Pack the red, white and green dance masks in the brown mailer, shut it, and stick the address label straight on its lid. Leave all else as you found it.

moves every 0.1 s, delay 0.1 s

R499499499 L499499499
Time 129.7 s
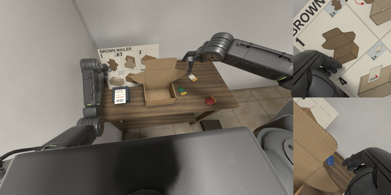C562 R553598352500600500489500599081t513490603i518589604m503590605r489590602l476588586e617554283 L431631367500600500511500401081t513510603i518411604m503411605r489410602l476412586e436614274

B499497502
B497489506
B494477513
B491465519
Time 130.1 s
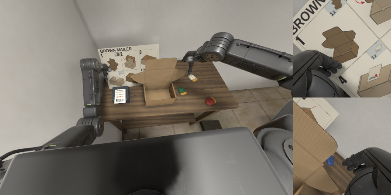C562 R554597351500600500489500599081t513490603i518589604m503590605r489590602l476588586e618554283 L432631367500600500511500401081t513510603i518411604m503411605r489410602l476412586e437614274

L505498498 B489455524
B488447528
B487441532
B486438534
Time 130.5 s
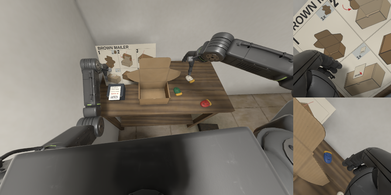C562 R553598352500600500489500599081t513490603i518589604m503590605r489590602l476588586e615554282 L432631367500600500511500401081t513510603i518411604m503411605r489410602l476412586e434614276

B485438534
B486441533
R499499498 B487445530
B488451526
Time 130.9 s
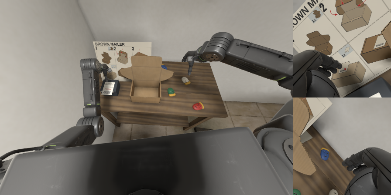C562 R553598352500600500489500599081t513490603i518589604m503590605r489590602l476588586e617554284 L431631367500600500511500401081t513510603i518411604m503411605r489410602l476412586e436614275

B490460522
B493471517
B496482510
hold
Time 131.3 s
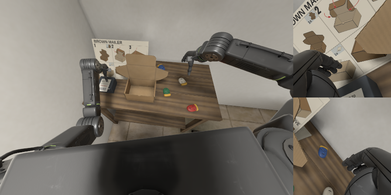C562 R552598352500600500489500599081t513490603i518589604m503590605r489590602l476588586e616554284 L430631367500600500511500401081t513510603i518411604m503411605r489410602l476412586e435614274

hold
hold
hold
hold
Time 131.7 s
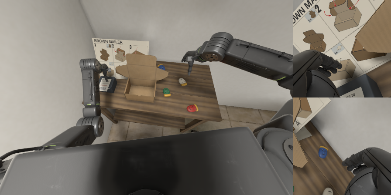C562 R553598352500600500489500599081t513490603i518589604m503590605r489590602l476588586e618554283 L431631367500600500511500401081t513510603i518411604m503411605r489410602l476412586e437614274

hold
hold
hold
hold
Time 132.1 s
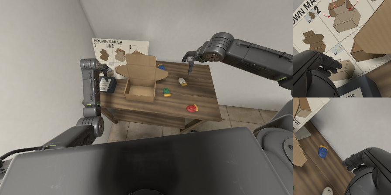C562 R553598352500600500489500599081t513490603i518589604m503590605r489590602l476588586e617554283 L431631367500600500511500401081t513510603i518411604m503411605r489410602l476412586e436614274

R499496497500492500500
R499493494500484501500
R499492493500478502500
R499494493500476502500
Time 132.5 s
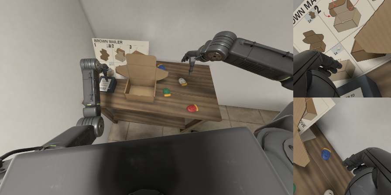C562 R553596350499600499475500597081t513490603i518589604m503590605r489590602l476588586e619553280 L431631367500600500511500401081t513510603i518411604m503411605r489410602l476412586e436614274

R498498493500476502500
R498502494500476502500
R497507494501476502500
R497511495501476502500
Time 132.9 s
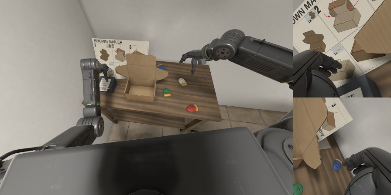C562 R553596349497600499452500588081t513490603i518589604m503590605r489590602l476588586e620553278 L431631367500600500511500401081t513510603i518411604m503411605r489410602l476412586e436614274

R497516495501476501500
R496520495500476501500
R495524495500476501500
R495528496500476501500
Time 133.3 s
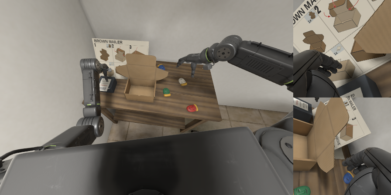C562 R551603347496600498427498568081t513490603i518589604m503590605r489590602l476588586e620554278 L431631367500600500511500401081t513510603i518411604m503411605r489410602l476412586e436614274

R495533497500475500500
R495537498500475500500
R494543498500475500500
R494547499500476500500e486519519
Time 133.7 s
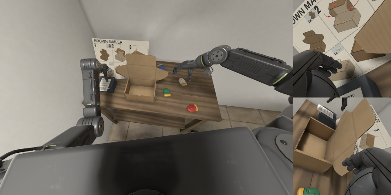C562 R550614347496600497412498547081t513490603i518589604m503590605r489590602l476588586e618558280 L431631367500600500511500401081t513510603i518411604m503411605r489410602l476412586e436614274

R493552500500476499500e482520523
R493556501500476499500
R493559503499476498500
R493561504498476498500
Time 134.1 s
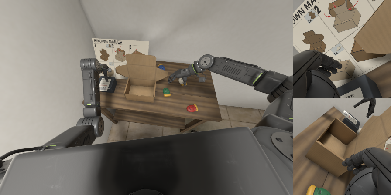C562 R548632347498600495402499521081t513490603i518589604m503590605r489590602l476588586e613564287 L431631367500600500511500401081t513510603i518411604m503411605r489410602l476412586e436614274

R495558508496476497500
R496551510496478496500
R497533508497484497500
hold
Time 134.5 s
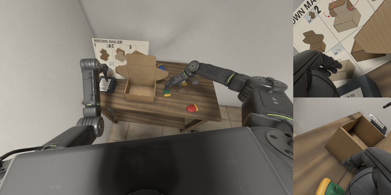C562 R547651350502600490400502494081t513490603i518589604m503590605r489590602l476588586e601576297 L431631367500600500511500401081t513510603i518411604m503411605r489410602l476412586e436614274

R499503500
hold
hold
hold
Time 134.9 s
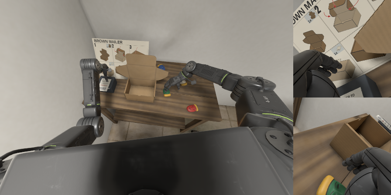C562 R547653351504599490401503489081t513490603i518589604m503590605r489590602l476588586e596578300 L431631367500600500511500401081t513510603i518411604m503411605r489410602l476412586e436614274

hold
hold
R499498498
hold
hold
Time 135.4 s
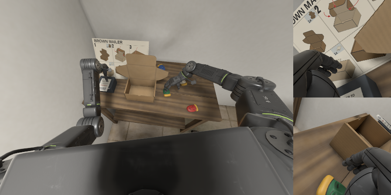C562 R547653351504599490401503489081t513490603i518589604m503590605r489590602l476588586e596578299 L431631367500600500511500401081t513510603i518411604m503411605r489410602l476412586e437614274

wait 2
Ri499500500m500494500r500499500
Ri498500500m500472495r500483501l501493503
Ri496500500m501453477r501456489l503469505
Ri496500500m502456463r502447464l506449489
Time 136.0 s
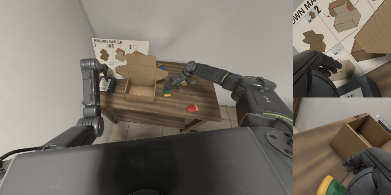C562 R547653350504599490401503489081t513490603i517589604m503580605r489586603l477586587e597578299 L431631367500600500511500401081t513510603i518411604m503411605r489410602l476412586e437614274

Rm502475466r502463455l505454465
Rr501488467l504476460
Rm500498493r501499485l501496475
Rm500500495r500500496l500501491
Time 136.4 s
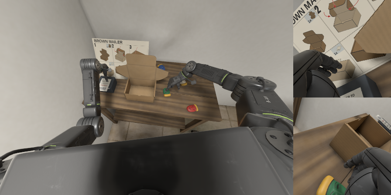C562 R547653350504599490401503489060t513489603i513588604m505537567r491534561l483532559e597578299 L431631367500600500511500401081t513510603i518411604m503411605r489410602l476412586e436614274

R499500499t500502501i500497501r500499497
R496505498t500508501i500495501
R492510498t500510498i500495501r500500499l500500499
R489514497t500506500i500496499
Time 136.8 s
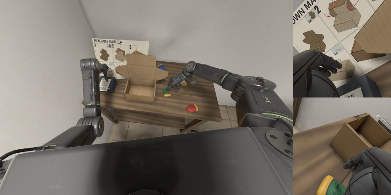C562 R546654350504599490401503489054t513493604i513583606m505537562r492533556l482533550e596579300 L431631367500600500511500401081t513510603i518411604m503411605r489410602l476412586e436614274

R488515497500501500500t500501501
R489516497
R490516498i499499496e488507505
R491517498t500500498
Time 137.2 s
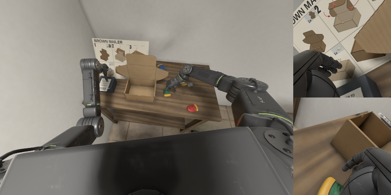C562 R543659350504599490401503490048t513497605i513580605m505537562r492534556l482533550e593582300 L431631367500600500511500401081t513510603i518411604m503411605r489410602l476412586e437614274

R493517498t500502497i500499498
R495520498t500503496
R497522498t500505501i500495500r500500499
R498522499t500499501i500501500r500501500
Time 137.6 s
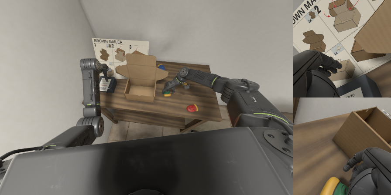C562 R541665350504599490401503490046t513499603i513578602m505537562r492534556l482533550e590584301 L431631367500600500511500401081t513510603i518411604m503411605r489410602l476412586e437614274

R499520499t500502497i500498497r500501500
R500513499t500503494i500497494r500500501
R501509498t499504494i500496494
R501508498t499507494i500495494
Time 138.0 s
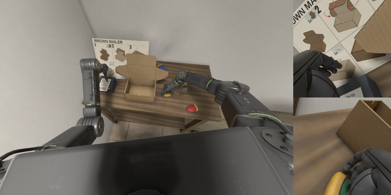C562 R540671350504599490401503490045t513499600i513576599m505537562r492534556l482533550e585588302 L431631367500600500511500401081t513510603i518411604m503411605r489410602l476412586e437614274

R499508498t500507494i500496495
R499507498t499508494i500496496r500500499
R498506498t499507496i500496498
R499505498t499503499i500499500
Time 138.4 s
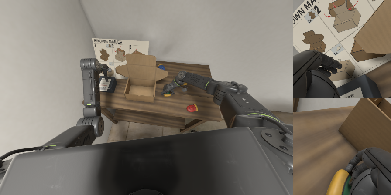C562 R540673350505599490401504490035t514506593i513570592m505537562r492534556l482533550e584589302 L431631367500600500511500401081t513510603i518411604m503411605r489410602l476412586e436614274

Rt500509500i501493500m500500499r500500499l500500499
Rt500516498i502485497m500500497r500500497l500500498
R499503498t501522496i503480494
R499498498m500500497l501500498
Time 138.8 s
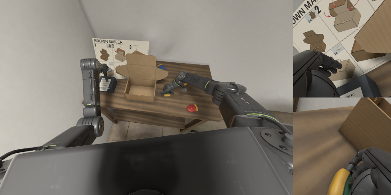C562 R540673350504599490401503490032t513508591i513569591m505537560r492534554l482533549e584589302 L431631367500600500511500401081t513510603i518411604m503411605r489410602l476412586e437614275

R499492498t501521495m500500497r500500498l501501498
R499486498i503480493r500500498
R500479498m500500497r500500498l500500498
R500473498
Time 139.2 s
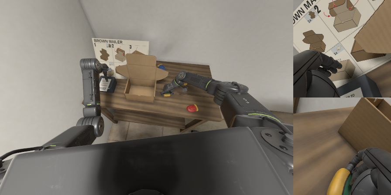C562 R540671350504599490401503490031t514510593i513570591m505537557r492534551l483534547e586588301 L431631367500600500511500401081t513510603i518411604m503411605r489410602l476412586e437614274

R500467498m500500498r500500498l500500498e515481502
R499460499m500500498r500500498
R500456499
R500467499
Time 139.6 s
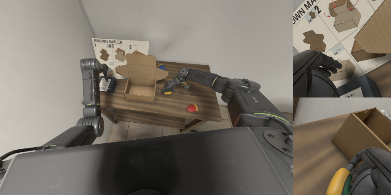C562 R540660350504599490401503490031t515510593i513570591m505537554r492534549l482534544e593580301 L431631367500600500511500401081t513510603i518411604m503411605r489410602l476412586e437614274

R500481499t499520493m500501499r500501499l500501499
hold
hold
hold
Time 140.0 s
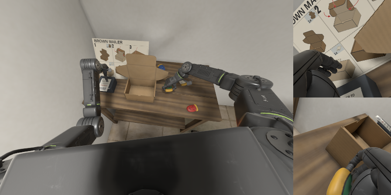C562 R540653350504599490401503490031t515510593i513570591m505538553r492534548l482534544e595578301 L431631367500600500511500401081t513510603i518411604m503411605r489410602l476412586e436614274

R501492496499508500500r499501499l500501499
R502485494499515500500
R502479492499521500500
R500478492499522500500
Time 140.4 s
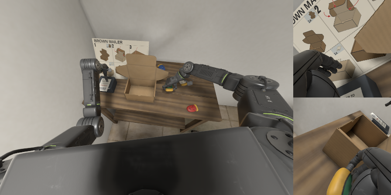C562 R541650349503599489400503500031t515510593i513570591m505538553r491535547l482535543e598577299 L431631367500600500511500401081t513510603i518411604m503411605r489410602l476412586e437614274

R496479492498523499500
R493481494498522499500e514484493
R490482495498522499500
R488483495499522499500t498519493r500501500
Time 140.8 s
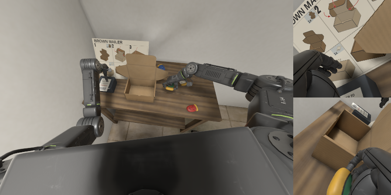C562 R539643347500599486404504529031t515510593i513570591m505538553r491535547l482535543e605571295 L431631367500600500511500401081t513510603i518411604m503411605r489410602l476412586e436614274

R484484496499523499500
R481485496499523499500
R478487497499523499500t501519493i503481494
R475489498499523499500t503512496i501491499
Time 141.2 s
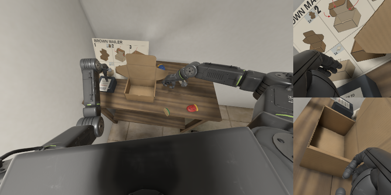C562 R534638346499599486414506551005t513527587i516551585m505538553r491536547l482535543e607568295 L431631367500600500511500401081t513510603i518411604m503411605r489410602l476412586e436614274

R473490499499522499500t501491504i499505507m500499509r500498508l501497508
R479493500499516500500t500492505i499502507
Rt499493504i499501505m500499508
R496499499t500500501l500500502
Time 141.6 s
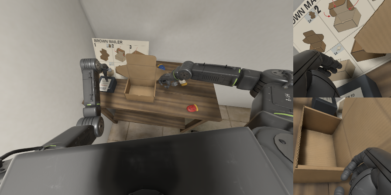C562 R527636346496599485428508569007t514525590i515551591m505537561r491534554l482532549e605567297 L431631367500600500511500401081t513510603i518411604m503411605r489410602l476412586e437614274

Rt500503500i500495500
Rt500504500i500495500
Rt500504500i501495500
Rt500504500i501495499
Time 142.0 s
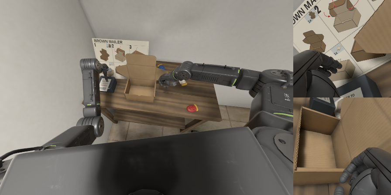C562 R526636346496599485428507569001t514528590i515546592m505536562r491534555l482532550e604568297 L431631367500600500511500401081t513510603i518411604m503411605r489410602l476412586e436614274

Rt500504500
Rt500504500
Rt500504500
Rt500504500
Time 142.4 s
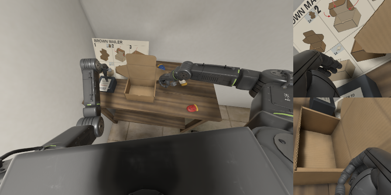C562 R526636346496599485428507569000t514532591i516543591m505536562r491534555l482532550e604568297 L431631367500600500511500401081t513510603i518411604m503411605r489410602l476412586e437614274

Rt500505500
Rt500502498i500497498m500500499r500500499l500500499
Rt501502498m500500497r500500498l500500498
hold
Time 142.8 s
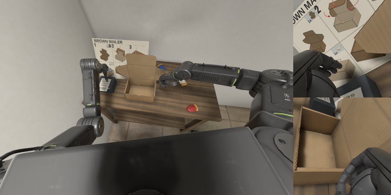C562 R526636346496599485428507569000t514534591i516543591m505536562r491534555l482533550e604568297 L431631367500600500511500401081t513510603i518411604m503411605r489410602l476412586e437614274

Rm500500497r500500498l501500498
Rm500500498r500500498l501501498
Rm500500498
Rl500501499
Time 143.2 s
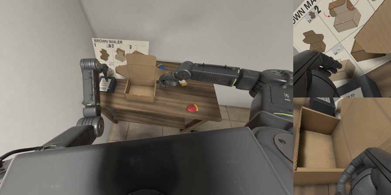C562 R526636346496599485428507569000t514533590i516542591m505537558r491534552l482533547e604568297 L431631367500600500511500401081t513510603i518411604m503411605r489410602l476412586e437614274

hold
hold
R514486490501506499500t500499501i500501501
R529475482502512498500t499488507i498514508m500500502r500500501l500500501
R546476473503516497500t498475510i497527510m500500504r500499502l500499502
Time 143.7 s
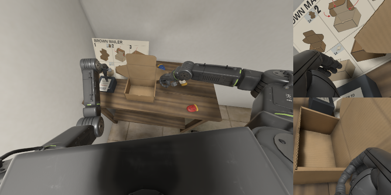C562 R528634344496599485431508572000t514533591i516543592m505537557r491534552l482534547e605567296 L431631367500600500511500401081t513510603i518411604m503411605r489410602l476412586e437614274

R554489469502516498500t498469509i497532508m500500504r500499503l500499503
R558504467502515498500i498524503m500500503
R558514469501514499500
R556520470501513499500i500504500r500501501
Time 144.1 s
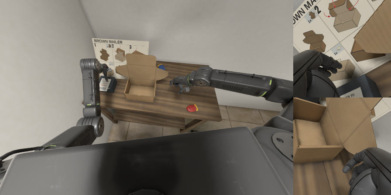C562 R546630335495599489445506583041t512502601i512576602m505536562r491533554l482533549e617562281 L431631367500600500511500401081t513510603i518411604m503411605r489410602l476412586e436614274

R555524471501513500500t499499500
R555527471501513500500
R555529471501513500500
R554531472501514500500t501500500
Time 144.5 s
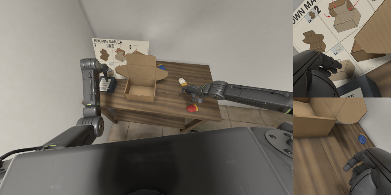C562 R568640325494599492461505592044t511500601i513578602m505536562r492534555l482533550e625556262 L431631367500600500511500401081t513510603i518411604m503411605r489410602l476412586e436614274

R553531473501515500500
R552531475501517501500
R548528477501517502500
R533519483501513502500
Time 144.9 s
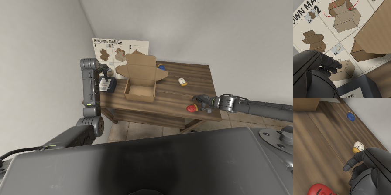C562 R583650317491599494476504597044t512500601i513578602m505536562r492534555l482533550e626553257 L431631367500600500511500401081t513510603i518411604m503411605r489410602l476412586e436614274

R517510490
hold
hold
hold
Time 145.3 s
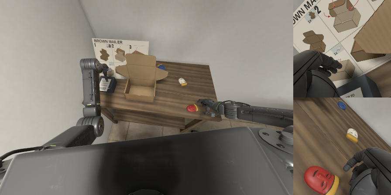C562 R590654314489599496485503599044t512500601i513578602m505536562r492534555l482533550e627552255 L431631367500600500511500401081t513510603i518411604m503411605r489410602l476412586e436614274

hold
R499509508500499499500
R499520517500497499500
R499530523500496500500
R500534521500496500500
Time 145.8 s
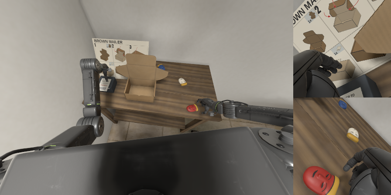C562 R590658318490599495483503598044t512500601i513578602m505536562r492534555l482533550e626557260 L431631367500600500511500401081t513510603i518411604m503411605r489410602l476412586e436614275

R500532514
R500529505
R499523501e493518512
R499519498t500501498i500497497e494515509
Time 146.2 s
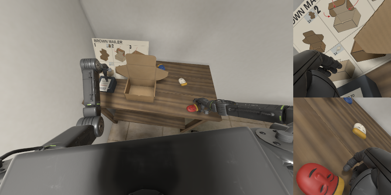C562 R590667322490599495480503598044t513500601i513578602m505536562r492534555l482533550e623563265 L431631367500600500511500401081t513510603i518411604m503411605r489410602l476412586e436614274

R499513499t500505494i500495494
R500510498i500495494
R500509499t500506494i500494494
R499508500t500506495i500493496
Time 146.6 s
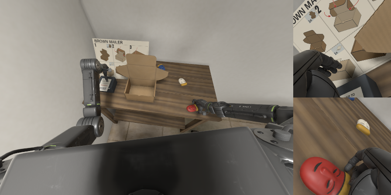C562 R591672323490599495480503598040t513503596i513575595m505536562r492534555l482533550e623567268 L431631368500600500511500401081t513510603i518411604m503411605r489410602l476412586e437614275

R499507500t500506496i501493497
R499506500t500506497i501493499
R500505499t499504500i500495500
Rt499511500i501488499m500500498r500500498l501500499
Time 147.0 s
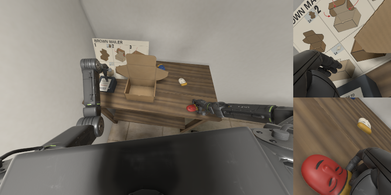C562 R590673323490599495480503598033t514508591i513571591m505536562r492534555l482533550e622567268 L431631368500600500511500401081t513510603i518411604m503411605r489410602l476412586e437614275

Rt500518498i502481496m500500497l501500498
Rt501521497i503479495r500500498
R500499499t501521496i503479494m500500497r500500498l501500498
R500493499m500500497r500500498l501500498
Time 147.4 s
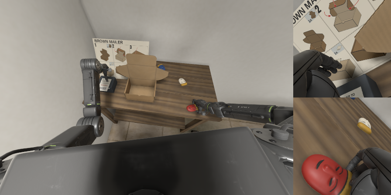C562 R591673323490599495480503598032t514509591i513570591m505536559r492534553l482533548e622568268 L431631368500600500511500401081t513510603i518411604m503411605r489410602l476412586e437614275

R499487499r500500498
R499480499m500500497r500500498l500500498
R499473498
R499467499t500521494m500500498r500500498l500500498
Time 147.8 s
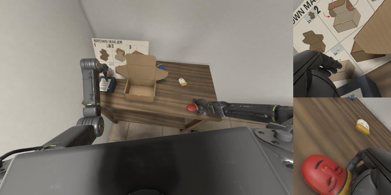C562 R590670322490599495480503598031t514510593i513570591m505536556r492534551l483533546e623565266 L431631367500600500511500401081t513510603i518411604m503411605r489410602l476412586e436614274

R499459499
R499456499m500501498r500501498l500501499
R499467498
R499482498
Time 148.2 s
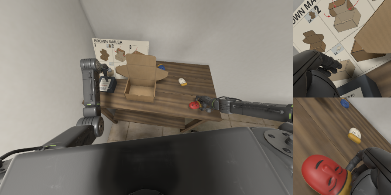C562 R590656322491599495480503598031t514510593i513571591m505537554r492534549l482533544e626555259 L431631367500600500511500401081t513510603i518411604m503411605r489410602l476412586e436614274

hold
Rr500501499l500501499
hold
hold
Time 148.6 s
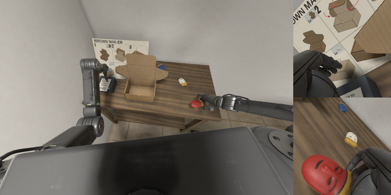C562 R590653322490599495480503598031t514510593i513571591m505537553r492535548l482534544e626554259 L431631367500600500511500401081t513510603i518411604m503411605r489410602l476412586e436614274

hold
hold
R499500498
hold
hold
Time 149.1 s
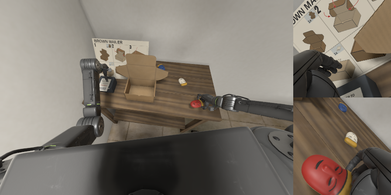C562 R590654322490599495480503598031t514510593i513571591m505537553r492535548l482535543e626555259 L431631367500600500511500401081t513510603i518411604m503411605r489410602l476412586e436614274

hold
R489482502501498500500
R478465505501497500500
R466455508501496500500
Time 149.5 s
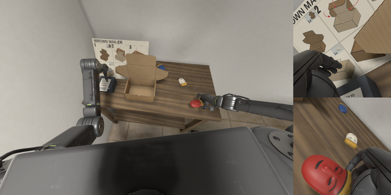C562 R589651323490599495479503598031t514510593i513571591m505537553r492535548l482535543e626554258 L431631367500600500511500401081t513510603i518411604m503411605r489410602l476412586e436614274

R458456509501496500500
R453461510501495501500
R450464512501495501500
R450465512501495501500
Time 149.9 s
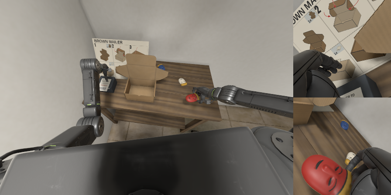C562 R573635327490599496474501596031t514510593i513571591m505537553r492535548l482535543e626553258 L431631367500600500511500401081t513510603i518411604m503411605r489410602l476412586e436614274

R453466512501496500500
R467476507501497500500
R482487503
hold
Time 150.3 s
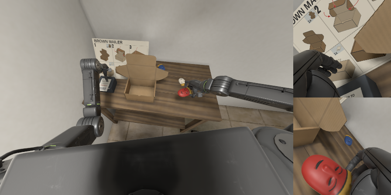C562 R561627330491599496470501595031t514510593i513571591m505537553r492535548l482535543e625554263 L431631367500600500511500401081t513510603i518411604m503411605r489410602l476412586e436614274

hold
hold
hold
R478497497502504499500 L501496490507500497500e494509484
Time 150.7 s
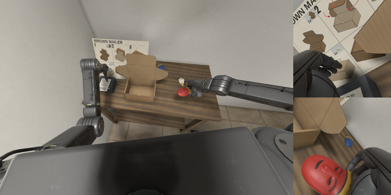C562 R560627330490599496470500595031t514510593i513571591m505537553r492535548l482535543e625554264 L431631367500600500511500401081t513510603i518411604m503411605r489410602l476412586e436614274

R457495496504508498500e488512535 L503492479515500495500e487517465
R440494498505511498500e478519554 L505489463521500493500e476523443
R435495502505511498500e468522564 L507488451522501493500e468521429
R435499507504510498500e459525568 L510489440521502493500e475518420
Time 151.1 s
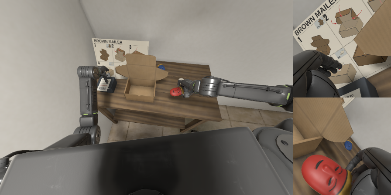C562 R547625330492600501478498598031t514510593i513571591m505537553r492535548l482535543e622557273 L432629360505599516512516402081t513510603i518411604m503410605r489410602l476412586e433618265

R435502511503509498500 L514489435519502494500e488513416
R437504514502509498500 L517490432517503495500e501508415
R438505516501508498500 L518490436515503497500e507502420
R438507518500508498500e433512552 L514493454510502498500e506499444
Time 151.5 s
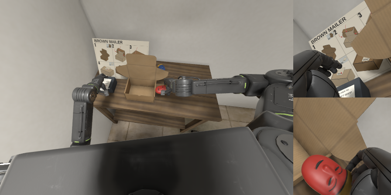C562 R526626334495600504489495599031t514510593i513571591m505537553r492535548l482535543e607566296 L438625340511592537511536407081t513510603i518411604m503410605r489410602l476412586e427624237

R438508519500507498500e428498550
R439510522499507497500e423486546 L502498492
R441512524499507497500e421482538
R443515526498508496500e421483529
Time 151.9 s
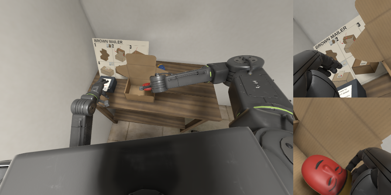C562 R505630342498600504498496600031t514510593i513571591m505537553r492535548l482535543e583567313 L441623332513589543510542410081t513510603i518411604m503410605r489410602l476412586e429623223

R447518527497509496500e425494518
R452523530496510495500e430507508
R460529532495510495500e435517500
R474537524496507496500e451522495
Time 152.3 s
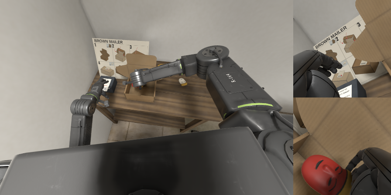C562 R488637352504600499509500600031t514510593i513571591m505537553r492535548l482535543e558564321 L441623332513589543510542410081t513510603i518411604m503410605r489410602l476412586e429623223

R488542512
R498545503500501500500 L501500499
R502546499
R503547499
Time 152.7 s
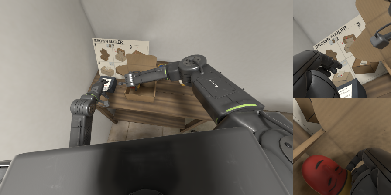C562 R483651356507600496514503599031t514510593i513571591m505537553r492535548l482535543e544572319 L441623332513589543510542410081t513510603i518411604m503410605r489410602l476412586e429623223

R502546498
R502542498
R501534498e487519489
R501521499
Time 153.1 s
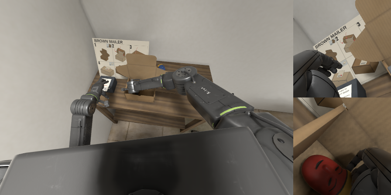C562 R483666356507600496514503599031t514510593i513571591m505537553r492535548l482535543e540582314 L441623332513589543510542410081t513510603i518411604m503410605r489410602l476412586e429623223

hold
hold
hold
hold
R501500499
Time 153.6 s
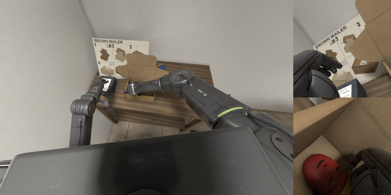C562 R483670356507600497514503599031t514510593i513571591m505537553r492535548l482535543e538584313 L441623332513589543510542410081t513510603i518411604m503410605r489410602l476412586e429623223

L501499499
R503500500t499520493r499501499
L502499498
hold
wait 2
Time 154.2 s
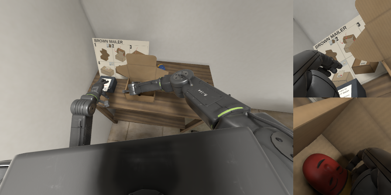C562 R484670356506600497514503599031t514511593i512571592m505537553r491536547l482535543e538584313 L441623331513589543510542410081t513510603i518411604m503410605r489410602l476412586e429623223

hold
R501499499t500510497i502488498
R501498499t501500500i500499500
R501496499t500499500i500501501
R501494499t499498500i500502502
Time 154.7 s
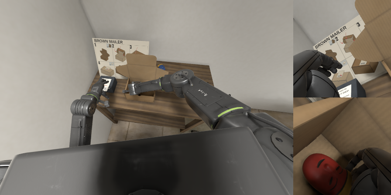C562 R484670356507600497514503599030t514511593i513570592m505537553r491536547l482535543e538584313 L441623331513589543510542410081t513510603i518411604m503410605r489410602l476412586e429623223

R501493499t499492504i500507507m500499503r500500501l500499502
R500490499t499492506i500504507m500499506r500500503l500499504
R500478499i500502504m500499506r500499503
R500463499m500500505r500498506
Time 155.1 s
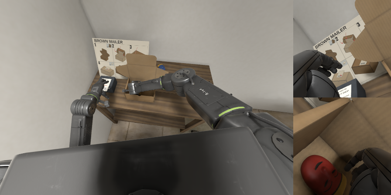C562 R484667356507600497514503599040t513504597i512577599m505536557r491536549l482534545e539583313 L441623331513589543510542410081t513510603i518411604m503410605r489410602l476412586e429623223

R501453499m500500504e514472514
R501449499r500500503l500500501e513469514
R501448499r500500502l500500501e512469512
R503449498499499500500t500498502i500502503l500500501e513466511
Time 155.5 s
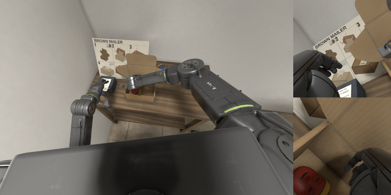C562 R483650356506600497514502599041t513502599i512576599m505536562r491534554l481534548e545572319 L441623331513589543510542410081t513510603i518411604m503410605r489410602l476412586e429623223

R513453492499494504500l501500501e531464510
R525459485498488508500l501500501e549461508
R535464480497484512500
R539467479496482514500l500500501
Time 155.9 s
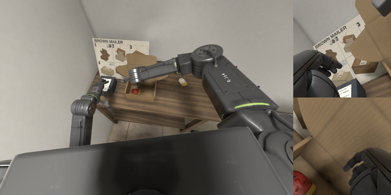C562 R488637353501600496505503600044t513500601i512578602m505536562r491534555l482534549e553563321 L441624331513589543510542410081t513510603i518411604m503410605r489410602l476412586e430623223

R539469480496482514500
R538470482497482515500
R537471484498482515500e569483473
R538473486498482515500e565483468
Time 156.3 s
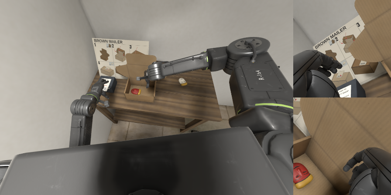C562 R500626347486599492484506598044t513500601i512578602m505536562r491534555l482533549e577555317 L441623331513589543510542410081t513510603i518411604m503410605r489410602l476412586e429623223

R538475489499482515500e559483465
R539477492499483515500
R539479495500483516500
R539481498500483516500
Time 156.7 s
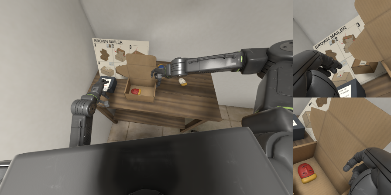C562 R512618344472595486463503593044t513500601i512578602m505536562r491534555l482534549e598550306 L441623331513589543510542410081t513510603i518411604m503410605r489410602l476412586e429623223

R539484501501483515500e531484467
R537487505502485514500e527500469
R539490511504486513500
R543493515506485513500
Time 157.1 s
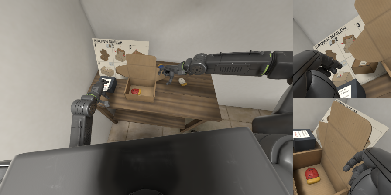C562 R525613344459589480446494584044t513500601i512578602m505536562r491534555l482534549e610546294 L441624332513589543510542410081t513510603i518411604m503410605r489410602l476412586e429623223

R549498521508484513500
R552503526511483511500
R551511531512485507500
R548518534514487503500
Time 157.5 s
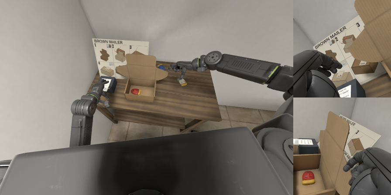C562 R541613352451585480434479572044t513500601i512578602m505536562r491534555l482534549e616557286 L441624332513589543510542410081t513510603i518411604m503410605r489410602l476412586e429623223

R544525536514490498500e486526513
R541530536515492494500e482528517
R539534534514495491500e480527518
R537538533514496488500
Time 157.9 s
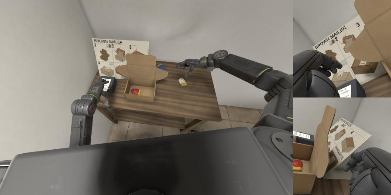C562 R557621365454588488426469560044t513500601i512578602m505536562r491534555l482534549e612565289 L441623331513589543510542410081t513510603i518411604m503410605r489410602l476412586e429623223

R534541531514498486500
R533544529513499485500
R525535522511500487500
R514522512
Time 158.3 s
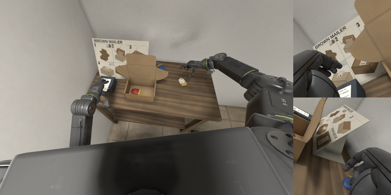C562 R570635376467594501420472553044t513500601i512578602m505536562r491534555l482534549e604573295 L441623331513589543510542410081t513510603i518411604m503410605r489410602l476412586e429623223

hold
hold
hold
hold
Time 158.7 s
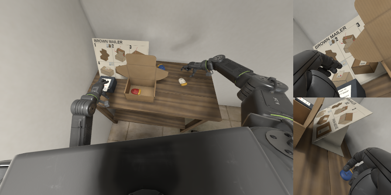C562 R572639378472596505419474552044t513500601i512578602m505536562r491534555l482534549e601576298 L441623331513589543510542410081t513510603i518411604m503410605r489410602l476412586e429623223

hold
hold
R498498500
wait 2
R498498499
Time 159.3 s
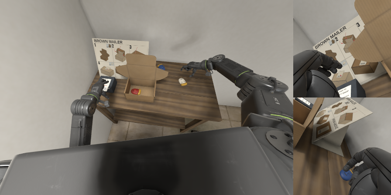C562 R572639378472596505419474552044t513500601i512578602m505536562r491534555l482534549e600575298 L441623331513589543510542410081t513510603i518411604m503410605r489410602l476412586e429623223

hold
hold
hold
R505487499498507500500 L510516495496506500500
R509475498496515500500 L521531491492512500500
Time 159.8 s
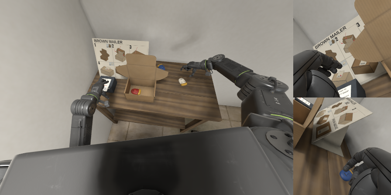C562 R572639378472596505419474552044t513500601i512578602m505536562r491534555l482534549e601575297 L441623331513589543510542410081t513510603i518411604m503410605r489410602l476412586e429623223

R512467498494521500500 L528540486488517500500
R512467497494523500500 L529536483487519499500
R511470499494523500500 L526529481487519500500
R510474500495523500500 L522522480487519500500
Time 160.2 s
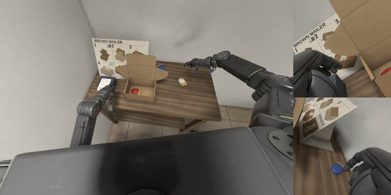C562 R575630378474596505431478569044t513500601i512578602m505536562r491534555l482534549e608569292 L449635328519593530495532405081t513510603i518411604m503410605r489410602l476412586e424622222

R508478501495523500500 L519515479487519502500
R507482501495523500500 L517509479487519502500
R506485501496523500500 L515504479487519503500
R505487502496523500500 L513500480486519504500
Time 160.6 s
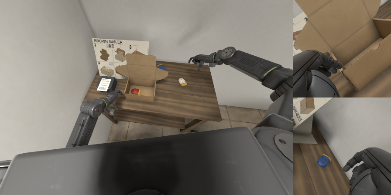C562 R579622379476597506455483588044t513500601i512578602m505536562r491534555l482534549e615560287 L457641319521597509471515405081t513510603i518411604m503410605r489410602l476412586e415619226

R504489502496523500500 L512497482486519505500e478491528
R503492503496524500500 L511495484486519505500e474488533
R502496502497524500500 L509494486487519506500e473485538
R502499502497524500500 L508492488487518506500e474483541
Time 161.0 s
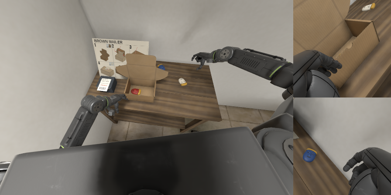C562 R581619380478597507477487596044t513500601i512578602m505536562r491534555l482534549e615556286 L461641314516598491453500412081t513510603i518411604m503410605r489410602l476412586e410617233

R501501502498524501500 L508491490486518507500e474478547
R500503502498524501500 L508490493486517507500e472469554
R500505502499524501500 L507490495485517507500e472461560
R499508502499524501500 L506490498486517507500e477455562
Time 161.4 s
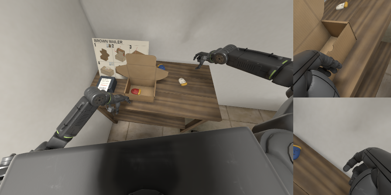C562 R582620381480597510508491599044t513500601i512578602m505536562r491534555l482534549e615554287 L465638309503596472434481427081t513510603i518411604m503410605r489410602l476412586e398606253

R498511501500524501500 L506491501485516508500e485454562
R497513500500524501500 L506491504485516508500e494454561
R496516499500524502500 L506492507485516508500e503455560
R495518499500524502500 L506493509486515507500e510457555
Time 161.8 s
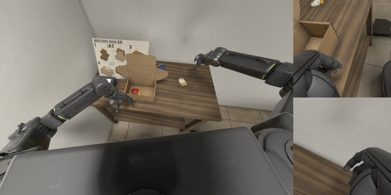C562 R582623381482597514532492594044t513500601i512578602m505536562r491534555l482534549e614557289 L466636309489590458426465443081t513510603i518411604m503410605r489410602l476412586e395595268

R495521498501524503500 L504495508491510505500e510469538
R494522497501524503500 L502496504495505503500
R493524495501524503500
R492525494501524503500
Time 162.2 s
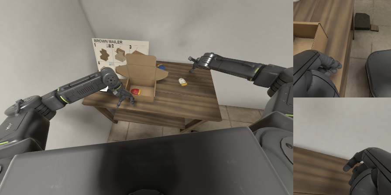C562 R580631381484597520560493580044t513500601i512578602m505536562r491534555l482534549e609562293 L467634311477583449422453459081t513510603i518411604m503410605r489410602l476412586e397584282

R491527493501523504500
R492529493501523505500
R492531492500523505500
R492531490500523505500
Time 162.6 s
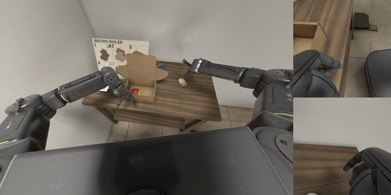C562 R577641380485596526580496560044t513500601i512578602m505536562r491534555l482534549e604569297 L468634311477583449422453459081t513510603i518411604m503410605r489410602l476412586e398584282

R491531489500523505500
R491530488500522505500 L499500499
R493522491500516504500
hold
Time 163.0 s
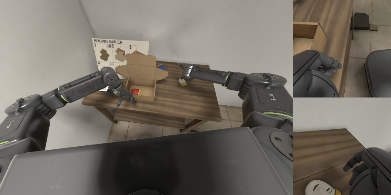C562 R575652376486595529593502537044t513500601i512578602m505536562r491534555l482534549e598576300 L468634311477583449422453459081t513510603i518411604m503410605r489410602l476412586e398584282

hold
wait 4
R500499499 L499499499
hold
hold
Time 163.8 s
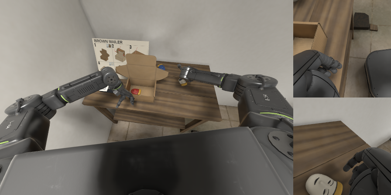C562 R574653376487595530594503533044t513500601i512578602m505536562r491534555l482534549e597576300 L467634311477583449422453459081t513510603i518411604m503410605r489410602l476412586e398584282

R506510501e495502503
R512521503
R515531505 L499500499
R513533504500499500500
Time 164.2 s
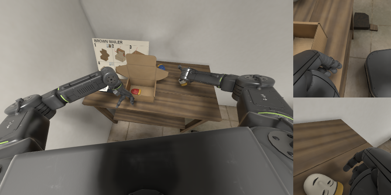C562 R577658377487595530594503533044t513500601i512578602m505536562r491534555l482534549e596577301 L467634311477583449422453459081t513510603i518411604m503410605r489410602l476412586e398584282

R508531502
R504528500
R501523499
R500519499t500502498i500498496l501499501
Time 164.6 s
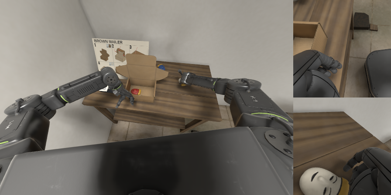C562 R579670378486595529594503534044t513500601i512578602m505536562r491534555l482534549e590584301 L467634311477583449422453459081t513510603i518411604m503410605r489410602l476412586e397584282

R500513499t500505494i500495494
R499509498i500495494
R500508499t499505494i499492494
R499507499t499505495i499492496
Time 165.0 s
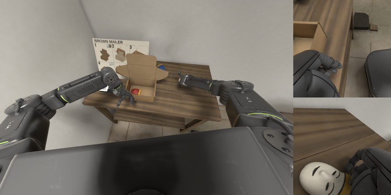C562 R580672378487595530594502534039t514504595i513577595m505536562r491534555l482533550e589586302 L467634311477583449422453459081t513510603i518411604m503410605r489410602l476412586e398584283

R499507499t499505496i500492497
R499506498t499506498i500493499
R499505498t499505500i500495500
Rt499512499i501488498m500500498r500500498l500500498
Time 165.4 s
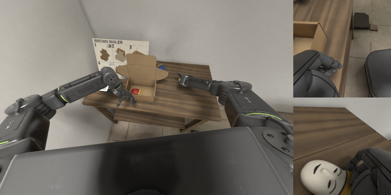C562 R580673379487595530594502534032t514509591i513571591m505536562r491534555l482533550e588587302 L467634311477583449422453459081t513510603i518411604m503410605r489410602l476412586e398584283

Rt500519497i502481496m500500497
Rt500521496i503479495r500500497l501500498
R499499499i503479494m500500497l501501498
R500493499t500521495m500500497r500500498
R500487499r500500498l500500498e508490502
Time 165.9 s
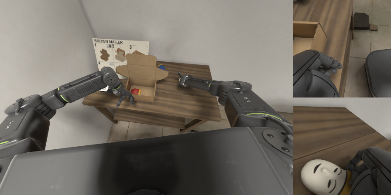C562 R580673378487595529594503534031t514510592i513570591m505537558r491534552l483533547e588586302 L467634312477583449422453459081t513510603i518411604m503410605r489410602l476412586e398584283

R500480499m500500497r500500498l500500498
R500472498
R499466498m500500498r500500498l500500498
R499459499
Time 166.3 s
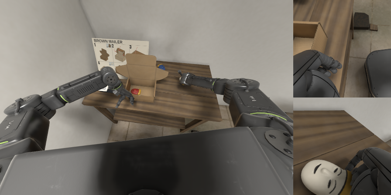C562 R580668378487595529594503534031t514510593i513570591m505537555r492534550l482533545e591582301 L467634311477583449422453459081t513510603i518411604m503410605r489410602l476412586e397583282

R500457499m500501498r500501498l500501498
R500467499
hold
hold
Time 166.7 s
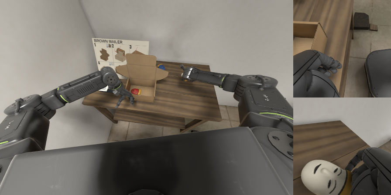C562 R580654378487595530594503534031t514510593i513570591m505538553r492535548l482534543e598576300 L467634311477583449422453459081t513510603i518411604m503410605r489410602l476412586e397584282

R499498499r500501499l500501499
hold
hold
R505492480498493500500e517488489 L492492499497506499500e497487506
R508484462495486500500 L485485499494512498500e495474511
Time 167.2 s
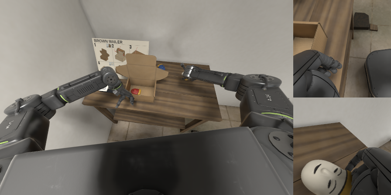C562 R579653378486595529594503534031t514510593i513570591m505538553r492536547l481535542e599575299 L467634311477583449422453460081t513510603i518411604m503410605r489410602l476412586e397583282

R504478449493480500500 L479478499491517497500e493462515
R494477448493478500500 L478476499490518497500e495458516
R480477453493477500500 L477476499489518497500e497455516
R467478459493477501500 L476476500489518497500e500453516
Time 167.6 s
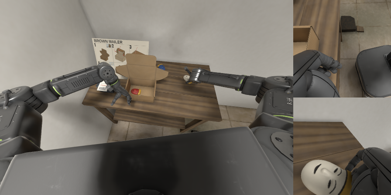C562 R580647364482596521586505551031t514510593i513570591m505538553r492536547l481535542e610568291 L461628311470579447415452477081t513510603i518411604m503410605r489410602l476412586e395573286

R453479466493477501500 L476477501489518497500e503449516
R444481472494478501500 L476477501490518497500e508449516
R438483478495479500500 L477477500490518497500
R435485484497481501500 L478477499490517497500
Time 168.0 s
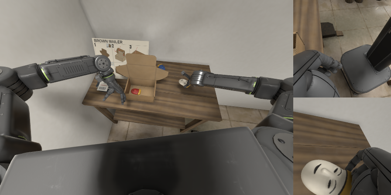C562 R567640352478597508570510571031t514510593i513570591m505538553r492536547l481535542e614564287 L453620311461573444411454502081t513510603i518411604m503410605r489410602l476412586e396557291

R433488489498482500500 L484484499493512498500e515459511
R432490493499483500500
R431492496499484500500e466510534
R431493498500485500500e461506535
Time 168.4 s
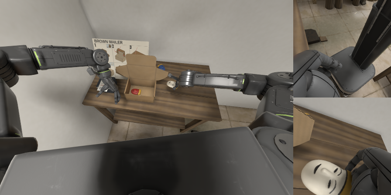C562 R545637347477597501553512584031t514510593i513570591m505538553r492536547l481535542e607567295 L447614311454570445411458520081t513510603i518411604m503410605r489410602l476412586e400543295

R431495501501485499500e454499538
R431498503502485499500e448493539
R432501506503485498500e444492537
R433505508504484498500e442497531
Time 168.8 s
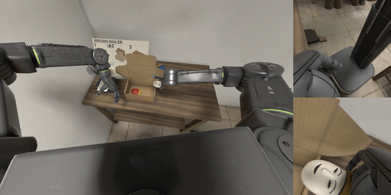C562 R522635347478598497538511592031t514510593i513570591m505538553r492536547l481535542e592567307 L447614311454569445412458520081t513510603i518411604m503410605r489410602l476412586e400542295

R437512512505483497500e443506523
R444520514506483496500e449512515
R463534510505487497500e459520507
R481546505e473529498
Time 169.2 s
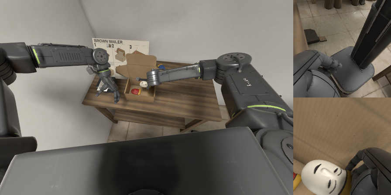C562 R500639351483598498520506598031t514510593i513570591m505538553r492536547l481535542e574568316 L447614311454569445412458520081t513510603i518411604m503410605r489410602l476412586e400542295

R496555501e484536491
R502557499e488537488
R503550498
R502539498
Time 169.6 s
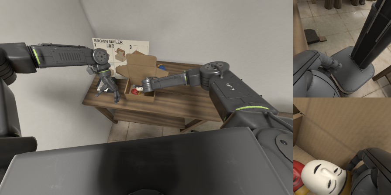C562 R495658353484599499513503599031t514510593i513570591m505538553r492536547l481535542e564580314 L447614311454570445412458520081t513510603i518411604m503410605r489410602l476412586e400542295

R502523499
hold
hold
R501500499
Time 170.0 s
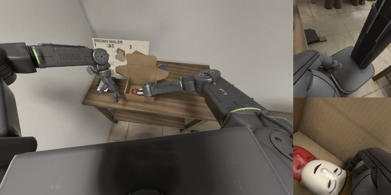C562 R496666353484599499514503599031t514510593i513570591m505538553r492536547l481535542e563584313 L447614311454570445412458520081t513510603i518411604m503410605r489410602l476412586e401542295

hold
hold
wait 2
Rt502520493i503479494 L501499499
hold
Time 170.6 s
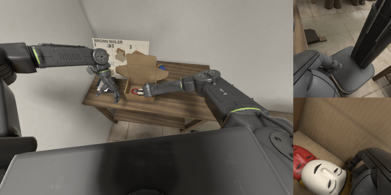C562 R496666353484599499514503599031t514510593i513570591m505538553r492536547l481535542e563584312 L447614311454569444412458520081t513510603i518411604m503410605r489410602l476412586e400542295

hold
R501498499t499510497i501488498
Rt498499500i500499500
R501496499t498498500i500500501
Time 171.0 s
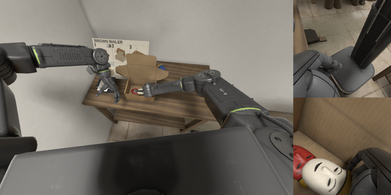C562 R496666353484599499514503599031t516511593i512571592m505538553r492536547l481535542e563584312 L447614311454569444412458520081t513510603i518411604m503410605r489410602l476412586e400542295

R500495499t498497500i500501502
R500493499t499496502i500504505m500500502r500500501l500500501
R500489499t499493505i500506507m500499505r500498503l501498502
R501472499t499495505i500503505m500498506r500499505l500499503e508484506
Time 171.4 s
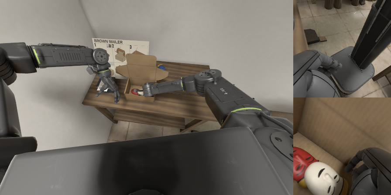C562 R495664353484599500514503599036t513507594i512574596m505538554r492536548l481535543e564584313 L447614311454569444412458520081t513510603i518411604m503410605r489410602l476412586e401542295

R501454499i500501502m500499506r500499503l501498505e511474510
R501440499t500499501m500500505r500500502e514467511
R502436497499500500500t500498502i500502502r500500502l500500503e516466509
R511438491495503501500t500497503i500503503l500500502e522466505
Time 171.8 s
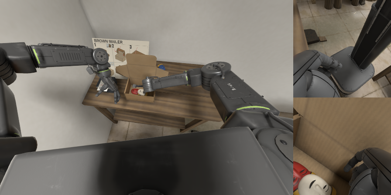C562 R496649353484599500514502599041t513503598i512576599m505536561r492534552l482533548e567576315 L447614311454569444412458520081t513510603i518411604m503410605r489410602l476412586e400542295

R521442482491506502500r500500502e530460502
R532448474487508503500r500500502e532451500
R539455467484509503500l500500501e535444496
R544464463483510503500e540450489
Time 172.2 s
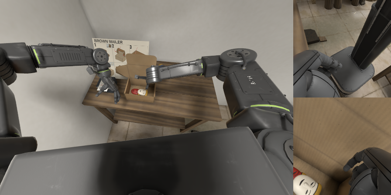C562 R503630347481598492520512597045t513500601i512579602m505537562r492534554l482533549e576563316 L447614311454569444412458520081t513510603i518411604m503410605r489410602l476412586e400542295

R548473459482510502500r500500501e541457483 Le501502501
R551482457482510502500e543468476
R552489456482509501500e545479471
R553496456482509501500e546490466
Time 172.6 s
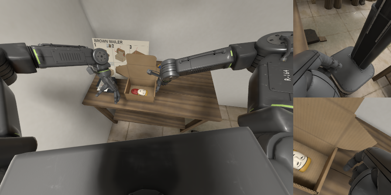C562 R518621333476594475530531590045t513500601i512579602m505537562r492534555l482533550e590548311 L447614311454569444412458520081t513510603i518411604m503410605r489410602l476412586e400542295

R553502456482508500500
R554506457483508499500
R554509457483508498500
R554511458483508498500
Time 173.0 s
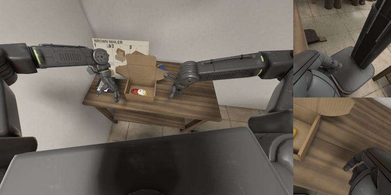C562 R538622317472587459539550577045t513500601i512579602m505537562r492534555l482533550e610547295 L447614311454569444412458520081t513510603i518411604m503410605r489410602l476412586e400543295

R554512459483508498500
R554514459484508497500
R555514460484508496500
R556514461484508495500
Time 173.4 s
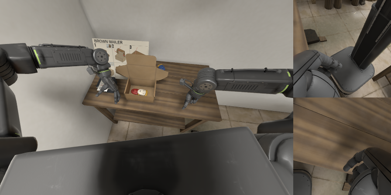C562 R554626305470580448546560565045t513500601i512579602m505537562r492534555l482533550e619549282 L447614311454569444412458520081t513510603i518411604m503410605r489410602l476412586e400543295

R555513463484508495500
R544510471487506496500
R531506479490504497500
R520504486493503498500
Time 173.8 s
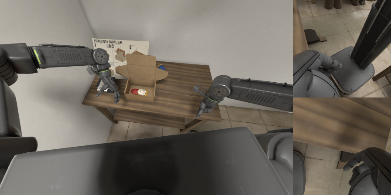C562 R572630293468571437554568549045t513500601i512579602m505537562r492534555l482533550e625552263 L447614312454569444412458520081t513510603i518411604m503410605r489410602l476412586e400543295

R516503489495503498500
R516503490496503498500
R516502490496502497500e502501490
R517501490495502497500 L500499498
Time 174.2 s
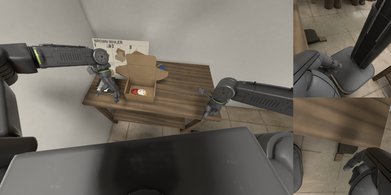C562 R577631290467568435557570544045t513500601i512579602m505537562r492534555l482533550e626553259 L447614311454569444412458520081t513510603i518411604m503410605r489410602l476412586e400543295

R527501486492504497500
R541501479488507495500
R555499474485509493500
R562495472483510492500
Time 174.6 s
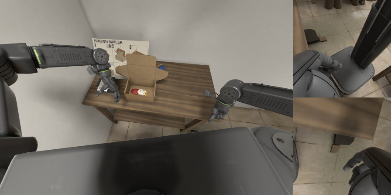C562 R586631285466563430561571534045t513500601i512579602m505537562r492534555l482533550e627550255 L447614311454569444412458520081t513510603i518411604m503410605r489410602l476412586e400543295

R550493479486507494500e497469504
R528495488492504496500
hold
hold
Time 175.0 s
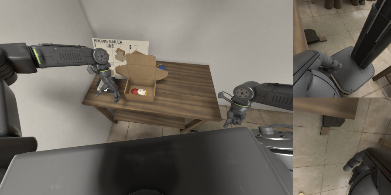C562 R601629279463554424568571518045t513500601i512579602m505537562r492534555l482533550e626540254 L447614312454569445412457520081t513510603i518411604m503410605r489410602l476412586e400542295

hold
hold
hold
hold
hold
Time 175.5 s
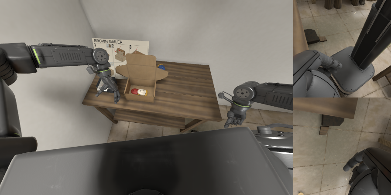C562 R602629279464554424568571518045t513500601i512579602m505537562r492534555l482533550e626539254 L447614311454569445412457520081t513510603i518411604m503410605r489410602l476412586e400542295

R499500498 L499500499
hold
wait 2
R499499499
B499495500
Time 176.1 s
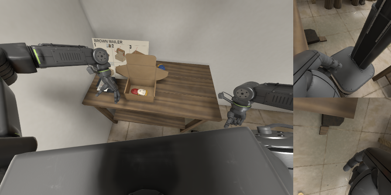C562 R602629278464554424568571518045t513500601i512579602m505537562r492534555l482533550e626539254 L447614311454569444412458520081t513510603i518411604m503410605r489410602l476412586e400542295

B498484500
B496469500
B494457500
B492449500
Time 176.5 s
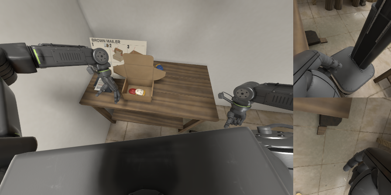C562 R603628278464555424569570518045t513500601i512579602m505537562r492534555l482533550e629539254 L448614311455570444411458520081t513510603i518411604m503410605r489410602l476412586e402542295

B492447500
B493450500
B495458501
B496471501
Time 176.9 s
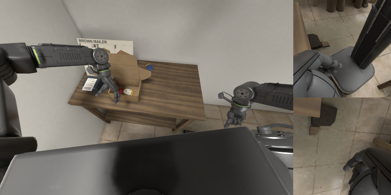C562 R601629279463554424568571518045t513500601i512579602m505537562r492534555l482533550e624539255 L447613312454569445412457520081t513510603i518411604m503410605r489410602l476412586e398542295

B498486500
B499497497
B498499493
B496497486
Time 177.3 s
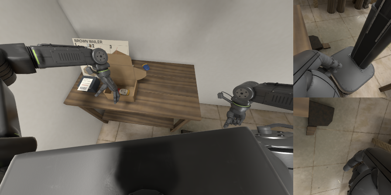C562 R601629278464554424569570518045t513500601i512579602m505537562r492534555l482533550e627539254 L447614311454570444412458520081t513510603i518411604m503410605r489410602l476412586e400542295

B494494479
B493492473
B491491467
B489489461
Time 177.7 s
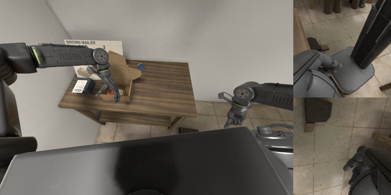C562 R602629278464554424568571518045t513500601i512579602m505537562r492534555l482533550e625539256 L447614311454569445412458520081t513510603i518411604m503410605r489410602l476412586e398542294

B488488455
B486487450
B485486444
B483484439
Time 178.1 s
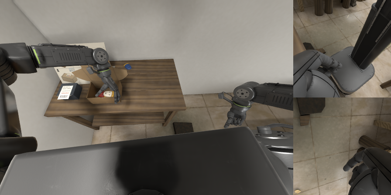C562 R602629278464554424569571518045t513500601i512579602m505537562r492534555l482533550e627539254 L448614311454569444412458520081t513510603i518411604m503410605r489410602l476412586e400542295

B482482434
B480481430
B479481426
B478480423
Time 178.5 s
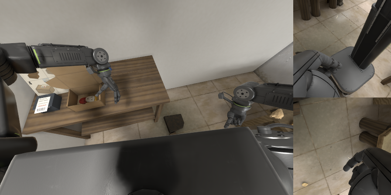C562 R602629278464554424568571518045t513500601i512579602m505537562r492534555l482533550e626539254 L447614311454569444412457520081t513510603i518411604m503410605r489410602l476412586e400542295

B478480420
B477479417
B476478415
B475477413
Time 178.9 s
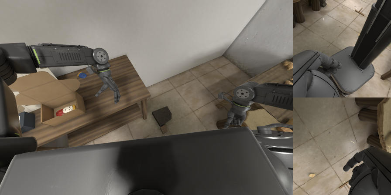C562 R602629278464554424568571518045t513500601i512579602m505537562r492534555l482533550e624539259 L447614311454569444412458520081t513510603i518411604m503410605r489410602l476412586e396542293

B475477412
B475477410
B474477410
B474478411
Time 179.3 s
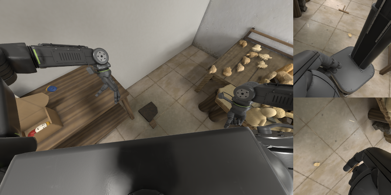C562 R601629278464554424568571518045t513500601i512579602m505537562r492534555l482533550e626539254 L447614311454569444412457520081t513510603i518411604m503410605r489410602l476412586e400542295

B475478412
B476478412
B476478413
B476478416
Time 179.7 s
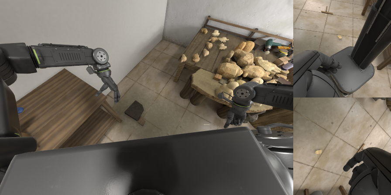C562 R601629278464554424568571518045t513500601i512579602m505537562r492534555l482533550e624539259 L447614311454569444412458520081t513510603i518411604m503410605r489410602l476412586e396542293

B477479419
B478479422
B479480424
B480481428
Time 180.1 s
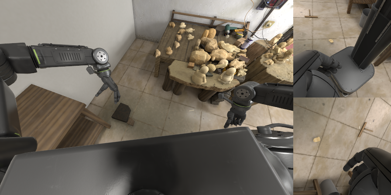C562 R601629278464554424568571518045t513500601i512579602m505537562r492534555l482533550e624539258 L447614311454569444412457520081t513510603i518411604m503410605r489410602l476412586e396542293

B481483433
B482484438
B484485442
B485486447
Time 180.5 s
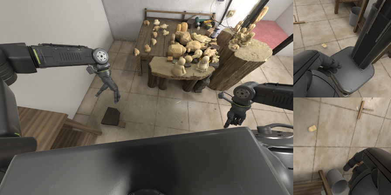C562 R601629278464554424568571518045t513500601i512579602m505537562r492534555l482533550e624539258 L447614311454569444412457520081t513510603i518411604m503410605r489410602l476412586e397542294

B487487452
B489489458
B491491464
B492492471
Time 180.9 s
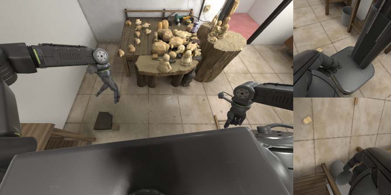C562 R601629279463554424568571518045t513500601i512579602m505537562r492534555l482533550e626539254 L447614312454569444412457520081t513510603i518411604m503410605r489410602l476412586e399542295

B493493477
B495495483
B497497490
hold
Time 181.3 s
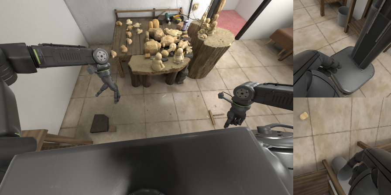C562 R601629279464554424568571518045t513500601i512579602m505537562r492534555l482533550e626539255 L447614312454569445412457520081t513510603i518411604m503410605r489410602l476412586e399542295

hold
hold
R499501499
R499506499502498503500
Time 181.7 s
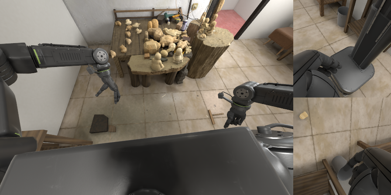C562 R602629279464554424569571518045t513500601i512579602m505537562r492534555l482533550e627539254 L447614311454569444412458520081t513510603i518411604m503410605r489410602l476412586e400542295

R499515501505496507500
R497526504509492511500
R497538507513488515500
R497548508517484518500
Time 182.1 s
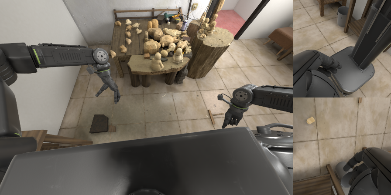C562 R601637280463556426558576529045t513500601i512579602m505537562r492534555l482533550e627542255 L447614312454569445412458520081t513510603i518411604m503410605r489410602l476412586e400542295

R499555507522480519500
R502559504526476519500
R505561501530472517500
R508560497533469514500
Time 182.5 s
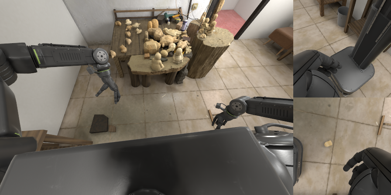C562 R601654282467565432534576556045t513500601i512579602m505537562r492534555l482533550e627547256 L447614311454569444412458520081t513510603i518411604m503410605r489410602l476412586e400542295

R511556493535467510500
R513550488536466506500
R515542484536466502500
R515533481535468498500
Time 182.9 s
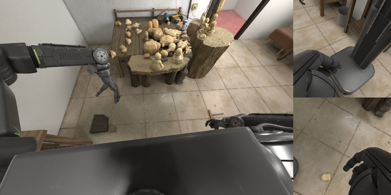C562 R605674281480585451497549587045t513500601i512579602m505537562r492534555l482533550e626555257 L447614311454569444412458520081t513510603i518411604m503410605r489410602l476412586e400542295

R514524479533470496500
R513516479529474495500
R510510480525478495500e498516490
R507505484520483495500e499512488
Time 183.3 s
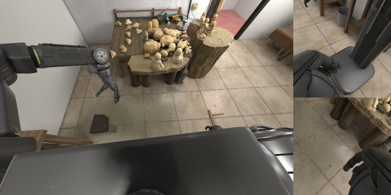C562 R611683275497599485464513592045t513500601i512579602m505537562r492534555l482533550e626564254 L447614312454569444412458520081t513510603i518411604m503410605r489410602l476412586e400542295

R504502488514489496500e499509491
R502500493508494497500
hold
hold
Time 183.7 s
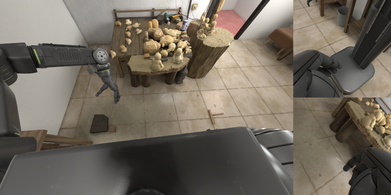C562 R612684272501600498455503589045t513500601i512579602m505537562r492534555l482533550e625566252 L447614312454569444412458520081t513510603i518411604m503410605r489410602l476412586e400542296

hold
hold
R500501499 L499501499
R500504499e500505500 L499504499e500505500
R499508499e500509501 L499508499e500509500
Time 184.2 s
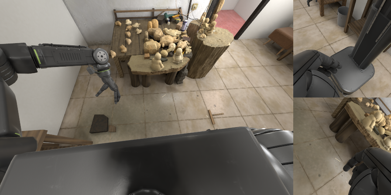C562 R612684272501600498455503589045t513500601i512579602m505537562r492534555l482533550e625566252 L447614312454569444412458520081t513510603i518411604m503410605r489410602l476412586e400543296

R499512499e500513501 L499513499e500514500
R499516499e500517501 L499516499e500517500
R500520499e500521500 L499521499e501521500
R500524499e500525500 L499524498e501525500
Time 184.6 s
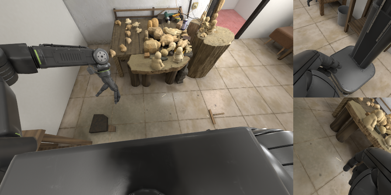C562 R612684272501600498455503589045t513500601i512579602m505537562r492534555l482533550e625565252 L447614312454569444412458520081t513510603i518411604m503410605r489410602l476412586e400542295

R500527499e500528499 L500528498e501528501
R499531499e499532499 L499531499e501530501
R499532499e499533499 L499532499e501531501
R499530500e499531500 L499530499e501530501
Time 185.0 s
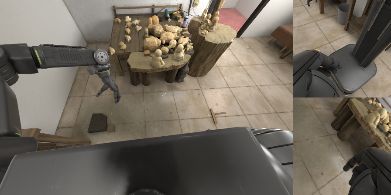C562 R612685272501600498455503589045t513500601i512579602m505537562r492534555l482533550e625567252 L447615312454569444412457520081t513510603i518411604m503410605r489410602l476412586e400543296

R499527500e500528500 L499528499e501528501
R499525499e500526500 L499526499e500527500
R499525499e500526500 L499526499e501526500
R500526499e500527500 L500526499e500527500
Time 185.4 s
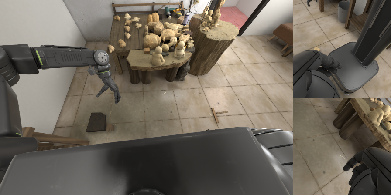C562 R612685272501600498455503589045t513500601i512579602m505537562r492534555l482533550e625568252 L447615312454569444412457520081t513510603i518411604m503410605r489410602l476412586e400543296

R500527499e500528500 L500527499e501528500
R500528499e500528500 L500527499e500529500
R499526499e500527500 L499526498e500528500
R499525499e500526500 L499525498e500526500
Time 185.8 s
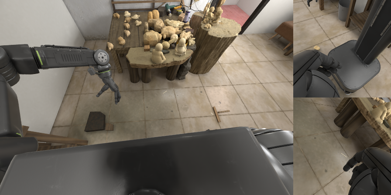C562 R612686272501600498455503589045t513500601i512579602m505537562r492534555l482533550e625568251 L447615312454569444412457520081t513510603i518411604m503410605r489410602l476412586e400543296

R499524499e500525500 L499525499e500525500
R499524499e500525500 L499525499e501525500
R500526500e500527500 L499526499e501527501
R500526500e500527500 L499526499e500527500
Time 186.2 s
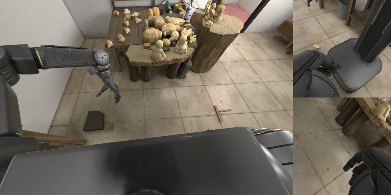C562 R612686272501600498455503589045t513500601i512579602m505537562r492534555l482533550e625567251 L447615312454569444412458520081t513510603i518411604m503410605r489410602l476412586e400542296

R500526500e500526501 L499526499e500527500
R499526499e500527500 L499527499e501527501
R499526499e500527500 L499527499e501527501
R499526499e500527500 L500526499e501527500
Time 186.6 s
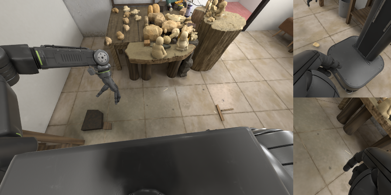C562 R612686272501600498455503589045t513500601i512579602m505537562r492534555l482533550e625566252 L447615312454569444412458520081t513510603i518411604m503410605r489410602l476412586e400542296

R500526499e500527500 L500527499e500528500
R500526500e500527500 L500526499e500527500
R500525500e500526500 L499526499e500527500
R499524499e500525501 L499524499e500526500
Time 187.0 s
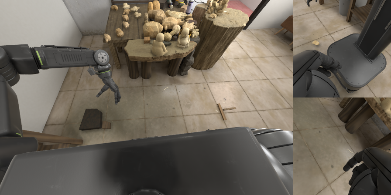C562 R612686272501600498455503589045t513500601i512579602m505537562r492534555l482533550e625566252 L447615312454569445412457520081t513510603i518411604m503410605r489410602l476412586e400542296

R499523499e500524501 L499524499e500525500
R499523499e500524500 L499523499e501524500
R500524500e500525500 L499525499e501525501
R500526500e500527500 L499526499e501526501
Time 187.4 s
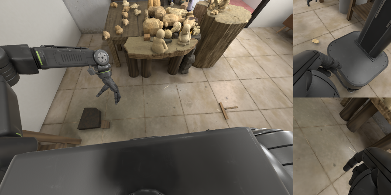C562 R612685272501600498455503589045t513500601i512579602m505537562r492534555l482533550e625566252 L447615312454569444412458520081t513510603i518411604m503410605r489410602l476412586e400542296

R500526500e500527500 L500526499e501527500
R499527499e500528500 L500527500e500528500
R499526499e500526500 L500526500e500527500
R500526499e500527500 L499526499e500527500
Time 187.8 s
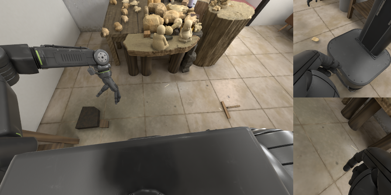C562 R612685272501600498455503589045t513500601i512579602m505537562r492534555l482533550e625568252 L447615312454569444412458520081t513510603i518411604m503410605r489410602l476412586e400543296

R500526500e500527500 L499527499e500527500
R500526500e500526500 L499526499e500527500
R499526500e500527500 L499527499e500527500
R499525499e500526500 L499526499e500527500
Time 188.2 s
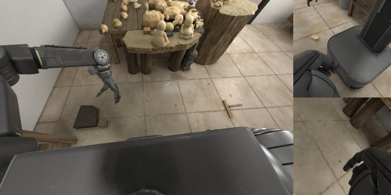C562 R612685272501600498455503589045t513500601i512579602m505537562r492534555l482533550e625567252 L447615312454569444412458520081t513510603i518411604m503410605r489410602l476412586e400543296

R499525499e500526500 L499525499e500526500
R500523499e501523501 L500523499e500525500
R500520500e501521501 L500520499e500523500
R500516500e501516501 L500516499e500519500
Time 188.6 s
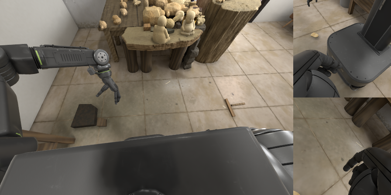C562 R612685272501600498455503589045t513500601i512579602m505537562r492534555l482533550e625566252 L447615312454569444412458520081t513510603i518411604m503410605r489410602l476412586e400542296

R500511500e501512501 L499512500e500514500
R500507499 L499508500
hold
hold
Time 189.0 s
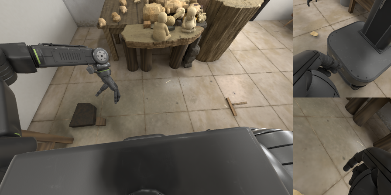C562 R612684272502600498455503589045t513500601i512579602m505537562r492534555l482533550e625565252 L447613312454569444412458520081t513510603i518411604m503410605r489410602l476412586e400542296

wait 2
R500502500 L500502499
R500506500e500507500 L500506499e500507500
R500512500e500513500 L499512499e500513500
R500519500e500519500 L499519499e500520500
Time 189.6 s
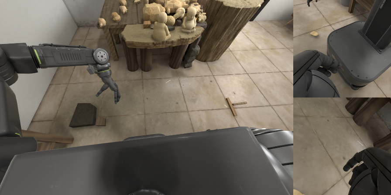C562 R612684272501600498455503589045t513500601i512579602m505537562r492534555l482533550e625566252 L447614312454569444412458520081t513510603i518411604m503410605r489410602l476412586e400543296

R500524500e500525500 L499525500e501525501
R499530500e499531499 L500531499e501530501
R499531500e499532499 L500532499e501530501
R500529499e499530499 L500529499e501529501
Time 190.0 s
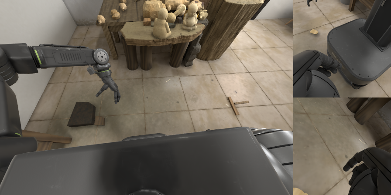C562 R612685273501600498455503589045t513500601i512579602m505537562r492534555l482533550e625567252 L447615312454569444412457520081t513510603i518411604m503410605r489410602l476412586e400543296

R500525499e500526500 L499525499e500526500
R500526499e500527500 L499526499e500527500
R499527500e500528500 L499527499e500528500
R499528500e500528500 L500528500e501528501
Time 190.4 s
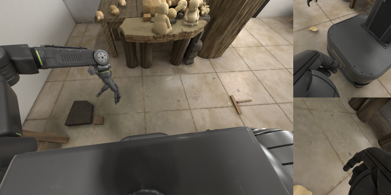C562 R612685272501600498455503589045t513500601i512579602m505537562r492534555l482533550e625569252 L447615312454569445412457520081t513510603i518411604m503410605r489410602l476412586e400545296

R500527500e500528500 L500528500e501528501
R500525499e500526500 L500526500e500527500
R500523499e500524500 L499524499e500525500
R500522499e500523500 L499522499e500524500
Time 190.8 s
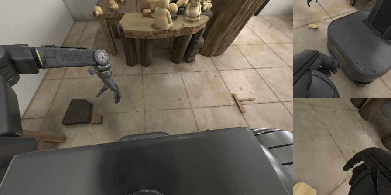C562 R612686272501600498455503589045t513500601i512579602m505537562r492534555l482533550e625568252 L447615312454569444412457520081t513510603i518411604m503410605r489410602l476412586e400543296

R500523500e500524500 L499523499e500524500
R500524500e500525500 L500524499e500525500
R499524500e500525501 L500525499e500525500
R499524500e500525500 L500525499e501525500
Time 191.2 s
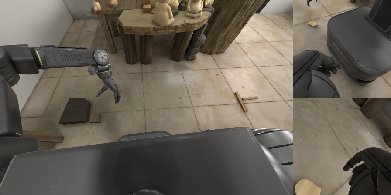C562 R612686272501600498455503589045t513500601i512579602m505537562r492534555l482533550e625568252 L447615312454569444412457520081t513510603i518411604m503410605r489410602l476412586e400544296

R500524500e500525500 L500525500e501525500
R500525500e500525500 L500525500e500526500
R500523500e500524501 L499523500e500525500
R500520500e501520501 L499520499e500522499
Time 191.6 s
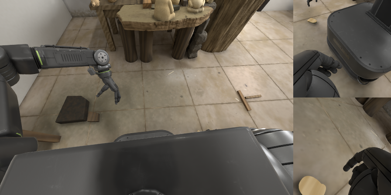C562 R612685272501600498455503589045t513500601i512579602m505537562r492534555l482533550e625567252 L447615312454569444412458520081t513510603i518411604m503410605r489410602l476412586e400543296

R500514500e501514501 L499514499e499517499
hold
L500502500
hold
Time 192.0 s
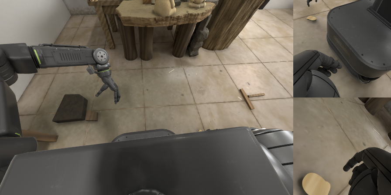C562 R612684272502600498455503589045t513500601i512579602m505537562r492534555l482533550e625566252 L447614312454569444412458520081t513510603i518411604m503410605r489410602l476412586e400543296

hold
Rm500500501
Rt500498501i501503501m499501510r500500503l501499501
Rt500495503i503504503m499510528r499501521l501497511
Rt500491502i505506502m498533539r497522542l499508532
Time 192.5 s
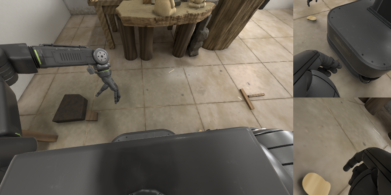C562 R612684272501600498455503589047t513499602i513581603m505536568r492534557l482532551e625566252 L447614312454569444412458520081t513510603i518411604m503410605r489410602l476412586e400543296

Rt501492501i504505501m499550532r496547543l495534539
Rt500495500m499537517r499554525l492552526
Ri501503500m500522502r500532507l495544507
Rm500510499r501514498l499523496
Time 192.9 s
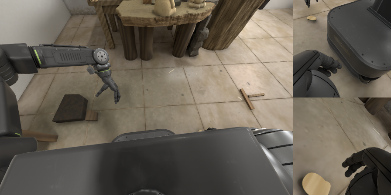C562 R612684272501600498455503589081t513490603i517587604m503579606r488573604l478561592e625566252 L447614312454569444412458520081t513510603i518411604m503410605r489410602l476412586e400543296

Rr500506499l501511495
hold
R500506501499499502500t500505501i500495501m500495500r500496500l499500500
R499518505498498505500r500496500l500497502
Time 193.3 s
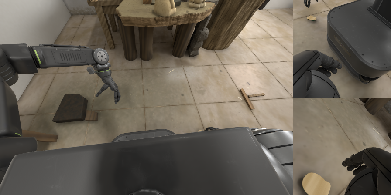C562 R612684272501600498455503589081t513489603i518589604m503589605r489589603l477586587e625566252 L447614312454569444412458520081t513510603i518411604m503410605r489410602l476412586e400543296

R499529508497496508500t500505501i500495501
R498535510497495509500t500510502i500496501r500498500
R498537511497495509500t500502500i500499500m500499500r500499500
R498537511497496509500
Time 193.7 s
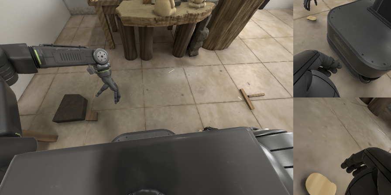C562 R612692275494600495451501587074t513496605i518583606m503583605r489584603l477582589e623575252 L447614312454569445412458520081t513510603i518411604m503410605r489410602l476412586e400543296

R498530509497496507500
R499518505
R500507502499499501500
hold
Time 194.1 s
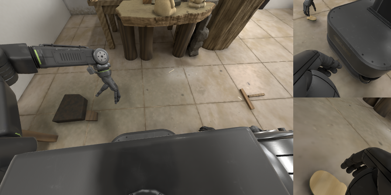C562 R611703278485598491447499585074t513497604i518583605m503583605r489584603l477582589e615590255 L447614312454569445412458520081t513510603i518411604m503410605r489410602l476412586e400543296

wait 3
R500499500
R501499500
hold
hold
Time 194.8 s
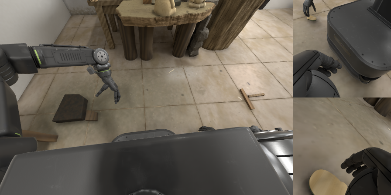C562 R611703278485598491447500585074t513496604i518583605m503583605r489584603l477582589e615590255 L447614312454569444412458520081t513510603i518411604m503410605r489410602l476412586e400543296

R500499500
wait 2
R497508506t500501500i500499500m500499500r500499500
R494518510500499500500
R494524510
R496523506
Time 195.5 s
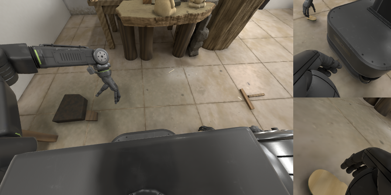C562 R611706279485598491447500585072t513497604i518582605m503582605r489583603l477582589e613593256 L447614312454569445412458520081t513510603i518411604m503410605r489410602l476412586e400543296

R499519502
R499515500e481522501
R500509500
hold
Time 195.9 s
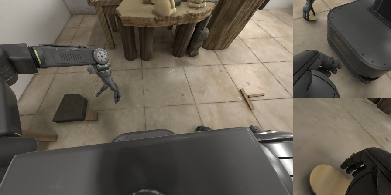C562 R610713281485598491446500584072t513497604i518582605m503582605r489583603l477582589e604603257 L447614312454569445412458520081t513510603i518411604m503410605r489410602l476412586e400543296

hold
Rt500504500i500498500m500497500r500498500l500497501
Rt500506500i500496500m500495500r500496500l500496502
Ri500496500m500495500l500495502
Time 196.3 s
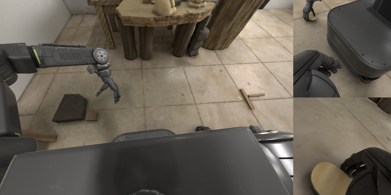C562 R610714281485598491447500584071t513498604i518581606m503582605r489582603l477581589e603604257 L447613312454569444412458520081t513510603i518411604m503410605r489410602l476412586e400543296

Rt500505500i500496500m500495500r500496500l500495501
Rt500505500i500496500m500495500r500496500l500495501
Rt500505500i500496500m500495500r500496500l500494500
Rt500505500i500496500m500495500r500496500l500495500
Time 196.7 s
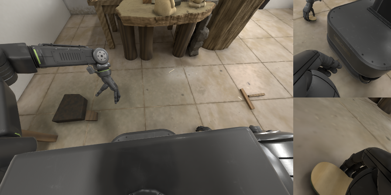C562 R610714281485598491447500585056t513506604i517575605m504574605r489577602l477573592e603604257 L447614312454569444412458520081t513510603i518411604m503410605r489410602l476412586e400543296

Rt500505500i500496500m500495500r500496500l500496500
Rt500505500i500496500m500495500r500496500l500495500
Rt499499500i500496500m500501500r500496500l500495500
Rt499500500i500501500m499500500r500495500l500499500
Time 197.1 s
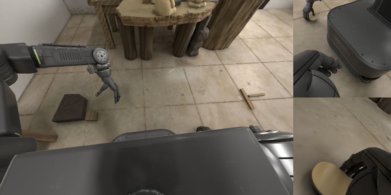C562 R610714281485598491447500585050t513508604i517571605m503571605r489572602l477566592e603604257 L447614312454569444412458520081t513510603i518411604m503410605r489410602l476412586e400543296

Rt500506500i500499500m500499500r500494500l500502500
Rt500512500i500496500m500496500r500499500
Rt501516499i500493500r500498499
Rm500496499r500497499
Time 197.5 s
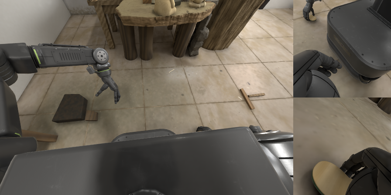C562 R610714281485598491447500585047t513511605i517570606m503570605r489570602l477567592e603604257 L447614312454569444412458520081t513510603i518411604m503410605r489410602l476412586e400543296

Rt500513498i500492499m500495499l500499500
hold
hold
Rr501497500
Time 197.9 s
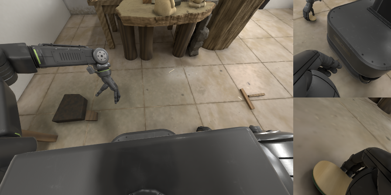C562 R610714281485598491447500585046t514511605i517570605m503569605r489569602l477566592e603604257 L447614312454569444412458520081t513510603i518411604m503410605r489410602l476412586e400543296

hold
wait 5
R500496500
R500491500
R500485500
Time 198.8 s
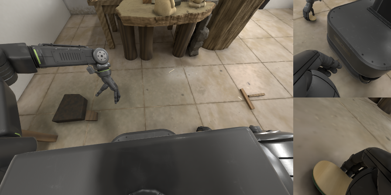C562 R610713281485598491447500585046t514511604i518570605m503569605r490569602l477566592e605602257 L447614312454569444412458520081t513510603i518411604m503410605r489410602l476412586e400543296

R500481500
R500475500
R500469500
R500461500
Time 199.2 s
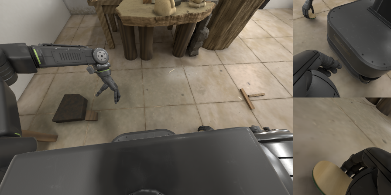C562 R610705281485598491447500585046t514511604i518570605m503569605r490569602l477566592e613592256 L447614312454569444412457520081t513510603i518411604m503410605r489410602l476412586e400543296

R500454500
R500451500t498513499
R499454500
R499468500
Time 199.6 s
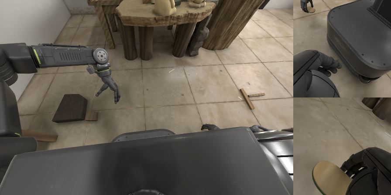C562 R610690281486599491447500585046t512511605i518569605m503569605r490569602l477566592e622575255 L447614312454569444412457520081t513510603i518411604m503410605r489410602l476412586e400543296

hold
hold
Rt501513498r500497500
hold
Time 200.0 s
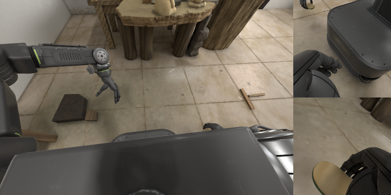C562 R610686281485598491447500585046t512511605i518569605m503569605r490570602l477566592e624571255 L447614312454569444412457520081t513510603i518411604m503410605r489410602l476412586e400543296

hold
R500498499
R500496499e500497501 L499497500e501496501
R500493500e500493501 L499493500e501493501
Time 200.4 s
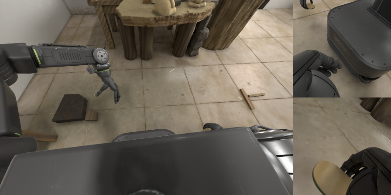C562 R610686281485598491447500585046t513511604i518569605m503569605r489569602l477566592e624571255 L447614312454569444412458520081t513510603i518411604m503410605r489410602l476412586e400543296

R500489500e499490501 L500488500e501488501
R500485500e500486500 L500485499e500485500
R500480500e500481500 L500481499e500481500
R500476500e500477500 L499477499e500478500
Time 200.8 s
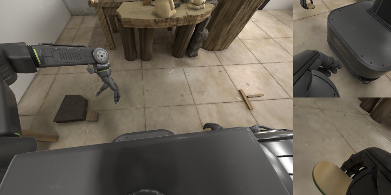C562 R610686281485598491447500585046t513511604i518569605m503569605r489569602l477566592e624571256 L447613312454569445412458520081t513510603i518411604m503410605r489410602l476412586e400542296

R500472499e500473500 L499473499e500474500
R499469499e500470500 L500470499e500472500
R499466499e501467500 L500467500e500470500
R500466500e501467500 L500466500e500470500
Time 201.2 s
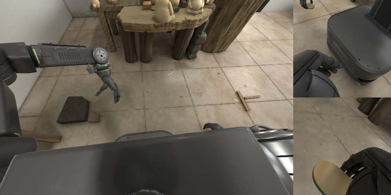C562 R610685281485598491447500585046t513511604i518569605m503569605r489569602l477566592e624572256 L447613312454569444412457520081t513510603i518411604m503410605r489410602l476412586e400543296

R500467500e501468500 L499467500e500470500
R500471500e500472500 L499471499e500472500
R500472500e500473500 L499473499e500473500
R500473500e500473500 L500473499e500473500
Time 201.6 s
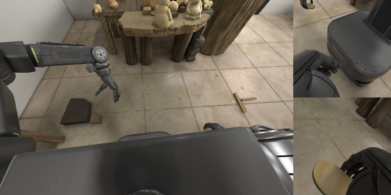C562 R610684281485598491447500585046t513511604i518569605m503569605r489569602l477566592e624571255 L447612312454569445412458520081t513510603i518411604m503410605r489410602l476412586e400543295

R500473500e500474500 L500474499e501474500
R500474499e500475500 L500475499e501475501
R500473499e500474500 L499474499e500475500
R500474499e500475500 L499474500e500475500
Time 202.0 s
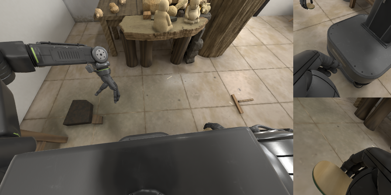C562 R610684281485598491447500585046t513511604i518569605m503569605r489569602l477566592e624570255 L447612312454569444412457520081t513510603i518411604m503410605r489410602l476412586e400542295

R499474500e500475500 L499474500e500475500
R499474500e500475500 L500475500e501475501
R500474500e500475500 L500474499e501475501
R500474500e500475500 L500474499e500475500
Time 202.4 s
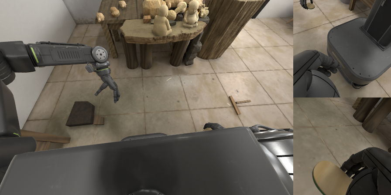C562 R610684281485598491447500585046t513511604i518569605m503569605r489569602l477566592e624570255 L447612312454569445412458520081t513510603i518411604m503410605r489410602l476412586e400542295

R500476500e499477500 L499476499e500476500
R499474499e499475500 L499474499e500475500
R500472499e500473500 L499473499e500473500
R500473499e500474501 L500474499e501474501
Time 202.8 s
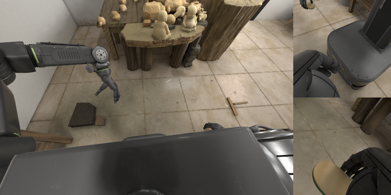C562 R610685281485598491447500585046t513511604i518569605m503569605r489569602l477566592e624571255 L447612312454569444412458520081t513510603i518411604m503410605r489410602l476412586e400543295

R500474500e500475501 L500475499e501475501
R499475500e500476500 L500475500e501476501
R499474500e500475500 L499475500e500476500
R500472499e500473500 L499473499e500475500
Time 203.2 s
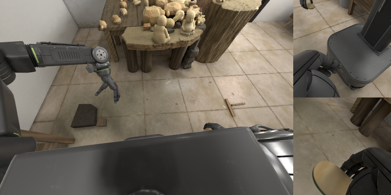C562 R610684281485598491447500585046t513511604i518569605m503569605r489569602l477566592e624571255 L447612312454569444412457520081t513510603i518411604m503410605r489410602l476412586e400543295

R500471499e500472500 L499472499e500473500
R500472500e500473500 L499472499e501472501
R499473500e500474500 L499473499e501473500
R500474500e500475500 L500475499e501475500
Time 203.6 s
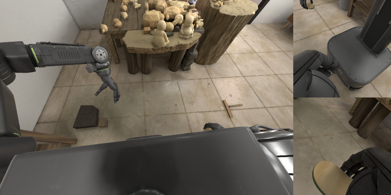C562 R610684281485598491447500585046t513511604i518569605m503569605r489569602l477566592e624570255 L447612312454569444412458520081t513510603i518411604m503410605r489410602l476412586e400543295

R500475499e500476500 L500476499e500476501
R500475499e499476500 L500475499e501476501
R499473499e499474500 L499473499e500474501
R499470499e500471500 L499471499e500472500
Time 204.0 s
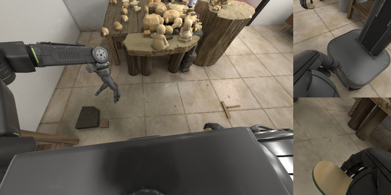C562 R610685281485598491447500585046t513511604i518569605m503569605r489569602l477566592e624570255 L447612312454569444412457520081t513510603i518411604m503410605r489410602l476412586e400542295

R499470499t501513499e500471500 L499471499e500472500
R500471500e500472500 L499471499e501472501
R500472500e500473500 L499472499e501473501
R500472500e500473500 L499473499e501473501
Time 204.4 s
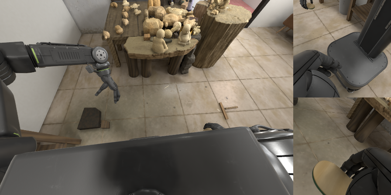C562 R610685281485598491447500585046t513511604i518569605m503569605r489569602l477566592e624571255 L447612312454569444412458520081t513510603i518411604m503410605r489410602l476412586e400543295

R499472499e500473500 L500473499e501474501
R499474499e499475501 L500474499e501474501
R499477499e498478501 L500477499e502475502
R500481500e498482501 L499481500e502479502
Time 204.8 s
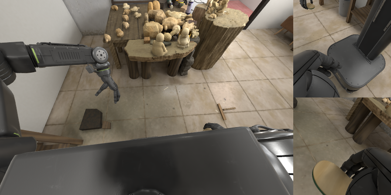C562 R610685281485598491447500585046t513511605i518569605m503569605r489569602l477566592e624571255 L447612312454569444412458520081t513510603i518411604m503410605r489410602l476412586e400543295

R499485500e499486500 L499486500e501484501
R499489500e500490500 L499490499e500490501
L499493499
R500496499
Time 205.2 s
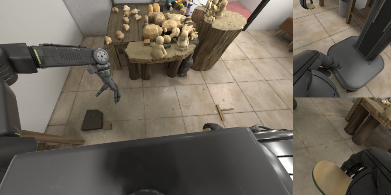C562 R610686281485598491447500585046t513511605i518569605m503569605r489569602l477566592e623572255 L447614312454569444412458520081t513510603i518411604m503410605r489410602l476412586e400543296

hold
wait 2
R500498499
R500495499e500496500 L499496499e501496501
R500490499e500491500 L500490499e501491501
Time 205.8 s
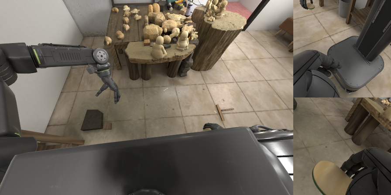C562 R610686280485598491447500585046t513511605i518569605m503569605r489569602l477566592e624571255 L447614312454569444412458520081t513510603i518411604m503410605r489410602l476412586e400542295

R499483500e500484500 L500483499e501484501
R499477500e500478500 L500477499e500479500
R499470499e501471500 L499471499e500474500
R499467499e502467500 L499468499e499471499
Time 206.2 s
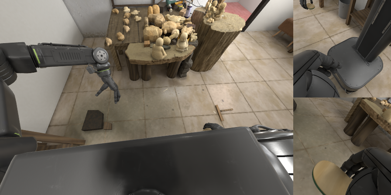C562 R610686281485598491447500585046t513511605i518569605m503569605r489569602l477566592e624572255 L447613312454569445412457520081t513510603i518411604m503410605r489410602l476412586e400543295

R499470499e501470500 L499471499e500473500
R499473499e500474500 L499473499e500474500
R500472499e500473500 L499472499e500474500
R500472499t499513498i500493500e500473500 L499473499e500474500
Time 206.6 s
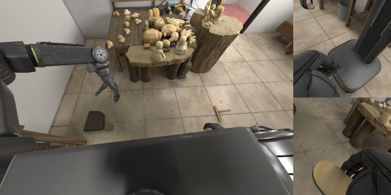C562 R610685281485598491447500585046t513511605i518569605m503569605r489569602l477566592e624571255 L447612312454569445412458520081t513510603i518411604m503410605r489410602l476412586e400543295

R500472499e500473500 L499473499e500474500
R499472499e500473500 L499473498e501474501
R499472500e500473500 L499472499e501473500
R499473500e500474501 L499474499e501474501
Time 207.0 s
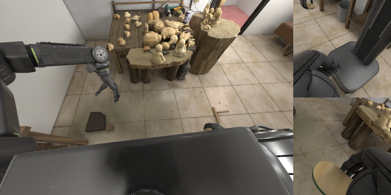C562 R610684280485598491447500585046t513511604i518569605m503569605r489569602l477566592e624571255 L447612312454569445412458520081t513510603i518411604m503410605r489410602l476412586e400543295

R500473499e500474501 L499474499e501474501
R500473499e500474500 L499474499e501474501
R500473499e500474500 L499473499e500474500
R499474500e500475500 L500474499e501475501
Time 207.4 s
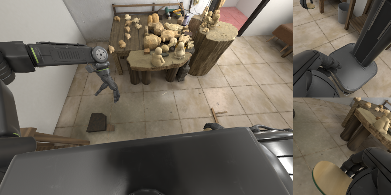C562 R610684280485598491447500585046t513511604i518569605m503569605r489569602l477566592e624569255 L447612312454569444412457520081t513510603i518411604m503410605r489410602l476412586e400541295

R499475499e500476500 L500476499e501476501
R499476499e500477500 L499476499e501477501
R499477499e500478500 L499477499e500478500
R499477499e499478500 L499477499e500478500
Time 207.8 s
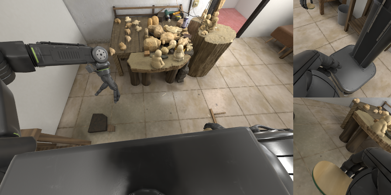C562 R610684280485598491447500585046t513511604i518569605m503569605r489569602l477566592e624570255 L447612312454569444412457520081t513510603i518411604m503410605r489410602l476412586e400542295

R499478499e499479500 L499479498e501477501
R500481499e498482501 L499482498e502478502
R500487499e498488501 L499487498e502485502
hold
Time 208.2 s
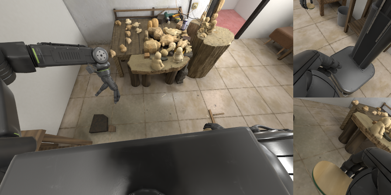C562 R610685280485598491447500585046t513511604i518569605m503569605r489569602l477566592e624571255 L447613311454569444412458520081t513510603i518411604m503410605r489410602l476412586e400543295

hold
R499498500
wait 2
L499499499
R499498500
R490492510500499501500
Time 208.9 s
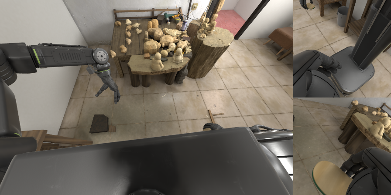C562 R610686281485598491447500585046t513511604i518569605m503569605r489569602l477566592e623571255 L447613311454569444412458520081t513510603i518411604m503410605r489410602l476412586e400542295

R477484526499499502500
R466478540499498504500
R461476546499498505500
R460476548499498505500
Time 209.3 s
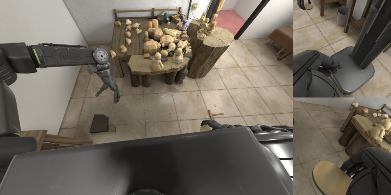C562 R602681290482598489445499584046t513511604i518569605m503569605r489569602l477566592e624568258 L447613312454569444412457520081t513510603i518411604m503410605r489410602l476412586e400542295

R459476548499498505500
R458477548499499504500
R457477548499500504500
R456477547499503504500
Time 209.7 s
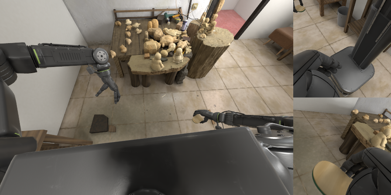C562 R590675304478597488444498583046t513511604i518569605m503569605r489569602l477566592e624567261 L447613311454569444412457520081t513510603i518411604m503410605r489410602l476412586e400542295

R455477546499505503500
R453475542499508502500
R451473539499511501500
R449468533499514499500
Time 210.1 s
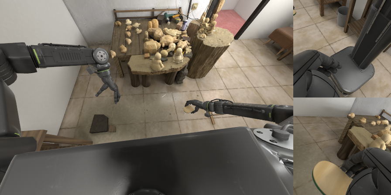C562 R573666321474596487449498586046t513511604i518569605m503569605r489569602l477566592e621566271 L447613311454569444412457520081t513510603i518411604m503410605r489410602l476412586e400542295

R448464527500518498500
R448460519500520496500e490483528
R449457510500522495500e492489520
R451455502500522494500e491495518
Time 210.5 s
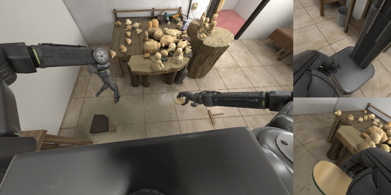C562 R558656330474596492465498594046t513511604i518569605m503569605r489569602l477566592e619561279 L447614311454569444412457520081t513510603i518411604m503410605r489410602l476412586e400542295

R452452496500522494500
R454451492500521494500
R455450489500520494500
R466461490501515496500
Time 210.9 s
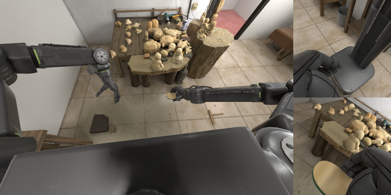C562 R541641331479598497490500600046t513511604i518569605m503569605r489569602l477566592e615560286 L447614311454569445412458520081t513510603i518411604m503410605r489410602l476412586e400542295

R481477493
R493491497
hold
hold
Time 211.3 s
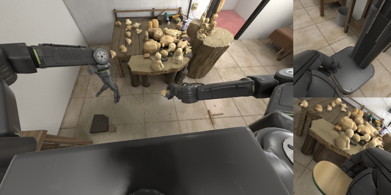C562 R533631328482598501503500600046t513511604i518569605m503569605r489569602l477566592e610561293 L448614311454569444412458520081t513510603i518411604m503410605r489410602l476412586e400542295

hold
hold
L502500498501501499500
L508502497502502497500e501506501
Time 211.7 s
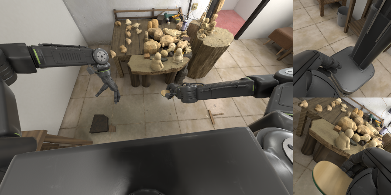C562 R533631328482598501503500600046t513511604i518569605m503569605r489569602l477566592e610561293 L447614311454569445412458520081t513510603i518411604m503410605r489410602l476412586e400542295

Re498497503 L517503495503504494500e500513501
L527505493504506490500e501520502
R500499499500500499500e500497502 L536504492506507486500e500526501
Re498499502 L543504491509508482500e499532500
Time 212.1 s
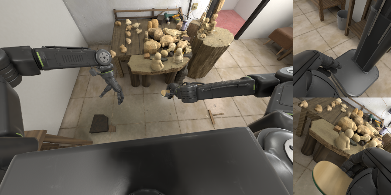C562 R533631328482598501503500600046t513511604i518569605m503569605r489569602l477566592e610560293 L456615310458576451409465524081t513510603i518411604m503410605r489410602l476412586e400547295

L550500490512507479500e497537496
L554495490515506475500e498542494
L556487491517505471500e497546490
L555478495520502468500e497549486
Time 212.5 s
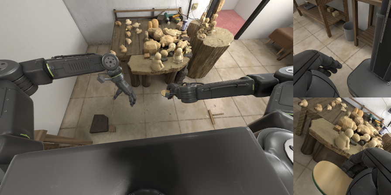C562 R533631328483599501503500600046t513511604i518569605m503569605r489569602l477566592e610560293 L474615308477591467405486528081t513510603i518411604m503410605r489410602l476412586e400560294

L551471499522498467500e497552481
L544467505522492468500e499557476
L534467511521485470500e502562470
L522473518517477474500e507566464
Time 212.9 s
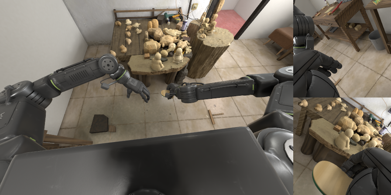C562 R533631328483599501503500600046t513511604i518569605m503569605r489569602l477566592e610560294 L490606309509599488404512524081t513510603i518411604m503410605r489410602l476412586e399573289

L508483524511470478500e512568458
L494494528504463483500e517567451
L479505530498458486500e520563445
L464515530493454489500e521557439
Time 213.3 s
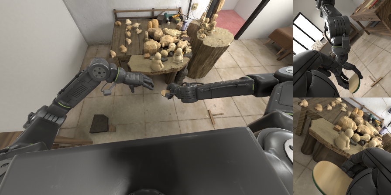C562 R533631328483599501503500600046t513511604i518569605m503569605r489569602l477566592e610560294 L493601318534594507406534493081t513510603i518411604m503410605r489410602l476412586e402595277

L449525527490452491500e521549434
L437533521488451494500e521541432
L428539513487451497500e521532431
L424542504487453499500e520523434
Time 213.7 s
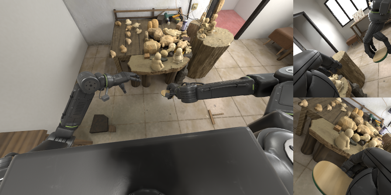C562 R533631328483599501503500600046t513511604i518569605m503569605r489569602l477566592e610560294 L477608327537591516428539442081t513510603i518411604m503410605r489410602l476412586e409613256

Rt501513498 L423543494487456502500e518516438
L426541486487460503500e516510443
Rt501513498i499492499m500495499l500498500 L432537480488465504500e514505451
Rt500508499i500494499m500495500r500498500l500495500 L441531478489471504500e511502459
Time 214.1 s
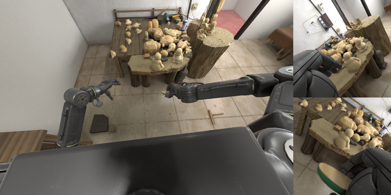C562 R533631328483599501503500600030t514522603i518563605m503566605r489567602l477566592e610560294 L451623326528594519466528410081t513510603i518411604m503410605r489410602l476412586e415619234

Rt500506499i500494499m500494500l500494500 L453524479492477505500e509500468
Rt500505500r500498500 L467517484494484504500e506500478
Rt500505500i500496500m500495500r500498500l500496500 L481510490496491503500
Rt499492503i500502501m500500501l500499500
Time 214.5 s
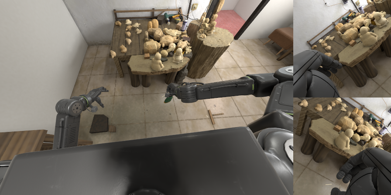C562 R533631329483599501503500600015t514530602i517557604m503559604r490565602l477560592e610560294 L435631320520597516490518402081t513510603i518411604m503410605r489410602l476412586e418619221

Rt499496502i500499501m500497501r500495500l500495500 L502498500501501500500
Rt499498502i500498501m500496501r500495500l500495500
Ri500496500m500495500r500495500l500495500
Rt500503500i500495500m500494500r500495500l500495500
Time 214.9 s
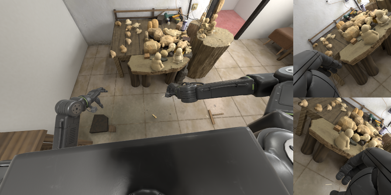C562 R533631329483599501503500600017t513526604i517556605m503556606r490560602l477555592e610560294 L435631320520597516490518402081t513510603i518411604m503410605r489410602l476412586e418619221

Rt500504500i500495500m500494500r500495500l500495500
Rt500504500i500495500m500495500r500495500l500495500
Rt500504500i500495500m500494500r500495500l500494500
Rt500504500i500495500m500494500r500495500l500494500
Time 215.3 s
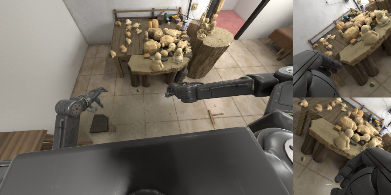C562 R533631329483599501503500600007t513530605i517550605m503549606r490554602l477549592e610560294 L435630320520597516490519402081t513510603i518411604m503410605r489410602l476412586e418619221

Rt500505500i500495500m500494500r500495500
Rt500505500i500494500m500495500r500495500
Rt500502499i500498499m500498499r500493500
Rt500507497i500495498m500497498r500493500
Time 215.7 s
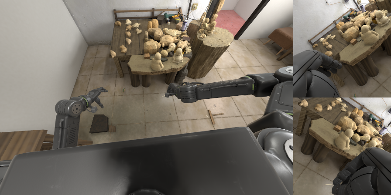C562 R533631329483599501503500600000t513535605i517545606m503543606r490548602l476544592e610560294 L435630320520597516490519402081t513510603i518411604m503410605r489410602l476412586e418619221

Rt501513495i500492497m500496498
hold
Rt500504499i500497499m500499500
Ri499497499
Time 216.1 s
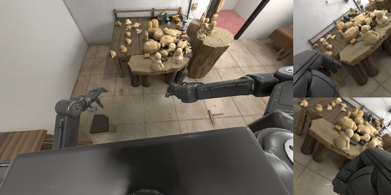C562 R533631329483599501503500600000t513538604i519544606m503541605r490542602l476544592e610560294 L436630320520597516490519402081t513510603i518411604m503410605r489410602l476412586e418619221

hold
hold
hold
hold
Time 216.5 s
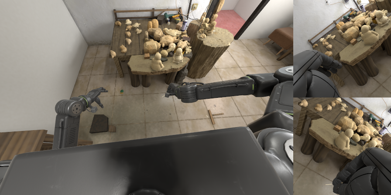C562 R533631329483599501503500600000t512537604i518544606m503541605r490542602l476544592e610560294 L436630320520597516490519402081t513510603i518411604m503410605r489410602l476412586e418619221

Lm500502500
Li498500500m500517498r500511501l500503502
Li496500500m500540486r500539494l501520506
Li496500500m501548466r501552474l505547495
Li497500500m502534461r502542458l506552471
Lm502514471r502520461l504533461
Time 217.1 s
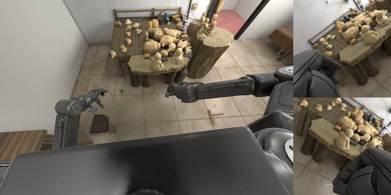C562 R533631329483599501503500600000t512537604i518544606m503541605r490542602l476544592e610560294 L436630320520597516490519402064t513510603i514411604m504457583r490456588l479447589e418619221

Lr500504478
Lr500500492
L500500500t500499500i500501500r500500497l500499495
R513503494t500498500i500501500m500504501r499505501l499504501 L506497510496497500500t500494501i500506501e496501520
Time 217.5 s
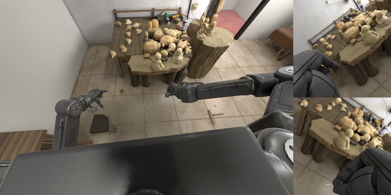C562 R533631329483599501503500600000t512537604i518544606m503541605r490542602l476544592e610560294 L436630320520597516490519402061t513511603i513411604m505463563r491466557l482468553e418619221

R530507487501499500500t500483502i500515501m500516502r499514502l499515503 L513493524490491501500t500491500i500509499e491501546
R545511480501499501500t500470501i501528500m498531501r499528501l499526501 L517493534486487503500t500492498i500508498l501500499e483496564
R552514477501499501500t500470500i500524500m501526500r500529499l501526498 L517496536485484505500t500492500i500507501r500500499e458477571
R553515475501499501500i500519499m501515499r501520498l501515497 L511505529486483507500t500500501i500500499e440458566
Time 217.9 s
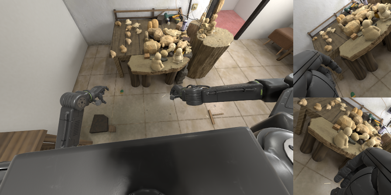C562 R541633326483598501503499600021t512523606i518557607m502556607r488556604l475559595e616559286 L439629326518598509497510401048t513502604i513421604m506463563r491467556l482467550e416620233

R552515474501498500500i499509499m501509499l502507498 L503514521488481508500t500499499i500500499e434443561
R550514472500498500500m500505499r501503499l501506498 L493523512491479507500t500491500i500509499m500500498l500500499e446443550
R549514471499498499500 L488527506493478507500t501480499i501518499m500500497r500500498l500500498e460447543
R550514471499498499500l500505498 L486530501495477506500t500502498i500498499m499500500r500499500l500500501e473455535
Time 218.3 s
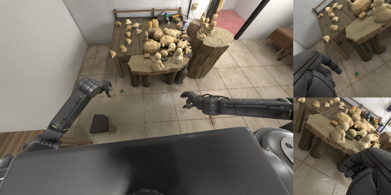C562 R558638317482598502500498600059t512504605i518575606m503574606r489576602l477572592e625556265 L442633335509600497518495402042t513498603i513424603m506463562r491467555l482467550e397604254

R550514471499498499500 L485531498497477505500t498508498i499491499m500500501r500500501l500500501e482460532
R539511477499498500500l499503499e503486466 L484532496499476504500i499488499m500500502e489465529
R522506486 L484532494500476503500t499505498e494469528
R507502494 L483532493501476502500t501502499e499473527
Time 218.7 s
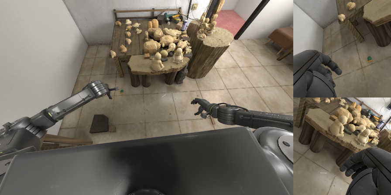C562 R575643308482598500498499600060t512503604i517576606m503575605r490576602l478575592e627551248 L437643335503600494544494410043t512498602i513423602m505463562r492467555l482467550e389590265

L483531493501477502500e502478526
L483530492502477501500e505483523
L483529491502477501500e507487521
L483528490503476500500e509493517
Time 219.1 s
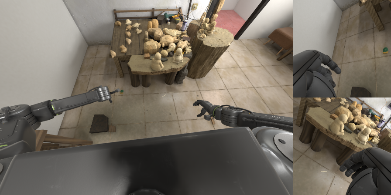C562 R577644307482598500498500600060t512503604i517576606m503575605r490576602l477576591e628550247 L431655333502600497569496428045t513500601i513422602m505463562r491467556l482467550e390581275

L483527491503476500500e510498514
L483527491504476500500e510504510
L483527491504477500500e510506508
L483527491504477499500e510510504
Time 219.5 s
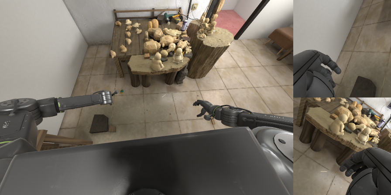C562 R577644307482598500498500600060t512503604i517576606m503575605r490576602l477576591e628550247 L425664331503600501585498447045t513500601i513422602m505463562r491467556l482467550e392581279

L483526491504477499500e509513500
L483525492504477498500e508515497
L483525492504477498500e508517496
L483525492505477498500e508516496
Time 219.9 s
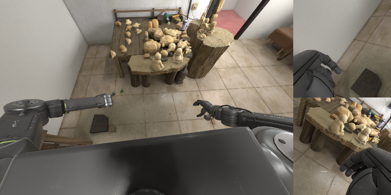C562 R577644307482598500498500600060t512503604i517576606m503575605r490576602l477576591e628550247 L420673328503600507596499472045t513500601i513422602m505463562r491467556l482467550e395585279

L483525492505477498500
L486520493504483499500
L492511496502490499500
hold
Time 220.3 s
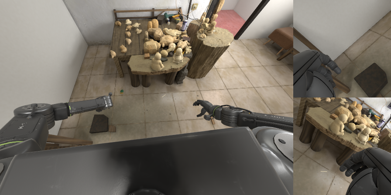C562 R577644307482598500498500600060t512503604i517576606m503575605r490576602l477576591e628550247 L414682326503599513600497497045t513500601i513422602m505463562r491467556l482467550e398590278

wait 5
R499500499 L499500500
hold
hold
R499499500
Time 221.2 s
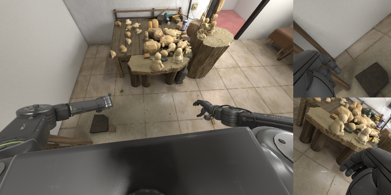C562 R577644307482598500498500600060t512503604i517576606m503575605r490576602l477576591e628550247 L413683326503599513600497500045t513500601i513422602m505463562r491467556l482467550e398590277

hold
R499499499
hold
B504500500
B510500500
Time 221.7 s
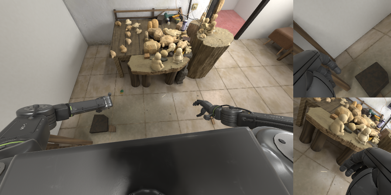C562 R576644307482598500498500600060t512503604i517576606m503575605r490576602l477576591e628550248 L413683326503599513600497500045t513500601i513422602m505463562r491467556l482467550e398591278

B516501500
B522501499
B529501499
B535501499
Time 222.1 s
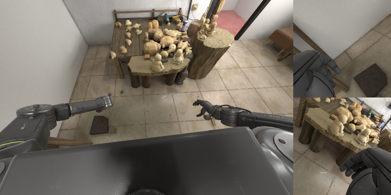C562 R576644307482598500498500600060t512503604i517576606m503575605r490576602l477576591e627551250 L413683327503599513600497500045t513500601i513422602m505463562r491467556l482467550e398591280

L500500500 B539501499
B544501499
B549501499
B553502499
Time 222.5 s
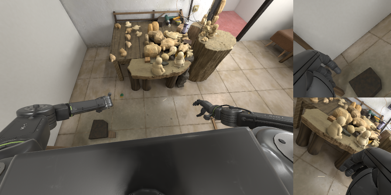C562 R576644307482598500498500600060t512503604i517576606m503575605r490576602l477576591e628550248 L413683327503599513600497500045t513500601i513422602m505463562r491467556l482467550e398591278

B556502499
B560502499
B563501498
B565501498
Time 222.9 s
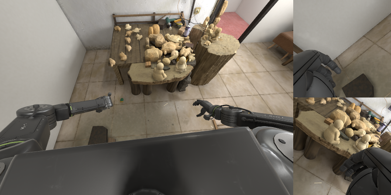C562 R576644307482598500498500600060t512503604i517576606m503575605r490576602l477576591e628550248 L413683327503599513600497500045t513500601i513422602m505463562r491467556l482467550e398591278

B566502498
B567502499
B567502498
B566502498
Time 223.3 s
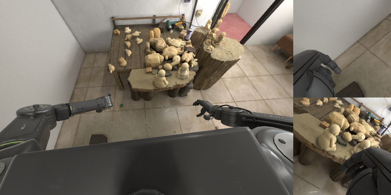C562 R576644307482598500498500600060t512503604i517576606m503575605r490576602l477576591e627550251 L413683326503599513600497500045t513500601i513422602m505463562r491467556l482467550e398591281

B565502498
B564502499
B562502499
B560502499
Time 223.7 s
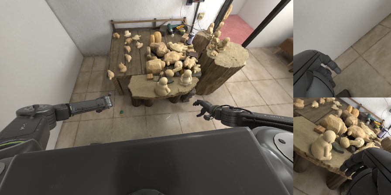C562 R576644307482598500498500600060t512503604i517576606m503575605r490576602l477576591e627550250 L413683326503599513600497500045t513500601i513422602m505463562r491467556l482467550e397590280

B556501499
B552501499
B548501499
B544502498
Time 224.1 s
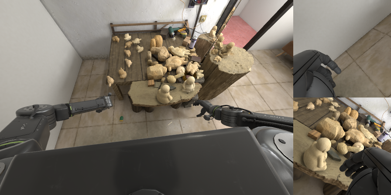C562 R576644306482598500498500600060t512503604i517576606m503575605r490576602l477576591e628550246 L414683326503599513600497500045t513500601i513422602m505463562r491467556l482467550e398590277

B538501499
B532501499
B527501500
B521501499
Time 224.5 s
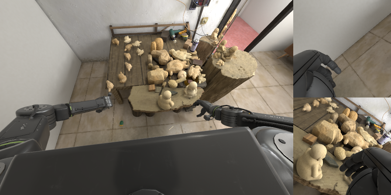C562 R577644306482598500498500600060t512503604i517576606m503575605r490576602l477576591e628550246 L414683326503599513600497500045t513500601i513422602m505463562r491467556l482467550e398590276

B515500500
B509500500
hold
hold
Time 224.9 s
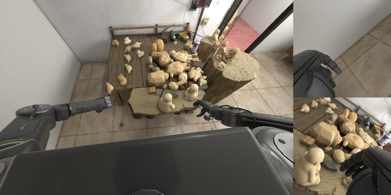C562 R576644306482598500498500600060t512503604i517576606m503575605r490576602l477576591e628550246 L414683326503599513600497500045t513500601i513422602m505463562r491467556l482467550e398590277

hold
hold
hold
hold
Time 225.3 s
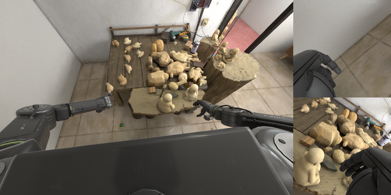C562 R576644307482598500498500600060t512503604i517576606m503575605r490576602l477576591e628550248 L413682326503599513600497500045t513500601i513422602m505463562r491467556l482467550e398591278

R500501499 L500501499
R500503498e500504500 L500503499e500504500
R499507498e500508500 L500507499e500508500
R499511499e500513500 L499512499e500513500
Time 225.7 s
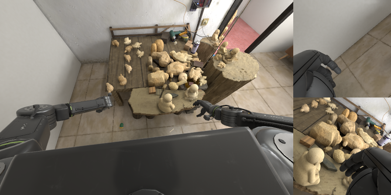C562 R576644307482598500498500600060t512503604i517576606m503575605r490576602l477576591e628551247 L414683326503599513600497500045t513500601i513422602m505463562r491467556l482467550e398591278

R499515500e500517500 L499516499e500516500
R500520500e500521500 L499520499e500520500
R500524499e500524501 L500523499e500524500
R500527498e500526502 L500527499e501527500
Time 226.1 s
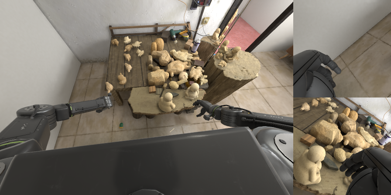C562 R576644307482598500498500600060t512503604i517576606m503575605r490576602l477576591e628552247 L413683326503599513600497500045t513500601i513422602m505463562r491467556l482467550e398592277

R499530498e500528504 L500530499e503529501
R499530499e500528504 L500530500e503528501
R499528500e500528503 L499528500e502528500
R500526499e500526501 L499526500e501526500
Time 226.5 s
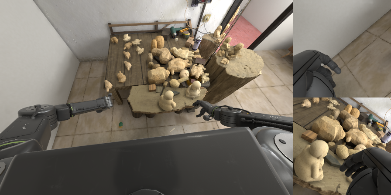C562 R576645307482598500498500600060t512503604i517576606m503575605r490576602l477576591e628551248 L414684326503599513600497500045t513500601i513422602m505463562r491467556l482467550e399591278

R500525499e500525501 L500525499e500526500
R500525499e500526501 L500525499e500526500
R499526499e500526501 L500526499e500526500
R499525499e500526500 L499525499e500526500
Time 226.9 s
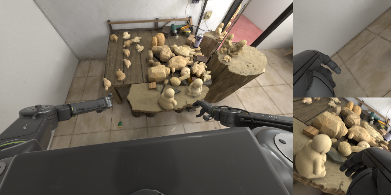C562 R576645307482598500498500600060t512503604i517576606m503575605r490576602l477576591e628551249 L414684326503599513600497500045t513500601i513422602m505463562r491467556l482467550e399592278

R500525499e500526501 L500526499e501526501
R500525499e500526500 L500525499e500526500
R500524499e500526500 L500525500e500526501
R499526499e500527500 L500525500e500527500
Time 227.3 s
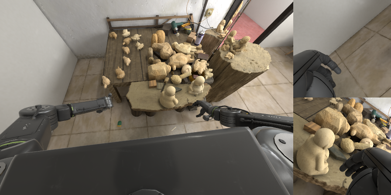C562 R576645307482598500498500600060t512503604i517576606m503575605r490576602l477576591e628552249 L414684326503599513600497500045t513500601i513422602m505463562r491467556l482467550e399593278

R499526499e500527500 L499525500e500526500
R499525499e500526501 L499525499e500526500
R500525499e500525500 L499525499e500525500
R500524499e500525500 L500525499e500525500
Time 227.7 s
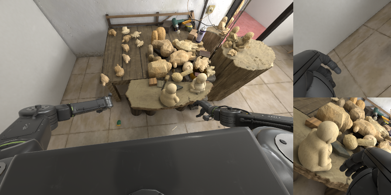C562 R576645307482598500498500600060t512503604i517576606m503575605r490576602l477576591e628551249 L413684326503599513600497500045t513500601i513422602m505463562r491467556l482467550e399592277

R500525499e500526500 L500525499e500526500
R500526499e500527501 L500527499e501527501
R500527499e500527501 L500527500e501527500
R499526499e500527501 L500526500e501526501
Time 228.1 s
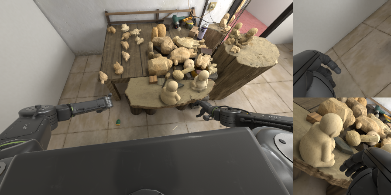C562 R576645307482598500498500600060t512503604i517576606m503575605r490576602l477576591e628551249 L413684326503599513600497500045t513500601i513422602m505463562r491467556l482467550e399591278

R499525500e500526501 L500525500e500526500
R499524500e500526500 L500524499e499526500
R500526499e500527500 L500526499e500527500
R500525499e500526499 L500526499e500526500
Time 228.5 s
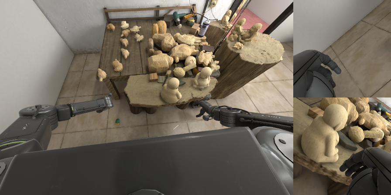C562 R576645307482598500498500600060t512503604i517576606m503575605r490576602l477576591e628551249 L413684326503599513600497500045t513500601i513422602m505463562r491467556l482467550e399592278

R500526499e500527501 L499527500e501527500
R500525499e500526500 L499525500e500526500
R500526499e500526501 L500526499e500526500
R500526499e500526501 L500525499e500526500
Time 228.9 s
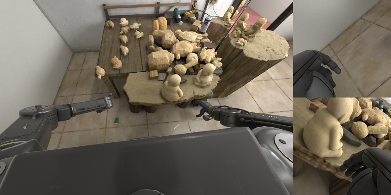C562 R576645307482598500498500600060t512503604i517576606m503575605r490576602l477576591e628551249 L413684326503599513600497500045t513500601i513422602m505463562r491467556l482467550e399592278

R500526499e500526501 L500526499e500526500
R499525500e500527500 L500525500e500526500
R499526500e500527500 L500526500e500527500
R499526500e500527500 L500526500e500527500
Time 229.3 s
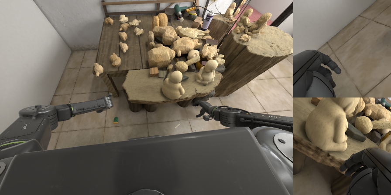C562 R576645307482598500498500600060t512503604i517576606m503575605r490576602l477576591e628551249 L413684326503599513600497500045t513500601i513422602m505463562r491467556l482467550e399592278

R500526499e500527500 L499526499e500527500
R500525499e500526500 L499526499e500526500
R500525499e500526500 L500525499e500526500
R500525499e500526501 L500526500e500526501
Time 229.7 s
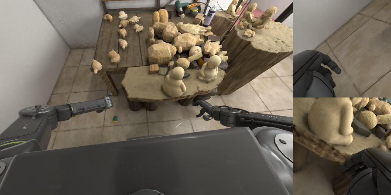C562 R576645307482598500498500600060t512503604i517576606m503575605r490576602l477576591e628552249 L413684326503599513600497500045t513500601i513422602m505463562r491467556l482467550e399593278

R500525499e500527499 L500525500e499526501
R500523499e500526496 L500523500e498525500
R499519500e500524495 L500519499e497523500
R499515500e500518497 L499515499e498518500
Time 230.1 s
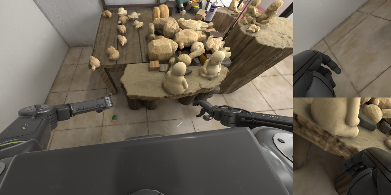C562 R576645307482598500498500600060t512503604i517576606m503575605r490576602l477576591e628551248 L414684326503599513600497500045t513500601i513422602m505463562r491467556l482467550e399591278

R500511500e500513499 L499511499e499513500
R500507499 L500507500
L500504500
hold
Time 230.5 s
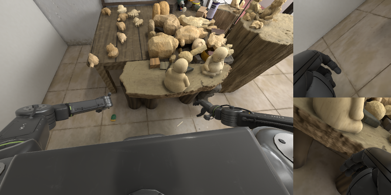C562 R576643307482598500498500600060t512503604i517576606m503575605r490576602l477576591e628550247 L413682326503599513600497500045t513500601i513422602m505463562r491467556l482467550e398590278

R500500500
L500500499
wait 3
R500502499 L500502500
R500506499e500507500 L500506500e500507500
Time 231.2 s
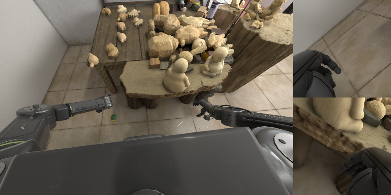C562 R576644307482598500498500600060t512503604i517576606m503575605r490576602l477576591e628550247 L413683326503599513600497500045t513500601i513422602m505463562r491467556l482467550e398591278

R500512499e500513500 L500512500e500513500
R499518500e500520499 L500518499e499519500
R499523500e500524501 L500524500e500524500
R499528500e500528503 L500529499e502528500
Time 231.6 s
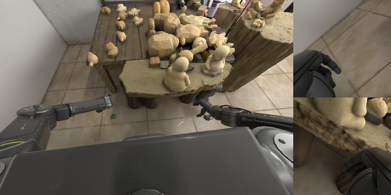C562 R576644307482598500498500600060t512503604i517576606m503575605r490576602l477576591e628550248 L413683326503599513600497500045t513500601i513422602m505463562r491467556l482467550e398591278

R500532499e500529505 L500533500e504530500
R500530499e500528504 L499530500e503528500
R500526499e500526502 L499526500e501526500
R500524500e500525501 L500524500e500525500
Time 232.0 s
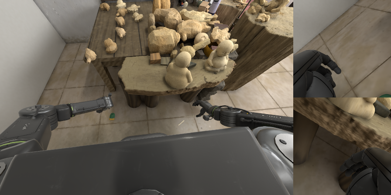C562 R576646307482598500498500600060t512503604i517576606m503575605r490576602l477576591e628552249 L413685326503599513600497500045t513500601i513422602m505463562r491467556l482467550e399593278

R500525500e500525501 L500525499e500525500
R500525499e500525501 L500525500e500525501
R500526499e500526500 L500526500e500526500
R500525499e500526499 L500525500e500526500
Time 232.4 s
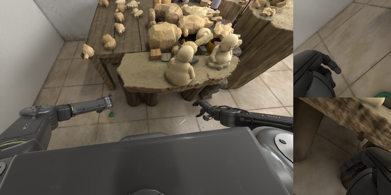C562 R576645307482598500498500600060t512503604i517576606m503575605r490576602l477576591e628552249 L413684326503599513600497500045t513500601i513422602m505463562r491467556l482467550e399593278

R500524500e500526499 L500525499e500526500
R500525500e500526501 L500525499e500526500
R499525499e500526500 L500525500e500526500
R499526499e500527501 L500526500e500526500
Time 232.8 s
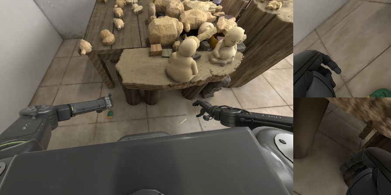C562 R576645307482598500498500600060t512503604i517576606m503575605r490576602l477576591e628551249 L413684326503599513600497500045t513500601i513422602m505463562r491467556l482467550e399591278

R499526499e500527501 L500526500e501527500
R500525500e500526501 L500525500e500526500
R500525500e500526500 L500525500e500526500
R500526500e500526500 L500526500e500526500
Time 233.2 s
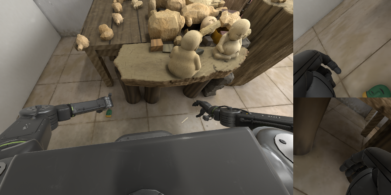C562 R576645307482598500498500600060t512503604i517576606m503575605r490576602l477576591e628551249 L413684326503599513600497500045t513500601i513422602m505463562r491467556l482467550e399592278

R500525499e500526500 L500526500e500526500
R500525499e500526500 L500525500e500526500
R500525500e500526500 L500525500e500526500
R500525500e500526500 L500525500e500526500
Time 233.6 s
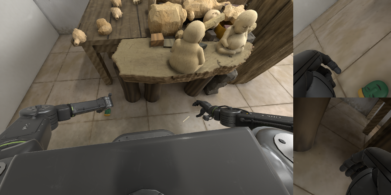C562 R576645307482598500498500600060t512503604i517576606m503575605r490576602l477576591e628551249 L413684326503599513600497500045t513500601i513422602m505463562r491467556l482467550e399592278

R500524500e500526499 L500524499e499525500
R500521499e500524497 L500522499e498524500
R500517500e500521495 L500517500e497520500
R500511499e500514497 L499511500e498513500
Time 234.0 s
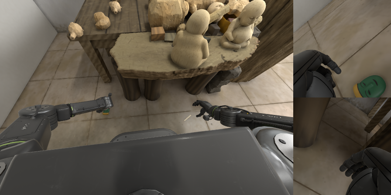C562 R576645307482598500498500600060t512503604i517576606m503575605r490576602l477576591e628551248 L414684326503599513600497500045t513500601i513422602m505463562r491467556l482467550e399591278

Re500507499
hold
R500500500
hold
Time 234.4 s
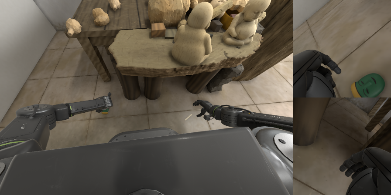C562 R576644307482598500498500600060t512503604i517576606m503575605r490576602l477576591e628550247 L413683326503599513600497500045t513500601i513422602m505463562r491467556l482467550e398590278

hold
L495512500
L490523499500501500500
L486532499
L485534499501502500500
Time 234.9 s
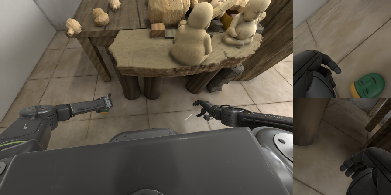C562 R576644307482598500498500600060t512503604i517576606m503575605r490576602l477576591e628550248 L412686326503599513600497500045t513500601i513422602m505463562r491467556l482467550e399592278

L486535499
L488535499501502500500
L493532499
L497529499
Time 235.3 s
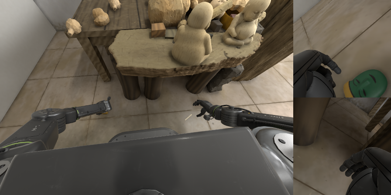C562 R576644307482598500498500600060t512503604i517576606m503575605r490576602l477576591e628550248 L407698326503599514600497498045t513500601i513422602m505463562r491467556l482467550e405598276

L499525500
L500520500t500498498i500503497
L500514500t500494494i500505494
L501513499t500494494i501505494
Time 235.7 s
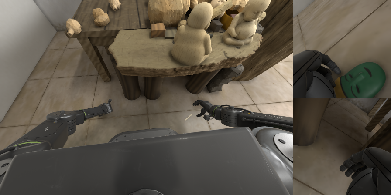C562 R576644307482598500498500600060t512503604i517576606m503575605r490576602l477576591e627551248 L406706327502599514600498498045t513500600i512422600m505463562r491467556l482467550e412604277

L501513499t500493494i501508495
L500511498t500492495i501511496
L501511498t500492496i501512498
L502510498t500491497i501512499
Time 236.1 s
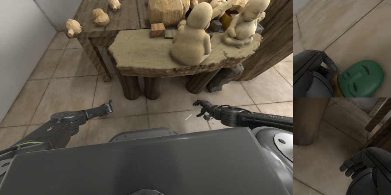C562 R576644307482598500498500600060t512503604i517576606m503575605r490576602l477576591e627551248 L406708327503599514600497498041t513496593i512421592m505463562r491467556l482467550e414605277

L502509498i501512500
L501509498
Lt499500500
Lt499496500i500506501
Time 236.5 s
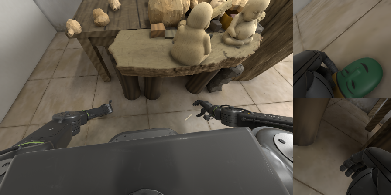C562 R576644307482598500498500600060t512503604i517576606m503575605r490576602l477576591e627551248 L406708327503599514600498498033t514491591i513428590m505463562r491467556l482467550e414605277

Lt499491499i501510499m500500498r500500498l500500498
L501508498t500486498i502515498m500500497l501500498
L501503498r500500497e502499503
L500497498t500486498i502516498m500500497l501499498e494495503
L500490499r500500498l501500498
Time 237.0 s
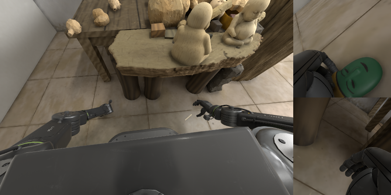C562 R576644307482598500498500600060t512503604i517576606m503575605r490576602l477576591e627551248 L406708327503599514600497497031t515490591i513429590m505463559r492467553l482467548e414605277

L500483499t499486497m500500497r500500498
L500474500r500500498l500500498
L500468500
L500460500m500500498r500500498l500500498
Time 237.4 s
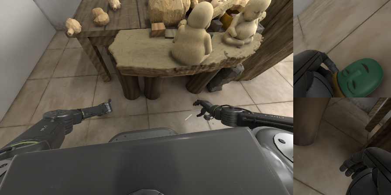C562 R576643307482598500498500600060t512503604i517576606m503575605r490576602l477576591e628550247 L406701326503599514600497498031t514489592i513429591m505463556r492467551l482467546e407600277

L500456500e470473499
L499466500
Lm500499498r500499498l500499499
hold
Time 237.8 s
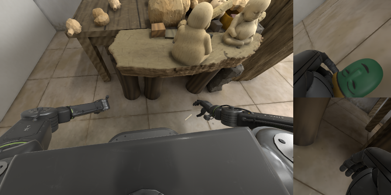C562 R576644307482598500498500600060t512503604i517576606m503575605r490576602l477576591e628550248 L406690326503599514600497498031t514489592i513429591m505463554r492467549l482467544e399593276

L500499500
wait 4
Lr500499499l500499499
L500500501
hold
hold
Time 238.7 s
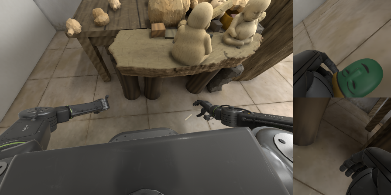C562 R576644307482598500498500600060t512503604i517576606m503575605r490576602l477576591e628550248 L406689326503599514600497498032t514489592i513429591m505462553r492465547l482465543e398592276

Lr499499500
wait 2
R500499500
R500497500 L500497499
R500493500e500494500 L500493499e500494501
R499489500e500489501 L500489500e501489501
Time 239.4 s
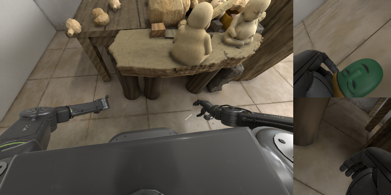C562 R576643307482598500498500600060t512503604i517576606m503575605r490576602l477576591e628550247 L406689326503599514600497498032t514489592i513429591m505462553r491464547l482465543e398592276

R500484500e500484502 L500485500e502484501
R500481500e500481501 L500481500e502481500
R500477499e500477500 L500477500e501478500
R500473499e500474500 L500473500e500474500
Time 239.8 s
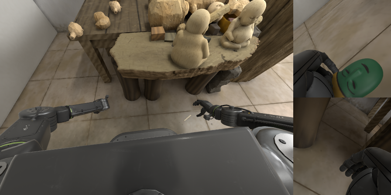C562 R576644307482598500498500600060t512503604i517576606m503575605r490576602l477576591e628552247 L406689326503599514600497498032t514489592i513429591m505462553r491464547l482465543e398593276

R500469499e500471499 L500470500e499472500
R500466500e500469497 L500466500e497469500
R500467500e500470497 L500467500e497470500
R500470500e500473498 L500470500e499472500
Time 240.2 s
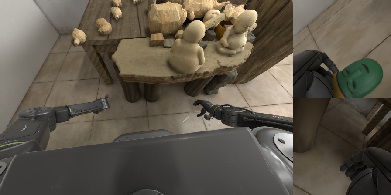C562 R576642307482598500498500600060t512503604i517576606m503575605r490576602l477576591e628550247 L406688326503599514600497498032t514489592i513429591m505462553r491464547l482465543e398592276

R500471500e500473499 L500472499e500473500
R499472499e500473500 L500472500e501473500
R499472500e500472501 L500472500e501473500
R500472499e500472502 L500472500e501473500
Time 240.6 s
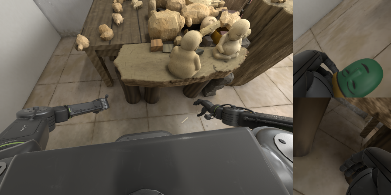C562 R576642307482598500498500600060t512503604i517576606m503575605r490576602l477576591e628551246 L406688326503599514600497498032t514489592i513429591m505462553r491464547l482465543e397593276

R500472500e500472501 L500472499e501473500
R500471499e500471501 L500472499e501472501
R500471500e500472500 L500471499e500472501
R500472499e500473500 L500472500e500473501
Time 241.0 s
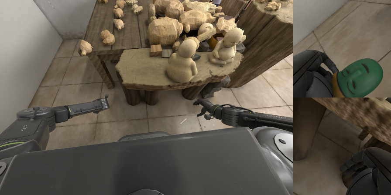C562 R576642307482598500498500600060t512503604i517576606m503575605r490576602l477576591e628550246 L406688326503599514600497498032t514489592i513429591m505462553r491464547l482465543e397592276

R500473500e500474500 L500473500e500474500
R500472500e500474500 L500472500e500474500
R500472500e500473501 L500473500e500474500
R500473500e500474500 L500473500e500474500
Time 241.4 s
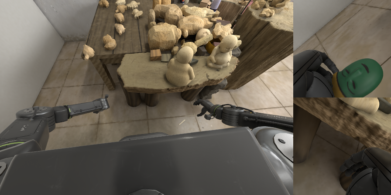C562 R576642307482598500498500600060t512503604i517576606m503575605r490576602l477576591e628550246 L407687326503599514600497498032t514489592i513429591m505462553r491464547l482465543e397591276

R499474499e500475501 L500474500e501475500
R499474499e500475501 L500474500e501474501
R500474499e500474501 L500474499e501474501
R500473500e500473500 L500473499e500473500
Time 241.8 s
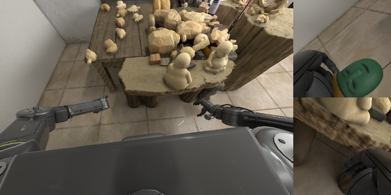C562 R576642307482598500498500600060t512503604i517576606m503575605r490576602l477576591e628551246 L407687326503599514600497498032t514489592i513429591m505462553r491464547l482465543e397593276

R500473500e500473501 L500473500t501486496e501473500
R500471500e500472501 L499472500e501473500
R500471499e500472501 L500471500e500472500
R500472499e500473501 L500472499e500473500
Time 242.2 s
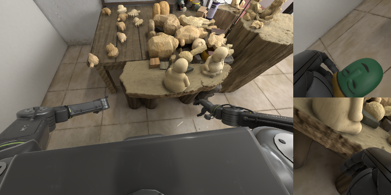C562 R576642307482598500498500600060t512503604i517576606m503575605r490576602l477576591e628551246 L406688326503599514600497498031t515489592i513429591m505462553r491464547l482465543e397593276

R500473499e500473500 L500472499e500473500
R500473499e500473501 L500473499e501473501
R500471500e500472500 L500471500e500472500
R499471500e500472500 L500472500e501473501
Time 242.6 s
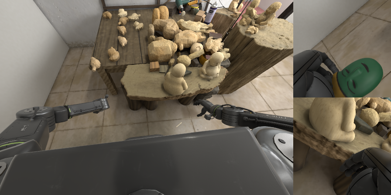C562 R576642307482598500498500600060t512503604i517576606m503575605r490576602l477576591e628550246 L407688326503599514600497498031t515489592i513429591m505462553r491464547l482465543e397592276

R499471500e500473500 L500471500e500473500
R499473499e500473501 L499473499e501474500
R500472499e500472501 L500472499e501473500
R500471499e500471500 L499471499e500471501
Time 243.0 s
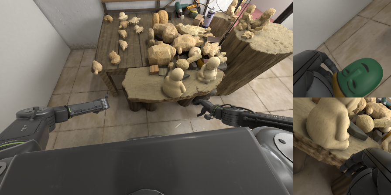C562 R576642307482598500498500600060t512503604i517576606m503575605r490576602l477576591e628551246 L406688326503599514600497498031t515489592i513429591m505462553r491464547l482465543e397593276

R500471499e500472500 L500471500e500472501
R500473499e500473501 L500473500e501473501
R500474499e500474502 L500474500e502474501
R500475500e500474503 L500476500e503475501
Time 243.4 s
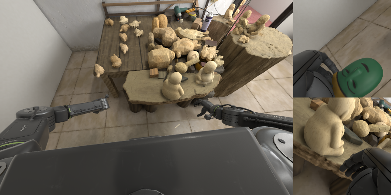C562 R576642307482598500498500600060t512503604i517576606m503575605r490576602l477576591e628551246 L406688326503599514600497498031t515489592i513429591m505462553r491464547l482465543e397593276

R500477500e500475505 L500478499e504476501
R500481499e500479504 L500481499e503480501
R500486499e500485503 L500485499e502485500
R499490499e500491501 L499489500e500490500
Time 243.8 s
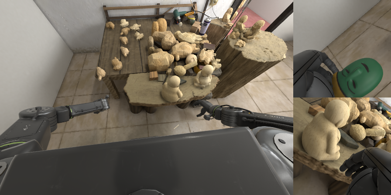C562 R576644307482598500498500600060t512503604i517576606m503575605r490576602l477576591e628551247 L407689326503599514600497498031t515489592i513429591m505462553r491464547l482465543e398593276

hold
hold
hold
L500499499
hold
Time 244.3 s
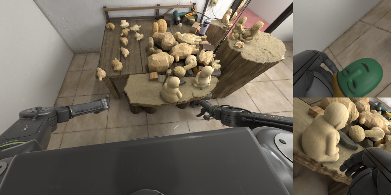C562 R576644307482598500498500600060t512503604i517576606m503575605r490576602l477576591e628551247 L406689326503599514600497498031t515489592i513429591m505462553r491464547l482465543e398592276

hold
R500498499 L500498499
R500495499e500496500 L500495500e500496501
R500490499e500490501 L500490500e501491501
R500484499e500484501 L500484500e501484501
R500477500e500479501 L500478499e500479500
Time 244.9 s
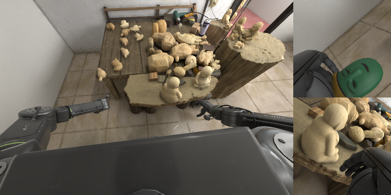C562 R576643307482598500498500600060t512503604i517576606m503575605r490576602l477576591e628551247 L407689326503599514600497498031t515489592i513429591m505462553r491464547l482465543e398593276

R500472500e500475498 L500472499e498474499
R500468499e500472496 L499468499e497471499
R499468499e500471497 L499468499e498471500
R499470499e500472499 L500470499e499472500
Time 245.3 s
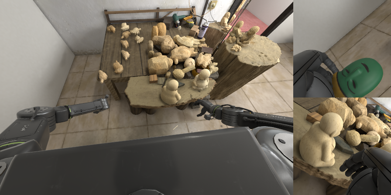C562 R576642307482598500498500600060t512503604i517576606m503575605r490576602l477576591e628551246 L406688326503599514600497498031t515489592i513429591m505462553r491464547l482465543e398593276

R499472499e500473501 L500472500e500474500
R500472500e500474500 L500473500e500474500
R500474499e500474501 L500474500e501475501
R500475499e500475501 L500475499e501475501
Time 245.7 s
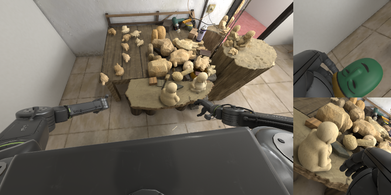C562 R576642307482598500498500600060t512503604i517576606m503575605r490576602l477576591e628551246 L406687326503599514600497498031t515489592i513429591m505462553r491464547l482465543e397593276

R500474499e500475501 L500474499e501475500
R500473499e500474500 L500473499e500473500
R500473499e500474501 L500473499e501474500
R499473499e500473501 L500473499e501473501
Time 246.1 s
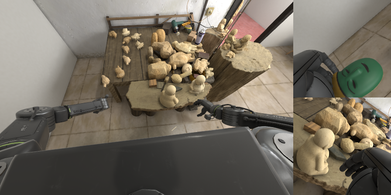C562 R576642307482598500498500600060t512503604i517576606m503575605r490576602l477576591e628550246 L407687326503599514600497498031t515489592i513429591m505462553r491464547l482465543e397591276

R499473499e500473501 L500473499e501473501
R500471500e500473500 L499472500t499486496e500473500
R500472499e500473500 L499472500e500473500
R500472499e500473500 L499472499e500473500
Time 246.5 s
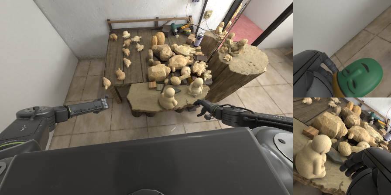C562 R576642307482598500498500600060t512503604i517576606m503575605r490576602l477576591e628551246 L406688326503599514600497498031t514489592i513429591m505462553r491464547l482465543e397593276

R499472499e500473501 L500472499e500473500
R499472499e500473501 L500473499e501473500
R500473499e500473502 L500473499e501473501
R500475499e500474503 L500475499e502474501
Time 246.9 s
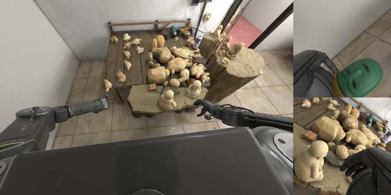C562 R576642307482598500498500600060t512503604i517576606m503575605r490576602l477576591e628551246 L406688326503599514600497498031t514489592i513429591m505462553r491464547l482465543e397593276

R500479499e500476506 L500479499e504477501
R499485499e500483505 L500485500e504483501
R500491499e500490503 L500491500
hold
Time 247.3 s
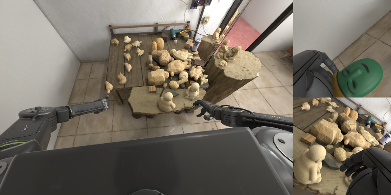C562 R576644307482598500498500600060t512503604i517576606m503575605r490576602l477576591e628551247 L407690326503599514600497498031t514489592i513429591m505462553r491464547l482465543e399593276

hold
hold
R485492512502499501500 L507490500501507501500
R471485524503499502500 L514481500501515502500
R458479532504499503500 L520474501501521502500
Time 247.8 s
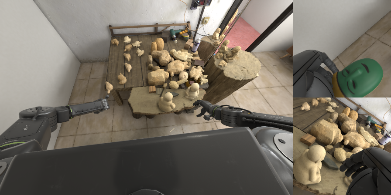C562 R574643309482598501497499600060t512503604i517576606m503575605r490576602l477576591e627551251 L408688326503599514600498494031t514489592i513429591m505462553r491464547l482465543e397591276

R454477531505499502500 L522472501501523502500
R451475528506500501500 L522471502502523502500
R450474525506502500500 L522471502502523502500
R449473523507503500500 L523471502502523502500e491484502
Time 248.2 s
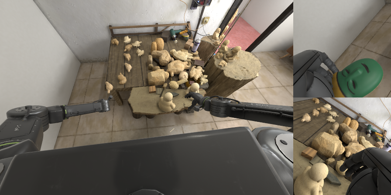C562 R561636318480598505496494600060t512503604i517576606m503575605r490576602l477576591e626555260 L414680327504599514596501471031t514489592i513429591m505462553r491464547l482465543e394587275

R449473522507504499500 L523471503501523503500e492483504
R448474522507505498500 L524472503501523503500e493484504
R450476520506505498500e467511560 L524471503501523503500e493485503
R464483513505503498500 L524471504501523503500e494485503
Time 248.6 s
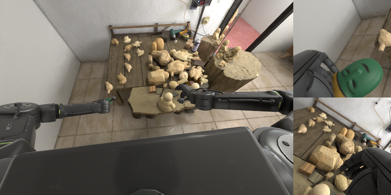C562 R542627328482597514502486599060t512503604i517576606m503575605r490576602l477576591e617561283 L423669328505599515582505443031t514489592i513429591m505462553r491464547l482465543e390581276

L525470504501523503500e495484504
L526469504500523504500e496484505
L528468504500523504500e496483506
L528468505500523504500e498483508
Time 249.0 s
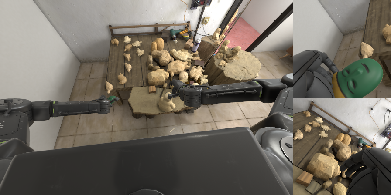C562 R535623330484597518503483598060t512503604i517576606m503575605r490576602l477576591e614561289 L431660329505599514566508426031t514489592i513429591m505462553r491464547l482465543e389577276

L529468506499523503500
L530467506498523503500
L532466507498523503500
R500499499 L534464507498523504500
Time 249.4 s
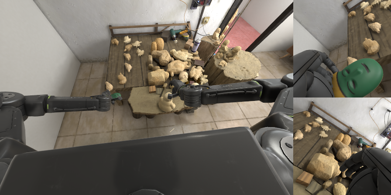C562 R535623330483597518503483598060t512503604i517576606m503575605r490576602l477576591e613561289 L441649331504599512544509410031t514489592i513429591m505462553r491464547l482465543e388571279

L536463507497523504500e508476518
L539461507496523503500e512473521
L541460508495522503500e515471523
L544459508494522502500e518469524
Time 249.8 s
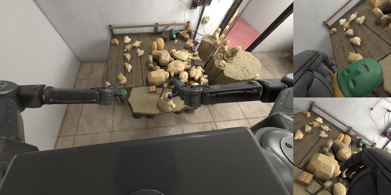C562 R535623331483597518503483598060t512503604i517576606m503575605r490576602l477576591e613561289 L452637334502600508518508402031t514489592i513429591m505462553r491464547l482465543e390563285

L544460507493521502500
L532471504495515501500
L517484501
L505494500
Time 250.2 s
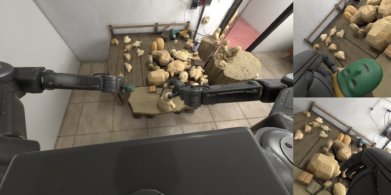C562 R535623330483597518503483598060t512503604i517576606m503575605r490576602l477576591e613561289 L467624336500600500492500400031t514489592i513429591m505462553r491464547l482465543e397553293

hold
hold
hold
hold
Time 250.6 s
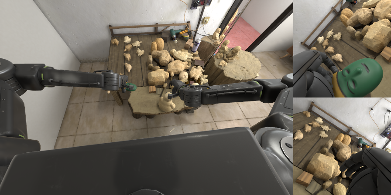C562 R535623330483597518503483598060t512503604i517576606m503575605r490576602l477576591e613561289 L468623336500600500492500400031t514489592i513429591m505462553r491464547l482465543e397553293

hold
L499499498
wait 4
B496500501
B489500502
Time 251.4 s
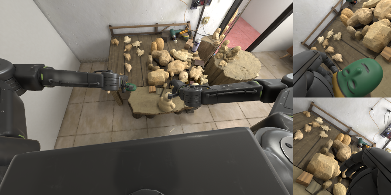C562 R535623330483597518503483598060t512503604i517576606m503575605r490576602l477576591e613561289 L468623336500600500492500400031t514489592i513429591m505462553r491464547l482465543e397553293

L500499497 B480501503
B472501504
B464501505
B456501506
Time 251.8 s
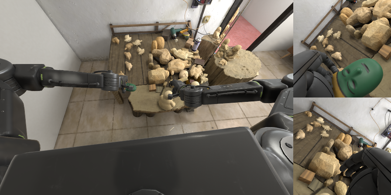C562 R535623330483597518503483598060t512503604i517576606m503575605r490576602l477576591e613561287 L468623335500600500492500400031t514489592i513429591m505462553r491464547l482465543e397553291

B449501507
B444501509
B439502510
B435502510
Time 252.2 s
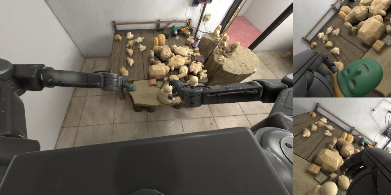C562 R535623330483597518503483598060t512503604i517576606m503575605r490576602l477576591e613561288 L468623336500600500492500400031t514489592i513429591m505462553r491464547l482465543e397553292

B431502510
B428501511
B426502511
B425502511
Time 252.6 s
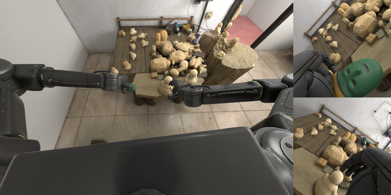C562 R535623330483597518503483598060t512503604i517576606m503575605r490576602l477576591e614561288 L468623336500600500492500400031t514489592i513429591m505462553r491464547l482465543e397553292

B426502511
B427501511
B429501510
L500500500 B432502510
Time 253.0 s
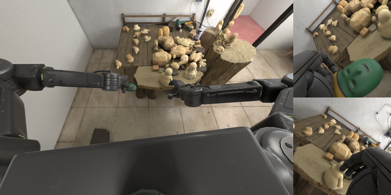C562 R535623331483597518503483598060t512503604i517576606m503575605r490576602l477576591e614561286 L468623336500600500492500400031t514489592i513429591m505462553r491464547l482465543e397553289

B437502510
B442502509
B447501508
B453501507
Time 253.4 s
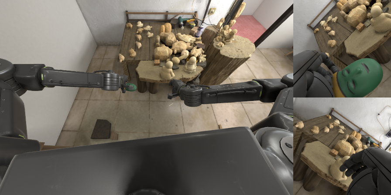C562 R535623331483597518503482598060t512503604i517576606m503575605r490576602l477576591e613561290 L468623337500600500492500400031t514489592i513429591m505462553r491464547l482465543e397553294

B460501506
B468501505
B476501504
B484500502
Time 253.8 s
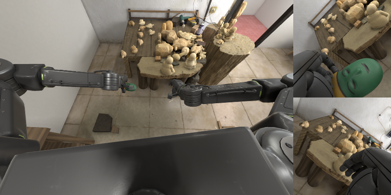C562 R535623331483597518503482598060t512503604i517576606m503575605r490576602l477576591e613561289 L468623337500600500492500400031t514489592i513429591m505462553r491464547l482465543e397553293

hold
B499501503
B502503508
B504505515
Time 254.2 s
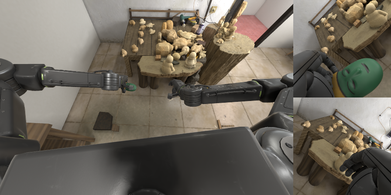C562 R535623331483597518503483598060t512503604i517576606m503575605r490576602l477576591e612561290 L468623337500600500492500400031t514489592i513429591m505462553r491464547l482465543e396553293

L498499498500500500500 B506507522
B507510529
B508512536
B510514542
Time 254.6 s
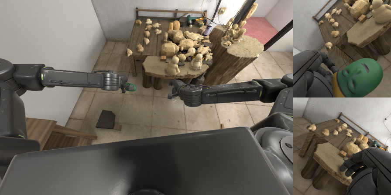C562 R535623331483597518503483598060t512503604i517576606m503575605r490576602l477576591e613561289 L468623336500600500492500400031t514489592i513429591m505462553r491464547l482465543e397553293

B512516549
B513518554
B514520560
B515522565
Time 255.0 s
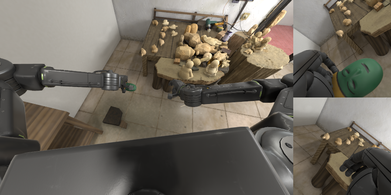C562 R535623330483597518503483598060t512503604i517576606m503575605r490576602l477576591e613561289 L468623336500600500492500400031t514489592i513429591m505462553r491464547l482465543e397553293

B516524569
B516525573
B517527577
L499499498 B518528581
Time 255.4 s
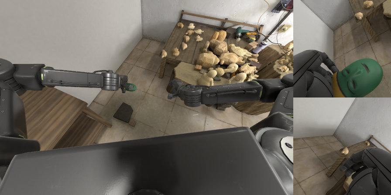C562 R535623330483597518503483598060t512503604i517576606m503575605r490576602l477576591e613561288 L468623336500600500492500400031t514489592i513429591m505462553r491464547l482465543e397553293

B519528584
B519529586
B520530587
B520530588
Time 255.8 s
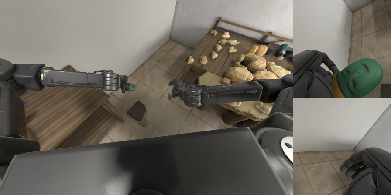C562 R535623330483597518503483598060t512503604i517576606m503575605r490576602l477576591e609561293 L468623336500600500492500400031t514489592i513429591m505462553r491464547l482465543e393553290

B520530589
B520531589
B520531588
B519530587
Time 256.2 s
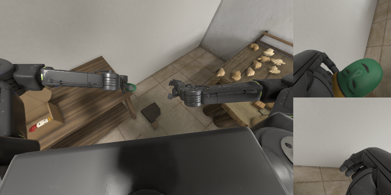C562 R535623330483597518503483598060t512503604i517576606m503575605r490576602l477576591e613561288 L468623336500600500492500400031t514489592i513429591m505462553r491464547l482465543e397553293

B519529585
B518528583
B518527580
B517526576
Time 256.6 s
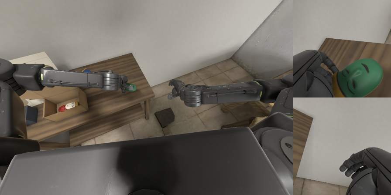C562 R535623330483597518503483598060t512503604i517576606m503575605r490576602l477576591e610561292 L468623336500600500492500400031t514489592i513429591m505462553r491464547l482465543e394553290

B517524572
B516523568
B515521564
B513520558
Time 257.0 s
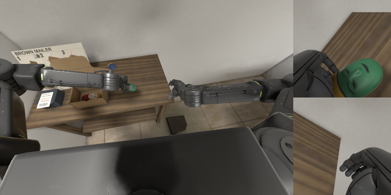C562 R535623330483597518503483598060t512503604i517576606m503575605r490576602l477576591e613561288 L468623336500600500492500400031t514489592i513429591m505462553r491464547l482465543e397553293

B512518552
B511516546
B510513541
B508511534
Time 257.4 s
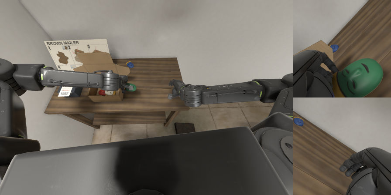C562 R535623330483597518503483598060t512503604i517576606m503575605r490576602l477576591e614561288 L468623336500600500492500400031t514489592i513429591m505462553r491464547l482465543e397553293

B506509527
B505507520
B503504514
B502502507
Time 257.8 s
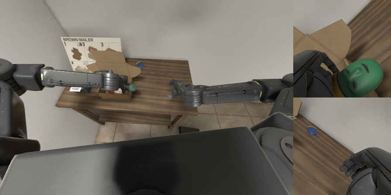C562 R535623330483597518503483598060t512503604i517576606m503575605r490576602l477576591e613561289 L468623336500600500492500400031t514489592i513429591m505462553r491464547l482465543e397553293

B503507501
B508519499
B514534499
B519545500
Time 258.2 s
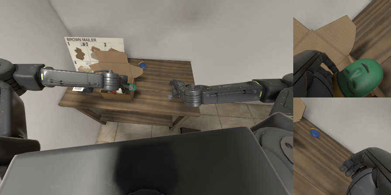C562 R534624331483597518503482598060t512503604i517576606m503575605r490576602l477576591e608561290 L467623336499600500492500400031t514489592i513429591m505462553r491464547l482465543e392553294

B521551501
B521550501
R502499498 B518542500
B512528499
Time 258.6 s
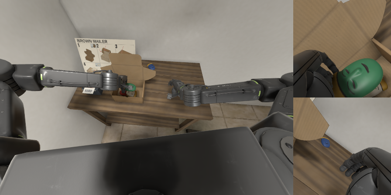C562 R536623330484597518503483598060t512503604i517576606m503575605r490576602l477576591e613561289 L468624336500600500492500400031t514489592i513429591m505462553r491464547l482465543e397553293

B505512500
hold
hold
hold
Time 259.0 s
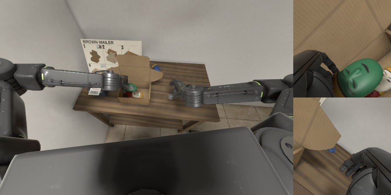C562 R536623330484597518503483598060t512503604i517576606m503575605r490576602l477576591e615561288 L469623336500600500492500400031t514489592i513429591m505462553r491464547l482465543e399553293

hold
hold
hold
hold
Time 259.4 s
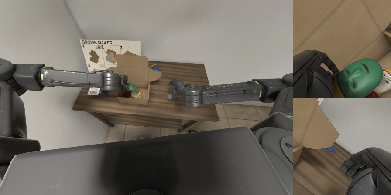C562 R535623330483597518503483598060t512503604i517576606m503575605r490576602l477576591e614561289 L468623336500600500492500400031t514489592i513429591m505462553r491464547l482465543e397553293

hold
hold
hold
hold
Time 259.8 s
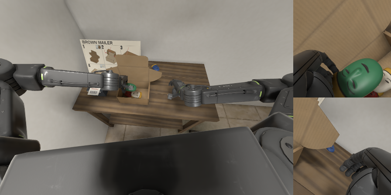C562 R535623330483597518503483598060t512503604i517576606m503575605r490576602l477576591e613561289 L468623336500600500492500400031t514489592i513429591m505462553r491464547l482465543e397553293

L515506510499500496500
L531514521498500492500
L540529527497501489500
L536540525498501489500e530532515
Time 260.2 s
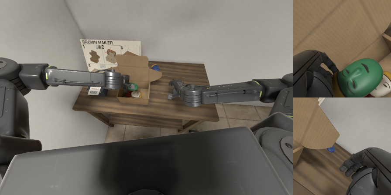C562 R535623331483597518503482598060t512503604i517576606m503575605r490576602l477576591e613561289 L472625339503600499492499400031t514489592i513429591m505462553r491464547l482465543e400555295

L523550516499501492500e523534508
L511554507500500495500e518534503
L503556500e515535499
L500555498
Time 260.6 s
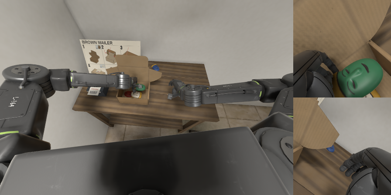C562 R535623330483597518503483598060t512503604i517576606m503575605r490576602l477576591e613561288 L482640346513599496491497400031t514489592i513429591m505462553r491464547l482465543e408565299

L500547498
L499537499
L499523499
hold
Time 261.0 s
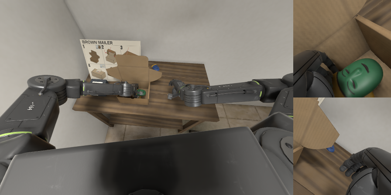C562 R535623330483597518503483598060t512503604i517576606m503575605r490576602l477576591e613561289 L482658346514599496491497400031t514489592i513429591m505462553r491464547l482465543e413577297

hold
hold
hold
L500499499t501489497i501512498
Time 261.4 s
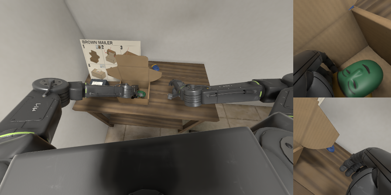C562 R535623330483597518503483598060t512503604i517576606m503575605r490576602l477576591e613561289 L482660346514599496491497400031t514489592i513429591m505462553r491464547l482465543e413578297

L500498499t500496499i500504500
L500497499t500501500i500500501
L499495499t499502500i500499502
L499493499t499502501i500498503
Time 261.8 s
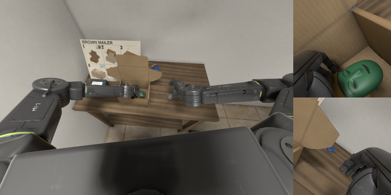C562 R535623330483597518503483598060t512503604i517576606m503575605r490576602l477576591e613561289 L482659346514599496491497400033t514490592i512428592m505462553r491464547l482465543e413578297

L499489499t499504503i500497504m500500501r500500501l500500501
L499473499t499506506i500495506m500501504r500500503l500501503e494482504
L500455499i500497504m500502506r500501503l500501502e490470506
L500442499i500499502m500501506r500501505l501502504e488462506
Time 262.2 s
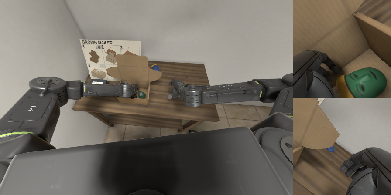C562 R535623330483597518503483598060t512503604i517576606m503575605r490576602l477576591e613561289 L482656346514599496491498400038t513494595i512425597m505462554r491465548l481465544e412575297

L500441499t500501501m500500505l500501502
L499457499m500500504r500500503
L499477499l500500501
Lr500500502
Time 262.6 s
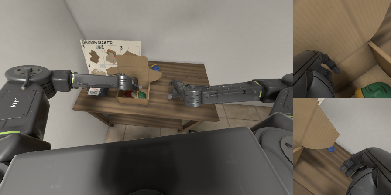C562 R535623330483597518503483598060t512503604i517576606m503575605r490576602l477576591e613561289 L482638346514599497491498400041t513497598i512423599m505463561r491466553l481467547e408564299

L500498499l501500501
Ll501500501
Ll501500501
L500499499r500501501l500500501e498509497
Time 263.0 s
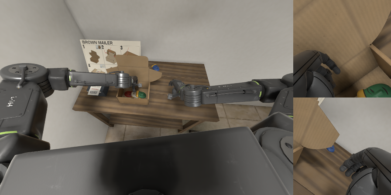C562 R535623330483597518503483598060t512503604i517576606m503575605r490576602l477576591e613561289 L482636346514599496491497400041t513497598i512424599m505464562r491466555l482467549e408563299

Ll500500501e495526490
Ll500500501e492542482
Le495552477
Le499554474
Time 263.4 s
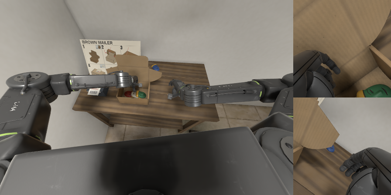C562 R535623330483597518503483598060t512503604i517576606m503575605r490576602l477576591e613561289 L482635346514599496491497400041t513497598i512424599m505464562r491467556l482467550e406569296

L499500499e504554473
Le510553472
Le515553471
Le521551470
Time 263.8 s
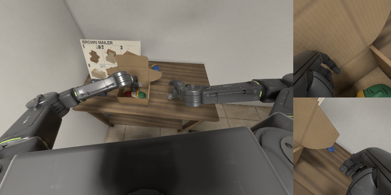C562 R535623330483597518503483598060t512503604i517576606m503575605r490576602l477576591e613561289 L482635346514599496491497400041t513497598i512424599m505464562r491467556l482467550e407587288

Le527549469
Le533546469
Le530536474
L499500499
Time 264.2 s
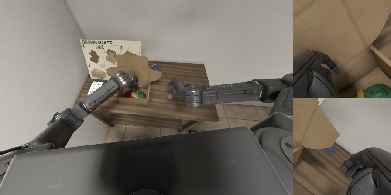C562 R535623330483597518503483598060t512503604i517576606m503575605r490576602l477576591e613561289 L482635346514599496491497400041t513497598i512424599m505464562r491467556l482467550e417607275

hold
hold
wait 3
Lt500501501i501498502m500500504r500500501
Lt500505504i502494505m499497517r500502510l501502505
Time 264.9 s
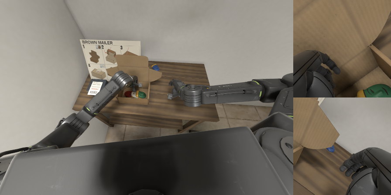C562 R535623330483597518503483598060t512503604i517576606m503575605r490576602l477576591e613561289 L482636346514599496491497400041t513497598i512423599m505464562r491467556l482467550e419609274

Lt501510505i504491505m498480535r499489534l501500522
Lt501511504i504493504m498454538r497465545l498480539
Lt502507502i503494501m499455525r498443534l493451533
Lt500503500m500465508r499458515l493447514
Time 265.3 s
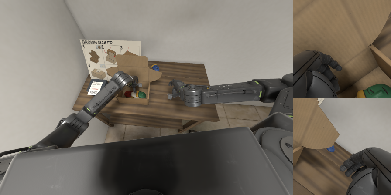C562 R535623330483597518503483598060t512503604i517576606m503575605r490576602l477576591e613561289 L482636346514599496491497400064t513507603i516414604m503447597r490459589l483467573e419609274

Lt499501500m500484500r501479501l497467499
Lr500490498l500485494
Lm500497500
R499498500501500501500t500503500i500498500m500497500r500497500l500497500 L499499498t500498501i500503501m500503500r500500499l500505503
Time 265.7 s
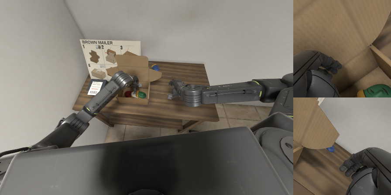C562 R535623330483597518503483598060t512503604i517576606m503575605r490576602l477576591e613561289 L482636346514599496491497400081t513510603i517411604m503412605r490415603l477416588e419609274

R494491505503502506500t500509500i500493500m500492500r500491500l500492500 L499498494502499497500t500492501i500508501m500509500r500509500
R488482511506504513500t500512500i500489500m500488500r500488500l500489500 L499496489505498493500t500489501i500512501m500512500r500511500
R480472518508506517500t500512500i500489500m500488500r500488500 L498495485507497491500t500489501i500512500m500512500r500511500l501507503
R474466523508506519500t500509500i500490500m500495500r500495500l500498499 L495494483507497490500i500511500m500512500r500511500l500509501
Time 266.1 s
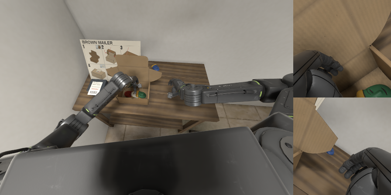C562 R533621332478595521506480598046t512510605i517570606m503568605r490568602l477567592e613561288 L482635345517599498492500400073t513505604i517419606m503419605r489419602l477421590e418610271

R468462526508506518500t500503500i500494500m500495500r500495500l500497500 L492494481506497490500t500496499i500511500m500512500r500511500l500512501
R464461529508506517500t500503500e481499525 L489494481506498489500t500496498i500512500m500512500r500511500l500511500
R463460530508506515500t501504499i500497499e476497529 L483495479505499489500t500493499i500511500m500512500r500512500l500508500
R462460530507505514500t500501500i500499500 L478497478502500489500t500490500i500505500m500505500r500505500l500504500
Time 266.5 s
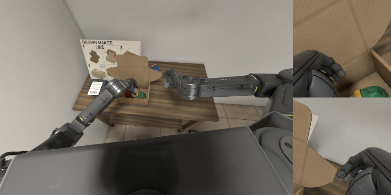C562 R523609341460586531518474595030t512518605i517560606m503560605r490561602l477563592e609561294 L480633339528596507496508400050t513496605i517433606m503433605r489433602l477434592e413612262

R462459530507505513500 L473501478498502490500t500488500i500505500m500504500r500505500l500503500
R463459530506505512500i500501500 L471506481495503492500t500499500i500502500
R464459532506504511500 L472513485492505494500t500495499i500506499m500504499
R467461531506504510500e470491524 L475517489491505497500t500498500i501501500m500501500
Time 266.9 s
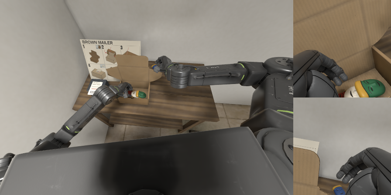C562 R511595353450577540528470591028t512519604i517559605m503559605r490560602l477562592e600560303 L473633332539592506495509400032t513485605i517441606m503440605r489440603l477439592e403610252

R477472522e478491517 L483514494493504498500t500495500
Re487495509 Li501500500
Lt500490498i500505499m500502499
Lt500498500i499500500m500500499
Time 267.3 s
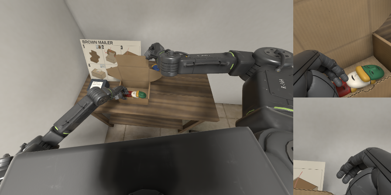C562 R502585361445570546534469589028t512519605i517560605m503559605r490560602l477562592e593558310 L466638329542590496491500400027t513482604i518443605m503442605r489441602l477439592e397606249

Li500498500m500499500
R501499499
Li500498500
R499500499 L500501499
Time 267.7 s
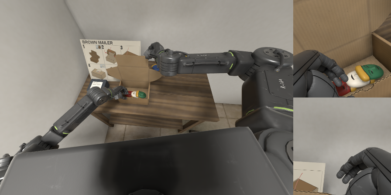C562 R501584361445570546534468589028t512519605i517560605m503559605r490560602l477562592e592558310 L466638329542591496491500400025t513479604i518442605m503441605r489441602l477439592e397606250

R493507500 L500506499
R485514501 L500513499
R480520501 L500518499
R477522501 L500520499
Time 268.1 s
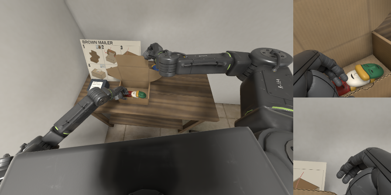C562 R499587362445570546534468589028t512519605i517560605m503559605r490560602l477562592e588560312 L466640330542591496491500400026t513480604i518441605m503441605r489441602l477439592e398607249

R477522501 L500520499
R479520500e478512508 L500518499
R486514500e484506506 L500513499
R493507499
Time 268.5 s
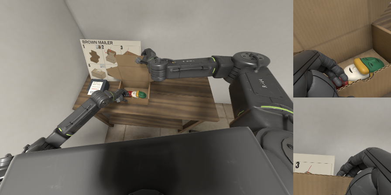C562 R491595362445570546534468589028t512519605i517560605m503559605r490560602l477562592e582565314 L466647329542591496491500400026t513480604i518441605m503441605r489441602l477439592e399608248

hold
Rt500503500i500498500m500497500r500498500l500498500 Lt500497500i500502500m500503500r500504500l500503500
Rt500505500i500496500m500495500r500495500l500496500 Lt500495500i500504500m500505500r500506500l500505500
Rt500505500i500496500m500495500l500496500 Lm500505500r500506500
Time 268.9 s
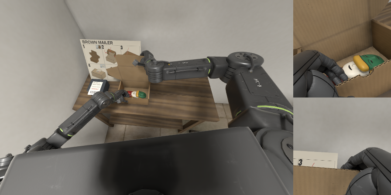C562 R490596362445570546534468589028t512519605i517559605m503559605r490559602l477562592e581565315 L466648329542591496491500400025t513479604i518442605m503442605r489442603l477440592e399608248

Rt500505500i500496500m500495500r500495500l500495500 Lt499496500i500504500m500505500r500506500l500505500
Rt500504500i500496500m500495500r500495500l500495500 Lt499496500i500504500m500505500r500506500l500505500
Rt500504500i500496500m500495500r500495500l500495500 Lt500496500i500504500m500505500r500506500l500506500
Rt500505500i500496500m500495500r500495500l500495500 Lt500496500i500504500m500505500r500506499l500506500
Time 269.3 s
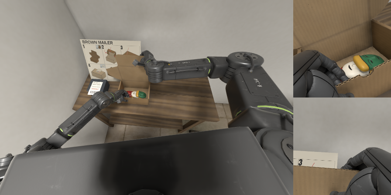C562 R490596362445570546534468589015t513526605i517554605m503552605r490552602l477555592e581565315 L466648329542591496491500400013t512473604i518447605m503449605r489451603l477447592e399608248

Rt500505500i500495500m500495500r500495500l500495500 Lt500496500i500504500m500505500r500506499l500506500
Rt500505500i500495500m500495500r500495500l500495500 Lt500496500i500504500m500505500l500506500
Rt500505500i500495500m500494500r500495500l500494500 Lt500495500i500505500m500505500r500503500
Rt500500499i500495500r500495500l500500499 Lt500501500i500505500m500504500
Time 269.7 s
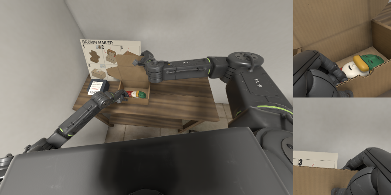C562 R490596362445570546534468589005t513530605i517549605m503546606r490547602l477550592e581565315 L466648329542591496491500400005t513470605i518451605m503454605r489456602l476454592e399608248

Rt500500499i500495500l501501499 Lt500501500i500505500r501500500
Rt500507498i500498499m500498499r500499500l501498499 Lt501493498i500502499m500502499r500501500l500503500
Rt501516495i500496497m500497498r500498499l500500501 Lt501484495i500505498m500503498r500502499
Rt502524491i500493496m501495497r500498499l500500501 Lt502477491i499508496m501506497r500503499
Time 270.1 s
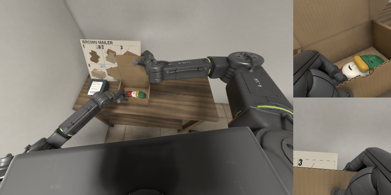C562 R490596362445570546534468589001t513529605i517544605m503543606r489544603l477549591e581565315 L466648329542591496491500400000t513469605i518457605m503457606r490457602l476457592e399608248

Rt503525490i499492496m501493496r501496498l500499500 Lt503476490i499509495m501507496r501504498l501502499
R501499500501499500500t503523491r501495498l501496499 Li499510495l502503499
R501500501505495499500t503522491
R502502503510489498500m501492496 Li500509496
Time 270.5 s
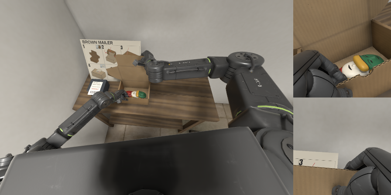C562 R490596362445570545533468589000t512532605i517544604m503543606r490545603l477549592e581565314 L466648329542591496490500400000t513468605i517457604m504457605r490457602l476458592e399608248

R502505504514486496500 Lt502477490
R502508505516485494500
R502511504517486492500t501521491i500489496
R501514502518487491500
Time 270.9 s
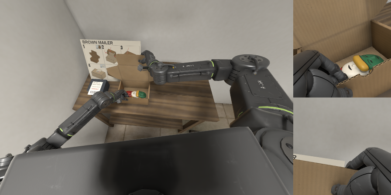C562 R490597365441565548514450586000t515534604i516546605m505543606r490542602l478546591e586566312 L466648330542591496490501400000t513467605i519457604m504457605r490457602l477458592e399608248

R500518501519488491500e503509496
R500520500519490490500t497517492i500486494m499491495e502511496
R499522499519491489500t499518491i500487495m499493496e500511497
R499523497518492487500
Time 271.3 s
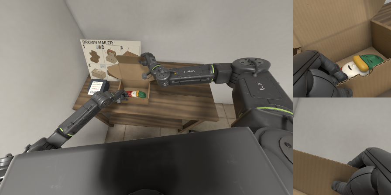C562 R490600366441560554497432573000t518540602i516549606m502545607r490543602l478546591e587568311 L466648330542591496490501400000t513467605i519457604m504457605r490457602l477458592e399608249

R499524496518493486500
R498524495518494486500
R498523496518496486500
R498522496518497486500
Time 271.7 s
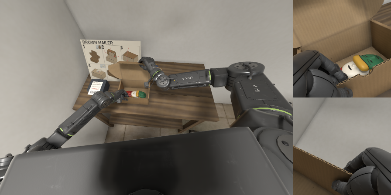C562 R490606365446557562482420557000t517538603i516549606m503548607r489546603l478546591e587571310 L466648330542591496490500400000t513467605i519457604m504457605r490457602l477458592e399608249

R498521496518499486500t499518491i501487495r501495498e489508503
R498521497518499486500e488508503
R497521498517501485500
R497522499517502485500
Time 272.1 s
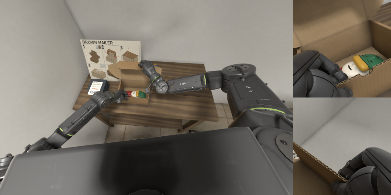C562 R490610364453548574468413537000t517538603i518551606m503550608r489546604l478546591e584574311 L466648330542591496490500400000t513467605i519457604m504457605r490457602l477458592e399608249

R497523500517504485500t498517492i498483494
R497523500515504486500 L500500500500499500500
R497518499509503489500
R497513498
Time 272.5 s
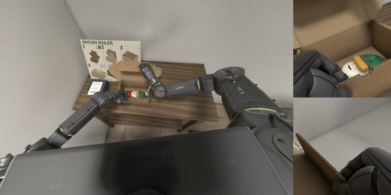C562 R491615366464535586456412517001t515539602i515554607m502552609r489546603l478546591e579579311 L466649330542591496491500400000t513468605i519457604m504457605r490457602l476458592e399608248

hold
Lt503477490l502503499
R497508497497500498500
hold
hold
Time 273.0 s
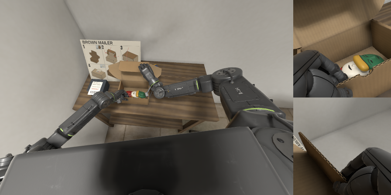C562 R490615366464534587454412516001t515540602i515554607m501552609r489546603l478546591e578579311 L466648330542591496491500400000t513468605i519457604m504457605r490457602l477458592e399608248

hold
R497501491491499504500
R497495484487497510500e509496498
R497489479483495515500e512495497
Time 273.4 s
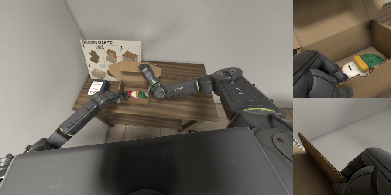C562 R490614364461536585459411519001t515539602i515554607m501552609r489546604l478546591e580579311 L466648330542591496491500400000t513468605i519457604m504457605r490457602l477458592e399608248

R497487479483494516500e513495496
R498486481482496517500e512496496 Li498508497m500506497r501504498l503504498
R498485483482498517500
R498484485482500518500t500518491i502485494m502488495
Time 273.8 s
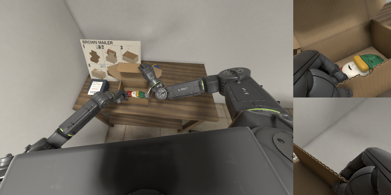C562 R490609358451541577473409531000t515538603i515550607m502549608r489546603l478546591e583577309 L466648330542591496491500400000t513468605i518457605m504457605r490457602l477459592e399608248

R498485487483500517500t500514493i501490496m501492496r500496498 Lt502482493i499506497m500505498r500503499l501502499
R499489490488500512500t500505498i500498499m500498499r500499500 Lt501494498i500502499m500502499r500501500l500501500
R499494494493500507500t500500499i498502501m499502501r500501500l500501500 Lt500501500i501499500m500499500r500499500l500499500
Rt500499500i499503501m499503501r500501500l500502500 Lt500501500i501499500m500498500r500498500l500499500
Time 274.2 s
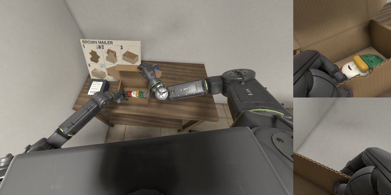C562 R489605354444544570488412546000t515536604i517549606m503549607r489546603l478546591e586577308 L466648330542591496491500400000t513469605i518457605m503457606r490457602l476458592e399608248

Rt500499500i499503500m500503500r500502500l500503500 Lt500501500i500498500m500498500r500497500l501498500
Rt500498500i499503499m500503499r500502500l500503500 Lt500502500i500497500m500497500r500497500l500497500
Rt500494500i499505499m500506499r500506499l500506500 Lt500505499i500494500m500493500r500493500l500493500
Rt499487500i501508499m501509498r500511499l499510500 Lt500510499i500488501m500489500r500491500l500485500
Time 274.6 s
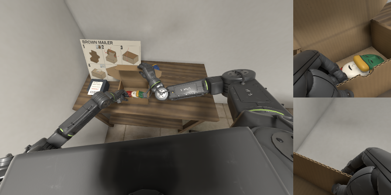C562 R489605353443545569490413548005t515534603i515552606m502552608r489549603l478549591e586578308 L466648330542591497491500400005t513471605i518454605m503454605r490454602l477456592e399608248

Rt498488501r501508499l499510500 Li500489501m500488500r500488500l500487500
Rt498491501i502504500m501503499r501506499 Lt500506500i499492500m500492500l500492500
Rt499495501i501501500m500500499 Ll500494499
Ri501499500r500501500l500502500
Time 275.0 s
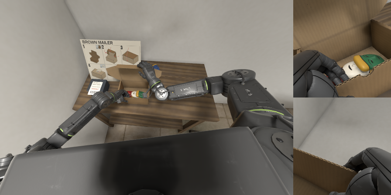C562 R489605353443545569490413548025t513521604i517560606m503559606r490559602l477560591e586578308 L466648330542591497491500400026t513480604i518442605m503442605r490442602l477442592e399608248

R502498497 L500496499i500499500l500497500
R507493488 L500479499
R513486477e515493494 L497461501499500499500i500499500m500499500r500499500l500499500
R518482469e522493489 L483456510497501496500
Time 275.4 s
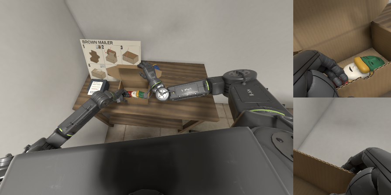C562 R491603350443545569490413548026t513520605i517559605m503559605r490559602l477561591e589577306 L466643329542590496491500400027t513481604i518441605m503441605r490441602l477439592e398607248

R519481468499500500500t500499500i500501500m500501500r500501500l500501500e525499483 L466461521495501492500
R519486481493501502500 L453468529493501488500
R518492497487501505500 L447470533493500487500
R518497509482501507500 L446470534493500486500
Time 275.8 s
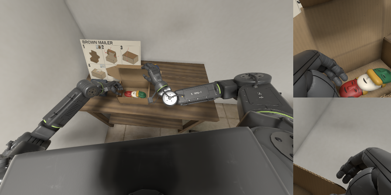C562 R496598343443547568491415552027t513520605i517560605m503560605r490560602l477562591e595576303 L455632336550586490490495401027t513481604i518441605m503441605r490440602l477438592e392600253

R518499514479501508500 L447470534493499487500
R518499514478501507500 L449470535494498487500
R518499514478502507500 L452470536495497487500
R519499514479502507500 L458471540497494488500
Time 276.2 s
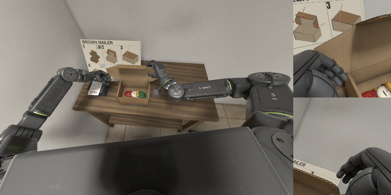C562 R503598347440557556498429571028t513520605i517560605m503560605r490560602l477562591e601572299 L438622348563576484490488401027t513481604i518441605m503441605r490440602l477438592e388593258

R519500514479502507500e512481494 L467471545499491488500
R519500514479502507500e512480494 L489476549502487490500
R519501514479502507500e510480495 L508481548505486493500
R520502515478503507500 L516489534504489496500
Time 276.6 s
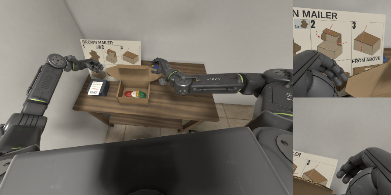C562 R509599352436564542505449586028t513519605i517560605m503560605r490560602l477562591e606566296 L428613364574566491498488401027t513481604i518441605m503440605r490440602l477438592e392590269

R520504515479503507500 L512494518
R520505514479503507500
R520508514479503507500
R521511514479504507500
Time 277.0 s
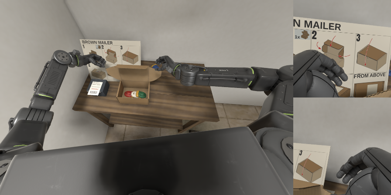C562 R516601357430567525512476596028t513519605i517560605m503560605r490560602l477562591e610559294 L432610371576565498505491401027t513481604i518441605m503440605r490440602l477438592e396590274

R522515515479504507500
R525522515479504507500
R525526515480504507500
R519521510486504505500
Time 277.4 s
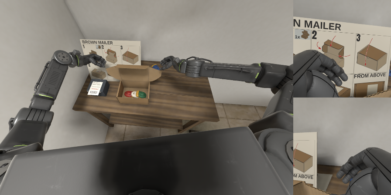C562 R522607361426566513517499599028t513519605i517560605m503560605r490560602l477562591e611557293 L432610371576565498505491401027t513481604i518441605m503440605r490440602l477438592e396591274

hold
hold
hold
hold
R491505498500501499500t500501500i500499500m500499500r500499500l500499500 L506506494501498500500m500501500r500501500l500501500
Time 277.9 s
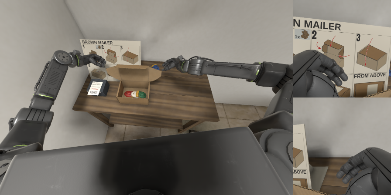C562 R526611363424564510520509598028t513519605i517560605m503560605r490560602l477562591e611556293 L432610371576565498505491401027t513481604i518441605m503440605r490440602l477438592e396591274

R482511498500502499500e489509512 L513512490501496500500
R475517497e483514517 L520518489
R474519498500501500500 L522519492500498500500
R474520499 L524520495
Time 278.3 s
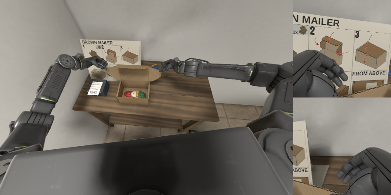C562 R521614363425565511521509597026t513520605i517559605m503559605r490559602l477561591e608558296 L435614369576565501509492401027t513481604i518441605m503441605r490441602l477439592e395593271

R476520499 L523519496
R483514499 L517513497
hold
L503501498
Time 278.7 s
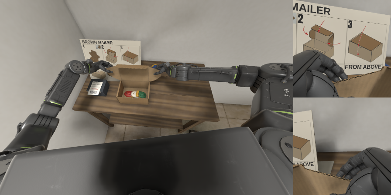C562 R513620363425565511521509597026t513520605i517559605m503559605r490559602l477561591e602565301 L443620368576565501509492401027t513481604i518441605m503441605r490441602l477439592e398597270

Rt500503500i500497500m500498500r500497500l500497500 Lt500497500i500502500m500503500r500503500l500503500
Rt500505500i500494500m500495500r500495500l500495500 Lt500495500i500504500m500505500r500505500l500505500
Rt500505500r500495500l500495500 Lm500505500l500505500
Rt500505500i500494500m500495500r500495500l500495500 Lt499495500i500504500m500505500r500505500l500505500
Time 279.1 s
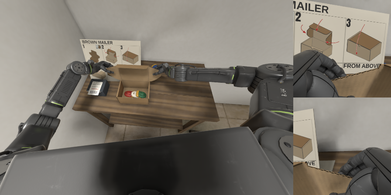C562 R512621363425565511521509597022t513523605i517556606m503557605r490557602l477559591e602565301 L443621368576565501509492401023t513478605i518443605m503444605r490444602l477441592e398597270

Rt500505500i500494500m500495500r500495500l500495500 Lt499496500i500504500m500505500r500505500l500505500
Rt500505500i500494500m500495500r500495500l500495500 Lt500496500i500504500m500505500r500505500l500505500
Rt500505500i500494500m500495500r500495500l500495500 Lt500495500i500504500m500506500r500505500l500505500
Rt499505500i500494500m500495500r500495500l500495500 Lt500495500i500504500m500506500r500505500l500505500
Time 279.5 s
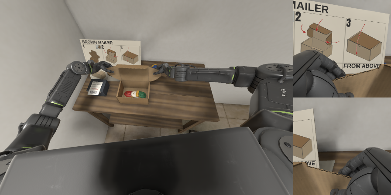C562 R513621363425565511521509597007t513529605i517548606m503550605r490550602l477552591e602565301 L443621368576565501509492401011t513473605i518448605m503451606r490450602l477448592e398597270

Rt499505500i500494500m500495500r500495500l500495500 Lt500495500i500504500m500506500r500505500l500505500
Rt500501500m500495500r500495500 Lt500495500i500504500m500505500r500505500l500505500
Rt500505498i500496498m500499499r500493500l501500500 Lt500500499i500504500m500501499l500504500
Rt501514494i500493497m501498498r500498499l501500500 Lt500500499i500505500r500500499
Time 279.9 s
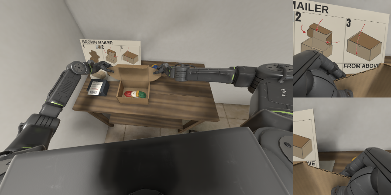C562 R513621363425565511521509597001t513531605i518544606m503545606r490546603l476547592e602565301 L443621368576565501509492401003t513469605i518452605m503456606r490455603l477453592e398597270

Rt502523490i499491496m501497498r500497499l500499500 Li500505500l501500500
Rt503526488i499490495m501496498r501496498l500499500 Lt500493498i500501499m500502499r500501499l501501500
Rt503525489r501497499 Lt501485495i500504497m500505498r500501500
Rr501496498l500499500 Lt502478491i499507495m500507497r500501499
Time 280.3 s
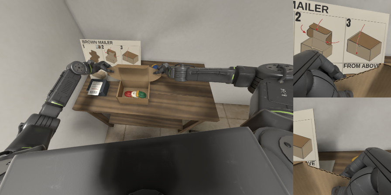C562 R513621363425565511521509597000t513532605i517542605m504544604r489544603l477546592e602565301 L443621368576565501509492401001t513470604i518457605m503456605r490455602l477455592e398597270

R500500498500501500500 L500499498500499500500t503477491i499509496r500503499l500502499
R499500493502508499500i498488494 L500500494502492501500t503479491m501507497l500502499
R498500488504515499500 L501500488503485501500r500502499l500502499
R496499483506520499500 L502500483505480501500t502480491m502508496r501503499
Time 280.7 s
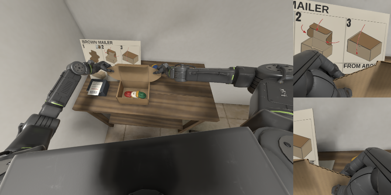C562 R512621363425565512523508597000t513533604i519543606m504544604r490544603l477546592e602565300 L443621367576565503511492401000t513467604i517456604m502456605r489456602l477456592e398597269

R495499482506522499500 L503500481506478500500
R494500482506523499500 L504501481506477500500
R494500483506523500500 L505501483506477499500
R493500486505520500500 L505501485504480499500
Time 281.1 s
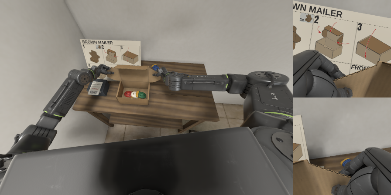C562 R512621358434565537549501587000t513533604i519543605m504544604r490544603l477546592e598575301 L444621362571565528538499407000t513467604i517456604m505457605r490456602l477456592e397604256

R489500488503516501500t502522490m500495498l501498499e478531500 L505501489503483499500
R481497489503511502500e474561478 L506501491502486499500
R483497491502511502500e465595446 L506501492501487499500
R489498493502514502500i497484493r500498499l500501500e439619411 L508501491501486499500
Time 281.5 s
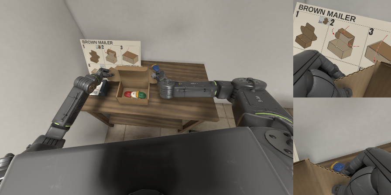C562 R509620355440563550563498578000t513534604i519545606m504544604r490543602l478545591e593584300 L445621360565563543553502415000t513466604i517456605m505457605r490457602l477457591e402610251

R501505494501519500500t500521491i497484494e425603404 L509502491502484499500
R503508492501522500500e417574415 L510503490502482499500
R498509490502524500500i499483493r500499500e415545432 L512503488502480499500t500481492i500512495
R489507488503523500500e418527447 L516504486502479499500
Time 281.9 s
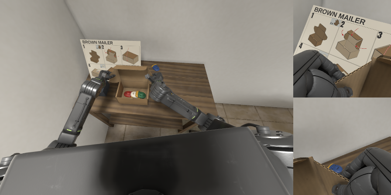C562 R507620353451561562577497563000t513534604i516545606m504544604r490542602l478545591e565621268 L447621357555561556569503428000t514466604i517455605m505457605r490458601l477457591e416619246

R482506487504522501500e425514459 L519505485504479498500e551519483
R479509484507518501500r501496498e443506465 L519509483507483498500e542514478
R482514481512511500500e466503464 L516514480512489498500e525509468
R487520479516505499500e487503462 L510519478516495498500t499481491i498509496m499508496e514505459
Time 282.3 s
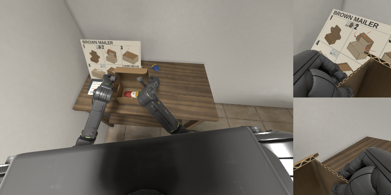C562 R503622350466558574590496544000t515534605i519546607m504544604r490541601l478545591e547625257 L451622353543558569583505444000t515467604i519454605m505457605r490459601l477457591e428623242

R492525478518500499500t498520491m500495497r500499500e502502464 L506524477518499498500e510502455
R495528479519499499500 L503527479519501498500e513500457
R497531482519498499500 L501530482519502498500t498483492i499512495e521500462
R498529486516498499500 L501529486515502499500t498484493i499515494m501510495e524500471
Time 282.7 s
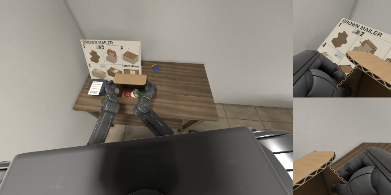C561 R501629343472539587592485537000t516535604i520548607m504545605r490540601l478545591e547626245 L452629346539539583586516452000t515465604i518452605m503455606r490459601l477457591e435625226

R499521492t496518492m500494497 L503521491509502499500e518500483
L504513496503502500500e508500493
Li499513495e501500498
L503504501
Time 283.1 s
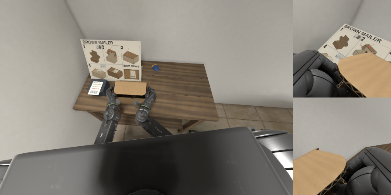C562 R501634340472529592592480535000t515535604i520548607m504545605r490539601l478545591e549626244 L452634343541529587586520453000t515466604i518453605m503456606r490459601l477457591e440624221

hold
Rt497515494i496483494m500495498
Rt499506498i498494498m500498499 Lt497483493m501510494
Rt500499500i501500500m500501500r500501500
Rt500499500i501502500l500502500
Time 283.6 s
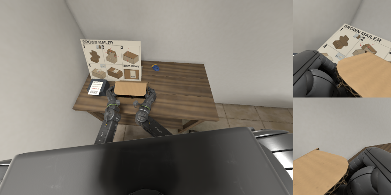C562 R501634339472529591592480535000t515534604i519548607m504545605r490539601l478545591e549626244 L452634343541529587586521453000t515466604i518453605m504456606r490459601l477457591e440624221

Rt500499500i502505501m500502500r500502500l500503500
Rt500498500m500503500r500503500l500503500
Rt500495500i500504499m500506500r500507500l500505500
Rt499491500i499505497m500510500r500514501l500507500
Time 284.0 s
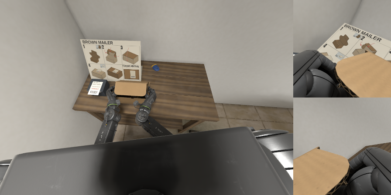C562 R501635339470530591591480536007t515532605i521554608m504548605r490542601l478548591e549626244 L452634343541529587586520453000t515466604i518453605m505455606r490459601l477457591e440624221

Rt498492500i497507496l499508501 Lt496483492m499511494
Rt498495500i497506496m499504501
Ri498501499
Ri499497501m499499500
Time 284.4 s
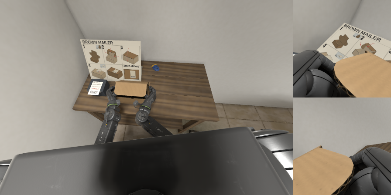C562 R501635339470530591591480537021t514524605i518559604m504556605r490555602l477556592e549626244 L452634343541529586586520453000t514466604i518453605m502457605r490459601l477457591e440624221

R501499499t499496500i500500502m500503500r500504500l500504500
R504496491t499491500i500506501m500509500r500510500l500510500
R507493480t500486500i500512500m500514500r500513500l500513500
R510491472t500483500i500516500m500515500r500517500l500516499
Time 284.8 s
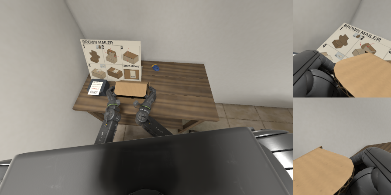C562 R501634338470530591591480537031t512518605i518561606m503561606r490561602l477563592e551626241 L452634343541529586586520452000t514466604i518453605m502457605r490459601l477457591e440624221

R511490469t500481500i500518500m500517500r500517500l500515497
R511490469t500483500i500516500m500516500r500516500l500513496
R511490470500499500500t500497500i500501500m500499499r500499500l500499500 Lt495483492
R516489480498493499500t500501499i500498499m500499499r500499500l500501500
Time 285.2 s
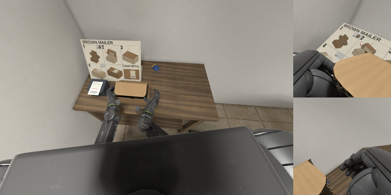C562 R504631328470530590591480537073t512497605i518583606m503581606r490582603l477581590e556625233 L452634343541529586586520452000t514466604i518453605m502457605r490459601l477457591e440624221

R522489492495486499500t500498500i500502500m500504500r500504500l500504498
R523485504494481499500t500493499i500507500m500509500r500509500l500507497
R520482510493478498500i500506500
R512477515493477497500e548489522
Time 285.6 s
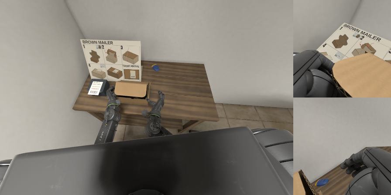C562 R510628325459535584585482549075t512495605i518584606m503583606r490584603l477583588e567623231 L452634343541529586586520452000t513467604i518454605m502458605r490459601l477457591e440624221

R505474518493477497500e544489533
R498471520493477497500e538489543
R492470522493477496500e532488551
R486469523494477495500e525486558
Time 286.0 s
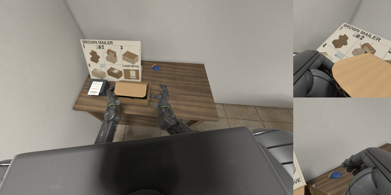C562 R512619331438544565566485573080t513493604i518586605m503585605r490586603l477585587e584618244 L452634343541529586586520452000t513467604i518454605m502458605r490459601l477457591e439624221

R480469524494477494500e518484564
R474470524494477493500e509483567 Lt494482492
R469471523493478492500e501481569
R464474521493478491500
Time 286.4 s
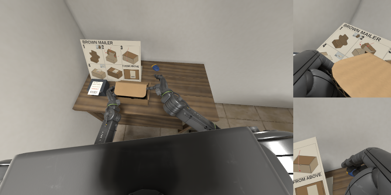C562 R505610337428551546546486588080t513493604i518586605m503585605r490586603l477585587e588615260 L452634343541529586586520452000t513467604i518454605m502458605r490459601l477457591e439624221

R461479518493478490500
R457486514493479490500
R454492509493479489500
R453502502492480488500
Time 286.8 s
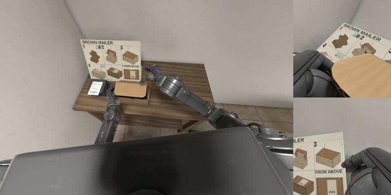C562 R493603343425562523521490597080t513493604i518586605m503585605r490586603l477585587e584608282 L452634342541529586586520452000t513467604i518454605m502458605r490459601l477457591e439624221

R452512495492481487500
R453524486492482487500e467492527 Lt494482492m502509495
R455533480492483487500
R469527482494487491500
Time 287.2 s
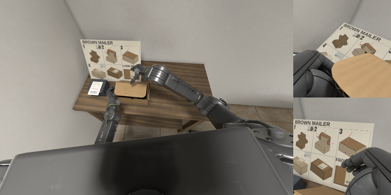C562 R475607341434575498495499600080t513493604i518586605m503585605r490586603l477585587e571604296 L452634342541529586586520452000t513467604i518454605m501458604r490459601l477457591e440624220

R483516489497493495500 Lm503510494
hold
hold
hold
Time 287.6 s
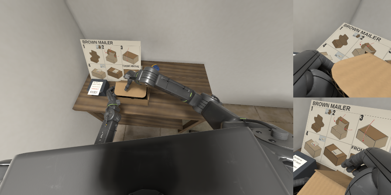C562 R469613337439579489487503599080t513493604i518586605m503585605r490586603l477585587e568604297 L452634342541529586586520452000t513467604i518454605m502458605r490459601l477457591e440624220

Li499512495m502509495
R500500499 Lt494483492i499509496
R500505498500501500500 Lt494484493i499508497m501508496r499499501
R500511497500503500500 Lt494486494m500506497
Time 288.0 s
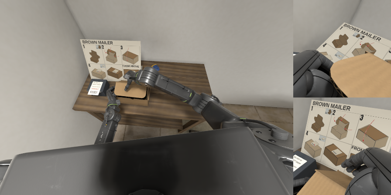C562 R469613337439579490487503599080t513493604i518586605m503585605r490586603l477585587e568604297 L452634342541529586586520452000t513468604i518455605m504458605r490459601l477457591e440624220

R500517495499504500500 Lt495486494
R500518495499504500500 Lt496489496i499507497m501505497
R500513496 Lt498496499i500503499m500502499
R500507498500502500500 Lt500501500i500499500m499500500
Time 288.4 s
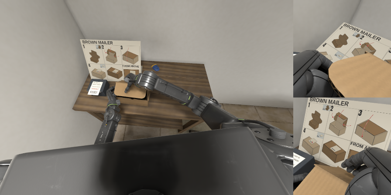C562 R469619336439579491491504599080t513493604i518586605m503585605r490586603l477585587e567607294 L452634342541529586585520452000t512468604i517454605m504457605r489458602l477457591e439624220

Lt500501500m500499500r500499500l500498500
Lt500502500i500498500m500498500r500498500l500497500
Lt499502500i500498500m500497500r500497500l500497500
Lt499505500i500495500m500494500r500493500l499495500
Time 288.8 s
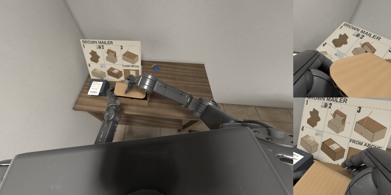C562 R469620336439579492492504600080t513493604i518586605m503585605r490586603l477585587e567607293 L452635342542530586585520452003t513470605i518452605m504456605r489457602l477456591e439624220

Lt500507500i500492500m500489500r500492500l499489500
Li500494500r500492500l500490501
Lr500492501l500492501
hold
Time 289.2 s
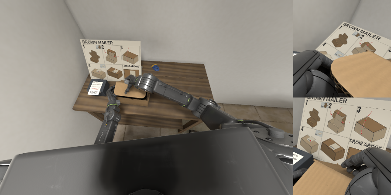C562 R469620335439579492492504600080t513493604i518586605m503585605r490586603l477585587e567607293 L452635342542530586585520452017t512476605i518446605m504447605r489449601l476446591e439624220

Ll500498500
L499499498r500499500
L494495487e488496490
L488490474e481492477
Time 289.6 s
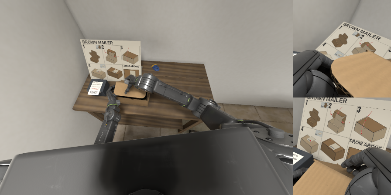C562 R469620335439579492492504600080t513493604i518586605m503585605r490586603l477585587e567607293 L452635342542530586585520452020t513477605i518445605m504445605r489444602l477442592e439624220

L483487463e477488466
L480485462t500497500i500502500m500502500r500503500l500503500e476486465
L479477483497504504500t500498500i500505500m500505500r500505500l500506500e450484490
L479470510493510508500t500499500r500505500e421480525
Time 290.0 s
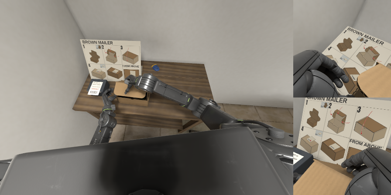C562 R469620336439579492492504600080t513493604i518586605m503585605r490586603l477585587e567607293 L446630331542530586585520451018t513476605i518446605m504445605r489445602l477444592e428620210

L482467533489514512500i500505500m500505500r500505500l500506500e407474555
L486471542487516513500i500505500m500505500r500505500l500506500e413466568
L493476544487517514500i500505500m500505500r500505500l500506500e430461571
L499481544487517513500i500505500m500505500r500506500l500506500e446459570
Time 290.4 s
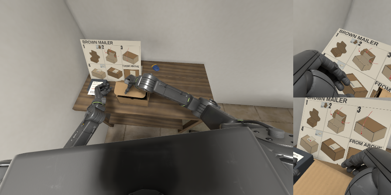C562 R469620336439579492492504600081t513492604i518586605m503585605r490586602l477585587e568607293 L441621341549545574574524437012t513476605i518452605m504452605r489452602l477451592e400610230

L505487544487518512500i500505500m500505500r500505500
L510493545487518511500t500496500i500502500m499500500
L514499544487519510500t500491498i500503498m500501499
R501500499 L519504543487520508500t500494500i500502500m500502500
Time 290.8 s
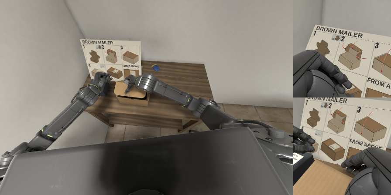C562 R469620335439579492492504600080t513492604i518586605m503585605r490587602l477585587e567607293 L442618354555561558558523422007t513476605i518456606m503456605r489457602l477456592e391601247

L523509540488521507500t500494500
L527513536489521506500
L529518531490522505500t500495500
Rr499500500 L530522525491523504500t500497500i500501500
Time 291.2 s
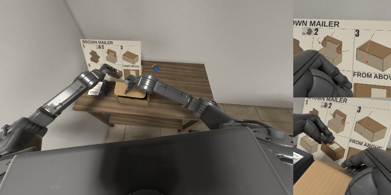C562 R469620335439579492492504600080t513492604i518586605m503585605r490587602l477585587e568607293 L449621367559573535536514408000t513468605i518458605m503458605r489457602l477456592e391591266

L530526517492523503500t501493498i499504499m500502499
R501500499501500500500t499504501m500497500r499501500l500498501 L529529510493523502500t501489496i499506498m500503499
R501502499507500500500m500499500 L527531501494523502500
R502505498514500501500t500509502i500498501m500498501r500499500l500497502 L523531495495522502500t501497499i500502499m500501500
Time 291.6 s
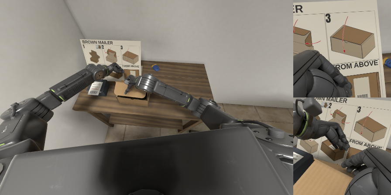C562 R469620335439579492492504600080t513493604i518586605m503585605r489587602l477585588e567607292 L459630373562578510510505401000t512465604i517458605m503459605r489457602l477456592e397584281

R502507497519500502500t500511502i500496501m500498501r500499500 L517529492497517502500
R501508497521500502500t500511501 L510527494
R501509498522500502500t499505501i500499501m500499500e507510481 L504526496t501497499
R502510500522500502500m500499500 L502525498
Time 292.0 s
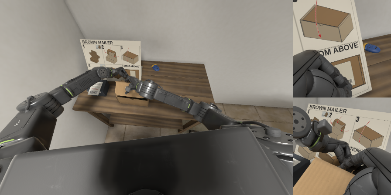C562 R470622335438578509492482598068t514502606i518582606m503583606r489587602l477580590e570611286 L465642371561579493488501401000t512467605i518460605m503459605r489457602l477456592e405587286

R502512502522500502500t499502500m500498500l499500500 L501518499
R503513503522500502500t499503500i500499500r500499500 Lt501496498
R503515503523500502500t499505500 L500503499
R503515503523500502500t499504500
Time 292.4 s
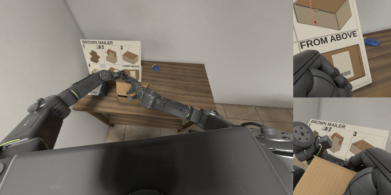C562 R470625337436573526493461592066t514502606i518580607m503582606r489586602l477579590e571614281 L465648371561579493488501401000t512467604i518460605m503460605r489457602l477456592e407590286

R502515502522500503500t499506500i500501500m500499500r500499500e495515469 Li501500500
R502515501522500503500t499501500i500504499m500500499e492516467
R501517495522499504500t499502500e488516462 Lt500498499
R500519490521499503500i500503499l500501500e485515460
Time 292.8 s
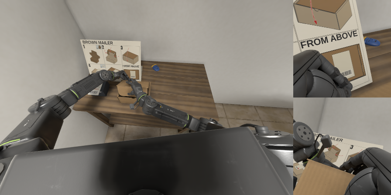C562 R471629338436563544494438578065t514502606i517579607m503581606r489585602l476579590e570619271 L464648371561579493488500401000t512465604i518459605m503459605r489457602l477456592e407590286

R499516490515499502500e488511469
R499509493508499502500
Ri500503499m500499500
R500500500t500504500 Li499500500
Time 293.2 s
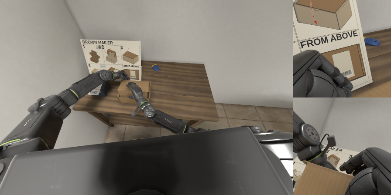C562 R471634335435553555494424565066t513501605i517578607m503581605r489585602l476580590e567623260 L465647371561579493488500401000t512466604i519459605m503459605r489457602l477456592e407590286

hold
R500500500501500501500i500503499 L501500498
Rt500505500l501499500
Ri500503499m500499500 Li500501499
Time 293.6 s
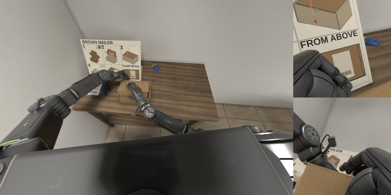C562 R471634335434552555494424565065t513501605i517577607m503581605r489585602l476580590e567623260 L465647371561579493488500401000t512466603i518458605m503459605r489457602l477456592e407590286

Ri500503499
Ri500502499
Rt499505500m500499500l500500501
hold
hold
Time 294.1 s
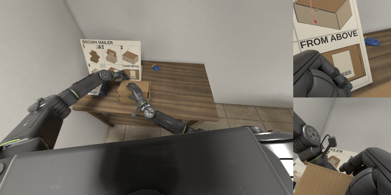C562 R471634335434551555494424564063t514502605i517576608m503579605r489585602l477579590e567623260 L465647371561579493488500401000t512466603i518459605m503459605r489457602l477456592e407590286

Rt499505500i500503498m500499500l500499500
Ri500503498 Li501499500
Ri500503498
Rt499505500i501503498m500499500l499502500
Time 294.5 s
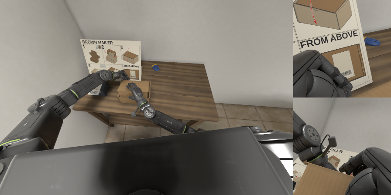C562 R471634335434551555494424564061t514503605i517575608m503579605r489585602l477575592e567623260 L465647371561579493488500401000t512466603i518459605m503459605r489457602l477456592e407590286

Li500499500
Rt499506500i500501498 Lt500499499
Rt499507500i500500499m500498500l500499500
Rt499507500i500498500m500497500
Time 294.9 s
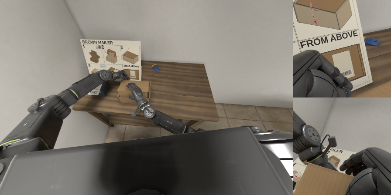C562 R471634335434551555494424564062t514503605i517577606m503578605r489585602l476577591e567623260 L465647371561579493488500401000t512466603i518459605m503459605r489457602l477456592e407590286

Rt499507500i500498500m500497500l501498501
Rt499508500i500498500m500497500l500498500
Ri500498500
Rt499508500i500498500m500498500l500498500
Rt499508500i500498500m500498500l500499500
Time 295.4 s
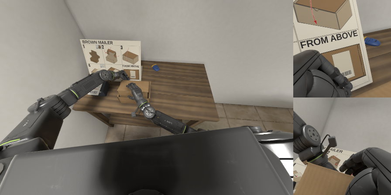C562 R471634335434552555494424564056t514505605i517575606m504574605r489585602l477573592e567623260 L465647371561579493488500401000t512466603i518459605m503459605r489457602l477456592e407590286

hold
Rt499508500i500498500l500498500
R502499500497500501500t499507500i500499500r500499500l500499500
R506498497490499500500t499502500i500501500m500501500r500497500l500502500
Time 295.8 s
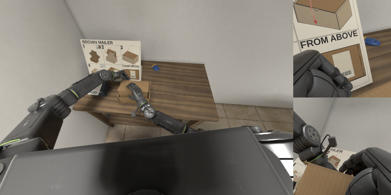C562 R471634335434552555494424564052t514507605i517572606m504572605r489585602l476571592e567623260 L465647371561579493488500401000t512466603i518459605m503459605r489457602l477456592e407590286

R509497494483497499500t498496500i500504500m500504501r500495500l501504500
R510497492478496499500t498490499i500508499m500508500r500497500l501508498
R509497490477497499500t498490499e526485530 L499495499
R507499490476498498500l500505498e521484532 L492485501
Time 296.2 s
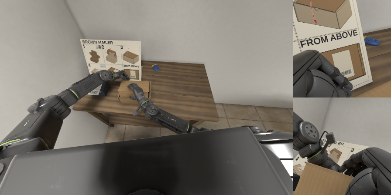C562 R473633333433562542491438578063t513502605i517577605m503578605r489581602l477577591e573620264 L465648371561579493488500401000t512467603i518459605m503460605r489457602l477456592e407590286

R505502489476499497500t500497500i500502500m500502500e515484530 L485474502
R502507489475499496500 L479468503
R500511490478499496500 L480467502502501500500i500498500m500499499l500499500
R500513493484499498500 L483468502509502500500t500504500i501491502m500493500r500494500l499495500
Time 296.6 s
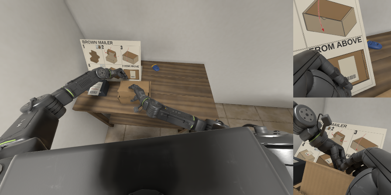C562 R475635329435573522489462592071t512497604i517581605m503581605r490584602l477581589e577616273 L460640372561579493488501401000t512467603i518460605m503460605r489457602l477456592e402586285

R500514495490500499500r500496500 L486472500515504501500t500511501i501485502m500484502r500488500l499490500e483495488
R500514496493500499500 L486475496520505501500t500514501i501481502m500484501r500485500l500488500e483501483
R500513496495500499500r499495501 L484479491522505500500i500485500r500490500e483507477
Rr499494501 L480484486522505499500t500505500i499493498r500494500l500493500
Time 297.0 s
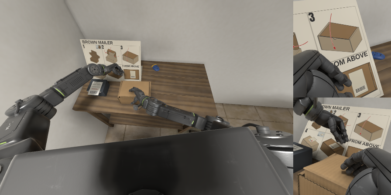C562 R475639327436576513488473596071t513498604i517581605m503581605r490584601l477581589e577616274 L455632372560580502485514402015t512475604i519449608m503447606r489447602l476447592e397584281

Rr499494501 L476488480522503498500t501501500i499497498l501495500
Rr499494501 L471493475522501497500
Rr499494501 L467497469522499497500
Rr499493501 L463503463522496497500
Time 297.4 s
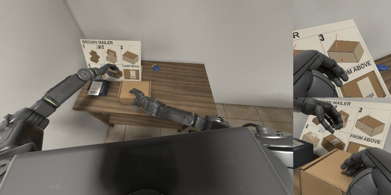C562 R475641327437577511488476596071t513498604i517581605m503581605r490583602l477581589e577616274 L447627368562576520481539410026t512480604i518441606m503442606r489441602l477440592e391589269

L460507458521493497500i500501500
L458512455520489498500t500499500
L459515454518486499500
L460519455516483501500
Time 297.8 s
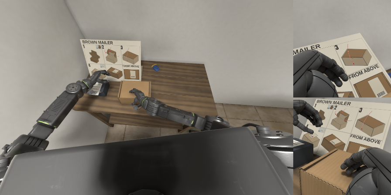C562 R475641327437577511488476596071t513498604i517581605m503581605r490580602l477581589e577616274 L435628356562567541488560421026t512480604i518442605m503442606r489441602l477439592e392602248

L463520456514482502500
L466521459512481502500e543527447
Rr499496501 L468521461510480503500e547523455
Rr499497501 L472521464509479504500e551520463
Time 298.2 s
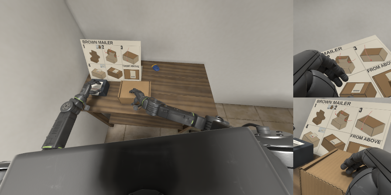C562 R475641327437577511488476596071t513498604i517581605m503581605r490580602l477581589e577616274 L421633342550558564501573432025t512479604i518442605m503442606r489441602l477439592e404613227

L474521467507478505500
Rr499497500 L477522470507478505500
L479521473506478505500
Rr499498500 L481521475505478506500
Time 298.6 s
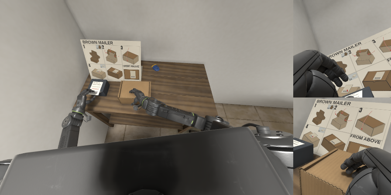C562 R475641327437577511488476596071t513498604i517581605m503581605r490580603l477581589e577616275 L410641331527553581514581443025t512479604i518442605m503442606r489441602l477439592e426621215

L485518479504481505500
L492513486502487504500
Rr499499500 L497507493
hold
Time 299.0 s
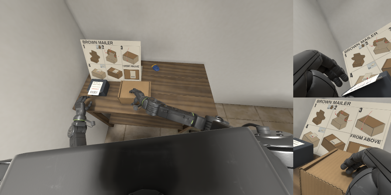C562 R474642327437577511488476596071t513498604i517581605m503581605r490580602l477581589e577616275 L404646325508550586520584449025t512479604i518442605m503442606r489441602l477439592e439623215

hold
Rr499500500
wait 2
L501499499
Rr499501500 L502499499
hold
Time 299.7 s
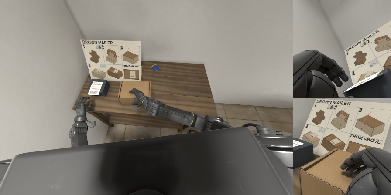C562 R475642327437577511488476596071t513498604i517581605m503581605r489580602l477581589e577616275 L404647325507550586520584449025t512479604i518442605m503442606r489441602l477439592e439623215

hold
Rr499501500
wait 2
R500492499t500505500i500495500m500495500r500496500l500496502 L501501511
R500483499i500494500r500495500 L502503523
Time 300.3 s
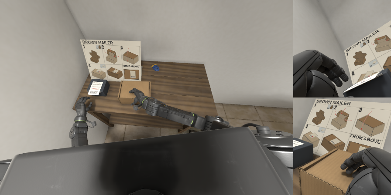C562 R475641327437577511488476596070t513498604i517581605m503581605r489581602l477581589e577616275 L404647325507550586520584449025t512479604i518442605m503442606r489441602l477439592e440623215

R500476500t500505500m500495500l500496502 L503503530500501500500e493505526
R502474501500499500500t500505500i500495500m500495500r500495500l500496501 L503503530e493504525
R509476506502494495500t500505500i500494500m500495500r500495500l500496501 L503501526e493503522
R517478512505489491500t500505500m500495500r500495500l500495500 L502500522e496503520
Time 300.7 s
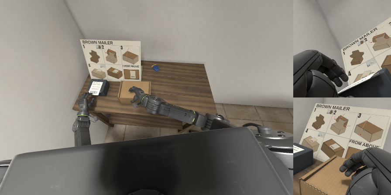C562 R475634327437577511487476596057t513504604i517573605m504574605r489574602l477574592e577614277 L405648334508550586520584449025t512479604i518442605m503442606r489441602l477439592e438624222

R524484519507485487500t500505500i500495500m500495500r500495500l499498499 L502499515e498502514
R529491523507483485500t500505500i500495500m500495500r500495500l499500499 Le499501508
R531497525507482485500t500505500i500495500m500495500r500495500
R532500526506482484500t500505500i500495500m500495500r500495500l500498499
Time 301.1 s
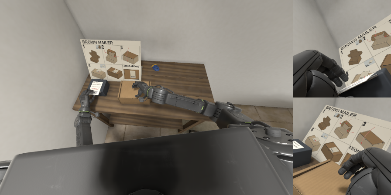C562 R484630334449586506464472589043t513511604i517566605m504567605r489567602l477570592e587601289 L405648339508550586520584449025t512479604i518442605m503442606r489441602l477439592e437625227

R533502527506483484500t500504500i500495500m500495500r500495500l500496500
R533503528506483484500t500504500i500495500m500495500r500495500l500496500
R532503528506483484500t500504500i500495500m500495500r500495500l500495500
R531503527506483484500t500504500i500495500m500495500r500495500l500495500
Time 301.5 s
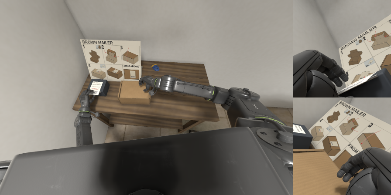C562 R494631343463593504445474579034t513515604i517561605m504562605r489562602l477566592e593590295 L405648339508550586520584449025t512479604i518442605m503442606r489441602l477439592e437625227

R530501525506483484500t500504500i500495500m500495500r500495500l500495500e507457520
R528500522506484485500t500504500i500495500m500495500r500495500l500495500e504460518
R520499515504489489500t500504500i500495500m500495500r500495500l500495500
R510499508502494494500t500504500i500495500m500495500r500495500l500495500
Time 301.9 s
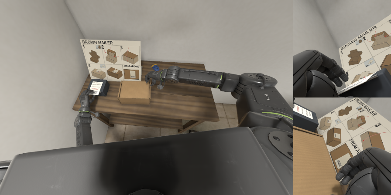C562 R504632351479598505426481565023t513519605i517555605m504556605r489556602l477560592e596576302 L405648339508550586520584449025t512479604i518442605m503442606r489441602l477439592e437625227

Rt500505500i500495500m500495500r500495500l500495500
Rt500505500i500495500m500495500r500495500l500495500 Lt500498500i500503500m500503500r500503500l499502500
Rt500505500i500495500m500495500r500495500l500495500 Lt500496500i500505500m500506500r500506500l499504500
Rt500505500i500495500m500495500r500495500l500495500 Li500506500l500504500
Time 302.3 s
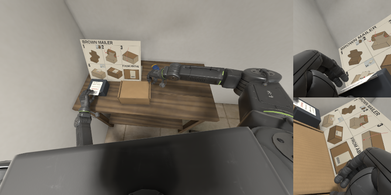C562 R506632353482598506424483562010t513525605i517548605m504549605r489549602l477553592e596572303 L405648339508550586520584449021t512478604i518444606m503445606r489444602l477441592e437625227

Rt500505500i500495500m500495500r500494500l500495500 Lt500496501i500506500m500506500r500506500l500505500
Rt500505500i500495500m500495500r500494500l500495500 Li500506500m500506500r500506500l500506500
Rt500505500m500496500l500495500 Lt500496500i500506500m500506500r500506500l500506500
Rt500505500l500495500 Lt500494500i500506500m500506500r500506500l500506500
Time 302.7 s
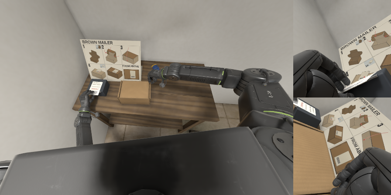C562 R506632353482598506424483562001t513530605i517544606m504544606r489543602l477548592e596572303 L405648339508550586520584449011t513474605i518451606m503451606r489450603l477447592e437625227

Rt500505500 Lt500493499i500506499m500501499r500501499l500506500
Rt500503499i500497499m500499499 Lt500494500i500505500l500506500
Rt501510496i500494497m500497498 Lt500493500l500505500
Ri500494498 Lt501494498i499503499m500505499r501502499l500506500
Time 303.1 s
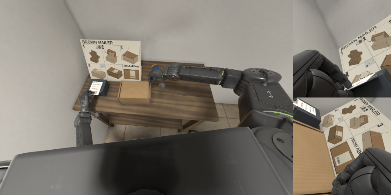C562 R506632353482598506424483562000t513534605i517542606m504542605r489542602l477544592e596572304 L405648339508550586519584449004t512470605i518456606m503451606r489451602l477454592e437625227

Rt500505499i500497499m500499500 Lt502486494i499507496m500507498l500503499
Lt503478490i499511495m501509497r501503499l501503499
Lt503477489i499510495r500502499l501503499
Rt501503499i499498499 L500501499500500499500t502479491l501503499
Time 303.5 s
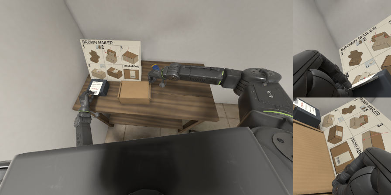C562 R506632353482598506424483562000t512534605i518542605m504541605r489542602l477544592e596572304 L405647339507550586519584450000t513467604i518458605m503453606r490452602l477456592e437625227

L500498494t502481491r500502499
L499494489m500508496l501504499
L498488480
Rt501505499 L498483472t503482492
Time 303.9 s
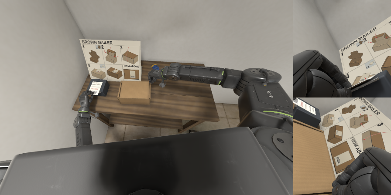C562 R506632352482598505424483562000t512533605i517541605m504541605r489542602l477544592e596572303 L405646337507550586519584450000t512466603i517458605m504454605r490453601l476457592e437625225

Rt501505498 L498477469i499511495m500505498
L498473471e490490465
Rt500504498i501500500 L498468474e486488465
Rt500505498i501499500 L498464476i500513494e483486466
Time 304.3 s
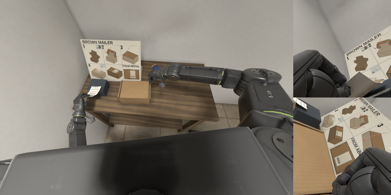C562 R506632353482598506424483562000t512533604i517541605m504541605r489542602l477544592e596572304 L404637327507550586520584449000t512464603i516457605m504455605r490454601l477460592e434622212

L498459478e481484468
L501456482500500500500e475481470
L514458492496498499500t502485493i496510495m500506497
L530463503492496498500
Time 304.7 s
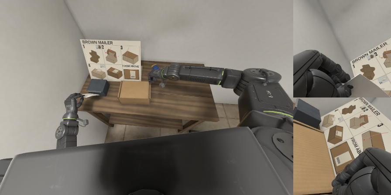C562 R506632353482598506424483562000t512534604i519541605m504541605r489542602l477544592e596572304 L405623321507552585520583448000t512465603i521459604m504454606r490454601l477460592e426615201

L546470512491495497500t503487495i495508496
Rt501504499i499498499 L555476515493496498500t504485494i497510495e459488515
L560481517495497498500i498511495e479503527
L561484517497498499500t504484493i498512494e497514534
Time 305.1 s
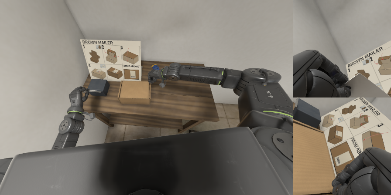C562 R506632353482598506424483562000t512534604i518542605m504541605r489542602l477544592e596572304 L419615325504558581525578442000t512465603i519458605m503455605r490454601l477460592e413610201

L563485518498498500500m500507497e512522538
L563487519e526525539
Rt501505499 L563489519e538527538
L563492519502500500500e547525535
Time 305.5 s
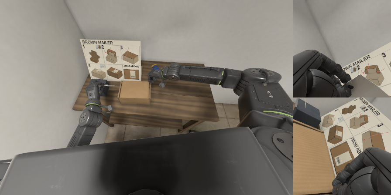C562 R506632353482598506424483562000t512534604i518542605m504541605r489542602l477544592e596572304 L440611332502560580527576441000t512465603i522460604m503455606r490454601l477460592e415616213

L564495519503500501500t504483493e553522531
L564498519504500501500e549516532
L564502519504500501500e536510535
Rt500504499 L563508519505501501500t505483492i494512494m501507496e521506540
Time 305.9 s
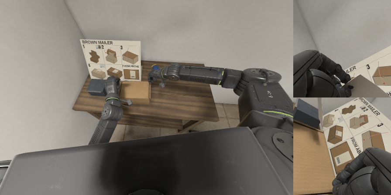C562 R506632353482598506424483562000t512535604i518543605m504541605r489542602l477544592e596572303 L464609339501558582527579444000t512465603i522460604m503455606r490454601l477460592e435625227

L561517517507501502500e509502544
L555522514508501502500e508500540
L538518509507501502500e506499527
L519510504
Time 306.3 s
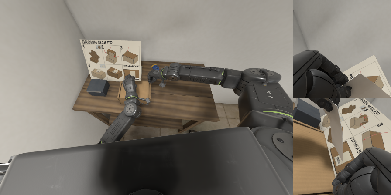C562 R506632352482598506424483562000t512535604i518543605m504541605r489542602l477544592e596572303 L483615345499551586525584451000t512465603i518458605m503455605r490454601l477460592e439625239

L505504500501501500500
Lt506490497i499510496m501504498r500499501
hold
Li498510495
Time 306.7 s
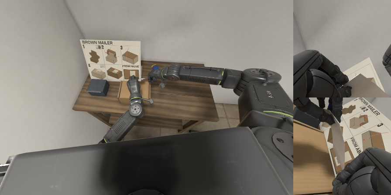C562 R506632352482598506424483562000t512535605i518543605m504541605r489542602l477544592e596572303 L485616345500550587524584452000t513466604i520459605m503455605r490453602l477460592e439625240

Lt504488496i496510495r500501500
hold
L498500499
Lt505488495i500508496
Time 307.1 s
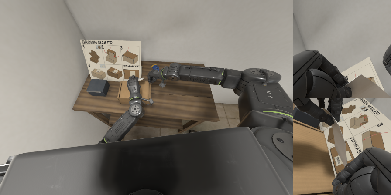C562 R506632352482598506424483562000t512535604i518543605m504541605r489542602l477544592e596572303 L485616345500550587524584452000t512466604i516459605m504456605r490454602l477460592e439625240

hold
hold
L499499499
hold
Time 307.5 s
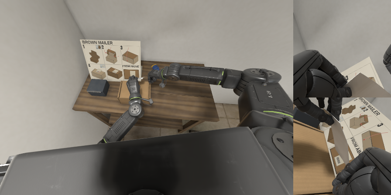C562 R506632352482598506424483562000t512535604i518543605m504541605r489542602l477544592e596572303 L484617345500550587524584452000t513466604i515458605m504456605r490454602l477460592e439625240

Li501509496m500502499
L498503499
L496509498500499500500
L495515495
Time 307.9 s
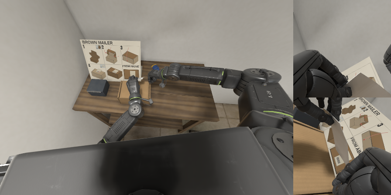C562 R506632352482598506424483562000t512535604i518543605m504541605r489542602l477544592e596572303 L484618345500550587524584452000t513466604i517458605m504456605r490454602l477460592e438625240

L496517492
R491500499 L498518490
R477500500500499500500 L499517487
R463500502500498500500 L500518485t503489496i500510496
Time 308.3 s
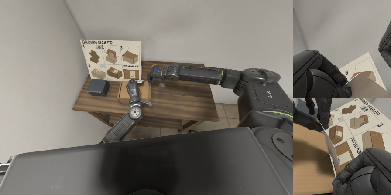C562 R505632353482598506424483562000t512535604i518543605m504541605r489542602l477544592e595572304 L483623343499550587524584452000t513466604i517458605m504456605r490454602l477460592e437625238

R455500503500498500500 L499519484
R454503503500498500500 L499520484
R456510502 L499522485
R467515501501498500500 L500523487
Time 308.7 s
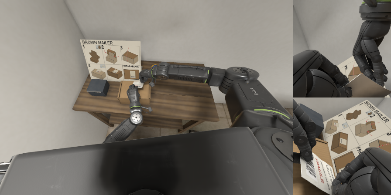C562 R489633354482598505422483560000t512535605i518542605m504541605r489542602l477544592e582577310 L483630337499550587524584452000t513466604i518458605m504456605r490454602l478460592e436625234

R480517500 L500524489
R492516500 L500520491
R498514499 L500513494
R500512499
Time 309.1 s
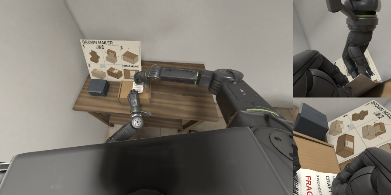C562 R484638354482598505421483559000t512535605i518542605m504541605r489542602l477544592e577580311 L483637335499550587524584452000t513466604i518458605m504456605r490454602l478460592e435625233

R500509499 L500501499
R500506499t501507497i499495498m500499499 Lt501494498i499505498m500501500
Rt502515493i499490496m500496498 Lt500499500i500499500m500501500
Rt503521490i498487495m500495497 Lt500501500i500498500m500500499r500499500l500499500
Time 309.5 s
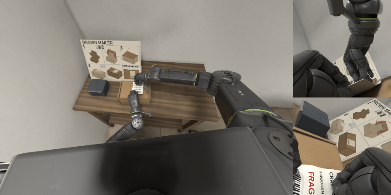C562 R483641355482598505421482559000t512536604i518542605m503541605r489542602l477544592e576582311 L483638335499550587524584452000t512467604i517459605m503455606r490454602l477460592e435625233

R500504500 Lt501501500i500498500m500499499r500498500l500498500
Rt503517492i497489495 Lt501502499i500497500m500498499r500497500l500498500
Rt502511494i495494497 Lt501503499i500496500m500497500r500496500l500496500
Rm501497499 Lt500507500i500491501m500494501r500495500l499491500
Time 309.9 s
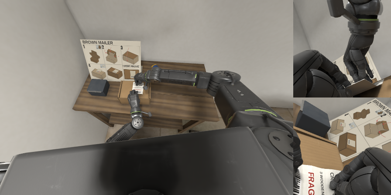C562 R483641355482598505421482559000t513543601i521537604m503540603r489541602l477544592e576582311 L483638335499550587524584452001t513469604i518456605m503453604r490452602l477458591e435625233

Rt502511494 Lt500508501l499488501
Rt504512494i499490496m501496499 Lt500507501l500491500
Lt501505501l500494500
Rt503506498i501494498m500498500 L501499496
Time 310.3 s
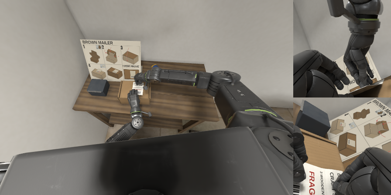C562 R483641355482598506421482559000t510542601i516539604m503540603r489542602l477544592e576582311 L483638335499550587524584452016t511476604i518448606m503448606r490447602l477447592e435625233

Rt502497500i503500500m500501501 L500498490t502502500
Rt501496500i503501500m500501502 L500498483
Ri501502500r500501500 L500496478t501500500e492499487
Rt499496500i501502501m499503503 L499495475
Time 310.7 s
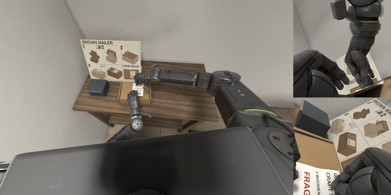C562 R483641354482598505421482559000t512540601i519539604m503538602r489541602l477544592e576582310 L483638332500550587524584452018t514478605i518448606m503448606r490447602l477445592e435625231

Ri501503501 L499495474t499499500
Rt498497500 L499497480t499496500
Rt498496500i502503501 L499498489
Ri502504501m499504503
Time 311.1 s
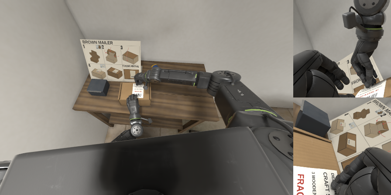C562 R483641355482598505421482559000t512540600i519538604m503538603r489542602l477544592e576582311 L483636324500550587524584452015t513475605i518448606m503448606r490447602l477445592e432624226

hold
Rt497496500
hold
Ri502505502
hold
Rt496496501i503505502 L501500499
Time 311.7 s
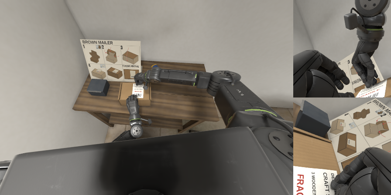C562 R483641355482598505421482559000t512539599i520539605m503538602r489542602l477544592e576582311 L483636324499550587524584452014t513474605i518448606m503448606r490447602l477445592e432624225

hold
hold
L501500500
R501503499i500501501
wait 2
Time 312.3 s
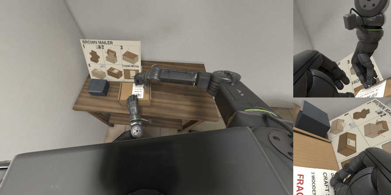C562 R483641355482598505421482559000t512538599i522542606m503538603r489542602l477544592e576582311 L483636324499550587524584452014t513474605i518448606m503448606r490447602l477445592e432624225

L498509493497503503500
L496518486494505507500
L494526484492507510500
R501503498i500501500 L494527487491508511500
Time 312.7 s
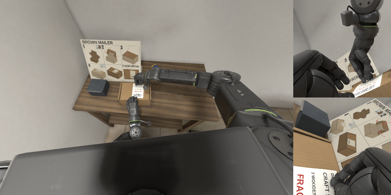C562 R483641355482598505421482559000t512538599i522542606m503537602r489542602l477544592e576582311 L482640321500553585519583448014t513474605i518448606m503448606r490447602l477445592e430624224

R501503491i499500500 L494527495490509511500
R502503483 L495525501490509511500
R502503475e509506493 L497517503493507508500
R501503472 L498508502
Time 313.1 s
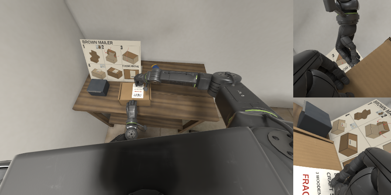C562 R484641352482598506421482559000t512538599i521542606m503538603r489542602l477544592e577583310 L481649319501562578503578438014t513474605i518448606m503448605r490447602l477445592e425622222

R501503472
R500503473 Lm500499500
R501503474
R501503473i500499500m499504503
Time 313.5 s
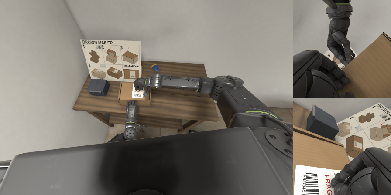C562 R484641342482598506421482559000t512538599i521542606m503538603r489542602l477544592e580586307 L480650320501564577499577436014t513474605i518448606m504448605r490447602l477445592e424622223

R501503473
R500503473 Lm499498501
R500503473
R501503474m499503502 L499501501
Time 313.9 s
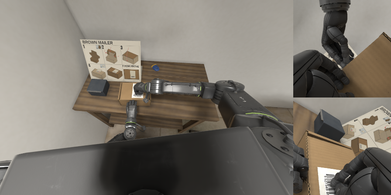C562 R484641335482598506421482559000t512538599i521542605m503539604r489542602l477544592e582589304 L480650320501564577499577436014t513474605i518448606m503448605r490447602l477445592e424622223

R501503481
Ri499499500 Lm500498501
Rm500501501 Lm500498501
Rt498499501i499499500
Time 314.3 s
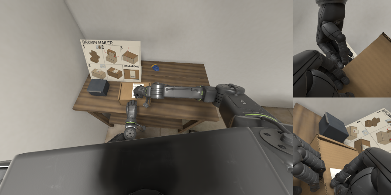C562 R484641329482598506421482559000t509536600i520540605m502541605r489542602l477544592e584591302 L480650320501564577499577436014t513474605i518448606m503448605r490447602l477445592e424622223

Rt498500500i499499499
hold
R499495498t498500500i499500500 L499498495t500505500i500495500m499493501r500495501l500496500
R499481498i499500500 L499494484499500500500t500508500i500491500m499488501r500492501l500492500
R507467499t498498501i499501501m500501500r500502500l500502500 L497481477m500487500e488493483
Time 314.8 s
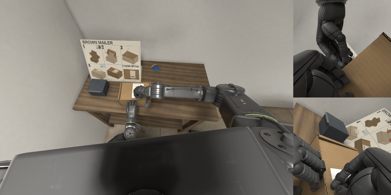C562 R484641329482598505421482559000t509536600i519540605m502542605r489542602l477544592e584591302 L480650319501564577499577436016t513475605i518447606m503447605r490446602l477444592e424622223

R522457498t498491502i500509502m500507501r500508501l499506500e524471503 L493464477m500495500e483490481
R535455498t498483502i500513501m499515501r500515501l499515500 L489450481m501501500e481488483
R542455498t500482502i500518500m499518501r500517500l500513500 L486443486m500504500
R537463499t502488501m501512499r500511499l500510500 L488451490
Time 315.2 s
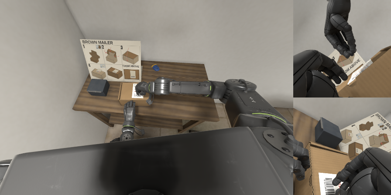C562 R490629328482598505421482559007t507529602i518547606m502549606r489549603l476550592e591583302 L479641312501565576499576435032t513482605i518439606m503436606r490439603l477437592e419619217

R523477499t503495501r500506499l501507500 L492469494
Rt503499501
R502497500
hold
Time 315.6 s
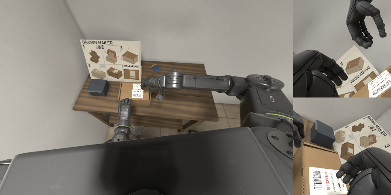C562 R499620328482598505421482559031t510517603i518560605m503560605r489561602l477562592e599575299 L475628310501565576499576435031t513482605i518439606m503439606r490439603l477437592e415616214

R500499499t501500501
Rm501500500
Rt501501500
Rt501501500i499500500
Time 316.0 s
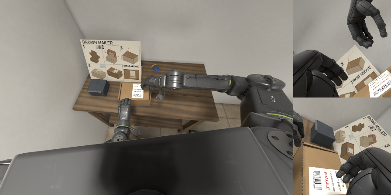C562 R499620328482598505421483559031t511517604i518560605m503561605r489561602l477562592e599575299 L475628310501564577499577436031t513482605i518439606m503439606r490439603l477437592e415616214

hold
Rt501500501
hold
Rt501500500
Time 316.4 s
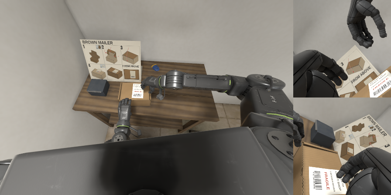C562 R499620328482598505421483559030t512518605i517560605m504561605r489561602l477562592e599575299 L475628310501564577499577436031t513482605i518439606m503439606r490439603l477437592e415616214

hold
hold
hold
hold
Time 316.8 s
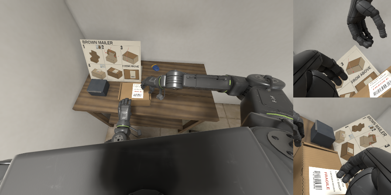C562 R499620328482598505421483559030t512518605i517560605m504561605r489561602l477562592e599575299 L475628310501564577499577436031t513482605i518439606m503439606r490439603l477437592e415616214

done
